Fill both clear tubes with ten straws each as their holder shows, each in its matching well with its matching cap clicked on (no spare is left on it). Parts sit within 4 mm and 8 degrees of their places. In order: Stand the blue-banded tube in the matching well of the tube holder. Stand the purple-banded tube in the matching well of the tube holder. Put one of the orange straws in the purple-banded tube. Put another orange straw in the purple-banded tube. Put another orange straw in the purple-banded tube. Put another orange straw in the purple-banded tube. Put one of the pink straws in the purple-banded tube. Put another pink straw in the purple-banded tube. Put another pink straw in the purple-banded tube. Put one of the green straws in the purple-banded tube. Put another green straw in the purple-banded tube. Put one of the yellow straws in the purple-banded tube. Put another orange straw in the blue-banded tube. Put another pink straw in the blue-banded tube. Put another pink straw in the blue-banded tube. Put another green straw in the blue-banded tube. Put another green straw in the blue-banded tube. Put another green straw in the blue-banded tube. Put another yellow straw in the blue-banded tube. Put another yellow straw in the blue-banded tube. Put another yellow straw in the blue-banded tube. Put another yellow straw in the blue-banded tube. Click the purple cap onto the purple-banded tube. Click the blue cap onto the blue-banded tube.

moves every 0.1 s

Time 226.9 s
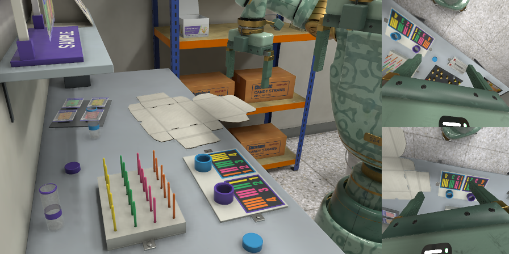C526 R539572466500600501566500425110e532512538 L570544393500600500566500424110e637500365

hold
B501499496
B504497485
R500500501 L500499501 B507493469
B510489454
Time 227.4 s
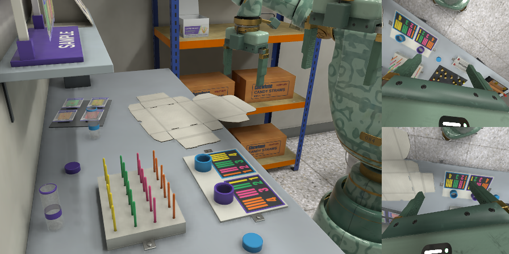C526 R536572473500600501561501421110e533512543 L563544398500600500561501421110e630500366

B513486442
B515484433
L500500500 B516482428
B517482425
B516482426
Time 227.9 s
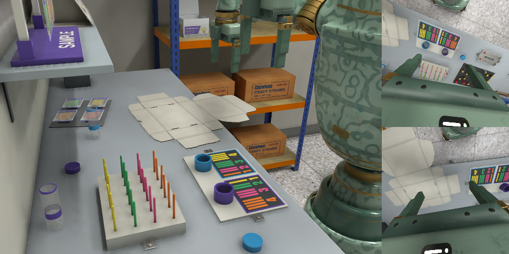C526 R526572505501600500540500408110e541512572 L534544426500600500539500408110e593500378

B515483430
B514485439
R501499500 B511489451
B508492465
B505495480
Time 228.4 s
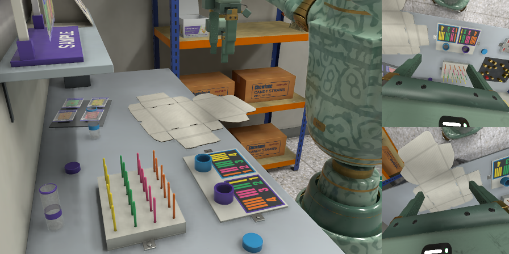C526 R525572529501600500523500403110e553512595 L518544450500600500523500403110e565500394

B503498490
B504499487
B508498474
B513496458
B517494445
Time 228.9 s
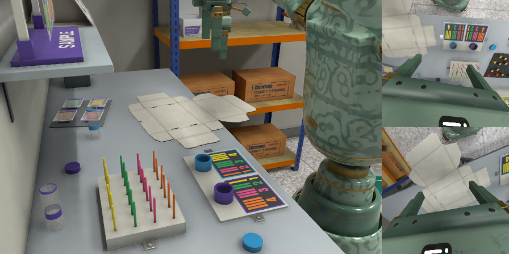C526 R526572540501600500513500401110e559512602 L511544462500600500513500401110e554500400

B520493435
B522493428
B523493424
B523493425
B522493429
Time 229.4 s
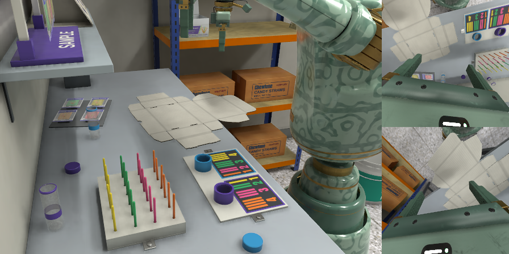C526 R532572569501600500487500401110e579512619 L497544497500600500486500401110e523500426

B520493436
B517494446
B513496458
B508498473
hold
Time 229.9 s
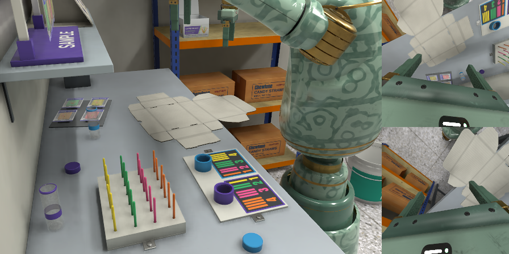C526 R539572585501600500471500404110e596512628 L494544519500600500471500404110e506500448

hold
hold
hold
hold
L490509494501498504460
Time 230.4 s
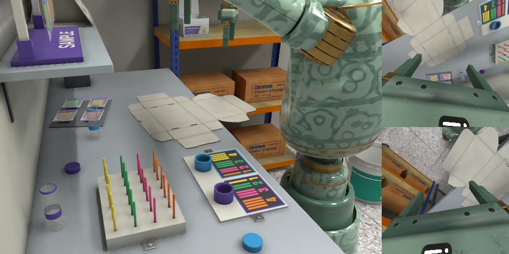C526 R539572585501600500472500404110e596512628 L494545519499600500471500404110e506500448

L478518488501497508460
L467527482501496509460
L461532480502496509485
L458535479502496510500
L457535478502496510500
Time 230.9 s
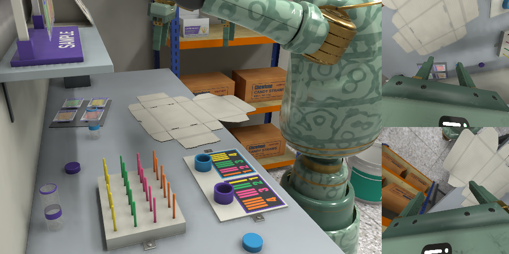C526 R539572585501600500472500404110e596512628 L475560509483598503478499402056e501511438

L458534479502496510500
L457534479501496510500
L457534478501496510500
L457534478502496510500
L458534479502496510500
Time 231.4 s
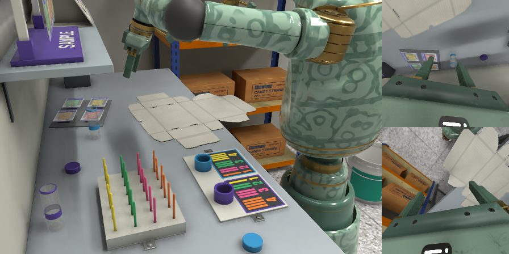C526 R539572585501600500472500404110e596512628 L454576499468595503485499401056e498525430

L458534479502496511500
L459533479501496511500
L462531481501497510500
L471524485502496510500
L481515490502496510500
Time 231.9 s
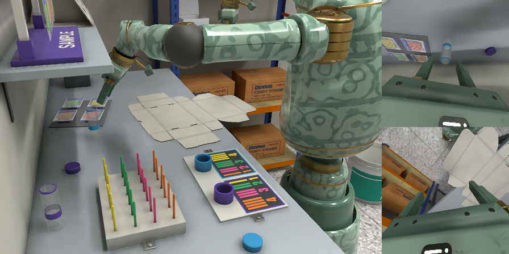C526 R539572585501600500472500404110e596512628 L434594489451587503493499400056e498538426

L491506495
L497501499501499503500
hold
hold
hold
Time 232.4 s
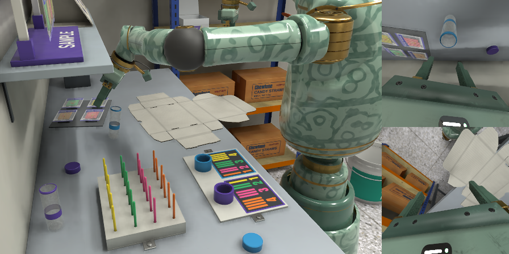C526 R539572585501600500472500404110e596512628 L432595488447585503495500400056e498540425

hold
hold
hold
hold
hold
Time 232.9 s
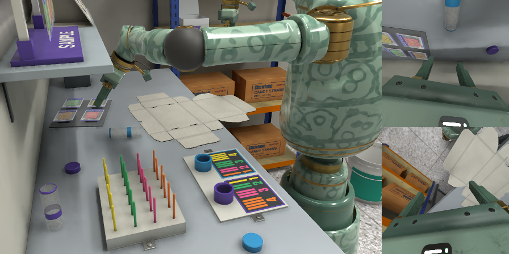C526 R539572585501600500472500404110e596512628 L432595488447585503495500400056e498540425

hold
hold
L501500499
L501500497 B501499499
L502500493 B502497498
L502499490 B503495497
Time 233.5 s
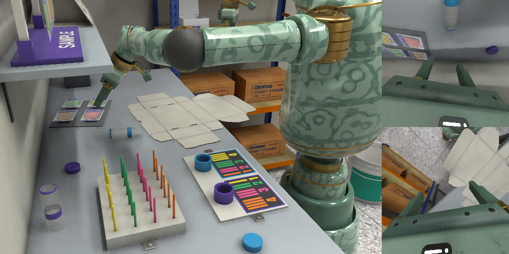C526 R539572586501600500471500404110e596512629 L432595488447585503494500400056e498540424

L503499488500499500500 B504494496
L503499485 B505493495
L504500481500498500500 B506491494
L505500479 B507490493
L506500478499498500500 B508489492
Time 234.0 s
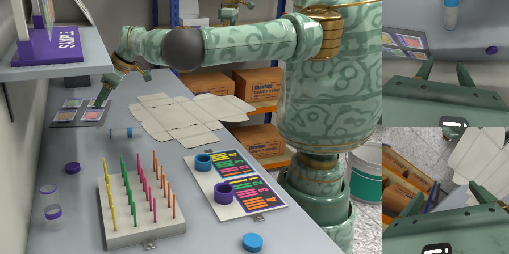C526 R539572592501600500469500405110e597512634 L432595488447585503494500400056e497539423

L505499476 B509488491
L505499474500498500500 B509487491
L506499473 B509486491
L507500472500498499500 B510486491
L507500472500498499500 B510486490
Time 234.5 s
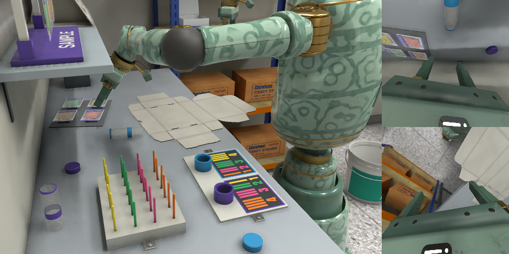C526 R540572603501600500466500406110e600512642 L432595488447585503494500400056e497539423

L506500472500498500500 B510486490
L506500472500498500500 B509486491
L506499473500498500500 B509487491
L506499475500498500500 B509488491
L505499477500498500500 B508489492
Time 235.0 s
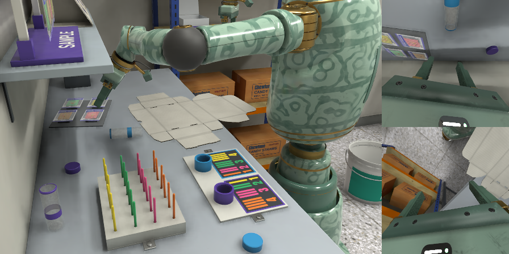C526 R541572613501600500463500407110e602512650 L432595488447585503494500400056e498539424

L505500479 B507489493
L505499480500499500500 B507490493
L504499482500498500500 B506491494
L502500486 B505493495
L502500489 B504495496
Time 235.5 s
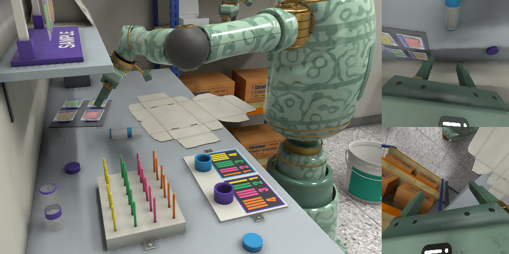C526 R542572619501600500461500408110e604512656 L432595489447585503495500400056e499539425

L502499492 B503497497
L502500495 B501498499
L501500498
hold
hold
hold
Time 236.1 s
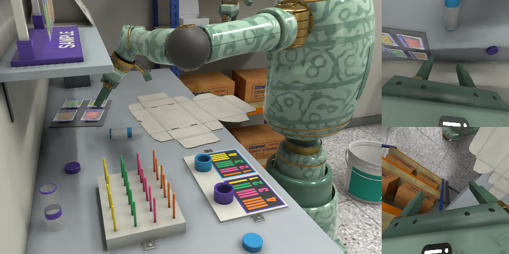C526 R543572621501600500461500408110e604512657 L432595488447585503494500400056e499539425

L504511500500498493500
L508524501501497486500
L511535502501496482500
L512540501501496482500
L511541500501496482500
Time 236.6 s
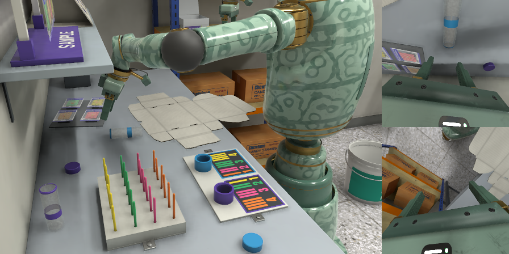C526 R543572621501600500461500408110e604512657 L436608489467595502500502400056e496542430

L509539499501496482500
L506531498501496482500
L504521497501496482500
L503509498501496482500
L505501499501496482500
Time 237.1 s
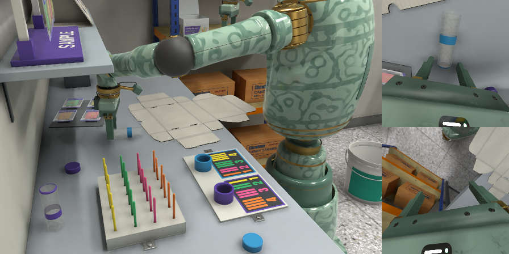C526 R543572621501600500461500408110e604512657 L439622488496600502507503400056e491548440

L509496501501496483500
L513493503501496483500
L514492504500496482500
L513492505500496483500
L508494503500498489500
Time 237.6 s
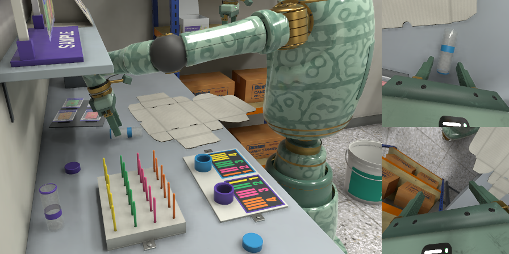C526 R543572621501600500461500408110e604512657 L445619490530595505516500401056e488548450

hold
hold
hold
hold
hold
hold
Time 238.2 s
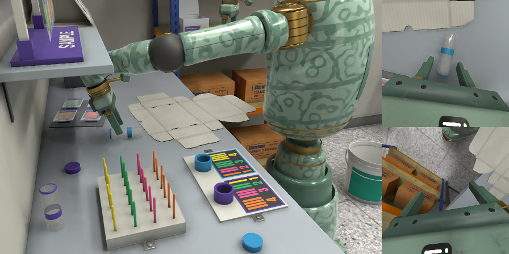C526 R543572621501600500461500408110e604512657 L445619490534594505516500401056e487548451

L498506499500499500500
L496512499
L497514499501499500500
L499511500
L500506499
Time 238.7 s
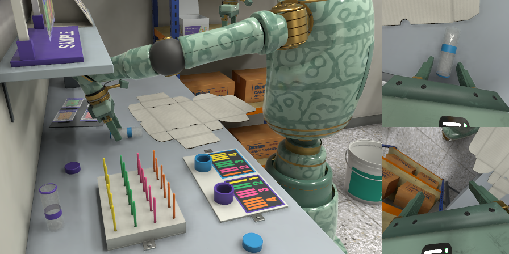C526 R543572621501600500461500408110e604512657 L444624489534594506517500401056e487551453

hold
hold
L501500501500500500472
hold
hold
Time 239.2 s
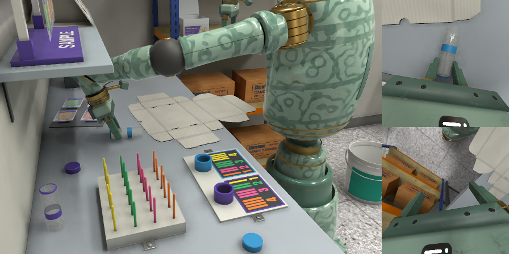C526 R543572621501600500461500408110e604512657 L444624489534594506517500402032e487552454

L500499500
hold
L500499500500500501494
hold
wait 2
L501496500499500503500
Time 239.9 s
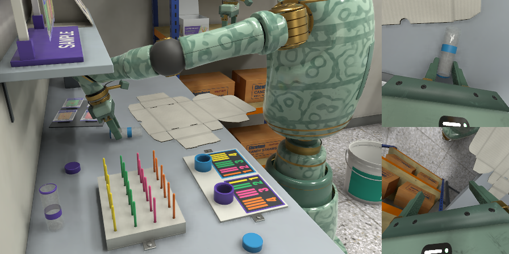C526 R543572621501600500461500408110e604512657 L444624490533594506517501401032e487552453

L501493500499501506500
L501492501500502512500
L501493501500503516500e508487471
L502493502500503519500
L503492502500503519500
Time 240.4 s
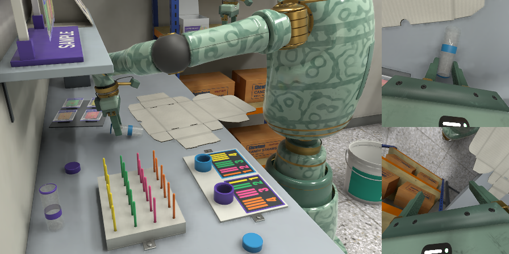C526 R543572621501600500461500408110e604512657 L444621490515599504514502401032e491546441

L504487502500503519500
L503480501500503519500
L499469501500503518500
L494460500500503518500
L492462498500503519500
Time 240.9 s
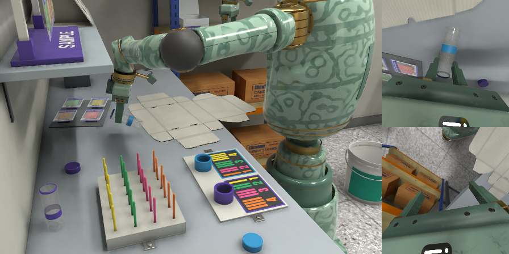C526 R543572621501600500461500408110e604512657 L444608491477597504506506400032e497541429

L492470498500503519500
L493478498500503519500
L495484499499503519500
L497488499499503519500
L498488499500503519500
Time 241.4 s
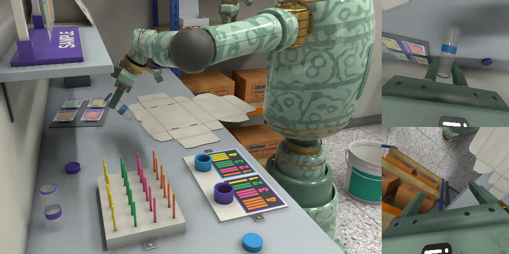C526 R543572621501600500461500408110e604512657 L441597490446584506499506400032e502540422

L499489498500503519500
L500489498500503519500
L501490499500503519500
L501491499500503519500
L502492498499503520500
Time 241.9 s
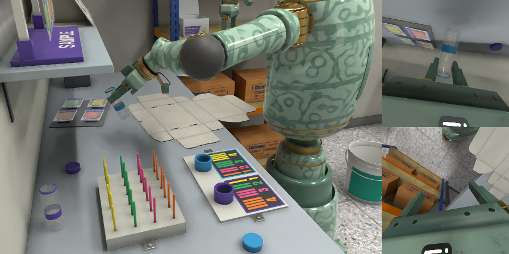C526 R543572621501600500461500408110e604512657 L441592489422561509492505400032e507542417

L503492498499503520500
L505493499499503519500
L506495500500503518500e503505498
L505497500500502512500
hold
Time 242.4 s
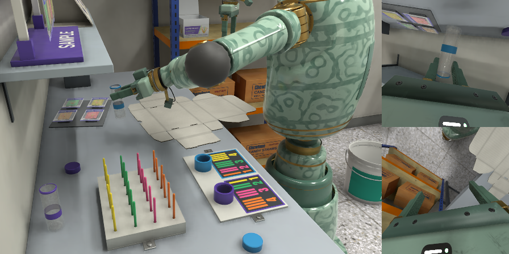C526 R543572621501600500461500408110e604512657 L443589489407535513486500401032e509545415

hold
hold
B496499503
B486496512
L501498499 B471492526
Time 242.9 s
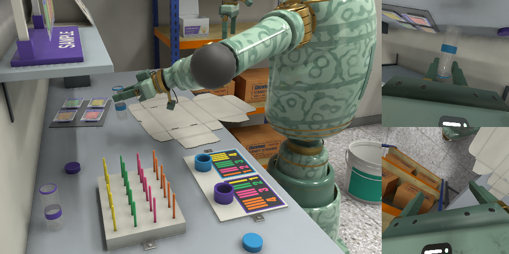C526 R543572619501600500463500407110e605512657 L447590485407535511488500401032e513545413

B457487538
B448484545
B444483548
B446484547
B453486542
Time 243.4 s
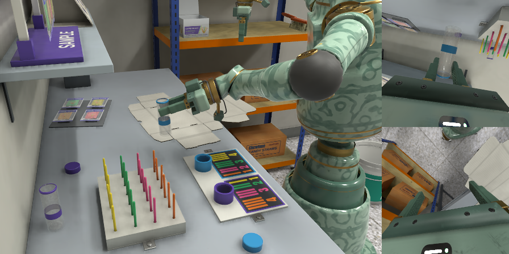C526 R557572605501600500478500402110e610512653 L483589457406534496505500400032e558545398

B464489532
B479494519
hold
hold
hold
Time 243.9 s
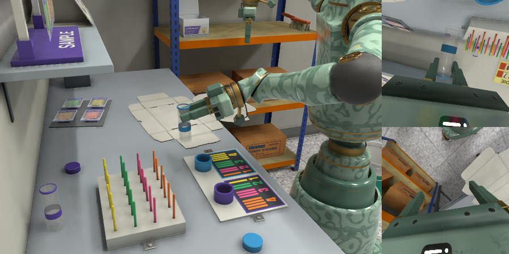C526 R560572602501600500483500401110e612512652 L493589451407535491509500400032e576545394

hold
hold
hold
hold
L514507491501498495500
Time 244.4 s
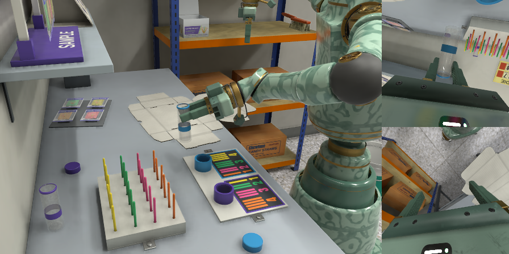C526 R560572602501600500483500401110e612512652 L494589451407535491509500400032e575545394

L527514483501495491500
L529517481501494488500
L522515484501495488500
L512509491501497492500
L505503497
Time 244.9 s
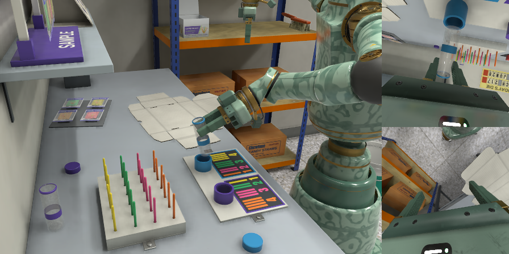C526 R560572602501600500483500401110e612512652 L505596443415550485517500401032e583543390

hold
hold
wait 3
L499506499500500503500
L498512499500500506500
L498511500500500505500
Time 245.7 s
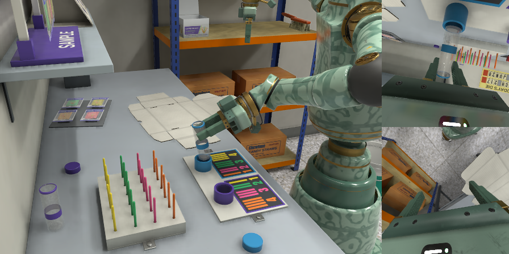C526 R560572602501600500483500401110e612512652 L504599443412546485517501401032e582545391

L498506500499500503500
L500502500499500503500
L502500500499500506500
L505500500499500508500
L506501501498500509500
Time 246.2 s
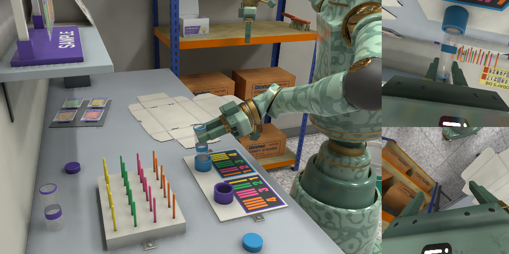C526 R560572602501600500483500401110e612512652 L505601443408537484517500401032e581547392

L506503501498500508500
L506505501499500507500
L504508501500500505500
L502511500
L500511500
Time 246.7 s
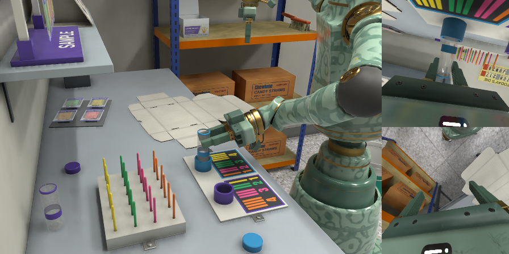C526 R560572602501600500483500401110e612512652 L507605443406528484517501401032e579551393

L500509500
hold
L501501500
hold
hold
L500501500500500499525
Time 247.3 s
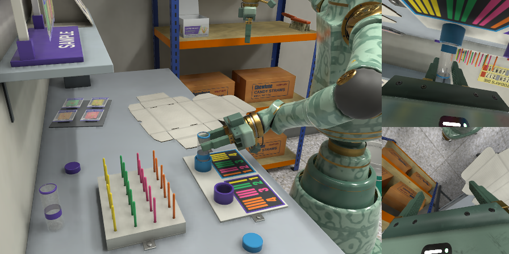C526 R560572602501600500483500401110e612512652 L507606444405528484517501401032e578552394

hold
hold
hold
L501495500500500499500
L502489500501500496500
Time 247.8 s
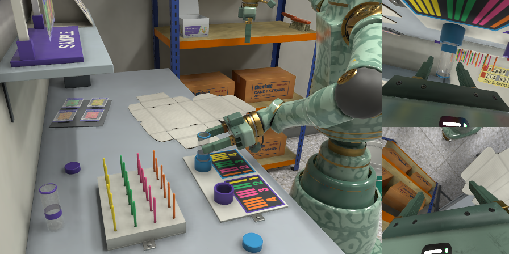C526 R560572602501600500483500401110e612512652 L507606444406530484517500401057e579552394

L502482500502500491500
L501478500502499485500
L499475499503500482500
L496475499503500481500
L491477498503500481500
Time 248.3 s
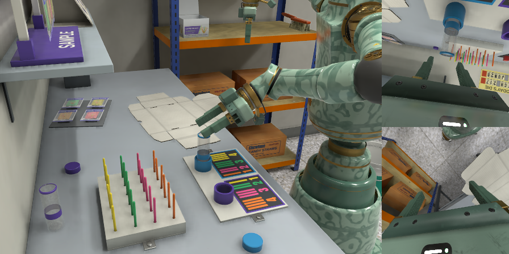C526 R560572602501600500483500401110e612512652 L506594443418556485518500402057e584543390

L485482498503500481500
L481488497504500481500
L480493496504500480500e483490507
L482496497503500480500
L487497498503500481500
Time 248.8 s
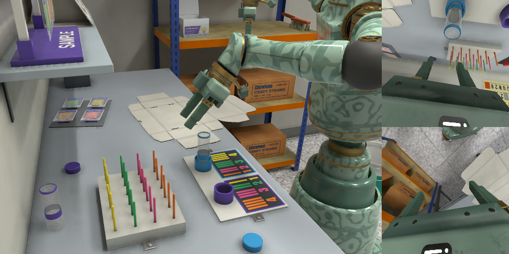C526 R560572602501600500483500401110e612512652 L496589442442581489517499401057e577538392

L493499499503500485500
hold
hold
L501500500
hold
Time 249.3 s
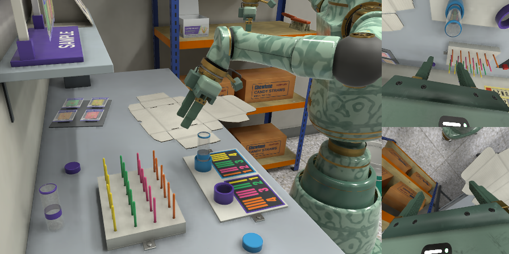C526 R560572602501600500483500401110e612512652 L495589441450586491517500401057e574537394

B501501500
B504503500
B509507500
B513511500
B517514500
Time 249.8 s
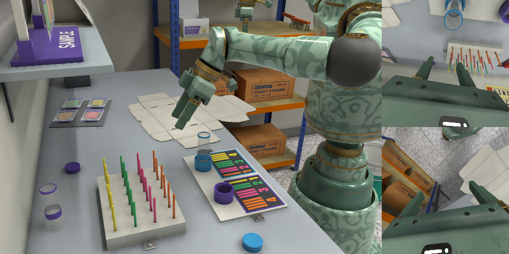C526 R557572600501600500483500401110e609512650 L492589440450586491517500401057e570537392

B521517500
B524519501
B526521501
B527522501
B527523500
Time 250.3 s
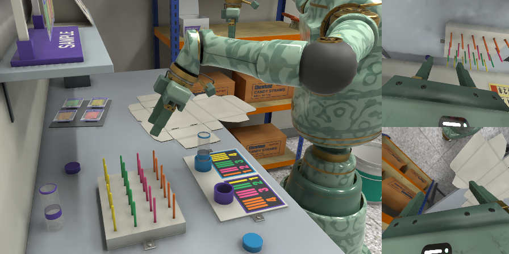C526 R543572592501600500483500401110e594512642 L478589431450586491517500402057e556537385

B526522500
B525521500
B524519500
B521517500
B517514501
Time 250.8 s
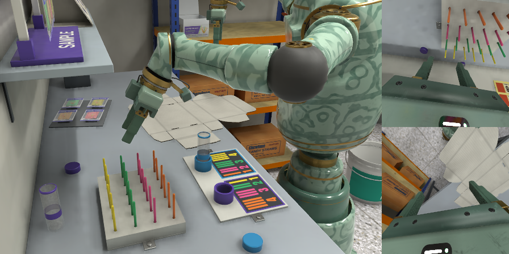C526 R527572583501600500483500401110e580512634 L462589422450586491517500402057e542537376

B513511501
L502498500500500500500 B509508500
hold
hold
hold
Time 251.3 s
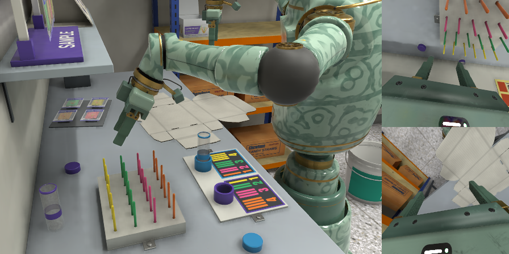C526 R524572581501600500483500401110e575512631 L459589420450586491518500402057e538537374

hold
hold
L498503487500501500500
L496506474500502501500
L492508461500503501500
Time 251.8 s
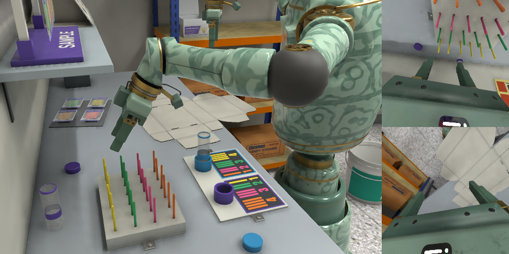C526 R524572582501600500483500401110e575512632 L458590413450586492516500401057e541537372

L487510454500503501500
L479510453500502501500
L473508455500502501500
L466505464500502501500
L464503473500502501500
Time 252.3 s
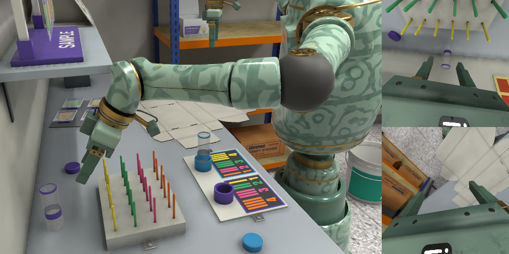C526 R524572581501600500483500401110e575512632 L444595392449586495511501401057e542539371

L468501484499503502500
L477499492
L488499498500501501500
L496499500
hold
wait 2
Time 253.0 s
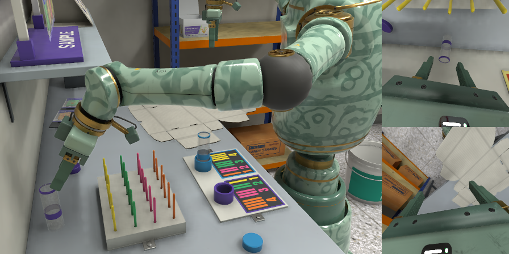C526 R524572581501600500483500401110e575512632 L436595388447585496509500400057e536540375

hold
hold
L496506500
L492514500
L486523499e486505510
L483527499
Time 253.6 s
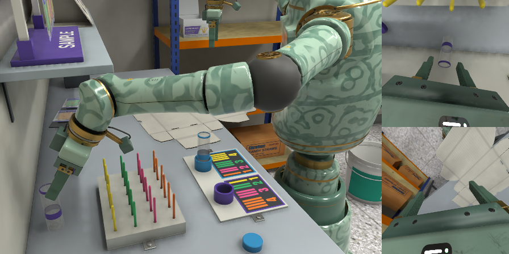C526 R524572581501600500483500401110e575512632 L432602388447585496509500400057e532542377

L483527499499500500500
L485524499
L488519499
L492513499
L496506500
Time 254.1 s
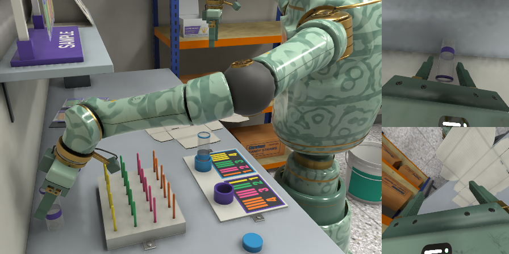C526 R524572581501600500483500401110e575512632 L425612388448585495509500400057e525547384

hold
hold
L501500500500500500471
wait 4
L500499500500500500493
hold
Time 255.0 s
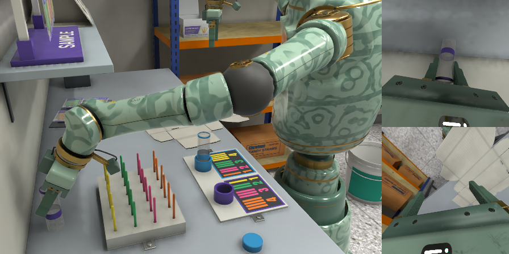C526 R524572581501600500483500401110e575512632 L425613388448585495509500400033e524547385

hold
L501499500500500501504
hold
L501499500500500500500
hold
L500499500
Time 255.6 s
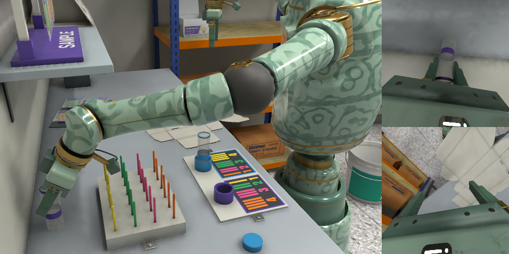C526 R524572581501600500483500401110e575512632 L425613388447585495509500400033e524547384

L501498500
L502491499
L505482498500499500500
L514473498500497500500
L522467498500495500500
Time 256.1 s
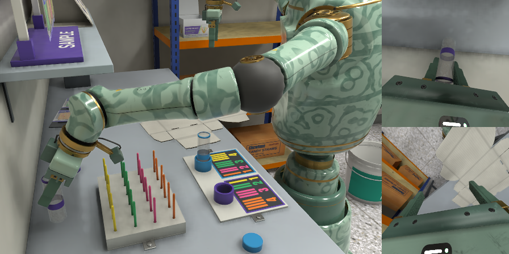C526 R524572581501600500483500401110e575512632 L429604387447585493512500401033e527544381

L530462499500495500500
L536461502500495500500
L541462506500495499500
L545465511501495499500
L548472516501496499500
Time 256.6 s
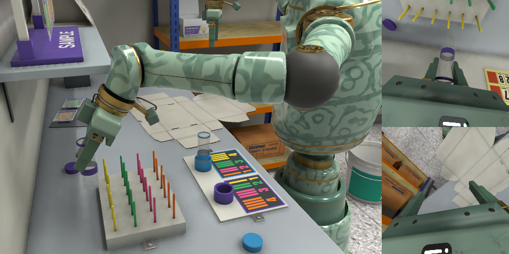C526 R524572581501600500483500401110e575512632 L449586390448585489521500402033e544537371

L549478520500496500500
L548484524500495499500
L547489526500495499500
L542493525500495499500
L536496522500495499500
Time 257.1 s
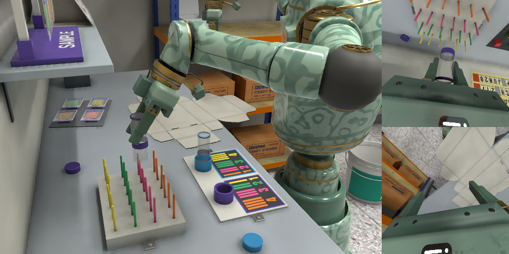C526 R524572581501600500483500401110e575512632 L472579402449584484529500404033e557536366

L526498516500495499500
L516500510500496500500
L508501505501497500500
L503500502
hold
hold
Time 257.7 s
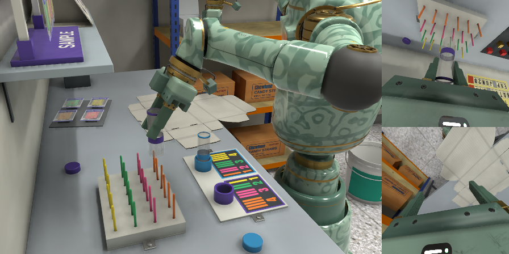C526 R524572581501600500483500401110e575512632 L478579406450585482534500406033e559536365

B500500501
B499496510
B497490525
B496483543
B495478557
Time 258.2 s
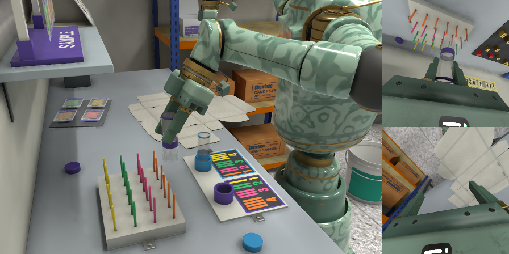C526 R519572578501600500492500400110e568512633 L489579399452585478542500409033e569536366

B494475565
B494474567
B495476562
B496480552
B497486537
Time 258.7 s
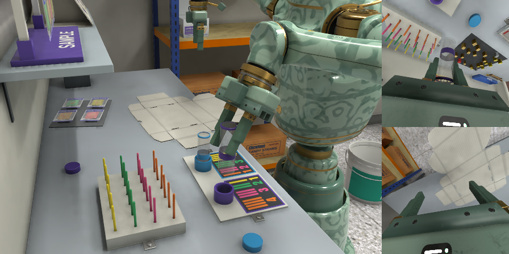C526 R508572569501600500513500401110e543512632 L517579388457585468560500420033e603536373

B498493518
hold
hold
hold
hold
hold
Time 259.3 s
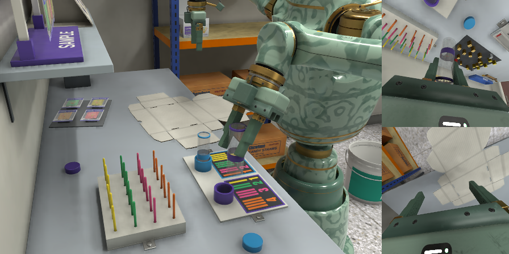C526 R507572568501600500515500401110e540512632 L519579387458585467562500421033e608536374

hold
R501497500 L500500500
R501493500e499501501 L500501500e500494500
R501489500e499499501 Le500490500
R501486501e500495501 Le501487500
R501484500e501491500 Le500486500
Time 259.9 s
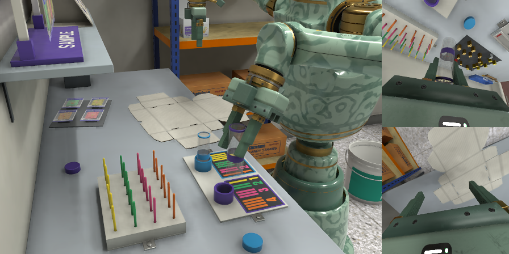C526 R507568568501600500515500401110e540511632 L519579387458585467562500422033e608533374

R500482500e501488500 Le500484501
R500481500e502485499 Le499482501
R501479500e502484499 Le499482501
R501478500e502483499 Le499482501
R500479500e502484499 Le499483501
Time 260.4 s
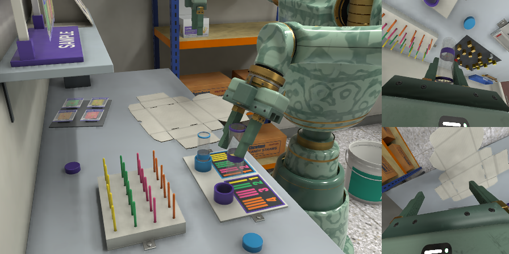C526 R507557568501600500515500401110e541504632 L519579387458585467562500422033e607524375

R500480500e502484499 L501499500e498483501
R500482500e502484499 Le498483501
R500483500e502486499 Le498485501
R500486500e501489500 Le498488501
R500490500e500493500 Le499491501
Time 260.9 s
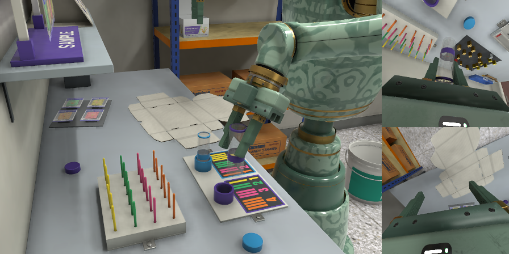C526 R507548568501600500515500401110e541496631 L519579387458585467562500421033e606516375

R500493500 L501498501
hold
L500499500
R500498500
hold
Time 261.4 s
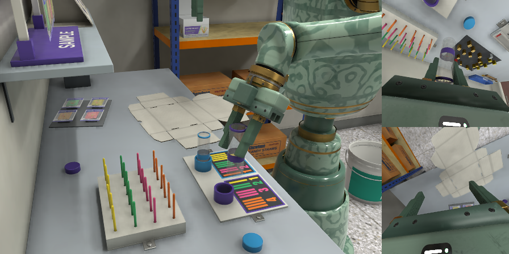C526 R507547568501600500515500401110e541495631 L519579387458585467562500421033e606515375

hold
L499508510501503498500
L497518519503506496500
L495528528503508495500
L495532532503508495500
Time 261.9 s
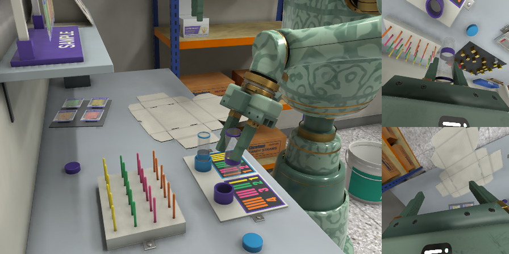C526 R507546568501600500515500401110e541495631 L518586394460587473556500417033e601517375

L495533534503508495500e472509505
L496531532504507495500
L496524525504507495500
L497517517503507495500
L498507508502505497500
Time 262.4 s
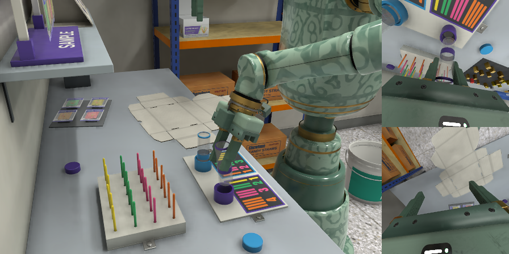C526 R507546568501600500515500401110e541495631 L515600407465592482546500411033e589521378

hold
L501499500
hold
hold
hold
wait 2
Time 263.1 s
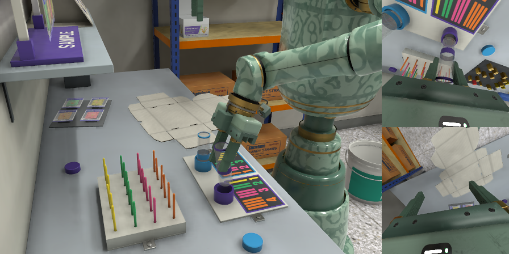C526 R507546568501600500515500401110e541495631 L515601409466593484543500410033e588521378

L499507499
L498514498499500499500
L498513498
L498507498
L500502500499500503500
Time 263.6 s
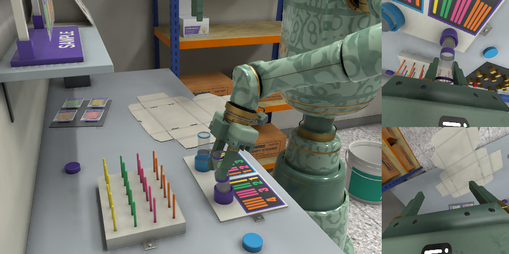C526 R507546568501600500515500401110e541495631 L514606408467593483543499410033e586523379

L501500500498500506500
L503500501496500508500
L504501502496500508500
L505502502496500507500
L504504502497500507500
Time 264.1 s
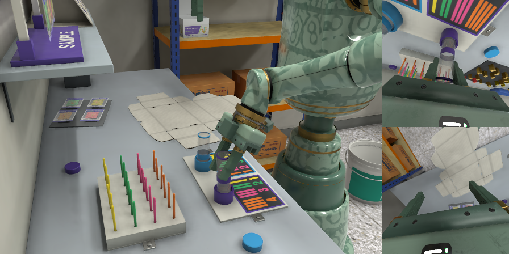C526 R507546568501600500515500401110e541495631 L516606409455586477543499410033e589525379

L503508501
L502511501
L501511501
L500509500
hold
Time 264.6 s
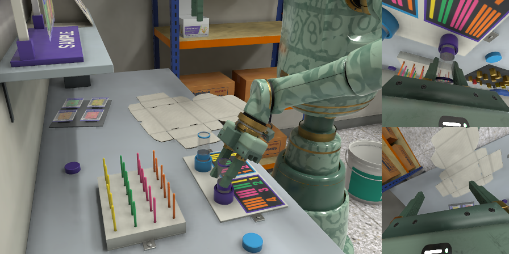C526 R507546568501600500515500401110e541495631 L516611409453585477543499410033e589528379

L501501500
hold
hold
L500500500500500500500
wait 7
L500500500500500500523
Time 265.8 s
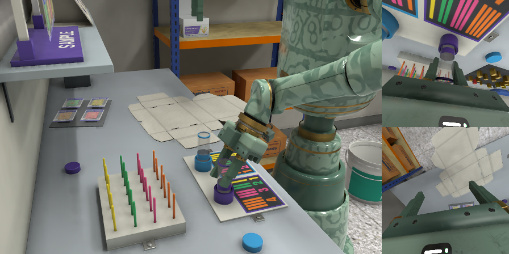C526 R507546568501600500515500401110e541495631 L516611409452585477543500410033e589528379

hold
hold
hold
L501495500
L504480501500501500500
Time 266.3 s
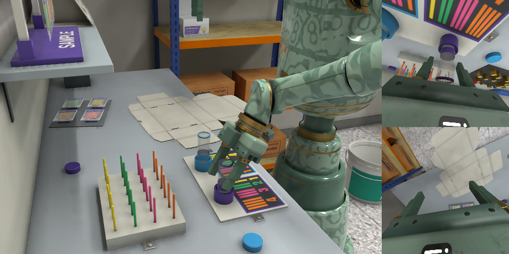C526 R507546568501600500515500401110e541495631 L516611409452585477543500410056e589528379

L504465502
L492459499500502501500
L475464496499503502500
L458481493499503502500
L447499492499502502465
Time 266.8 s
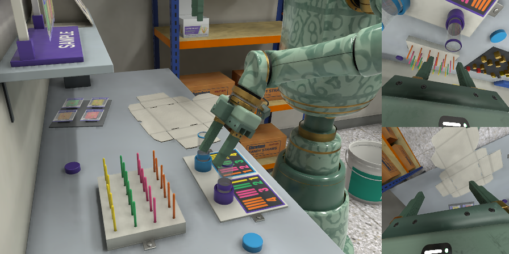C526 R507546568501600500515500401110e541495631 L508595408450584478540500408056e589523378

L444512491499502503500e462508514
L450519492499502503500
L465524493
L481524494
L493515497
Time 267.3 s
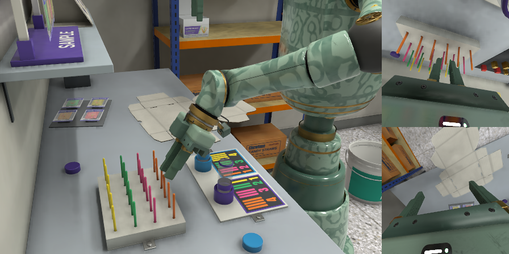C526 R507546568501600500515500401110e541495631 L487603404447582478538500407021e574528385

hold
hold
hold
hold
L500500499500500500486
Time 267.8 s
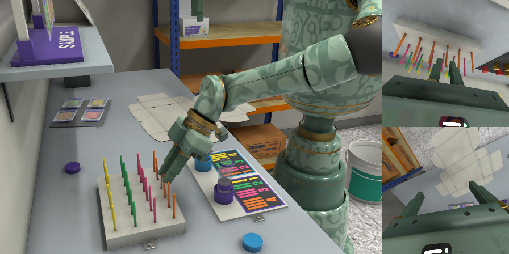C526 R507546568501600500515500401110e541495631 L486606404447582478538500407021e573529386

hold
hold
hold
L501498500
L500492500
L500485500
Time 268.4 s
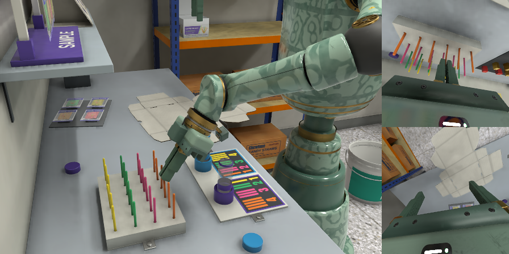C526 R507546568501600500515500401110e541495631 L486605403447582478538500407004e574529385

L502477501
L505472501500499500500
L510469502
L514467503500499500500
L520467504500499500500
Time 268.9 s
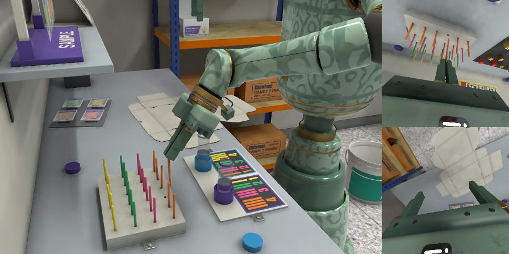C526 R507546568501600500515500401110e541495631 L489591404447582478539500408004e579523382

L526468505
L532472507500498500500
L537477508
L543483509
L546491509500499499500
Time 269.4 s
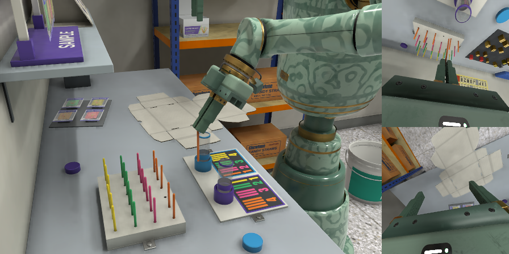C526 R507546568501600500515500401110e541495631 L506577408447582477540500409004e592517377

L543502508
L534513507500499499500
L520525504500499500500
L507532501500498500500e495506501
L500536500e488508502
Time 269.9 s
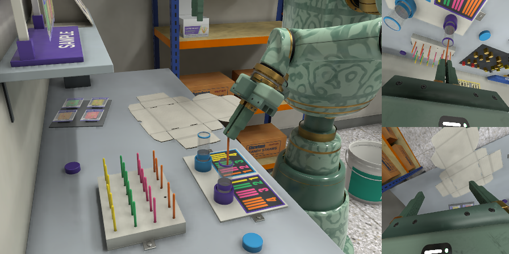C526 R507546568501600500515500401110e541495631 L521585410448582475543500410004e599518376

L497534500
L498527500
L499517499
L500508500
hold
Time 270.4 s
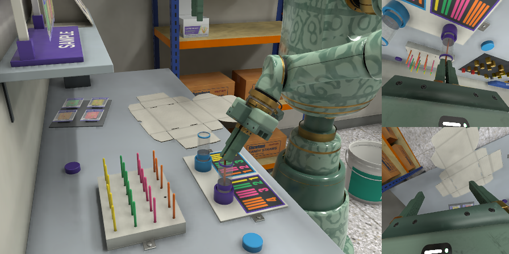C526 R507546568501600500515500401110e541495631 L519597410448582475543500410004e595522377

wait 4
L501499500
hold
hold
L500499500500500500516
hold
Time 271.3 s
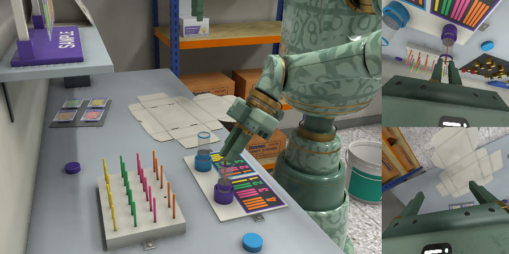C526 R507546568501600500515500401110e541495631 L520597410448582475543500410020e595522377

hold
hold
hold
L497496498
L492489496
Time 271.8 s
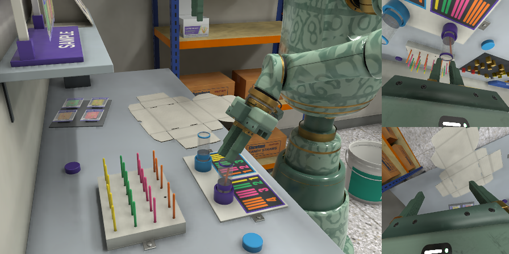C526 R507546568501600500515500401110e541495631 L519597410448582475543500410020e595522377

L482488491
L471493485
L461502481
L456509478
L456514478e472505509
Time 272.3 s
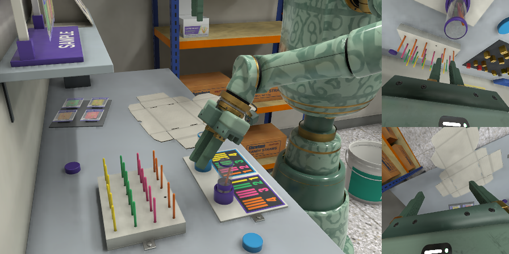C526 R507546568501600500515500401110e541495631 L503595402449582475543500410020e588522379

L459519480
L468521484
L480522489500499500500
L490516495
hold
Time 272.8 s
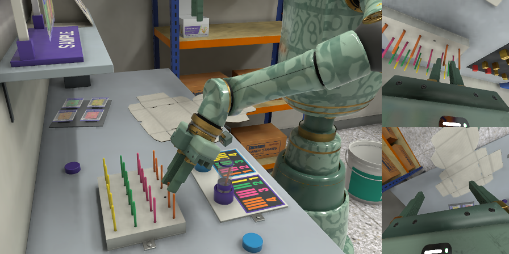C526 R507546568501600500515500401110e541495631 L488606395449582475544500410020e577527384

L500501500
L501500500
hold
hold
L500499500500500500487
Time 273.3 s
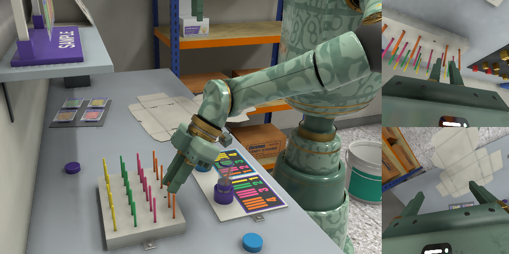C526 R507546568501600500515500401110e541495631 L489606395449582475544500410019e576527384

hold
hold
hold
L501498500
L500489500
L500479500
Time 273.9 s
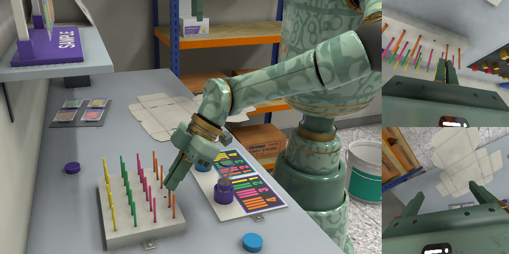C526 R507546568501600500515500401110e541495631 L488604395449582475544500410005e577526383

L504468502500501501500
L511461506
L522458512500500500500
L530458517
L537462520e525483491
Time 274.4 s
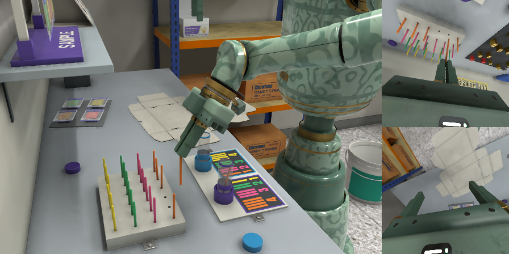C526 R507546568501600500515500401110e541495631 L496585399448582475543500410004e586519379

L542467522
L543477521
L541489519
L535505515
L526521511
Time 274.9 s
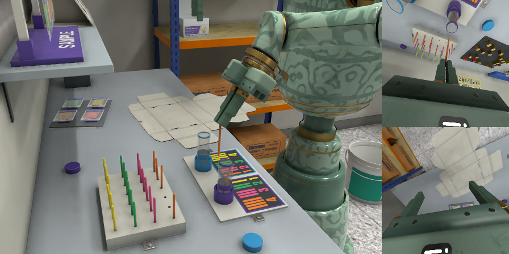C526 R507546568501600500515500401110e541495631 L517576409448582475543500410004e599515376

L515539506
L505548503
L500543500
L499531499
L500516499
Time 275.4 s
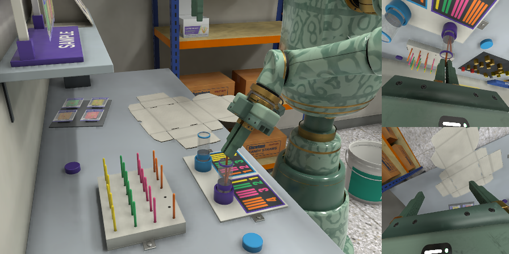C526 R507546568501600500515500401110e541495631 L520596410448582475544500410004e595521377

hold
hold
L500499500500500500504
hold
L500499500500500500513
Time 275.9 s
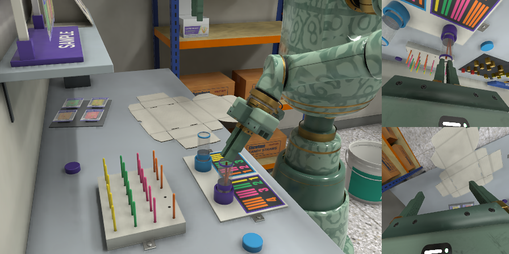C526 R507546568501600500515500401110e541495631 L520597410448582475543500410007e595522377

L497495501500501500500
L491488501500502500500
L478488503500503500500e486495502
L463494504500504500500e473498506
L452502505500505500500e465503510
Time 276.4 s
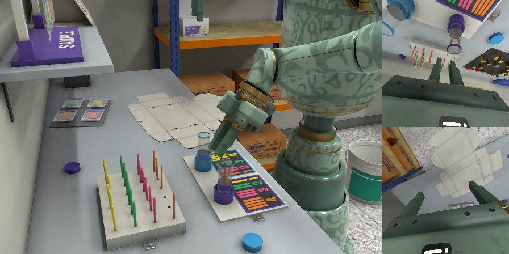C526 R507546568501600500515500401110e541495631 L511593411447582477540500408020e589521378

L447509505500506500500e461507514
L447515504500506500500
L451519502500505500500
L462521500500504501500
L477522498
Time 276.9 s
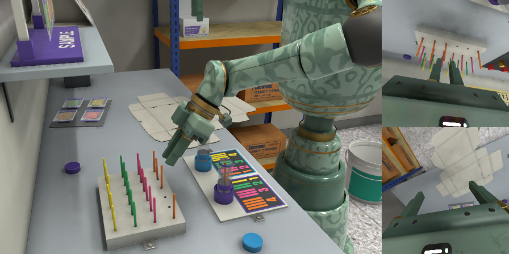C526 R507546568501600500515500401110e541495631 L486601413446582482531500405020e571526386

L490516497
L497508498
hold
hold
L501499500500500500487
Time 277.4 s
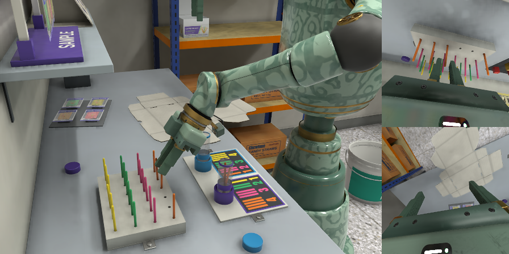C526 R507546568501600500515500401110e541495631 L483606412445582482531500405020e569528388

hold
hold
hold
hold
L500494500
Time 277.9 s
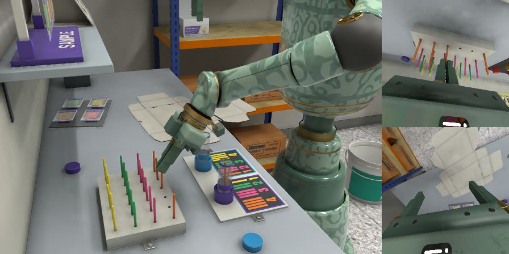C526 R507546568501600500515500401110e541495631 L483606412445582482531500405004e569528388

L499485500500499500500
L502475500500498500500
L508467501500497500500e507482492
L518461500500497500500
L529458499500497500500
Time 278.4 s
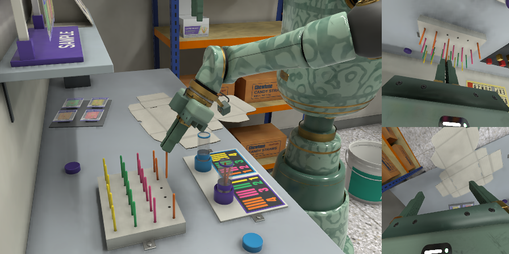C526 R507546568501600500515500401110e541495631 L488590412446582480534500406004e572521385

L539459498500497499500
L545463498500497499500
L549471498500497500500
L550481497500497500500
L547495497500497499500
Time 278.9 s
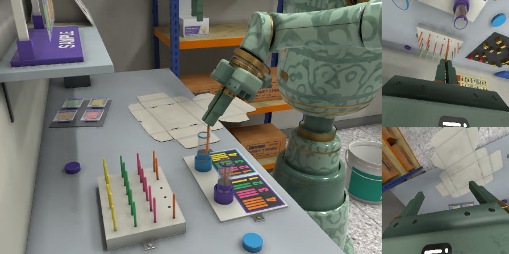C526 R507546568501600500515500401110e541495631 L509575411446581478539500408004e592515377

L540511498500497499500
L526530498500497499500
L511545499501497500500
L501546500e486511503
L498538501500499500500
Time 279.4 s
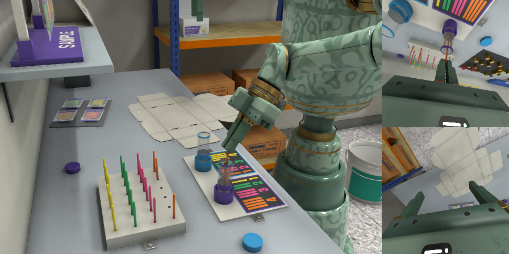C526 R507546568501600500515500401110e541495631 L520591410448582476543500410004e597519376

L498523501
hold
L501502500
hold
L500500500500500500516
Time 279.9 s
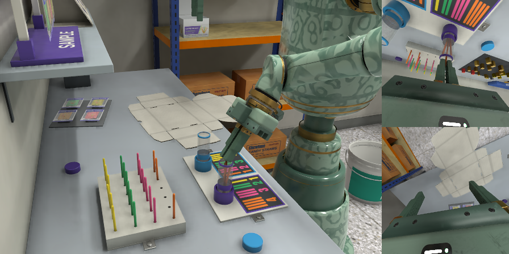C526 R507546568501600500515500401110e541495631 L519597410448582475543500410004e594521377

L500499500
hold
hold
hold
L498495498
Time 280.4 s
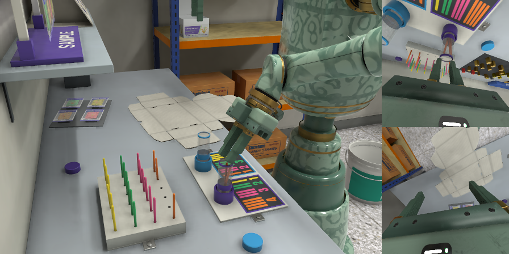C526 R507546568501600500515500401110e541495631 L519597410448582475543500410020e594521377

L493488494500499500500
L484488485
L474494476500498500500
L465502469500497500500
R500500500 L460509465500497500500
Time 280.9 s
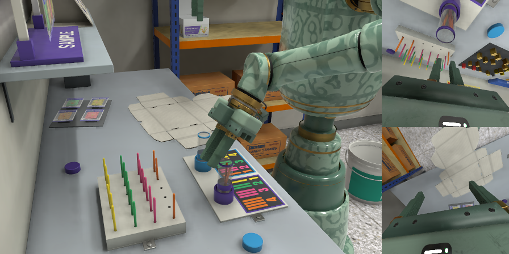C526 R507546568501600500515500401110e541495631 L509594401449582474546500411020e592519377

L460515466500497500500
L463520468500497500500e473506509
L472522476e476506509
L482521486
L492516494
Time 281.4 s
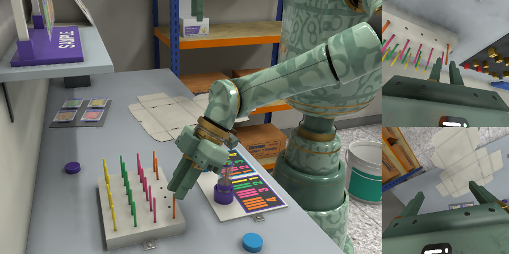C526 R507546568501600500515500401110e541495631 L492605387450582472549500413020e580523382

L497508498
hold
hold
hold
hold
L501499500500500500487
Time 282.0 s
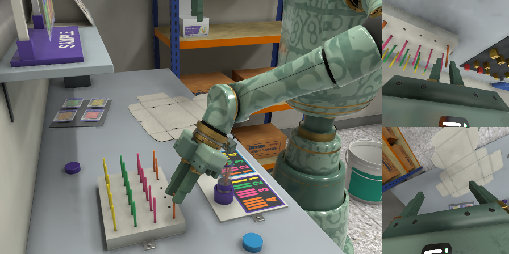C526 R507546568501600500515500401110e541495631 L491606387450582472549500413018e578524382

hold
hold
hold
L500498500
L500488500
L500477500
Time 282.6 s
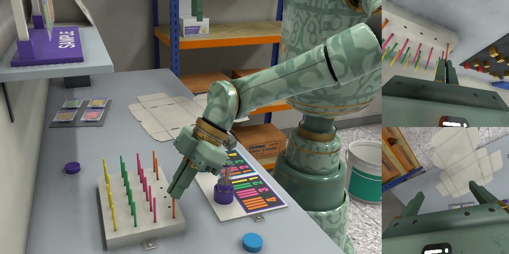C526 R507546568501600500515500401110e541495631 L491603387450582472549500413005e579523382

L504466503500501500500
L511461508
L520458517500502500500
L528459524
L534464529500501500500
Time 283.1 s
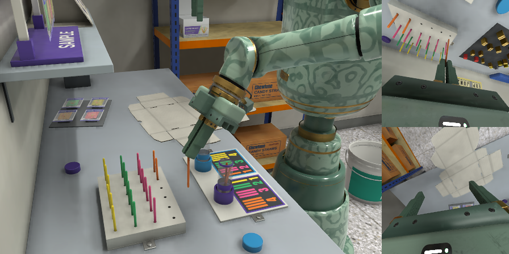C526 R507546568501600500515500401110e541495631 L500583394449582473547500412005e589516378

L537470531500501500500
L539479533500502500500
L538489532
L532505527500501499500
L524521520500501499500
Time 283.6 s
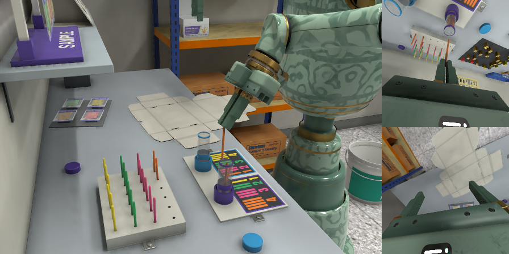C526 R507546568501600500515500401110e541495631 L518577409448582474545500411005e599515376

L512538511e494507500
L504547504500501500500e487511503
L500542499500501500500e488511503
L500531499e491508502
L500516499e495504501
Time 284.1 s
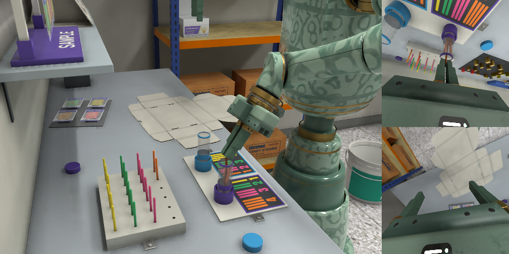C526 R507546568501600500515500401110e541495631 L520597411448582475544500410005e594520377

hold
hold
hold
hold
L500499500500500500504
hold
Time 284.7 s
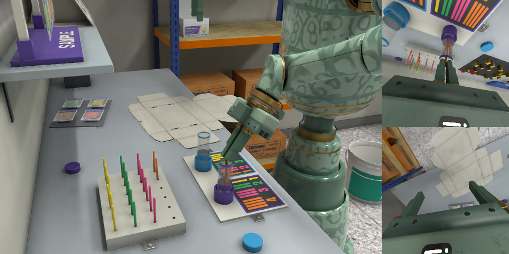C526 R507546568501600500515500401110e541495631 L520597411448582475544500410005e593520377

L499498500500500500513
L494492499500501500500
L486487497
L474489494500501500500
L462495492500502500500
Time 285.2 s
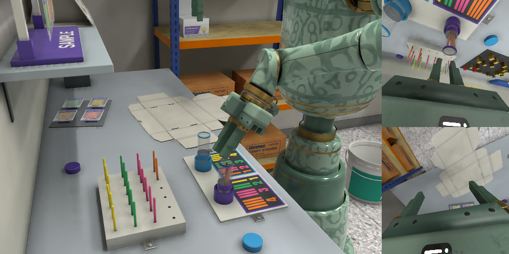C526 R507546568501600500515500401110e541495631 L514593409448582476543500410020e591519377

L452502490500503500500
L448507489
L447511488500502500500e463504515
L448515489500503500500e464505517
L454518489e467508518
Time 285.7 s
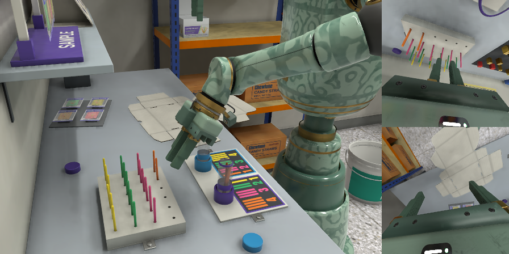C526 R507546568501600500515500401110e541495631 L487597404447582478538500408020e574521384

L464520491500502500500e473511517
L477518493e482510513
L489515496e489508509
L497509498
hold
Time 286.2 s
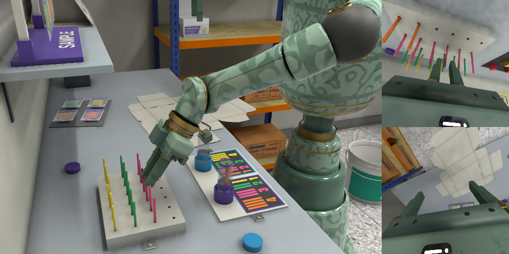C526 R507546568501600500515500401110e541495631 L476606401447582479537500407020e565525390

hold
L501500500500500501487
hold
L501499500
L500492500
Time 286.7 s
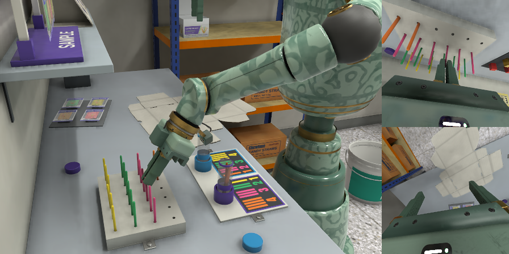C526 R507546568501600500515500401110e541495631 L476606401446582479537500407005e565525390

L499480500
L507467502500499500500
L520460505
L532457507500498500500
L540460509500498500500
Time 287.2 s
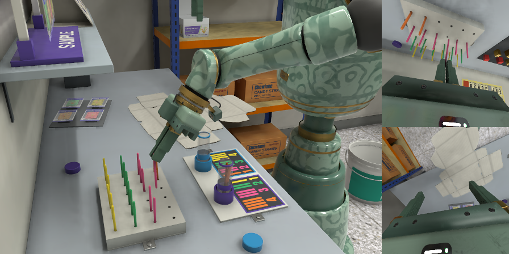C526 R507546568501600500515500401110e541495631 L483590402447582478538500408004e573518384

L545465510
L548470511500498499500e535486486
L551476512
L554483512500498500500
L551496511
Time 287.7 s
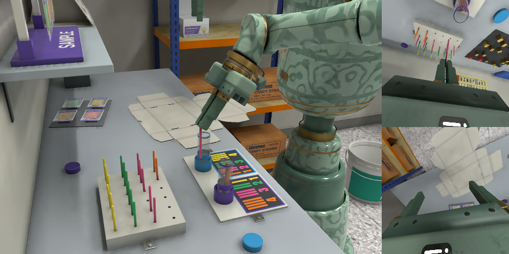C526 R507546568501600500515500401110e541495631 L508575408447582477541500409004e593513377

L543511509500498499500
L527530506500498499500
L510545502
L501547500
L499538500
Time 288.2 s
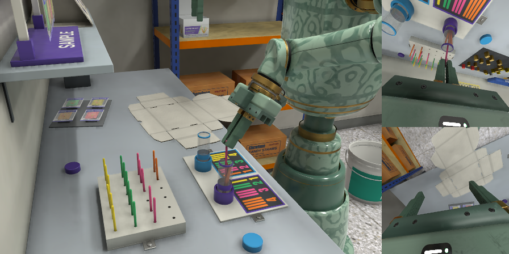C526 R507546568501600500515500401110e541495631 L520591410448582475543500410004e596518376

L499523501e488505503
L500510501
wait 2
L500500500500500500504
hold
L500499500500500500516
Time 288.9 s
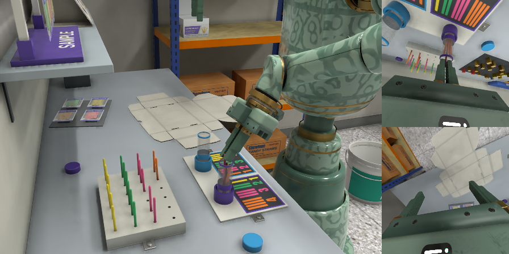C526 R507546568501600500515500401110e541495631 L519597410448582475543500410004e593519377

L497494498
L491487496
L477488490
L461495482
L450502477
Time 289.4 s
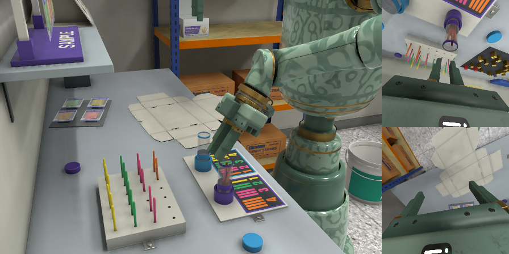C526 R507546568501600500515500401110e541495631 L510594406448582475543500410020e589518378

L448505476
L448508477e467502512
L449512477e464502515
L456519480
L468528484
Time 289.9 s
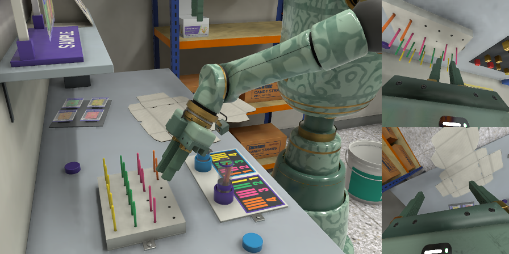C526 R507546568501600500515500401110e541495631 L486598395448582476543500410020e572520385

L483525491
L494513496
hold
hold
hold
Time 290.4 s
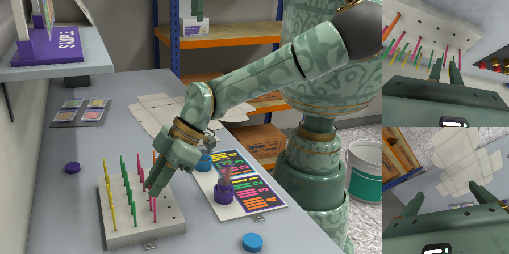C526 R507546568501600500515500401110e541495631 L479606392448582475543500410020e568523388

hold
hold
L501500500
hold
hold
L500500500500500500486
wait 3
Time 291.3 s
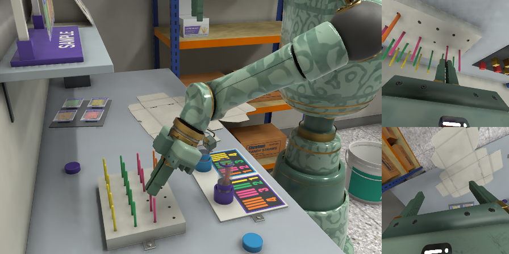C526 R507546568501600500515500401110e541495631 L479606392448582475543500410004e568524388

hold
L500492500
L499480500
L507467503
L520460509
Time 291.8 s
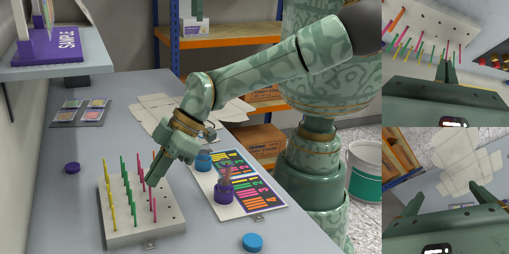C526 R507546568501600500515500401110e541495631 L479601392448582475543500410004e570520386

L531458514e528479484
L538461517
L543466519
L546470521
L548476522
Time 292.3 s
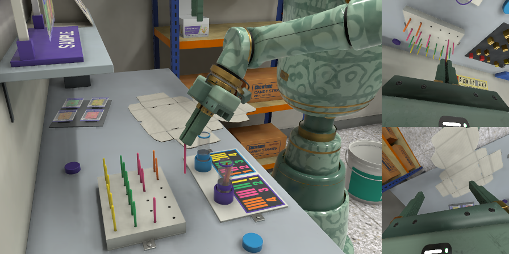C526 R507546568501600500515500401110e541495631 L500580401448582475543500410004e587512378

L550483523
L547495521
L540510518
L526529512
L511545505e489508502
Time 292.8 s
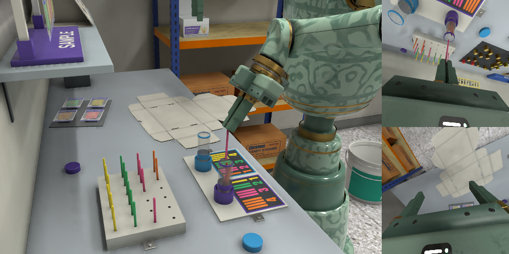C526 R507546568501600500515500401110e541495631 L521581411448582475543500410004e599514376

L500547500e483510503
L497538499e484511504
L500524500e490508503
L501510500
hold
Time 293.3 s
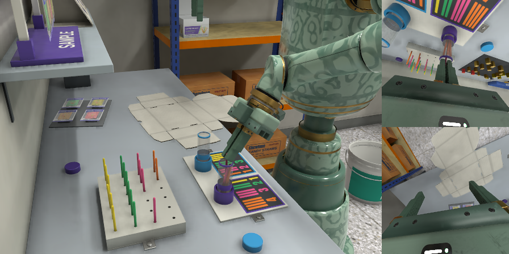C526 R507546568501600500515500401110e541495631 L520598411448582475543500410004e592518377

hold
L500499500
hold
L500499500
L500498500500499500500
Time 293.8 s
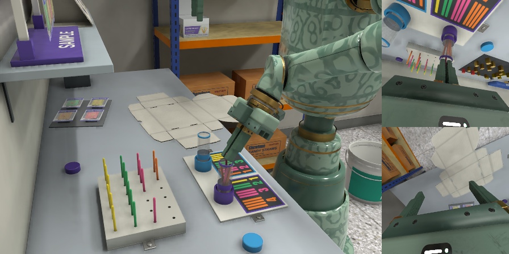C526 R507546568501600500515500401110e541495631 L520597411448582475543500410004e592518377

hold
hold
L500500500500500500516
hold
hold
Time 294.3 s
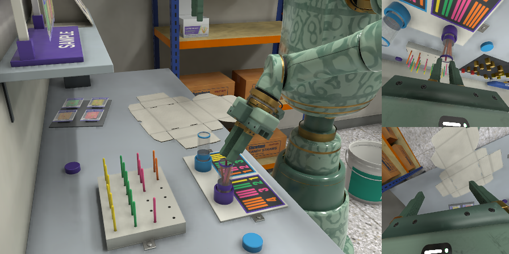C526 R507546568501600500515500401110e541495631 L520597411448582475544500410020e592518377

hold
hold
L497495500500501500500
L491488500
L478487500500502500500
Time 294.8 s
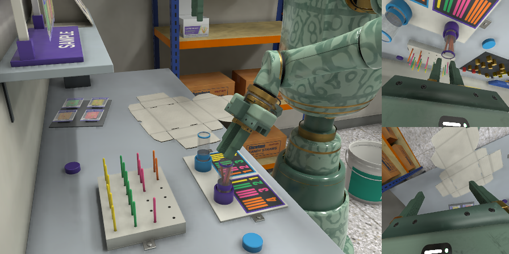C526 R507546568501600500515500401110e541495631 L518595411448582475543500410020e592517377

L464492500500504500500
L452499500500505500500
L445504500500504500500
L444509500500504500500e459501517
L444513500500505501500e458503521
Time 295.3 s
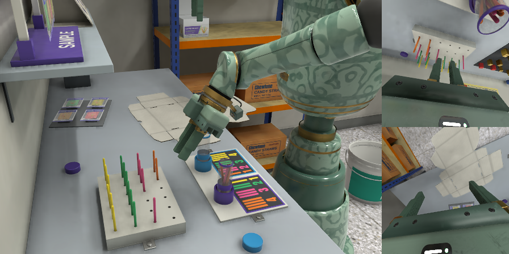C526 R507546568501600501515500401110e541495631 L491596411447582480536500407020e575517383

L449516499500505501500
L456519498500504500500
L468519497
L482517497500501501500
L493512498
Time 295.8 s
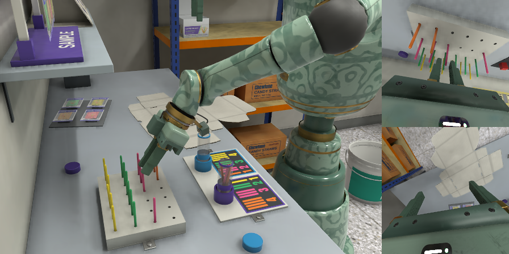C526 R507546568501600500515500401110e541495631 L474604410446582482531500405020e561522393

hold
hold
L501500500
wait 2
L501501499
hold
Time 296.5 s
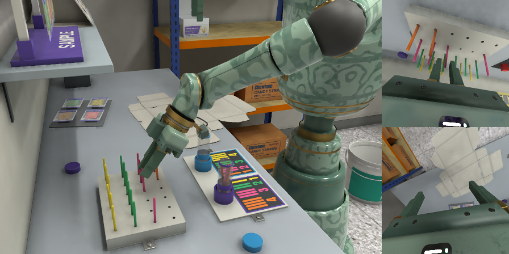C526 R507546568501600500515500401110e541495631 L473606409445582482531500405020e560523393

L501500500
hold
hold
L501500500500500500487
hold
hold
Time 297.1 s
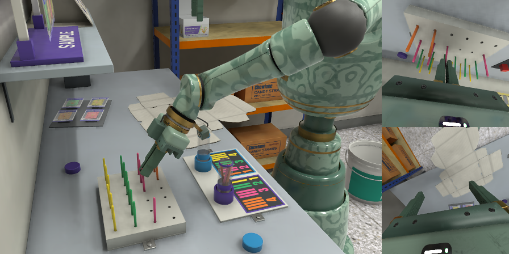C526 R507546568501600500515500401110e541495631 L474606409445582482531500405005e560523393

hold
L500497500
L499489500
L500479500
L505471500500499500500
L512468501500498500500e511481489
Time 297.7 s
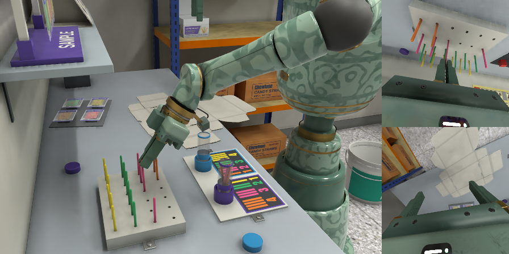C526 R507546568501600500515500401110e541495631 L474599409445582482532500405004e562520391

L522466501500497500500e517478486
L532467501e525483483
L541467501500498500500e534486480
L547470501500497500500e537488481
L551474502
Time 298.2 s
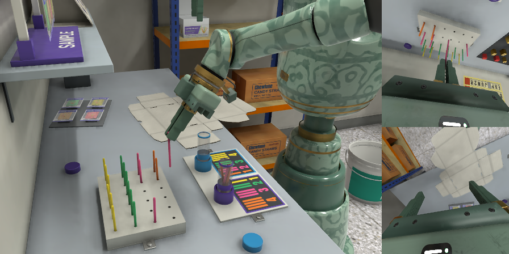C526 R507546568501600500515500401110e541495631 L491582410446581479536500407004e577511382

L551479502500498499500
L551485502500497499500
L548492501
L540501501500498500500
L532512500500497500500
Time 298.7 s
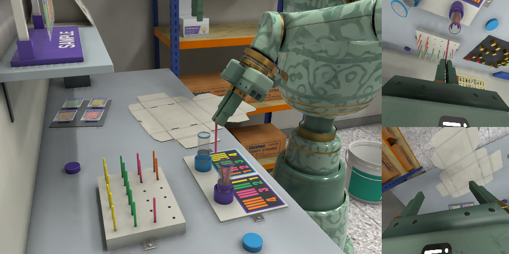C526 R507546568501600500515500401110e541495631 L516576411447582478539500408004e597511376

L520524500500497499500
L509533500500498499500
L501537500500498500500
L499536500500498500500e480506504
L499528501e483505504
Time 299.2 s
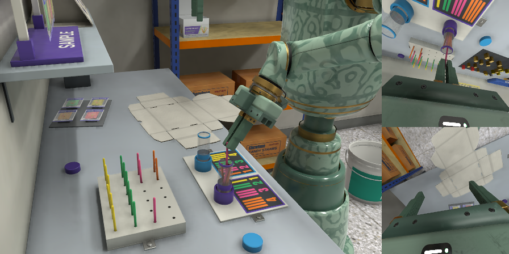C526 R507546568501600500515500401110e541495631 L521592411448582475543500410004e594516376

L499519501
hold
L500502500
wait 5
L500499500
hold
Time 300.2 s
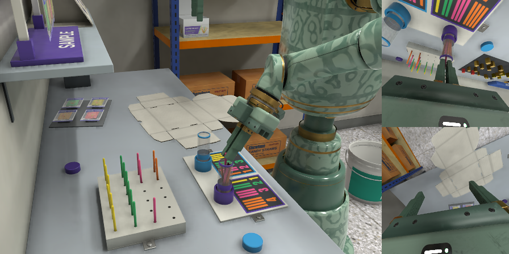C526 R507546568501600500515500401110e541495631 L520597411448582475543500410004e591517377

hold
L500500500500500500516
hold
hold
L501499500
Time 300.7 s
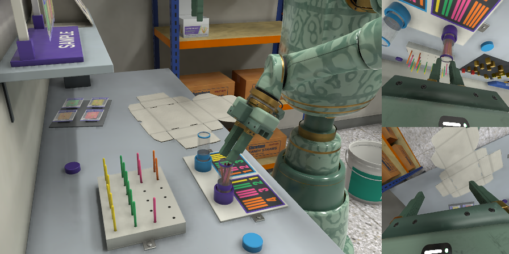C526 R507546568501600500515500401110e541495631 L520597411448582475543500410020e591517377

hold
L493491498
L481479495
L466478492500501500500
L453487490500502500500
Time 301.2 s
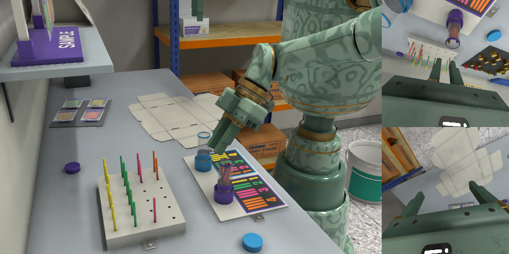C526 R507546568501600500515500401110e541495631 L510590408448582476542500409020e589515377

L445498488500503500500e465495511
L443506487500503500500e462498514
L445511487e461501517
L447516487500502501500
L448520487500503501500
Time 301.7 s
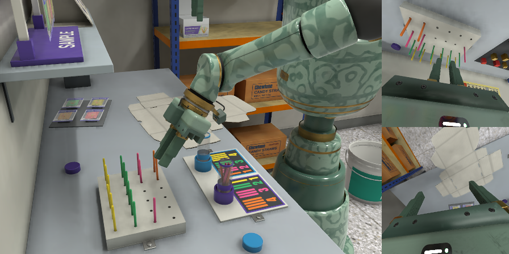C526 R507546568501600500515500401110e541495631 L481595402447582478539500408020e570515385

L450524487500503500500
L461525489
L477523493
L490515496
L498507498499501501500
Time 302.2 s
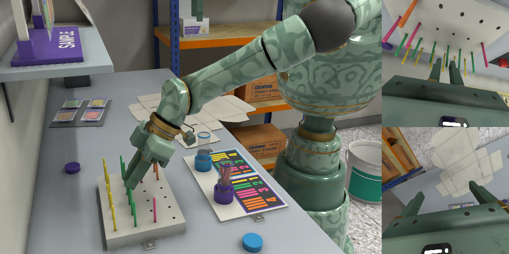C526 R507546568501600500515500401110e541495631 L467605398447582479537500407020e557522396

hold
L501501500
hold
L500500500500500500487
hold
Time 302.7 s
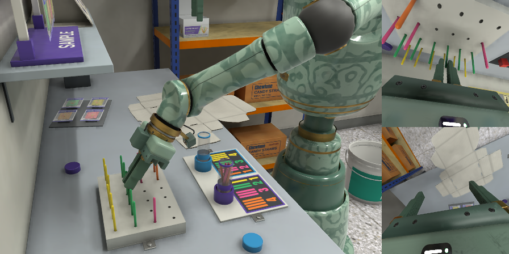C526 R507546568501600500515500401110e541495631 L467606398446582479536500407005e557523396

hold
hold
L501499500
L500492500500499500500
L499480499e500486497
L507468501500499500500
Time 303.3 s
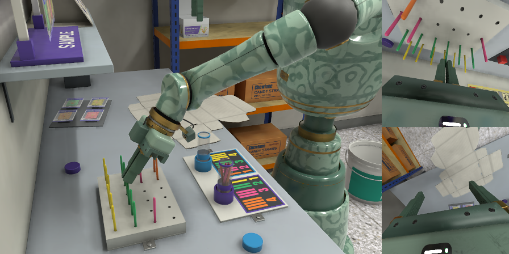C526 R507546568501600500515500401110e541495631 L467601398446582479537500407005e557520395

L520461505500499500500
L532459508
L540461510500499500500
L545465511500498500500
L548470512
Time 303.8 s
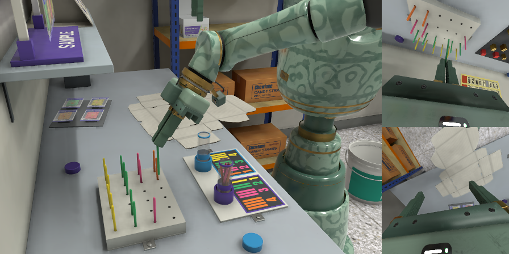C526 R507546568501600500515500401110e541495631 L485581402446581477539500408005e572510384

L550474512500499499500e539491483
L553479513500499499500e538493486
L554486514500498499500
L555494514
L549505512500498500500
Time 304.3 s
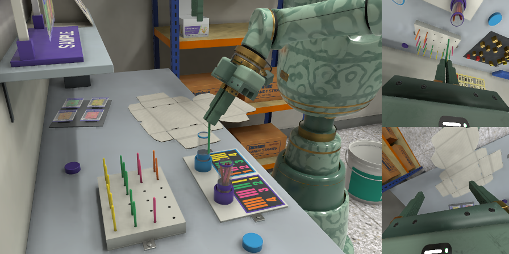C526 R507546568501600500515500401110e541495631 L512574409447582476541500409005e593508377

L539519509
L524534506500498499500
L510546502
L501546500
L499537500
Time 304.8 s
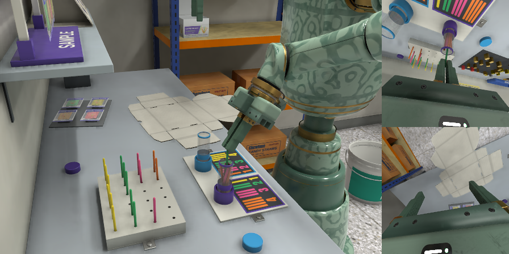C526 R507546568501600500515500401110e541495631 L520591411448582475543500410005e593514376

L499522500
hold
L500501500
hold
hold
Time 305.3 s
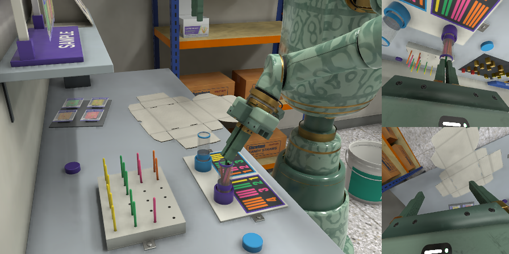C526 R507546568501600500515500401110e541495631 L520597411448582475543500410005e591516377

L501500500500500500515
hold
hold
L500499500
hold
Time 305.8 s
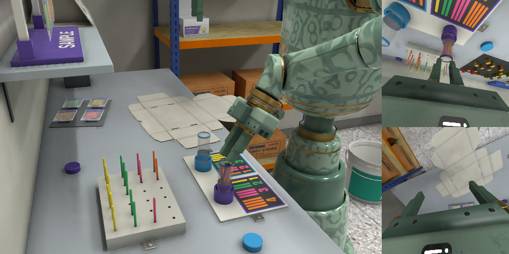C526 R507546568501600500515500401110e541495631 L520597411448582475543500410020e591516377

L493491497
L482479493
L469477487
L456486481
L449498478
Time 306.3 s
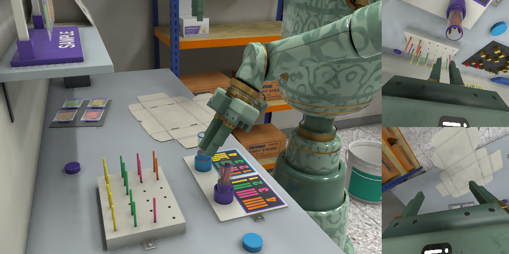C526 R507546568501600500515500401110e541495631 L505590404449582475543500410020e587514378

L447505477
L449511477500501501500e465501514
L450514478
L451519478
L453525479
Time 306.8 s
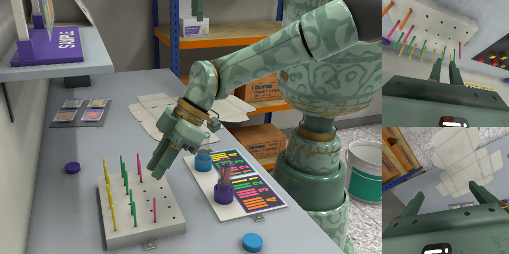C526 R507546568501600500515500401110e541495631 L481596394448582476543500410020e569515386

L463527484500501500500
L477524490
L490516495
L498507498
L500502500
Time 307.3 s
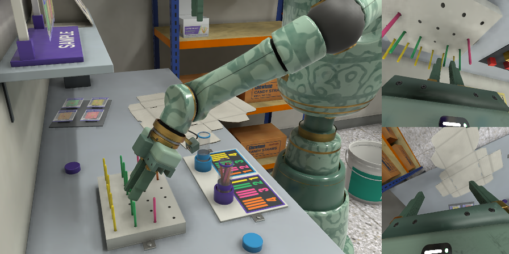C526 R507546568501600500515500401110e541495631 L470605389448582476542500409020e560522393

hold
L501500500500500500487
L501500500
hold
hold
hold
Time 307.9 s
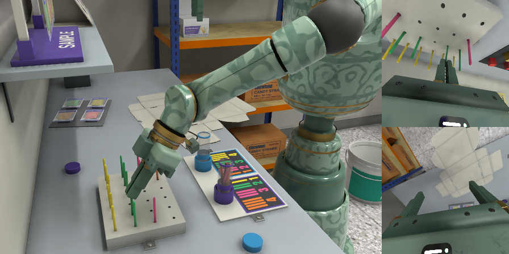C526 R507546568501600500515500401110e541495631 L470606389448582476542500409004e559522393

L500492500
L500480499
L507468503e510480489
L518461508500499500500e520475483
L529459513e527476480
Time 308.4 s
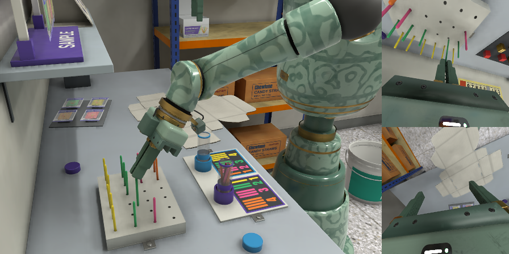C526 R507546568501600500515500401110e541495631 L474592391448582476543500409004e564515389

L537460516e534478479
L543466519
L546470520
L548474521
L550478522
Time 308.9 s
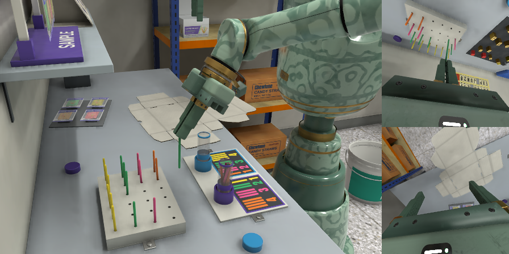C526 R507546568501600500515500401110e541495631 L497576401448582476543500409004e583508379

L551486523
L552494522
L546506519
L537519516500499500500
L523535510
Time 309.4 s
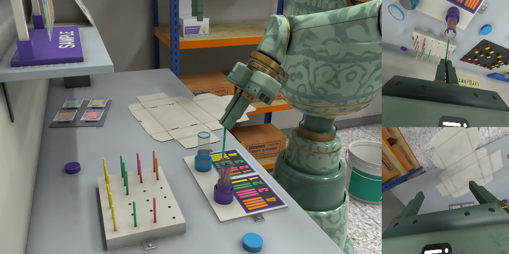C526 R507546568501600500515500401110e541495631 L519579410447581475543500410004e598511376

L510547504
L501546500500500499500
L499536500
L499522500
hold
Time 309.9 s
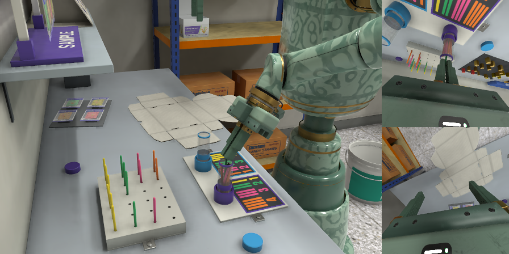C526 R507546568501600500515500401110e541495631 L520597411448582475543500410004e591517377

hold
L500500500500500500516
L500500500
hold
L497495499
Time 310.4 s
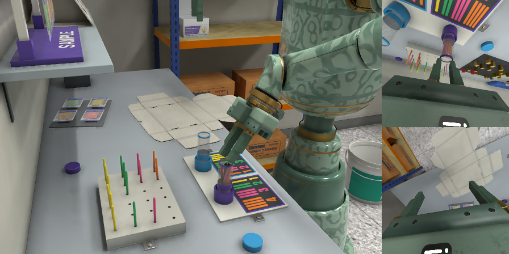C526 R507546568501600500515500401110e541495631 L520597411448582475543500410020e591517377

L492488497
L478486491
L461490484
L449497479500501500500e473492507
L446500478
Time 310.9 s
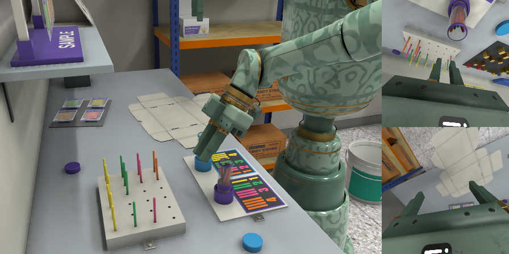C526 R507546568501600500515500401110e541495631 L502593403448582476543500410020e585514379

L447502478
L448504478
L448507478500501500500
L448510478
L448514478e461510527
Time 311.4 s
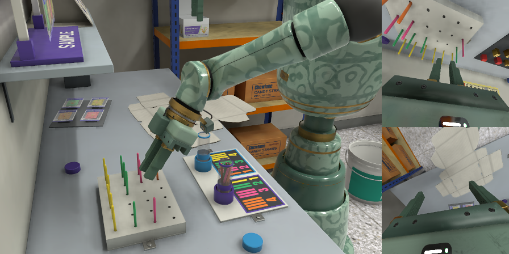C526 R507546568501600501515500401110e541495631 L475597392448582476542500409020e567516387

L450518479e460516533
L460519483500501501500e467521531
L476521489
L490516495
L497508498
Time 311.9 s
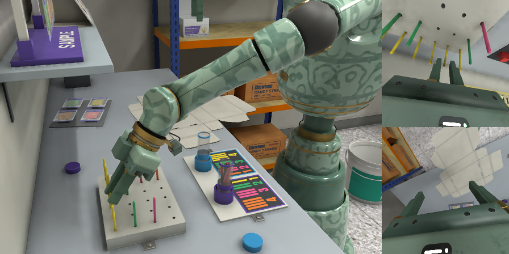C526 R507546568501600500515500401110e541495631 L460605386448582477541501409020e553525400

hold
hold
hold
hold
L501500500499500500487
hold
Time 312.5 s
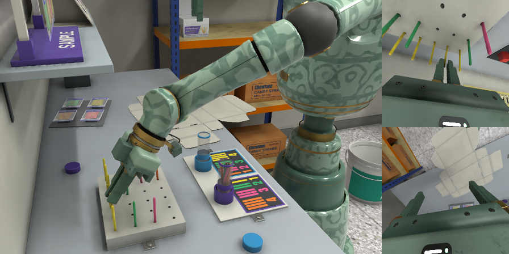C526 R507546568501600500515500401110e541495631 L460606386448582476541500409005e552525401

L501499500500500500500
hold
L500496500
L499486500
L502474501
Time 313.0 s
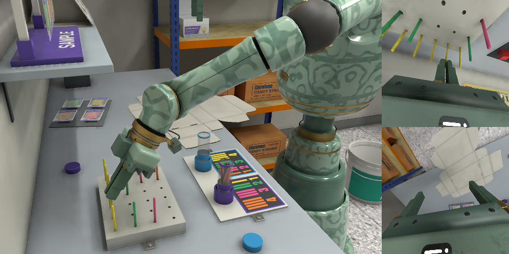C526 R507546568501600500515500401110e541495631 L460602386448582476541500409005e553524400

L514464505
L527460510
L538462514500499500500e534469471
L544466517e538474473
L547471518e539481476
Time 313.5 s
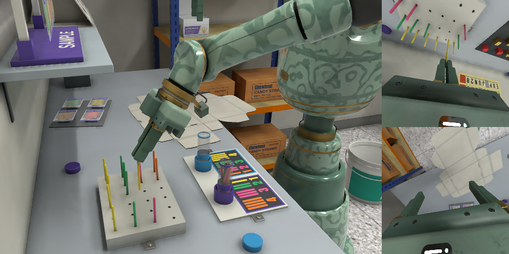C526 R507546568501600500515500401110e541495631 L476584392447581476542500409005e567510387

L549475519e539488479
L550478520e539492482
L551481521e538495485
L552485523
L553490523500499499500
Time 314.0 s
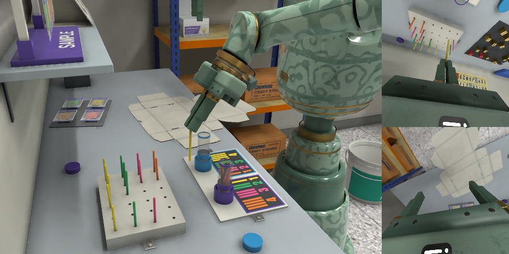C526 R507546568501600500515500401110e541495631 L500574401447581476542500409005e587506378

L552498523
L547507522
L536521517
L524532511
L510542504500499500500
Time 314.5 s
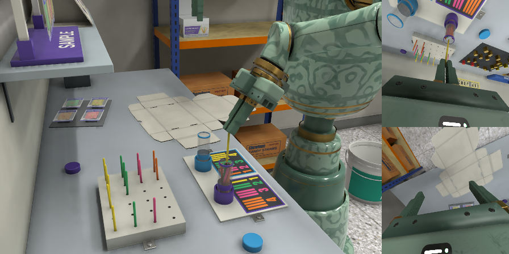C526 R507546568501600500515500401110e541495631 L521583411448582475543500410005e597511376

L501544500
L498537499e487514503
L499526500e493513502
L501513500
hold
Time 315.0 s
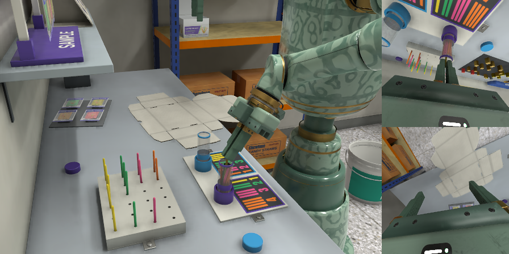C526 R507546568501600500515500401110e541495631 L520597411448581475543500410005e591517377

hold
hold
L500500500500500499504
hold
L500499500500500500514
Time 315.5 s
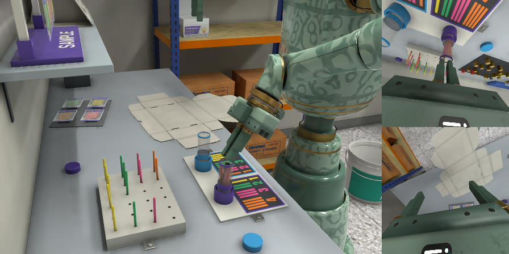C526 R507546568501600500515500401110e541495631 L520597411449582475543500410019e591517377

L497495502500501501500
L492488505500502500500
L482486510500505500500
L471490516500507500500
L460497522500508500500
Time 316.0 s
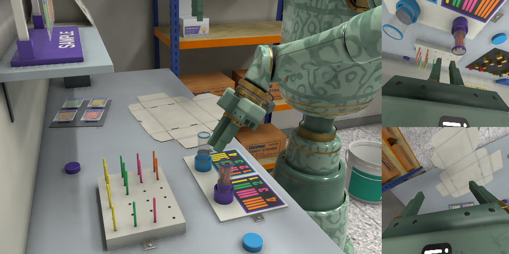C526 R507546568501600500515500401110e541495631 L513593415447582478538500407020e586516378

L452501526501509500500
L449506526500509500500
L449511525500509500500e455503525
L453517522500509500500e460506526
L457520517500508500500e468510524
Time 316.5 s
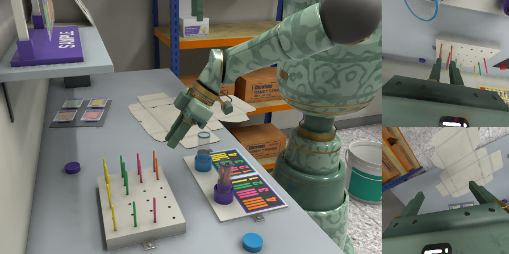C526 R507546568501600501515500401110e541495631 L485598428445582487521499402020e564517390

L468522509500506501500e476511520
L479522502e484511515
L490516499e493509508
L497508498e498506503
Le500502500
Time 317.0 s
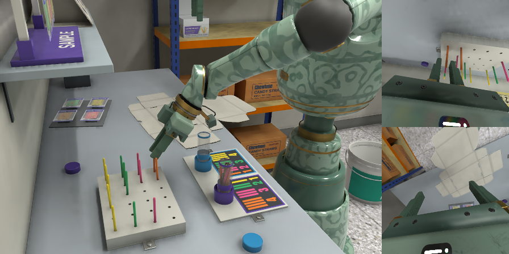C526 R507546568501600500515500401110e541495631 L477606430443582490518500402020e556522396

hold
L501499500500500500487
hold
hold
L500495500
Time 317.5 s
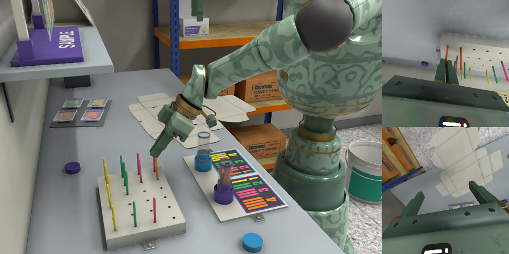C526 R507546568501600500515500401110e541495631 L477606430443582490518500402005e556522396

L499489500
L500481501
L503475501501501500500
L507469502500502500500
L511467505
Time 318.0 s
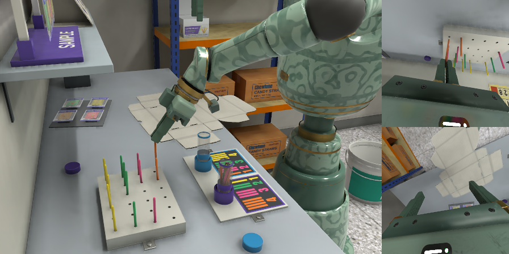C526 R507546568501600500515500401110e541495631 L479594430443582491516500401005e559517393

L516467508500501500500
L521468510e512480490
L526470512500502499500
L532473514
L537480517500501500500
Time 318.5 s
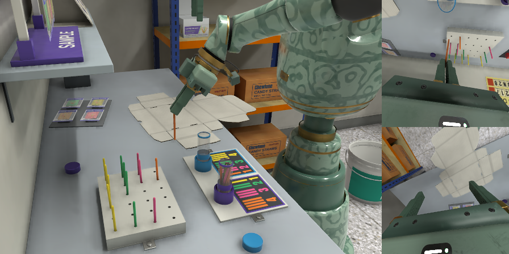C526 R507546568501600500515500401110e541495631 L492579436443582492514500401005e565508388

L542487519500501500500
L541497518
L537507517500501499500
L526519512500502499500
L512529506e496514502
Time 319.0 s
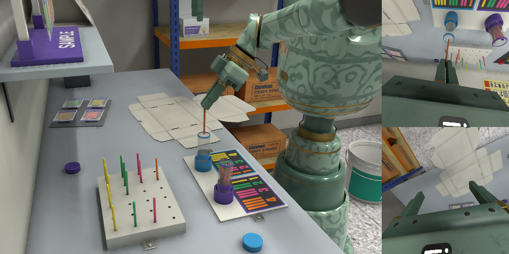C526 R507546568501600500515500401110e541495631 L509582444443582493511500401005e569510386

L503535501500501500500e494517504
L498536499500501500500e494517504
L498530499e496516503
L499522499501501500500e498512503
L500512499
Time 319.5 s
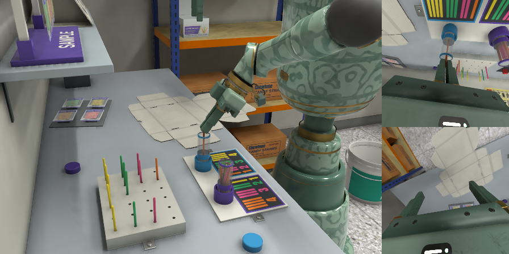C526 R507546568501600500515500401110e541495631 L509597444443582495510500400005e566518388

L500504499
hold
hold
L500500500500500500504
hold
L499498500499500500513
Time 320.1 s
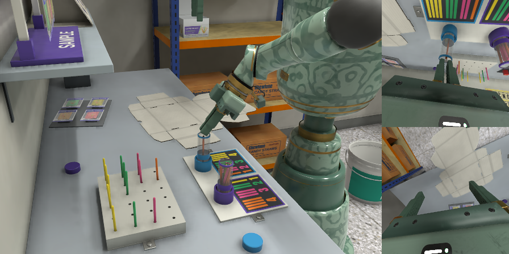C526 R507546568501600500515500401110e541495631 L508598444443582495510501400007e566519388

L494491498
L485486493500499500500
L469490485500497500500
L455498479500496500500e489491506
L448502476500496500500
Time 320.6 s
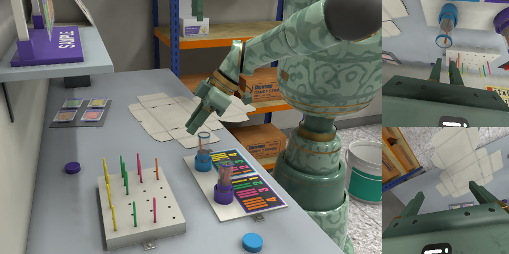C526 R507546568501600500515500401110e541495631 L499594439443582493512500401020e564515389

L447505476500496500500
L448509477500496501500
L451515479500497501500e478508520
L462524485e479513521
L474528491e483517519
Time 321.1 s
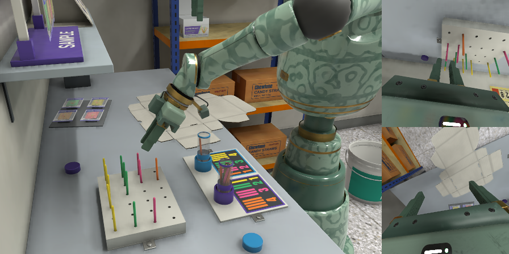C526 R507546568501600500515500401110e541495631 L471601427444582489519500402020e554518398

L488520496
L497507499
hold
hold
hold
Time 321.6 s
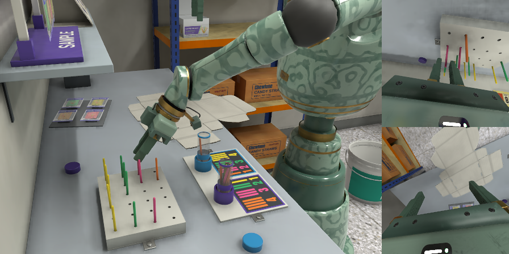C526 R507546568501600500515500401110e541495631 L468606426444582489518500402020e551521401

hold
L501500500
hold
hold
L500500500500500500487
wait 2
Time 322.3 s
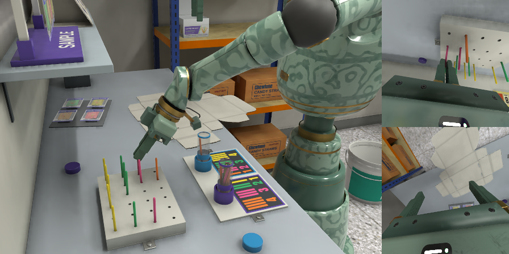C526 R507546568501600500515500401110e541495631 L468606426444582489518500402005e551521401

hold
hold
L500492500
L499480500
L507467503500501500500
L520460508
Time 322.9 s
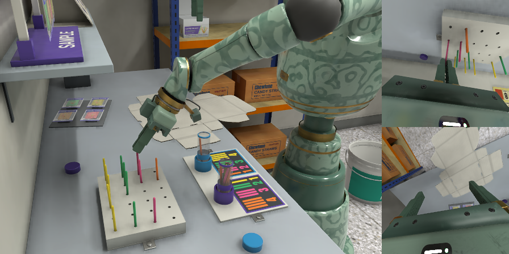C526 R507546568501600500515500401110e541495631 L468599427444582490518500402004e553517399

L531459513500502500500e519474481
L538461517500502500500
L543465519500502500500
L546470520500502500500
L549476521500502499500
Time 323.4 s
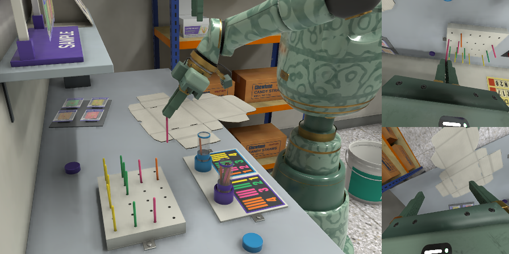C526 R507546568501600500515500401110e541495631 L488580435443581492515500401004e564507389

L551483522500502499500e516491490
L548496520500502500500e511497493
L540511517500502500500e504507497
L526530511e497517500
L511544504500502499500e493524504
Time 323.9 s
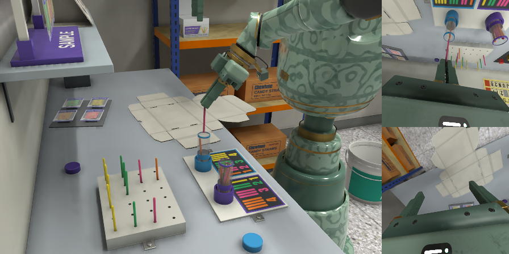C526 R507546568501600500515500401110e541495631 L509579444442581493511500401004e568508386

L502547500e492525505
L498539499
L498524499
L499509500
L500501500
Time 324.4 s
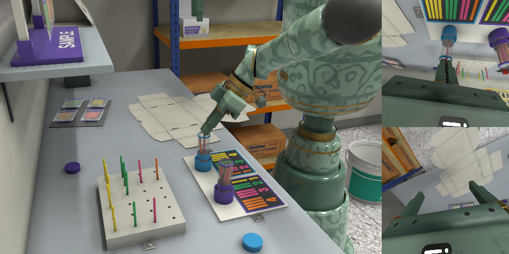C526 R507546568501600500515500401110e541495631 L509598444443582494510500400004e565517389

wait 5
L500499500
hold
hold
L501499500500500500516
hold
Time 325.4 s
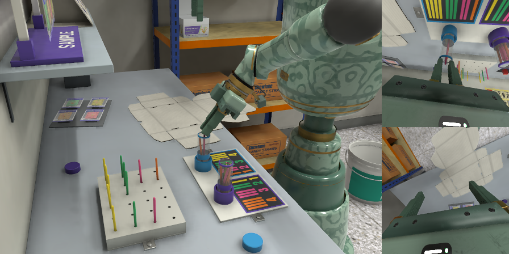C526 R507546568501600500515500401110e541495631 L509597444443582494510500400020e565517389

hold
L500500500
hold
L497495498
L493488494500499500500
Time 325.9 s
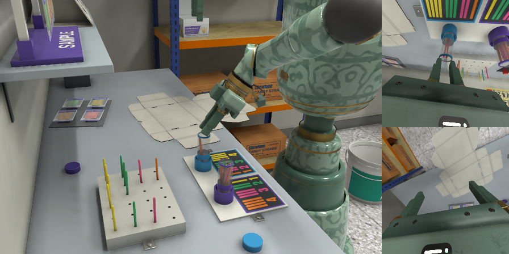C526 R507546568501600500515500401110e541495631 L508596443443582494510500400020e565517388

L483487487500497500500
L472492479500496500500
L462498472500495500500e496492502
L456503467500495500500e492494505
L454508467500495500500e487499509
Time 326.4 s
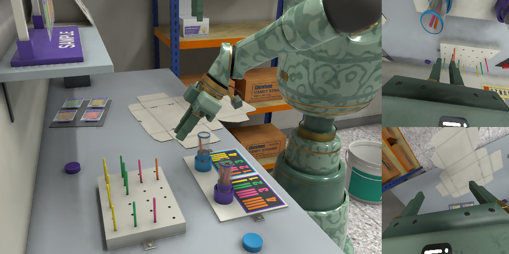C526 R507546568501600500515500401110e541495631 L490595430444582490518500402020e564513389

L455512467500495501500e484504512
L458516471500495501500
L463519476500495500500
L473520484500497500500
L484517492
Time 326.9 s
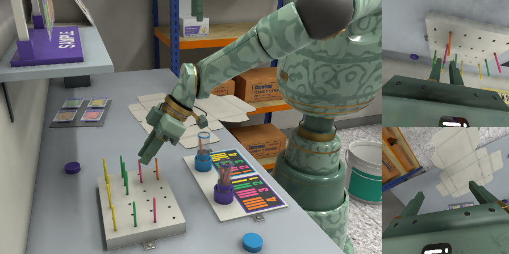C526 R507546568501600500515500401110e541495631 L471604418445582486525500403020e555517396

L494512498
L499505500
L500501500
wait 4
L501500501
hold
hold
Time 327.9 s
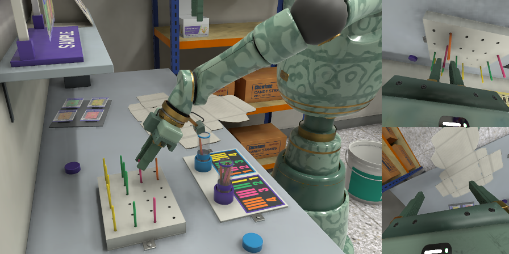C526 R507546568501600500515500401110e541495631 L471606418444582486525500403020e554519398

L501499500500500500487
hold
hold
hold
hold
L500494500
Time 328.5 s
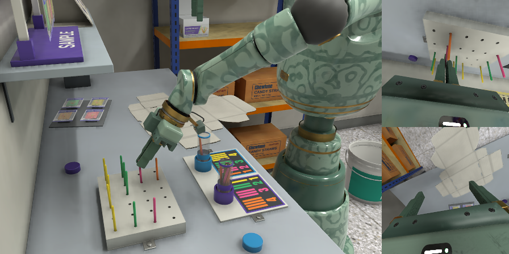C526 R507546568501600500515500401110e541495631 L471606418444582486525500403005e554519398

L499486499
L501475501500501500500
L506468506500502500500e507479492
L513462514500503500500e510475490
L521460521500503500500e514476488
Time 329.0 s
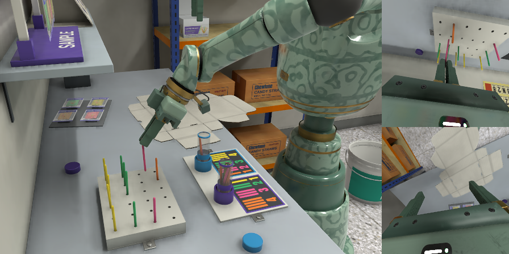C526 R507546568501600500515500401110e541495631 L474591421444582488522500402005e557511394

L529461526500503500500e517478487
L535464527500503500500e516481489
L541470528500503500500e517483489
L545475528500503499500e516487490
L545482527500503499500e513491492
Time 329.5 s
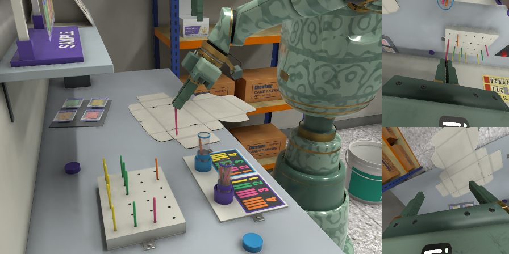C526 R507546568501600500515500401110e541495631 L494575435443582491516500401005e566502388

L544493526500503499500e508497495
L538506523500503500500e502503498
L531520518500503500500e497511500
L521535511500503500500e496526500
L509546504e497536499
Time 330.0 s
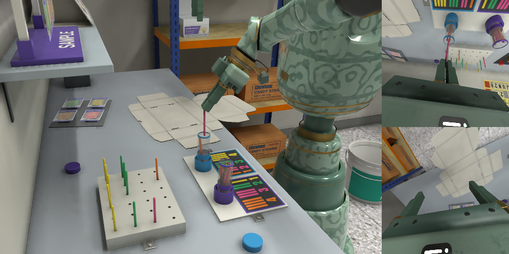C526 R507546568501600500515500401110e541495631 L510584444443582493511500401005e567506387

L502545500501502500500
L499536499
L498522499
hold
hold
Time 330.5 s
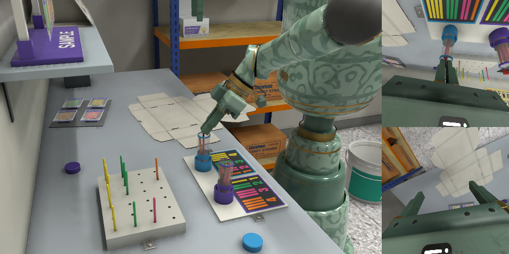C526 R507546568501600500515500401110e541495631 L509597444442582495510500400005e565517388

hold
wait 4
L500499500499500500504
hold
L497497499500500500513
L488486495501499500500
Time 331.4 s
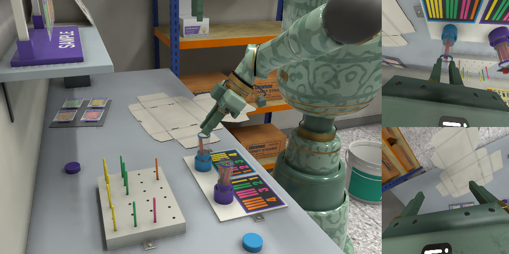C526 R507546568501600500515500401110e541495631 L508597444443582494510500400020e565517388

L476476489
L463481484500498500500e494481503
L452493479499497500500
L447503478500496500500
L447508478500496500500
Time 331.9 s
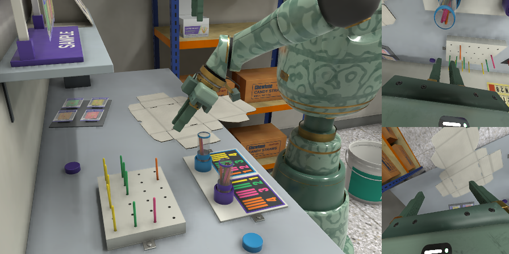C526 R507546568501600500515500401110e541495631 L488591435443582492514500401020e561511391

L450513478500497500500
L451517478500497500500e478509521
L452522479500497500500e475513526
L455524482e475518529
L469524489499499501500
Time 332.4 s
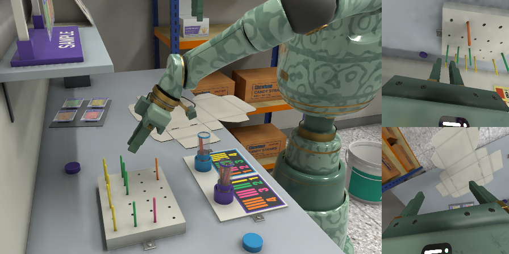C526 R507546568501600501515500401110e541495631 L463600425444582489519500402020e549517403

L483520494
L495512498
hold
hold
hold
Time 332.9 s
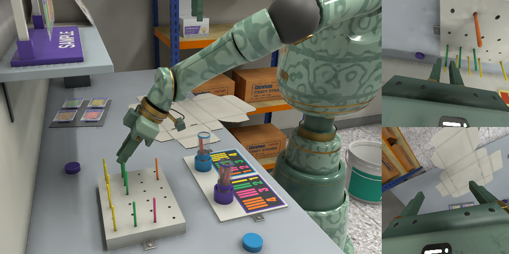C526 R507546568501600500515500401110e541495631 L458606423443582489519500402020e546521407

hold
L501501500
hold
hold
L500500500500500500487
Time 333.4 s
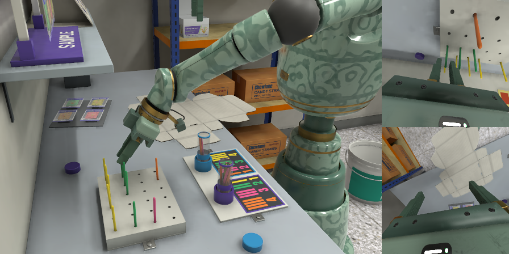C526 R507546568501600500515500401110e541495631 L458606423443582488519500402020e546522407

hold
hold
hold
hold
L500493500
L499484500
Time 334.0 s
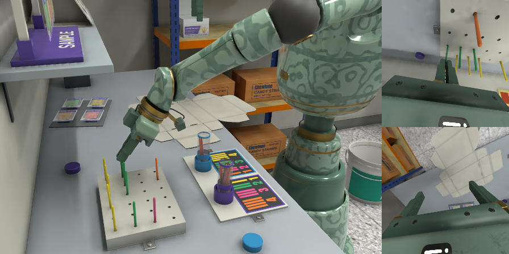C526 R507546568501600500515500401110e541495631 L458604423443582489519500402004e546521407

L502475501
L508469504500501499500
L519466507500502499500e513474482
L531465512501502500500e518472478
L540468516500502500500
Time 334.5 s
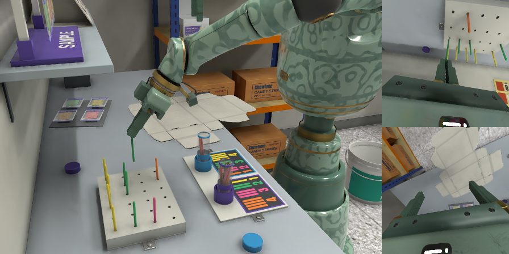C526 R507547568501600500515500401110e541495631 L465590426443582490517500402004e552510400

L546470519500502500500
L549474521
L550477521500501499500
L550481521500502499500e519488487
L552485522e517491489
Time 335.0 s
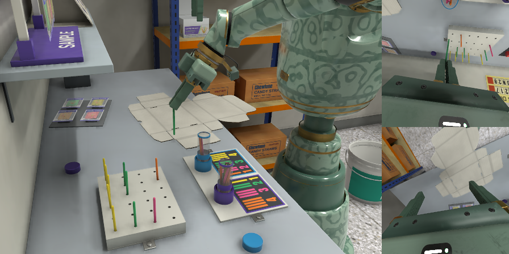C526 R507546568501600500515500401110e541495631 L492576437443582492514500401004e563502390

L550493520500502500500e514496491
L544501518500502500500e509501493
L533515513
L520527508500501499500
L508536503500502499500e498530500
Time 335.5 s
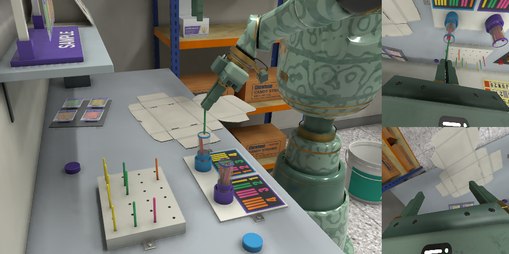C526 R507546568501600500515500401110e541495631 L509580444443582493512500401004e567505387

L501541500e498532500
L499537498500501500500e497525502
L499528499e496516503
L499517500
L500507501
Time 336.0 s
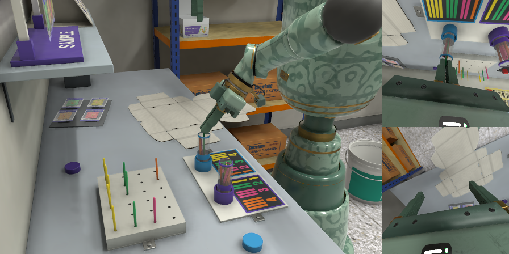C526 R507546568501600500515500401110e541495631 L508597444443582494510499401004e565517389

hold
hold
L501499500501500500516
hold
hold
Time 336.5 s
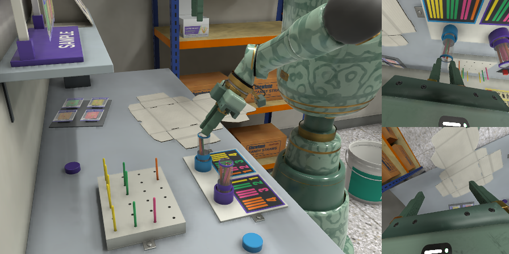C526 R507546568501600500515500401110e541495631 L509597444443582495510500401020e565517388

L493491495
L482478488499499500500
L469476480500497500500
L458487473500496500500e496486502
L453499469500495500500e491494506
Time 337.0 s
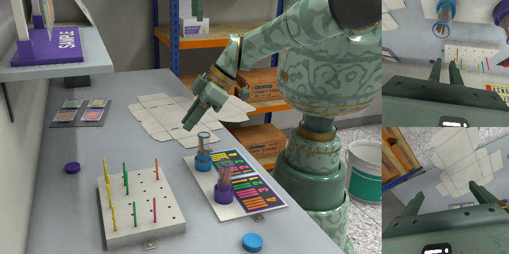C526 R507546568501600500515500401110e541495631 L494590435443582492514500401020e565511388

L452506468500495500500e486499510
L453512469500495500500e483504513
L454516470500495501500e480508516
L455519471500495501500
L456523472499495500500
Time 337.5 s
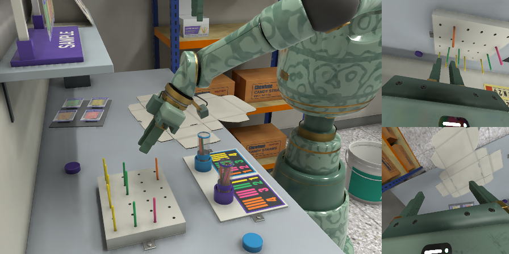C526 R507546568501600500515500401110e541495631 L470597419444582487523501403020e556514395

L464525479
L477524489
L490517496500499501500
hold
hold
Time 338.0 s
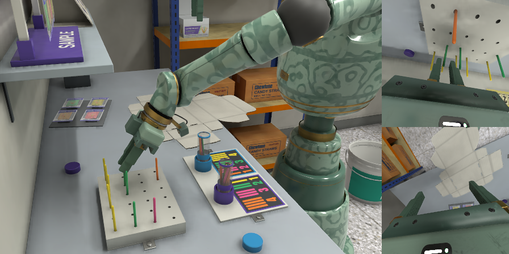C526 R507546568501600500515500401110e541495631 L461606414444582485526500403020e549521403

hold
hold
L501500501500500500487
hold
hold
hold
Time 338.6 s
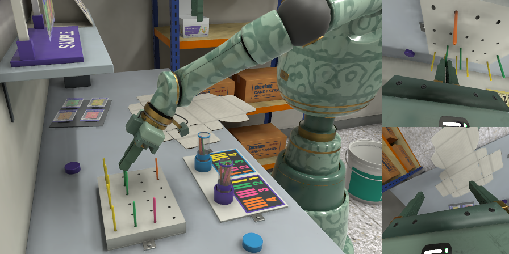C526 R507546568501600500515500401110e541495631 L461606415444582485526500403005e550521403

L500497500
L500486499500501500500
L502473501500502500500
L512464507500502500500e511474485
L524460514500503500500e516470481
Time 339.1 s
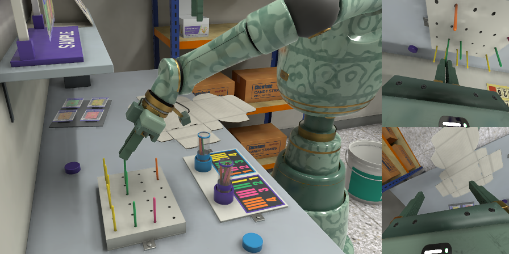C526 R507546568501600500515500401110e541495631 L463597416444582487524500403005e552515399

L533461520500503500500
L539465524500503499500
L542470526500503499500
L544473527500503499500
L546477528500503500500e518486489
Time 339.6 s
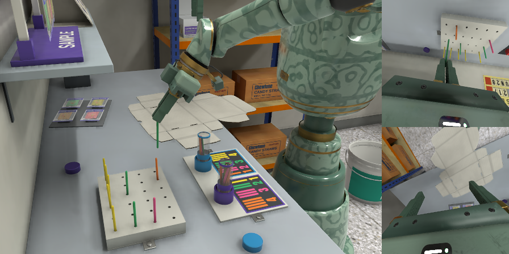C526 R507546568501600500515500401110e541495631 L480580426443582489519500402005e563504390

L547482529500503500500
L548489530500503500500
L547499529500503499500
L539512524501503499500
L530526518501503499500e494514503
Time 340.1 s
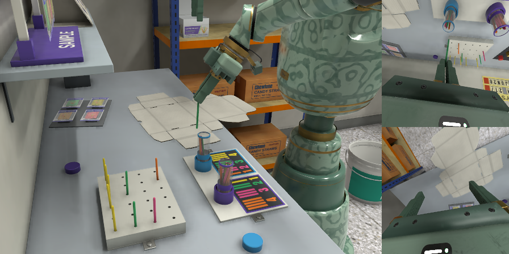C526 R507546568501600500515500401110e541494631 L506576442443582493513500401005e568503387

L516540509500503500500e493527503
L505547502e495535502
L499542499500501500500
L499530499
L500516500
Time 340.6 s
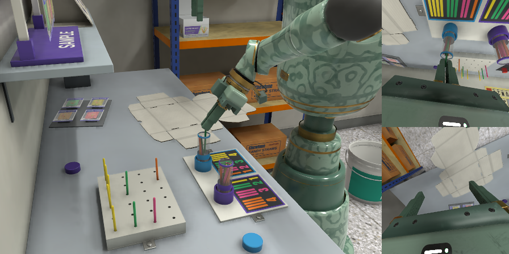C526 R507546568501600500515500401110e541495631 L509595444443582494510500400005e565516388

hold
L500500500
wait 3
L500499500
hold
hold
L500499500500500500504
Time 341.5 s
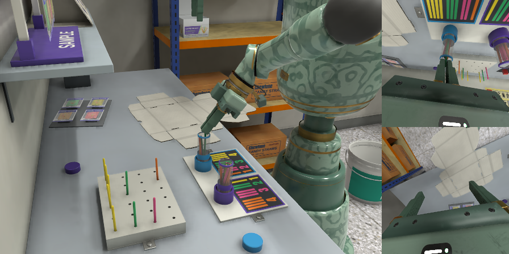C526 R507546568501600500515500401110e541495631 L509597444443582494510500400005e565517388

hold
L500500500500500500513
L498496497
L494488494500499500500
L485485486500497500500
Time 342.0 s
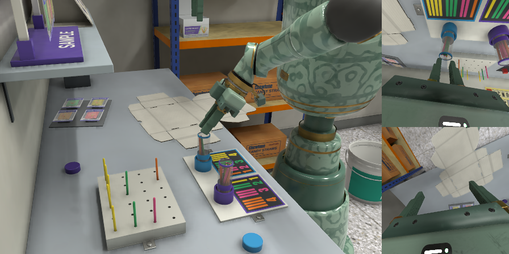C526 R507546568501600500515500401110e541495631 L508595443443582494510500401020e566516388

L476488477500495500500
L467493469500494500500
L462497464500494500500e498492501
L458501462500495500500e492493505
L457504461500495500500
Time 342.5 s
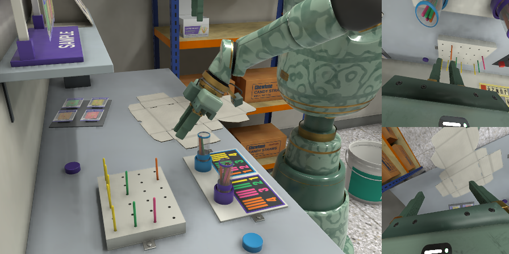C526 R507546568501600500515500401110e541495631 L490592427444582489520500402020e566511388

L458508462500494500500
L458512463500494500500
L460517467500494500500
L465521472499495500500
L473522481499497501500
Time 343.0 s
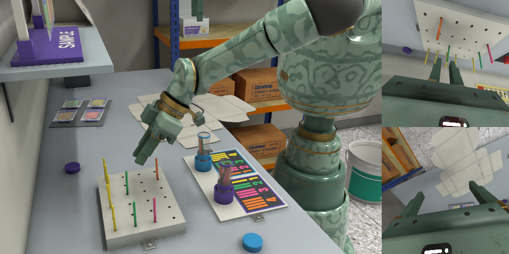C526 R507546568501600500515500401110e541495631 L471598410446582484529500404020e557516395

L481522489
L490516496e490510512
L497508499500500500500
hold
hold
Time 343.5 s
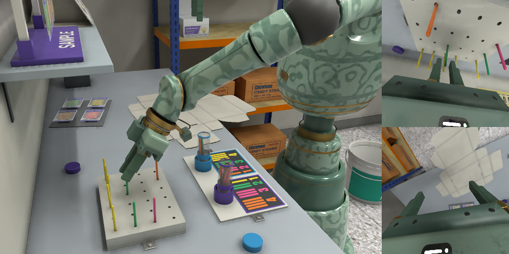C526 R507546568501600500515500401110e541495631 L463606406445582482531500405020e552520400

hold
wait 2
L501500501
hold
hold
L500499500500500500487
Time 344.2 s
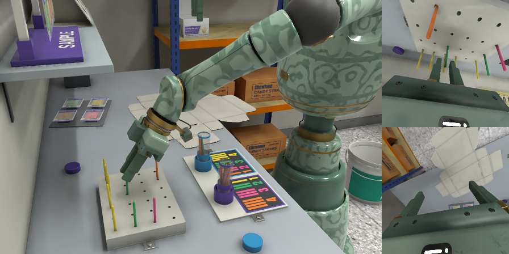C526 R507546568501600500515500401110e541495631 L464606406445582482531500405020e552520400

hold
hold
L500494500
L500486499500501500500
L502476501500502500500
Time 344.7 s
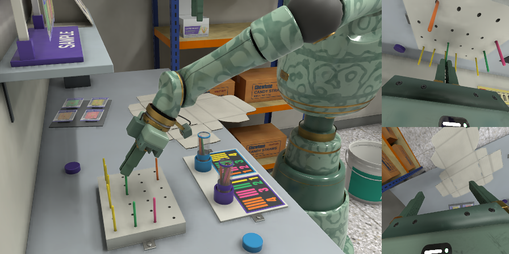C526 R507546568501600500515500401110e541495631 L464602406445582483530500405004e553519399

L507468505500503500500
L516463512500503500500
L525462521500503500500e519473483
L533464528500504500500
L537467531500504500500
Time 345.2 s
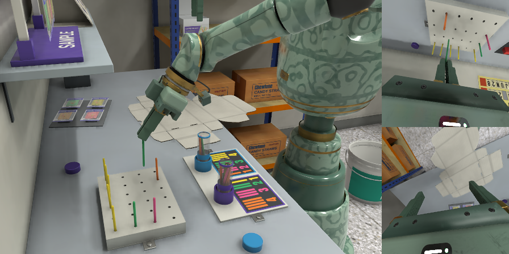C526 R507546568501600500515500401110e541495631 L475584415444582486524500403004e561507391

L539472533501504500500
L541476535501504499500
L542481536500503499500
L543486537500503499500e506490498
L543493537500504500500
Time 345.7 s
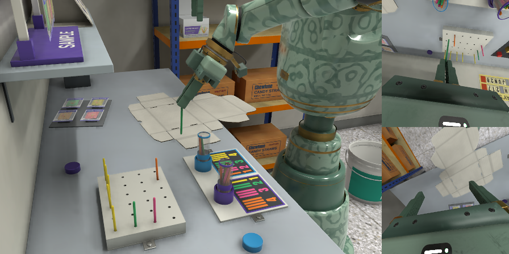C526 R507546568501600500515500401110e541495631 L494574432444582489518500402004e569502386

L542501535500504500500
L535514529500504499500
L525525521500504499500
L514537512500503500500
L504545503501503500500e495532502
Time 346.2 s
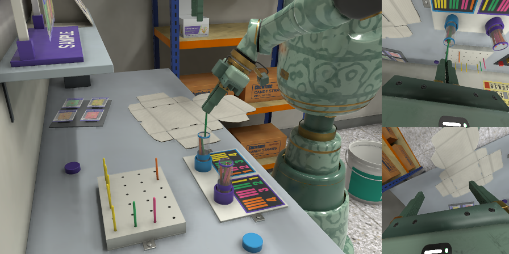C526 R507546568501600500515500401110e542494631 L510585445443582493511500401004e566507388

L499542498e498530501
L499532497
L500518499500501500500
hold
L500501500
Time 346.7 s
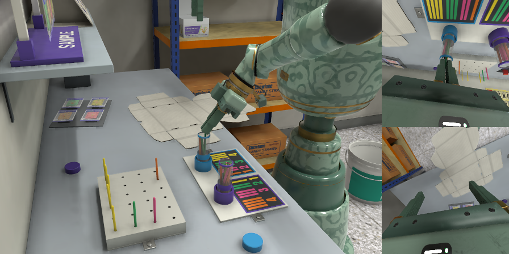C526 R507546568501600500515500401110e541495631 L509597444443582495509500400004e565517388

hold
hold
hold
L501499500500500500516
hold
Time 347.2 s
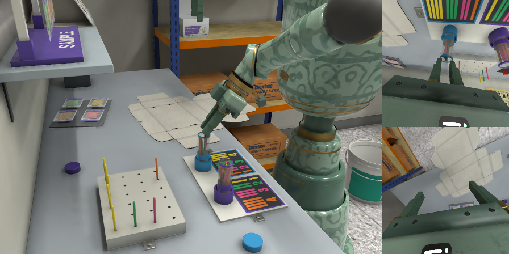C526 R507546568501600500515500401110e541495631 L509597444443582495509500400020e565517388

hold
L500500500
L499498500
L494492498500499500500
L485486494
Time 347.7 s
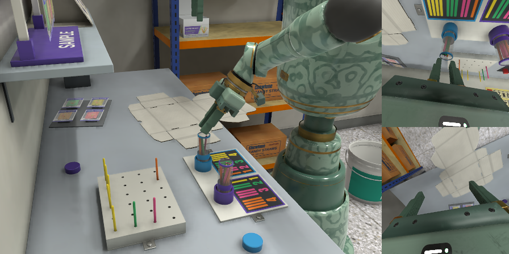C526 R507546568501600500515500401110e541495631 L507595443443582494510500401020e565516388

L469488487500498500500
L455494482500497500500e489490507
L448499478500497500500e484494512
L446502477500497500500e482497514
L447504478500497500500e479500517
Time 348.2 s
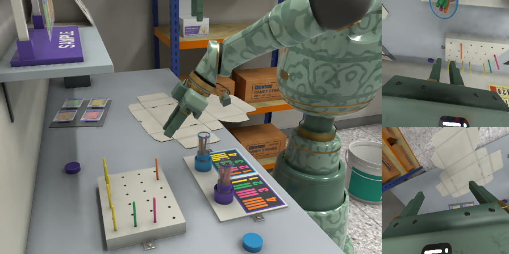C526 R507546568501600500515500401110e541495631 L483594433444582492515500401020e560512392

L448505478500497501500e478503519
L448507478e477506522
L448511478500498501500
L449516479499497500500
L454520482499497500500
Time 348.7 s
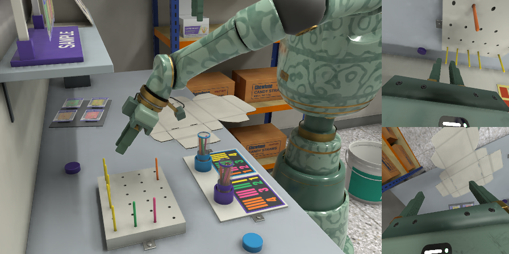C526 R507546568501600501515500401110e541495631 L458598423444582489519500402020e547517405

L467521489
L483519494
L495512498
hold
hold
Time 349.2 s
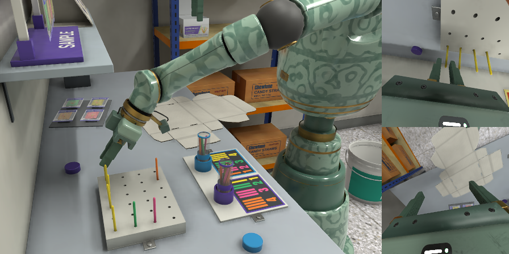C526 R507546568501600500515500401110e541495631 L449606420444582488520500402020e542526415

L500500500500500500487
hold
hold
hold
hold
L500492500
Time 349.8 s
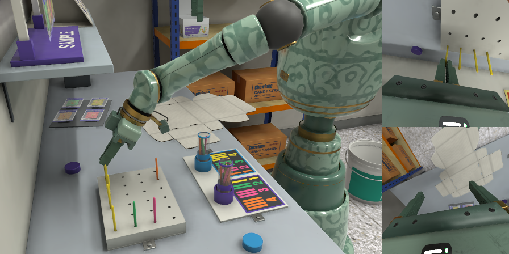C526 R507546568501600500515500401110e541495631 L449606420444582488520500402005e542526415

L499479499
L506467502500501500500e506473484
L519462508500502500500e513465475
L532462512500502500500e519464470
L541464516500502500500e523467470
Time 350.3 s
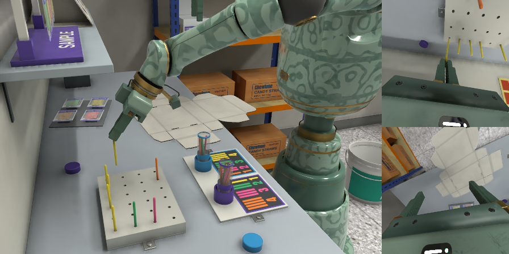C526 R507546568501600500515500401110e541495631 L457589424443582489518500402005e547512405

L546469518
L548472520501502499500
L549476520501502499500
L551479521500502500500
L552483521500502500500e521488485
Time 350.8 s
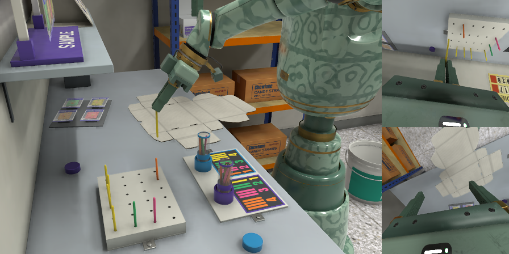C526 R507546568501600500515500401110e541495631 L482575434442581491515500401005e560502392

L554487522500502499500e519488487
L552494521500502499500
L550502520
L542515517500502499500
L531527512e502524495
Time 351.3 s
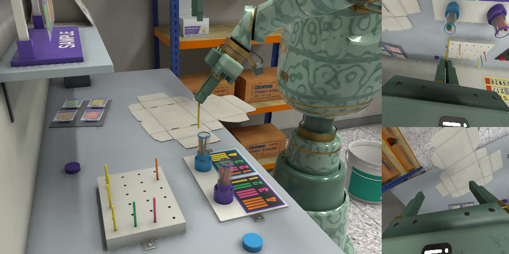C526 R507546568501600500515500401110e541495631 L506577443443582493511500401005e567501387

L517538506500502499500
L505545501
L499542499500501500500
L499532500
L500518500
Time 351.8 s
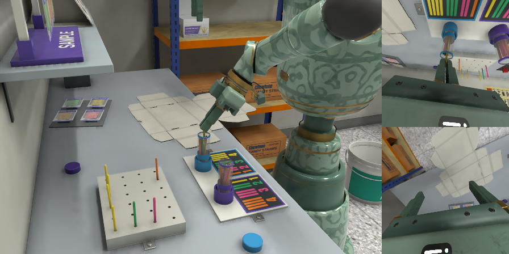C526 R507546568501600500515500401110e541495631 L508596444443582494510500400005e565515388

L500507500
L500501500
hold
hold
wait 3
L500499499
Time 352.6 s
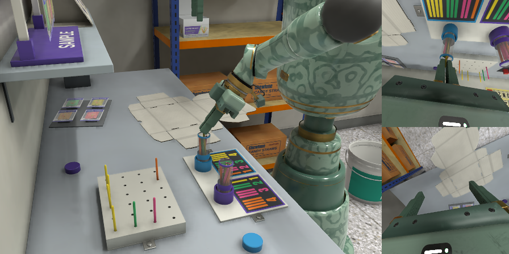C526 R507546568501600500515500401110e541495631 L508597444443582494510500400005e564516389

hold
hold
L501500500500500500504
hold
L500499500500500500513
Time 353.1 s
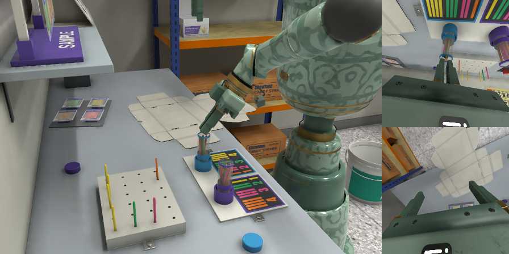C526 R507546568501600500515500401110e541495631 L508597444443582494510500400007e565516389

L497495498
L492488496500499500500
L479487488500498500500e499487500
L463492478500497500500e496487502
L454498472500496500500e492491505
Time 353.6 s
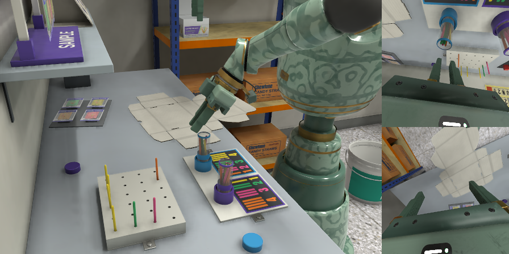C526 R507546568501600500515500401110e541495631 L499593439443582493512500401020e564512389

L451501470500495500500e489497508
L450503470500495500500e484499512
L451505470500496500500e483501514
L451507470500496501500e480505517
L451508471500496501500e479508520
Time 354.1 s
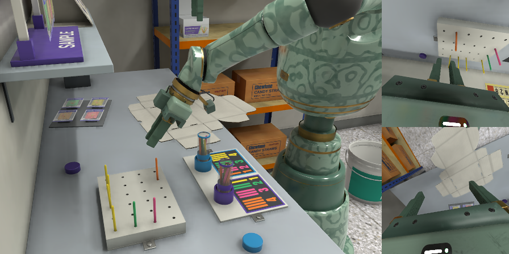C526 R507546568501600500515500401110e541495631 L473595423444582488520500402020e556512395

L453513472500496500500e476513525
L452516473500496500500e475519531
L462520480e479524530
L476521489
L490516496499499501500
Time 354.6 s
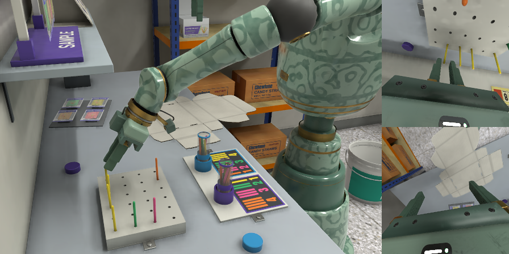C526 R507547568501600500515500401110e541495631 L452604412445582486525500403020e545522409

L497508499
hold
hold
hold
hold
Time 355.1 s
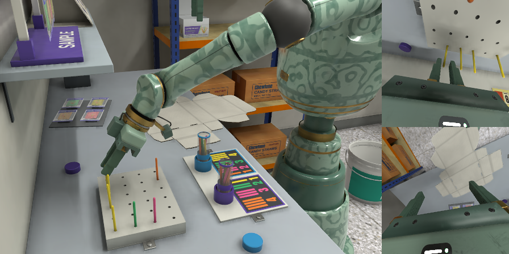C526 R507546568501600500515500401110e541495631 L452606412444582485526500403020e544524411

L501500500500500500487
hold
L501499500
hold
L500496500
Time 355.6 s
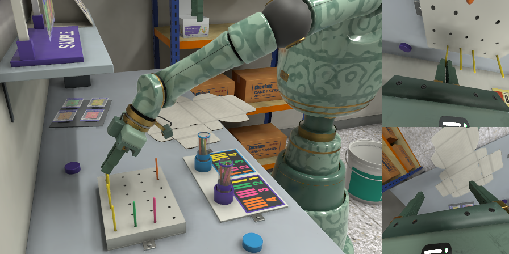C526 R507546568501600500515500401110e541495631 L452606412444582485526500403005e544524411

L499485500500501500500
L502473501
L513465506501502500500
L526463513501503500500
L537466519500503500500
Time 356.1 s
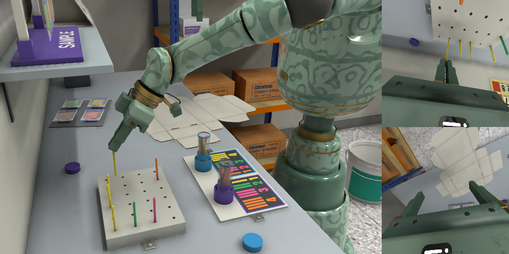C526 R507546568501600500515500401110e541495631 L457592414444582487523500403004e549514402

L543470523500503500500e528480471
L546474525500503499500
L547477526500503499500
L548479527500503499500
L548481528500503500500
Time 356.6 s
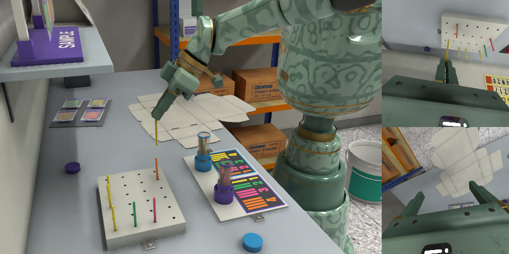C526 R507546568501600500515500401110e541495631 L482578428443582490518500402004e563505390

L549484529e517490489
L549488529501502499500e514491491
L549495528501503499500e509497496
L545504526500503499500e504501497
L535516521500503500500e498509500
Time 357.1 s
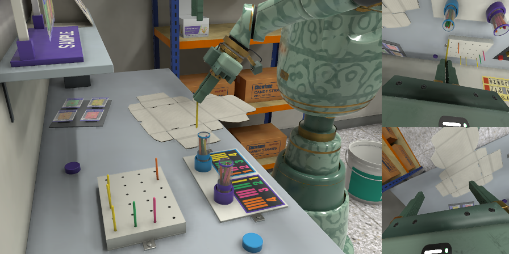C526 R507546568501600500515500401110e541495631 L506575442442581493513500401004e569502386

L524530514500503499500
L509540506500503499500
L501545500
L499539498
L500527499e500522501
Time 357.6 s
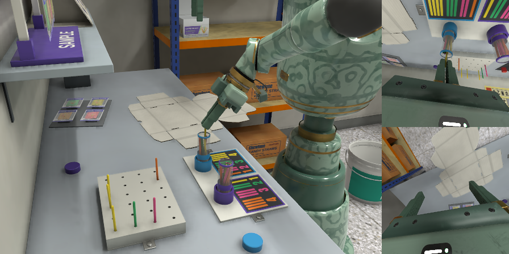C526 R507546568501600500515500401110e541495631 L509595444443582494510500400004e566514388

L500513500e503515499
Le502506499
hold
hold
L500500500500500500504
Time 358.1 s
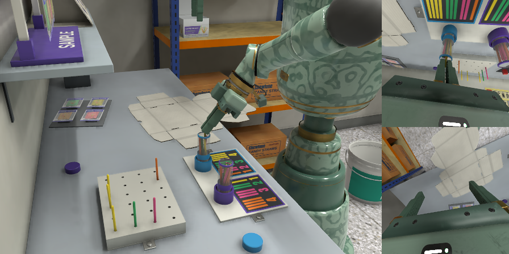C526 R507546568501600500515500401110e541495631 L509597444443582495510500400004e566518388

hold
L498496498500500500514
L488484491
L476474481500498500500
L465478472500496500500
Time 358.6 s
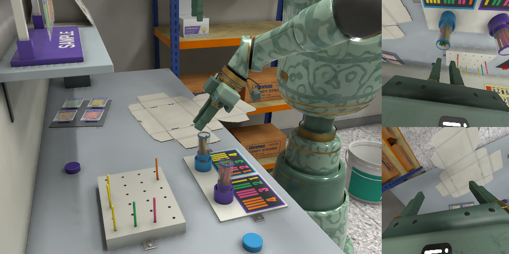C526 R507546568501600500515500401110e541495631 L502590439443582494511500401021e568514387

L458489467500495500500e497489502
L455500464500494500500e492494505
L455505464500494500500e488499508
L456509465500494500500e484503511
L456512465500494501500e481505514
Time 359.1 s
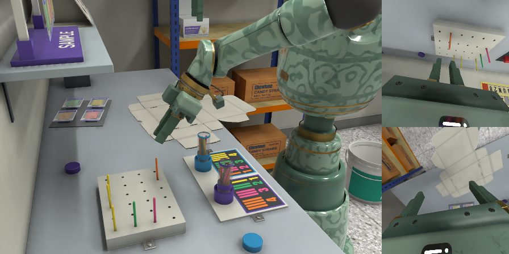C526 R507546568501600500515500401110e541495631 L479591420444582488522501402021e563512390

L456515465499494501500
L456517466499495500500
L456520468500495500500
L460523472500495500500
L472523483
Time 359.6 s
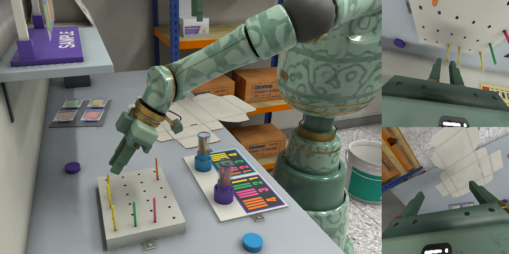C526 R507546568501600501515500401110e541495631 L457601404446582483531501405021e551520402

L485520493
L495512498499500501500
L499505500
hold
hold
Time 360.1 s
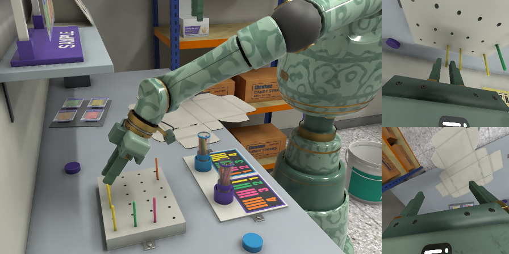C526 R507546568501600500515500401110e541495631 L454606403445582482531500405021e547525407

hold
L501500500500500500486
hold
hold
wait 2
L500491500
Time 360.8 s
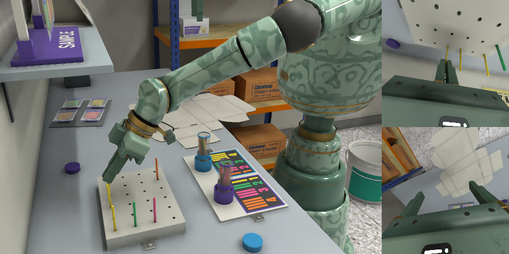C526 R507546568501600500515500401110e541495631 L454606403445582482531500405004e547525407

L499479499500501500500
L506467504500502500500e508475485
L519462514500503500500e515467477
L531462522500504500500e521468473
L538467528500504500500e526472474
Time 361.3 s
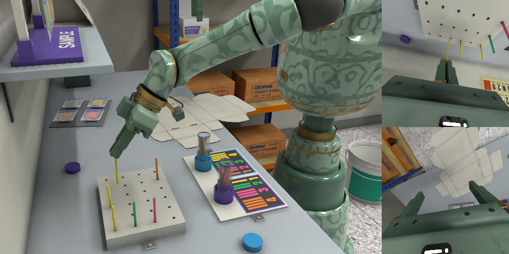C526 R507546568501600500515500401110e541495631 L461590408444582484527500404004e554513398

L542472531501504499500
L543476532501503499500
L544479532500503500500
L545481533500504500500
L546483534500504499500e515490491
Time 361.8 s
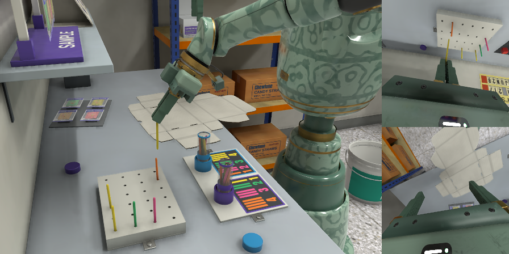C526 R507546568501600500515500401110e541495631 L483578424443581488521500402004e566505388

L546486535500504499500e511490494
L546492535500504499500e508494495
L547497535501504500500e504499499
L541510530501503499500
L531522524500503500500
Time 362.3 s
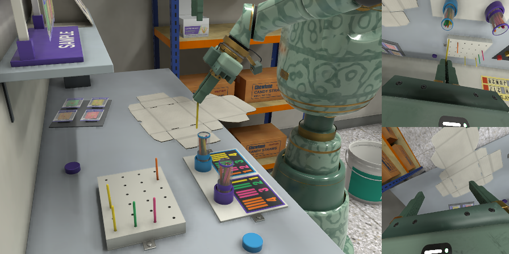C526 R507546568501600500515500401110e542494631 L505575441442581492514500401004e569503386

L518538514500503499500
L503544504500504499500
L497543498e497530501
L499534497
L501520499
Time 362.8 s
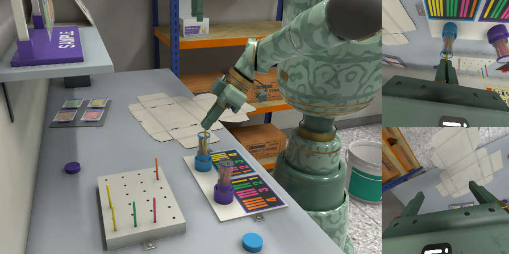C526 R507547568501600501515500401110e541495631 L509595444443582494510500400004e566516388

hold
hold
hold
L500500500500500500516
hold
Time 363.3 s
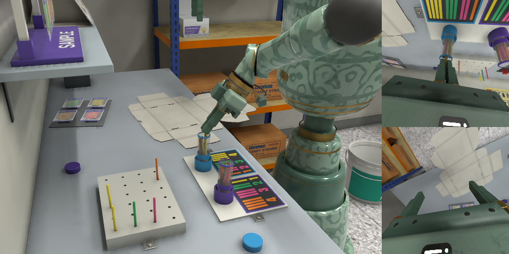C526 R507546568501600500515500401110e541495631 L509597444443582494510500400004e566517388

hold
hold
hold
L497493496
L492482491500499500500
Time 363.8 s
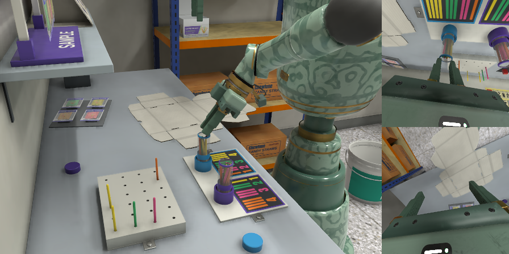C526 R507546568501600500515500401110e541495631 L509596443443582494510500400020e566517388

L482478481500497500500
L473483471500495500500
L465491464500494500500
L461497460500493501500
L460502459500494501500e495496503
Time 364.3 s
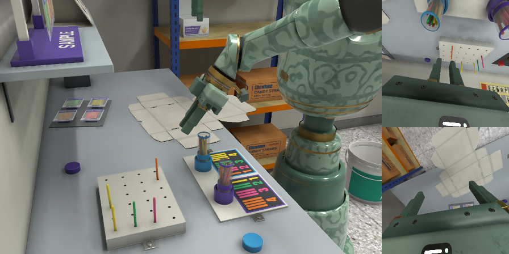C526 R507546568501600500515500401110e541495631 L494589428444582490518500402020e569512386

L460505459500494500500e489497507
L460508459500494500500e486501509
L460511460500494500500e484506511
L460515461500494500500e480511515
L460517462500494500500e476513520
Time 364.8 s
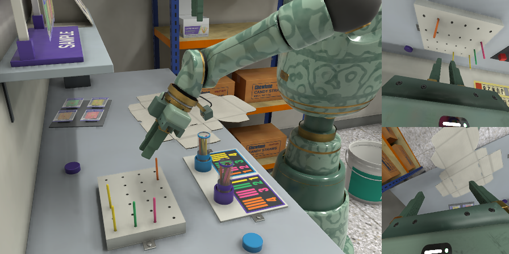C526 R507546568501600500515500401110e541495631 L473594407445582484529500404020e561513391

L463520465499494501500e473516524
L467521470499494501500e475521526
L475521480
L485518491
L494513497
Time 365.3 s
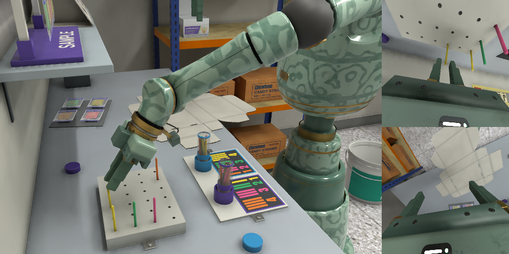C526 R507546568501600500515500401110e541495631 L458604395446582480536500407020e550523403

hold
hold
L500500501
hold
L500500500500499500487
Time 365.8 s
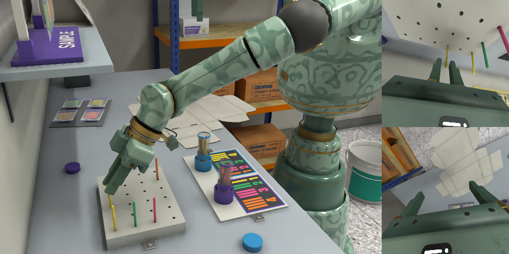C526 R507546568501600500515500401110e541495631 L457606394446582480536500407020e550525404

hold
L501499500500500500500
hold
hold
L501490501
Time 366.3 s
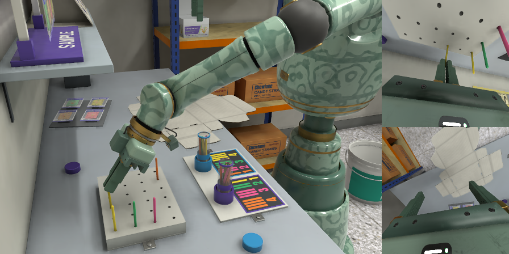C526 R507546568501600500515500401110e541495631 L457606394446582479536500407004e550524404

L501473502500501500500
L506461506500502500500
L515457513500503500500e516468479
L523460522500504500500e519467479
L529462528500504500500
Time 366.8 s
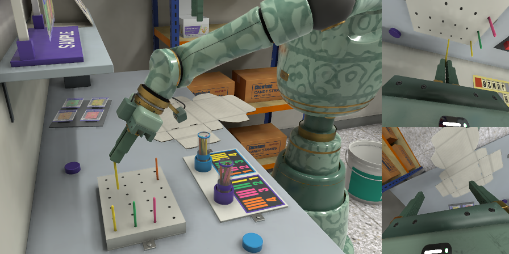C526 R507546568501600500515500401110e541495631 L461590398445582481533500406004e556511395

L534468533500504499500
L537471536501504499500
L539476537501504499500
L540480538500504500500
L541484539500505500500
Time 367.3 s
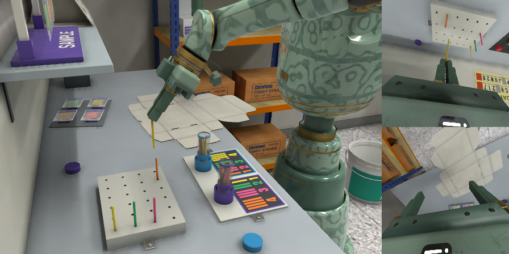C526 R507546568501600500515500401110e541495631 L481574418444581485525500403004e568503387

L542488540500505499500e510492495
L542493539500504499500e504491498
L540498538500504499500
L537506535500504499500
L533512531501504500500
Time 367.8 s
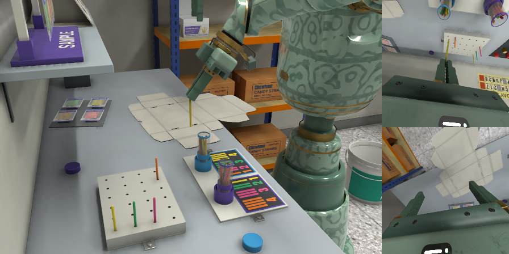C526 R507546568501600500515500401110e541495631 L502571437443582489518500402004e570500386

L526523524501504500500
L518532517500505499500
L510540509500505499500
L504545503500504500500e497534501
L501540499
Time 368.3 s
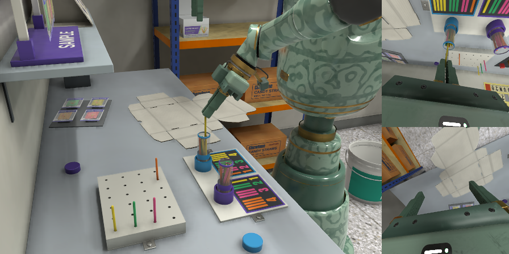C526 R507546568501600500515500401110e541495631 L510586445443582494511500401004e566511388

L500530498500501500500
L499517499
hold
hold
hold
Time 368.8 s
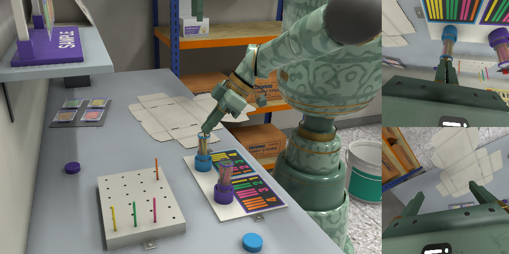C526 R507546568501600500515500401110e541495631 L509597444443582495510500400004e565517388

L501500500500500500504
hold
L499497498500500500514
L496485489500498500500
L491476478500496499500
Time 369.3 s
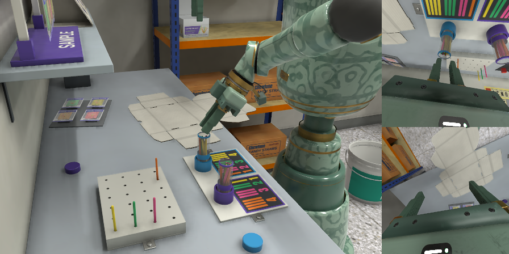C526 R507546568501600500515500401110e541495631 L508593441443582493511500401021e567516387

L485478463501493498500
L481487452501491497500e518484490
L479495446501490496500
L479498448501489496500
L484500459501489496500
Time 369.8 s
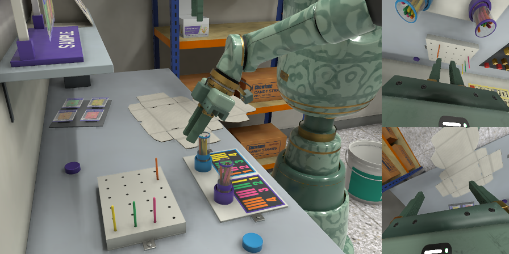C526 R507546568501600500515500401110e541495631 L499589419449585487526501403021e575509382

L490501473500490497500
L495501487
hold
hold
hold
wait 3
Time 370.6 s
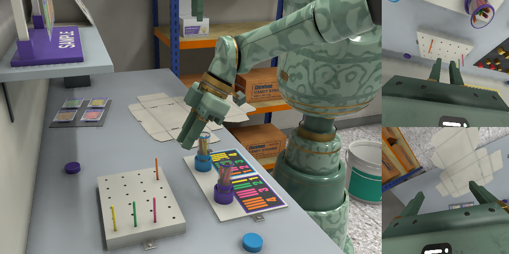C526 R507546568501600500515500401110e541495631 L496589412453586483534500406021e575509383

hold
B500500499
B502500490
B504499476
L500500501 B506498459
B508497445
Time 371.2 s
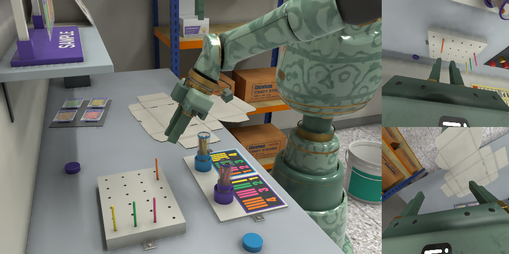C526 R510546577501600501507500400110e547495636 L486589422451586487526500403021e565509386

B511496435
B512496429
B512496427
B511497430
B510497436
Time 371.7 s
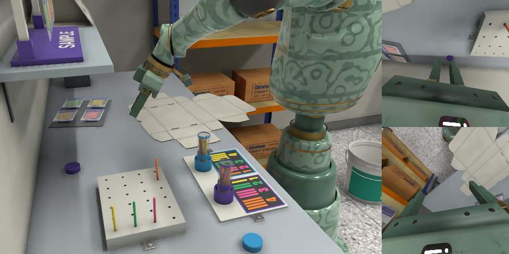C526 R523546602501600500482500402110e573495650 L461589458450586499501500400021e528509403

B508497447
B506498461
B503499477
hold
hold
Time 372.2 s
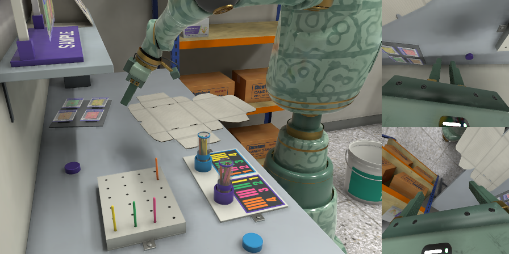C526 R530546611501600500472500404110e588495654 L454589474450586504491500400021e512509415

hold
hold
hold
hold
hold
L494505491500497502538
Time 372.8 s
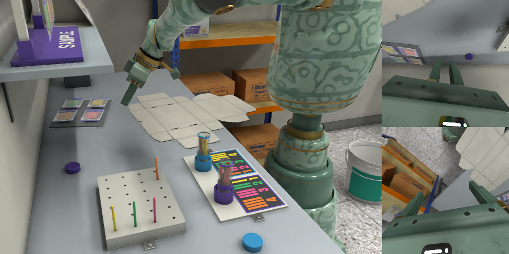C526 R530546611501600500472500404110e587495654 L454589474450586504491500400021e513509414

L487512481500495503500
L480519471500494504500
L475523465500494504500
L472525461500493504500
L472525460500494504500e498511503
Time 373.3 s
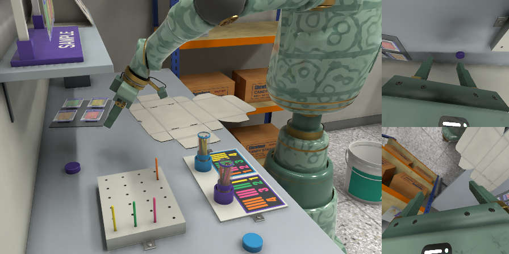C526 R530546611501600500472500404110e587495654 L445598461445584500501500400059e514515413

L473524462500494504500
L476521467499494504500
L483516475499494504500
L489509485500494504500
L495504493500496503500
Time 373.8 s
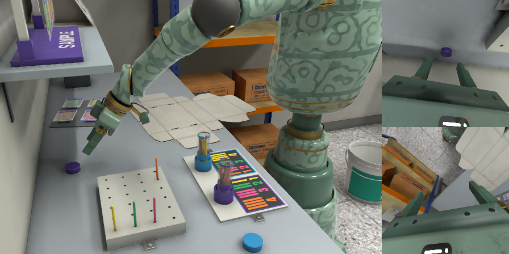C526 R529546611501600500472500404110e588495654 L432609444440580492513500401059e512520416

hold
hold
L500499500
hold
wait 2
L493508499
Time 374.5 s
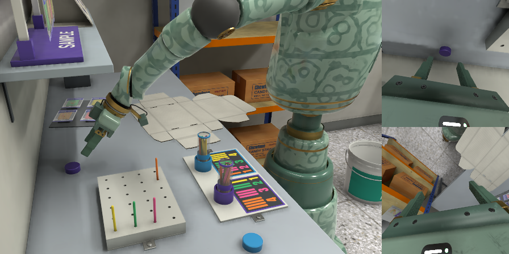C526 R530546611501600500472500404110e587495654 L432609443439579491514500401059e512521416

L485518498
L479528497
L476530497
L480525498
L486517498
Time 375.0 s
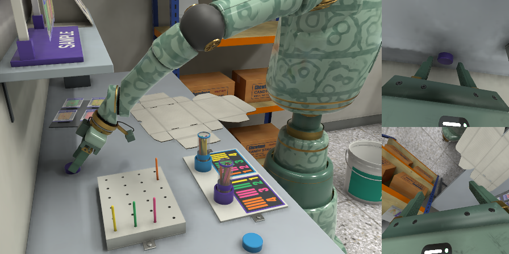C526 R529546611501600500472500404110e587495654 L422622442439579491514500401059e506530428

L493508499
L498502500
L501500500500499500500
L501500499500499500469
hold
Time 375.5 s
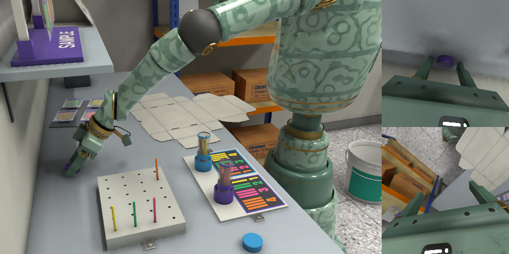C526 R530546611501600500472500404110e587495654 L420624442439579491515500401054e505533431

L500499500
hold
hold
hold
L504485500
L510471501
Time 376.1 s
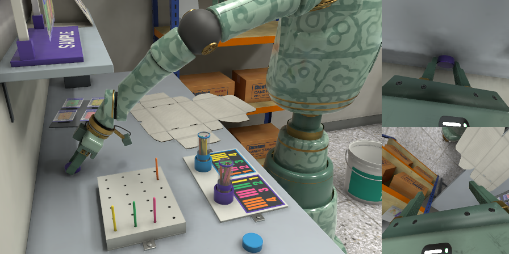C526 R529546611501600500472500404110e587495654 L420622442439579491515500401039e506531430

L523461503
L535460505
L542459507
L544461507
L545463507
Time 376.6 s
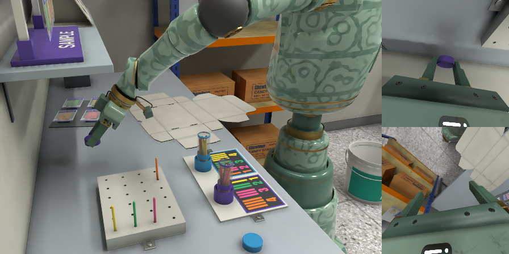C526 R530546611501600500472500404110e587495654 L435604444439579491515500401039e517518410

L545466507
L539471506
L529478505500501500500
L516488503
L507496501
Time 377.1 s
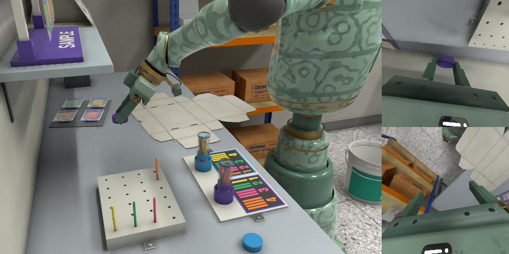C526 R530546611501600500472500404110e587495654 L454589447439578491514500401039e528515400

hold
hold
B500500501
B498499508
B494497522
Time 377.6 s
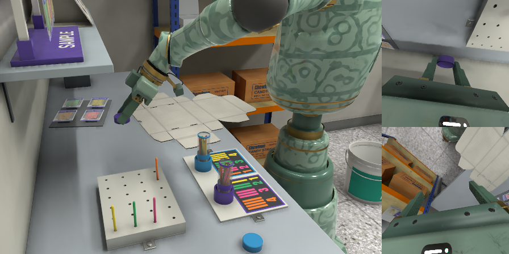C526 R529546611501600500473500404110e587495654 L455589446439579491515500401039e530515399

B490494539
B487492554
B485490564
B483490570
B482489572
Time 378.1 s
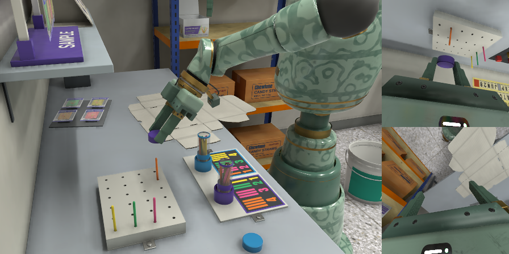C526 R519546595501600500495500400110e568495650 L484589418442579478536500407039e562515390

B483489570
B485490564
B487492554
B490495540
B494497524
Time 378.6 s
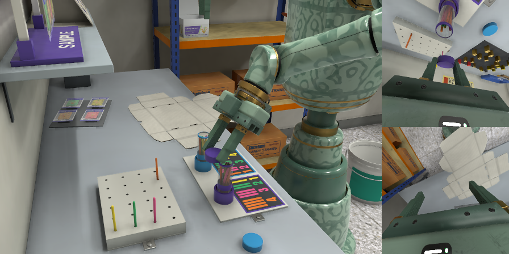C526 R514546580501600500513500401110e550495643 L512589400447579467553500415039e598515387

hold
hold
hold
hold
hold
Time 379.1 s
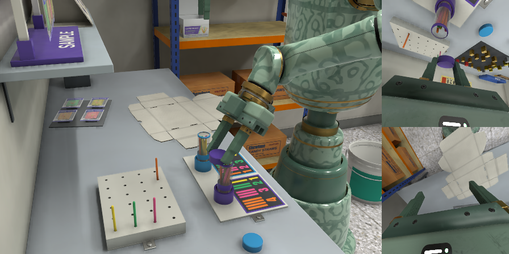C526 R513546579501600500515500401110e548495642 L514589399448579467554500416039e601515387

hold
hold
L505504513503502495500
L511509525506503490500
L512510528508504488500
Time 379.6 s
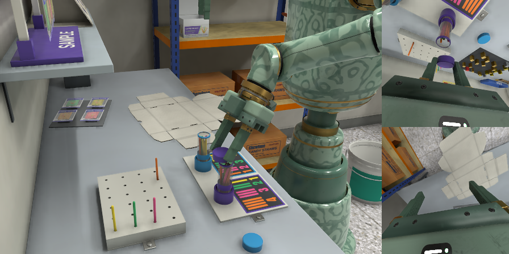C526 R514546579501600500515500401110e548495642 L517592405454585472551500414039e599514387

L509508523507504488500
L505504513505503492500
L502501505
hold
hold
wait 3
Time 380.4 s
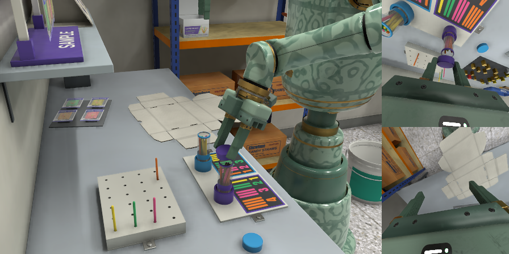C526 R513546579501600500515500401110e548495642 L518593410461590479548500413039e597514388

L500508498
L500515498
L502512500
L504505502
L504501502497500505500
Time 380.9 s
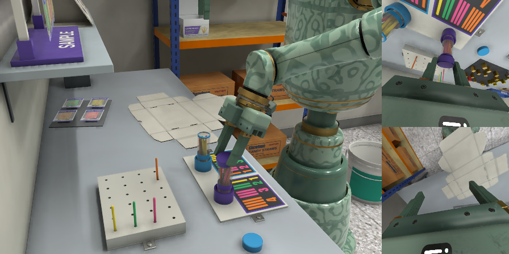C526 R513546579501600500515500401110e548495642 L519598410461590479549500413039e596515388

L502501501495500509500
L501501500493500512500
L500502500493500512500
L500504500496500508500
L500506500
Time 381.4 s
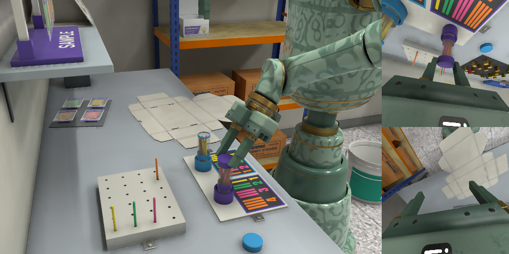C526 R513546579501600500515500401110e548495642 L519599410447579470549500413039e598519388

L500509500500500501500
L501512500
L501512499
L501511499
L501505499
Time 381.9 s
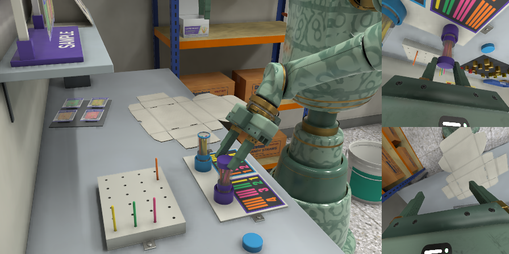C526 R514546580501600500515500401110e548495642 L519600410445578470549500413040e597519388

L501500499
L501499499
hold
hold
L501499501500500499519
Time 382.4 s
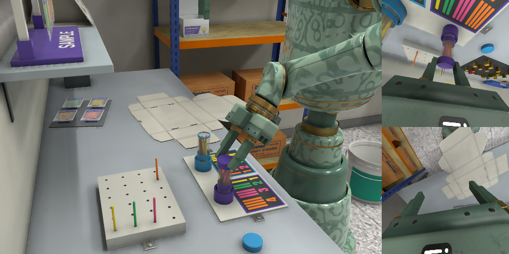C526 R513546579501600500515500401110e548495642 L519600410446579471549501413039e598519388

hold
hold
hold
L500498499
L502489498501498499500
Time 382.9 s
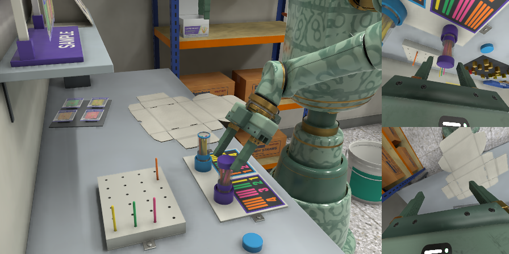C526 R513546579501600500515500401110e548495642 L519599410447579471549500413058e598519388

L505479494502496497500e509488497
L511478481505494494500
L517484467507492491500
L521498456508491490500
L522512452508491490500
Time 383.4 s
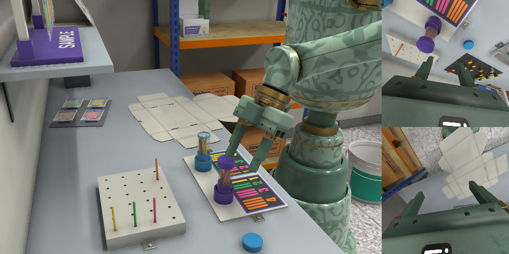C526 R514546579501600500515500401110e548495642 L526592398459587473558502419058e608514386

L522525453507490490500
L519533459507490490500
L514531470507490490500
L509523481507491490500
L504511491504495494500
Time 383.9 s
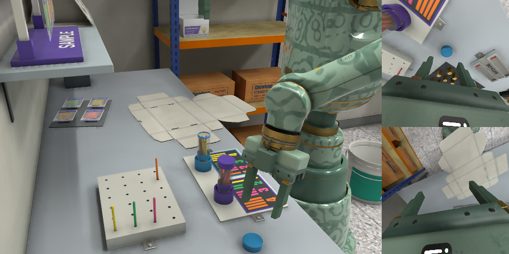C526 R513546579501600500515500401110e548495642 L534607379481596481572500431058e607516386

hold
hold
L501499501500500500500
hold
L500500500
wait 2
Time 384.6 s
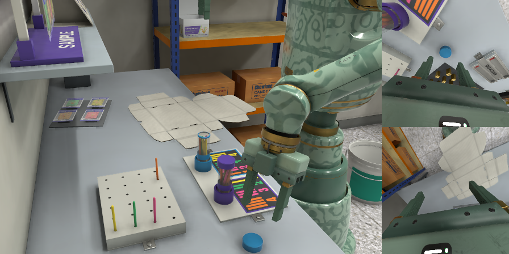C526 R513546579501600500515500401110e548495642 L534607378482597481573500431058e606516386

L499511498
L496523496
L494533494e475508505
L493535493
L495529494
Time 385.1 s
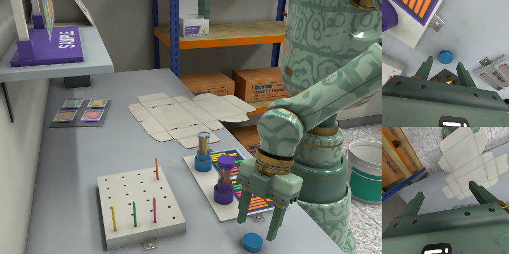C526 R513546579501600500515500401110e548495642 L532619376482597481573500431058e597519388

L497522496
L499511497
hold
hold
L500499500500499500469
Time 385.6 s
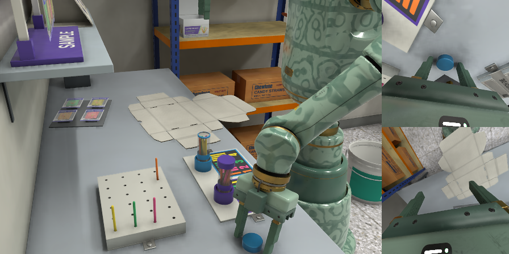C526 R513546579501600500515500401110e548495642 L531625375482597481572500431058e594522389

hold
hold
hold
hold
hold
L499488504499502500500
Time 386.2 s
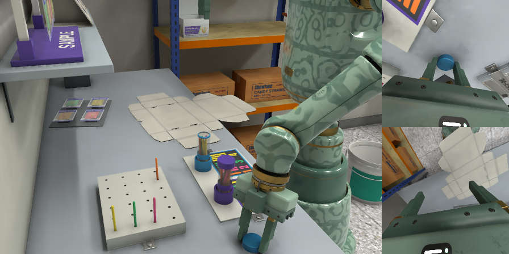C526 R513546579501600500515500401110e548495642 L531625375482597481573500432039e593522389

L497475508499504501500
L494464515499507502500
L493459520499509503500
L490455526499510503500
L489455532499510503500
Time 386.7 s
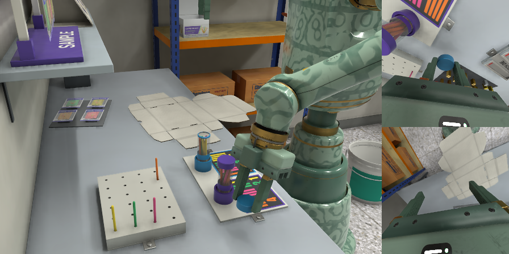C526 R513546579501600500515500401110e548495642 L528607383476595482564501423039e602516387

L487458538499510503500
L485462543498510503500
L484472548498510502500
L483481552499511503500e480494503
L483490555499511503500e471495506
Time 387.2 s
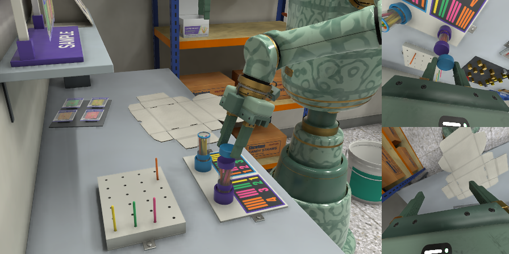C526 R513546579501600501515500401110e548495642 L519590409467593484547502412039e599513387

L484497556499510503500e467497508
L485503557499510503500
L485508555499510503500
L486510551499511503500
L489510544499511503500
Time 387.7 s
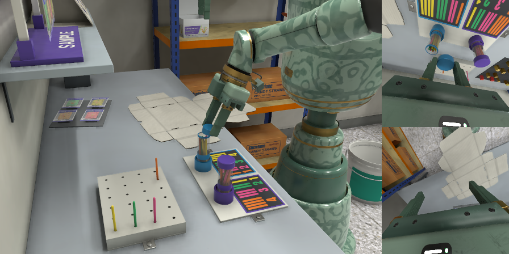C526 R513546579501600500515500401110e548495642 L512592434461591488531501405039e580514393

L493507531498510503500
L496505519498509503500
L498503509499506502500
L499501503500503501500
L500499501
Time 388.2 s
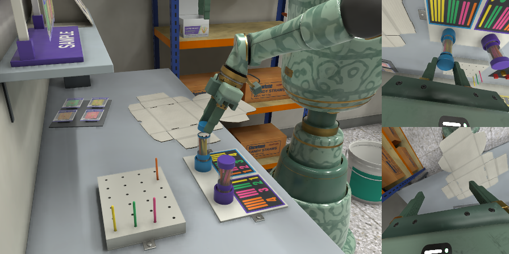C526 R513546579501600500515500401110e548495642 L509595444456589491519499402039e575516396

hold
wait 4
L501506499501500500500
L500511499e499503501
L498509498e497501502
L496503499
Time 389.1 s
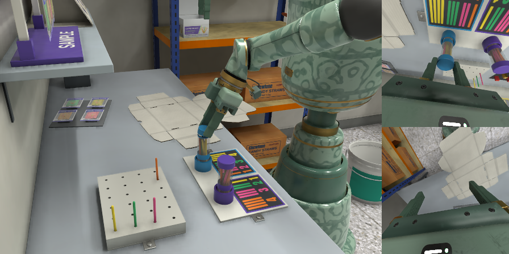C526 R513546579501600500515500401110e548495642 L509598444456589492519500402039e574517397

L497500499501500495500
L499501500502500489500
L500502500503500486500
L500502500503500487500
L501504500502500491500
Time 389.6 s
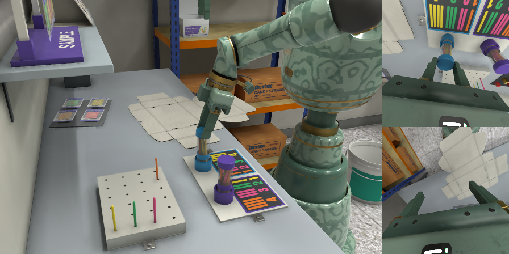C526 R513546579501600500515500401110e548495642 L508599444469595495519501402039e570515399

L502506501
L502509500
L501510500
L501511500
L501509500
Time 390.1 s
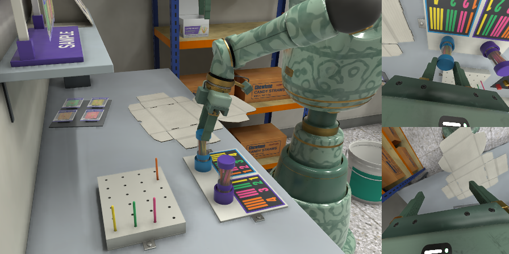C526 R514546579501600500515500401110e548495642 L508600444474596495519501402039e569515400

L501505499
L502500499
L502499499
hold
hold
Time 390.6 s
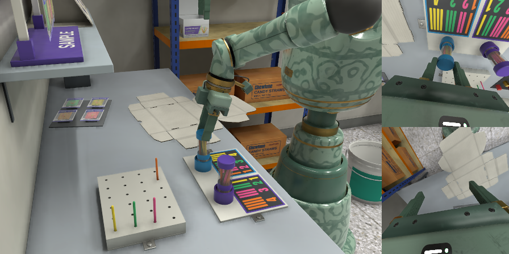C526 R513546579501600500515500401110e548495642 L508600444475597496519501402039e569515400

hold
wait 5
L500499499500500500519
hold
L501499500
hold
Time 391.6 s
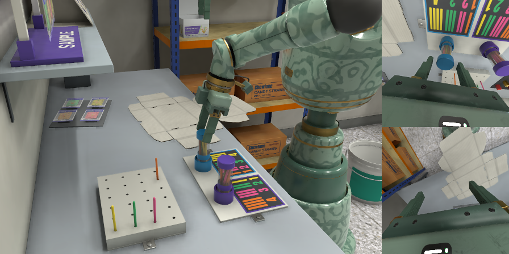C526 R513546579501600500515500401110e548495642 L509600443474597496519501402058e569515400

L503491501
L506476501
L513462503
L521453505e517476490
L524456505e518476490
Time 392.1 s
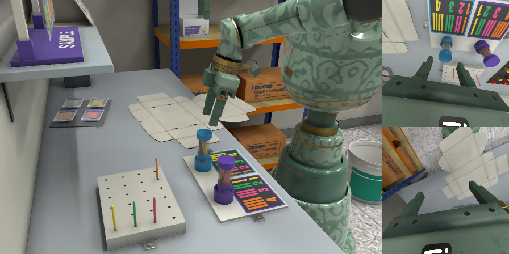C526 R513546579501600500515500401110e548495642 L514586445474597496519501402058e574508397

L521465503
L514480502
L506490501
hold
hold
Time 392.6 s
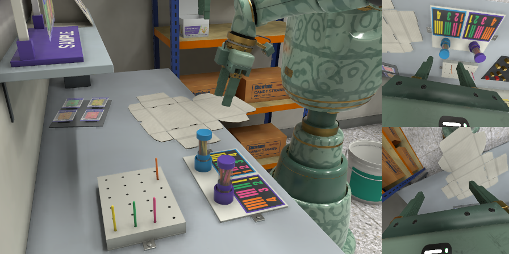C526 R513546579501600500515500401110e548495642 L520576445474597496519501402058e579503394

hold
hold
hold
hold
hold
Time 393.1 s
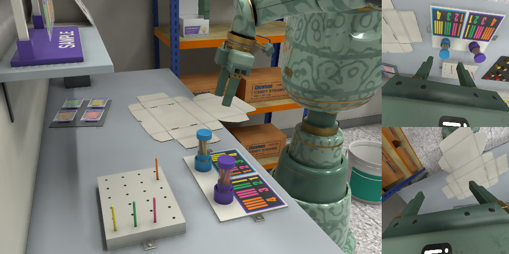C526 R513546579501600500515500401110e548495642 L520576445475597496519501402058e579503394

hold
hold
hold
hold
hold
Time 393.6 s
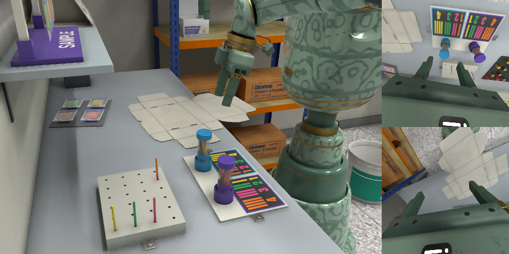C526 R513546579501600500515500401110e548495642 L520576445475597496519501402058e579503394

done
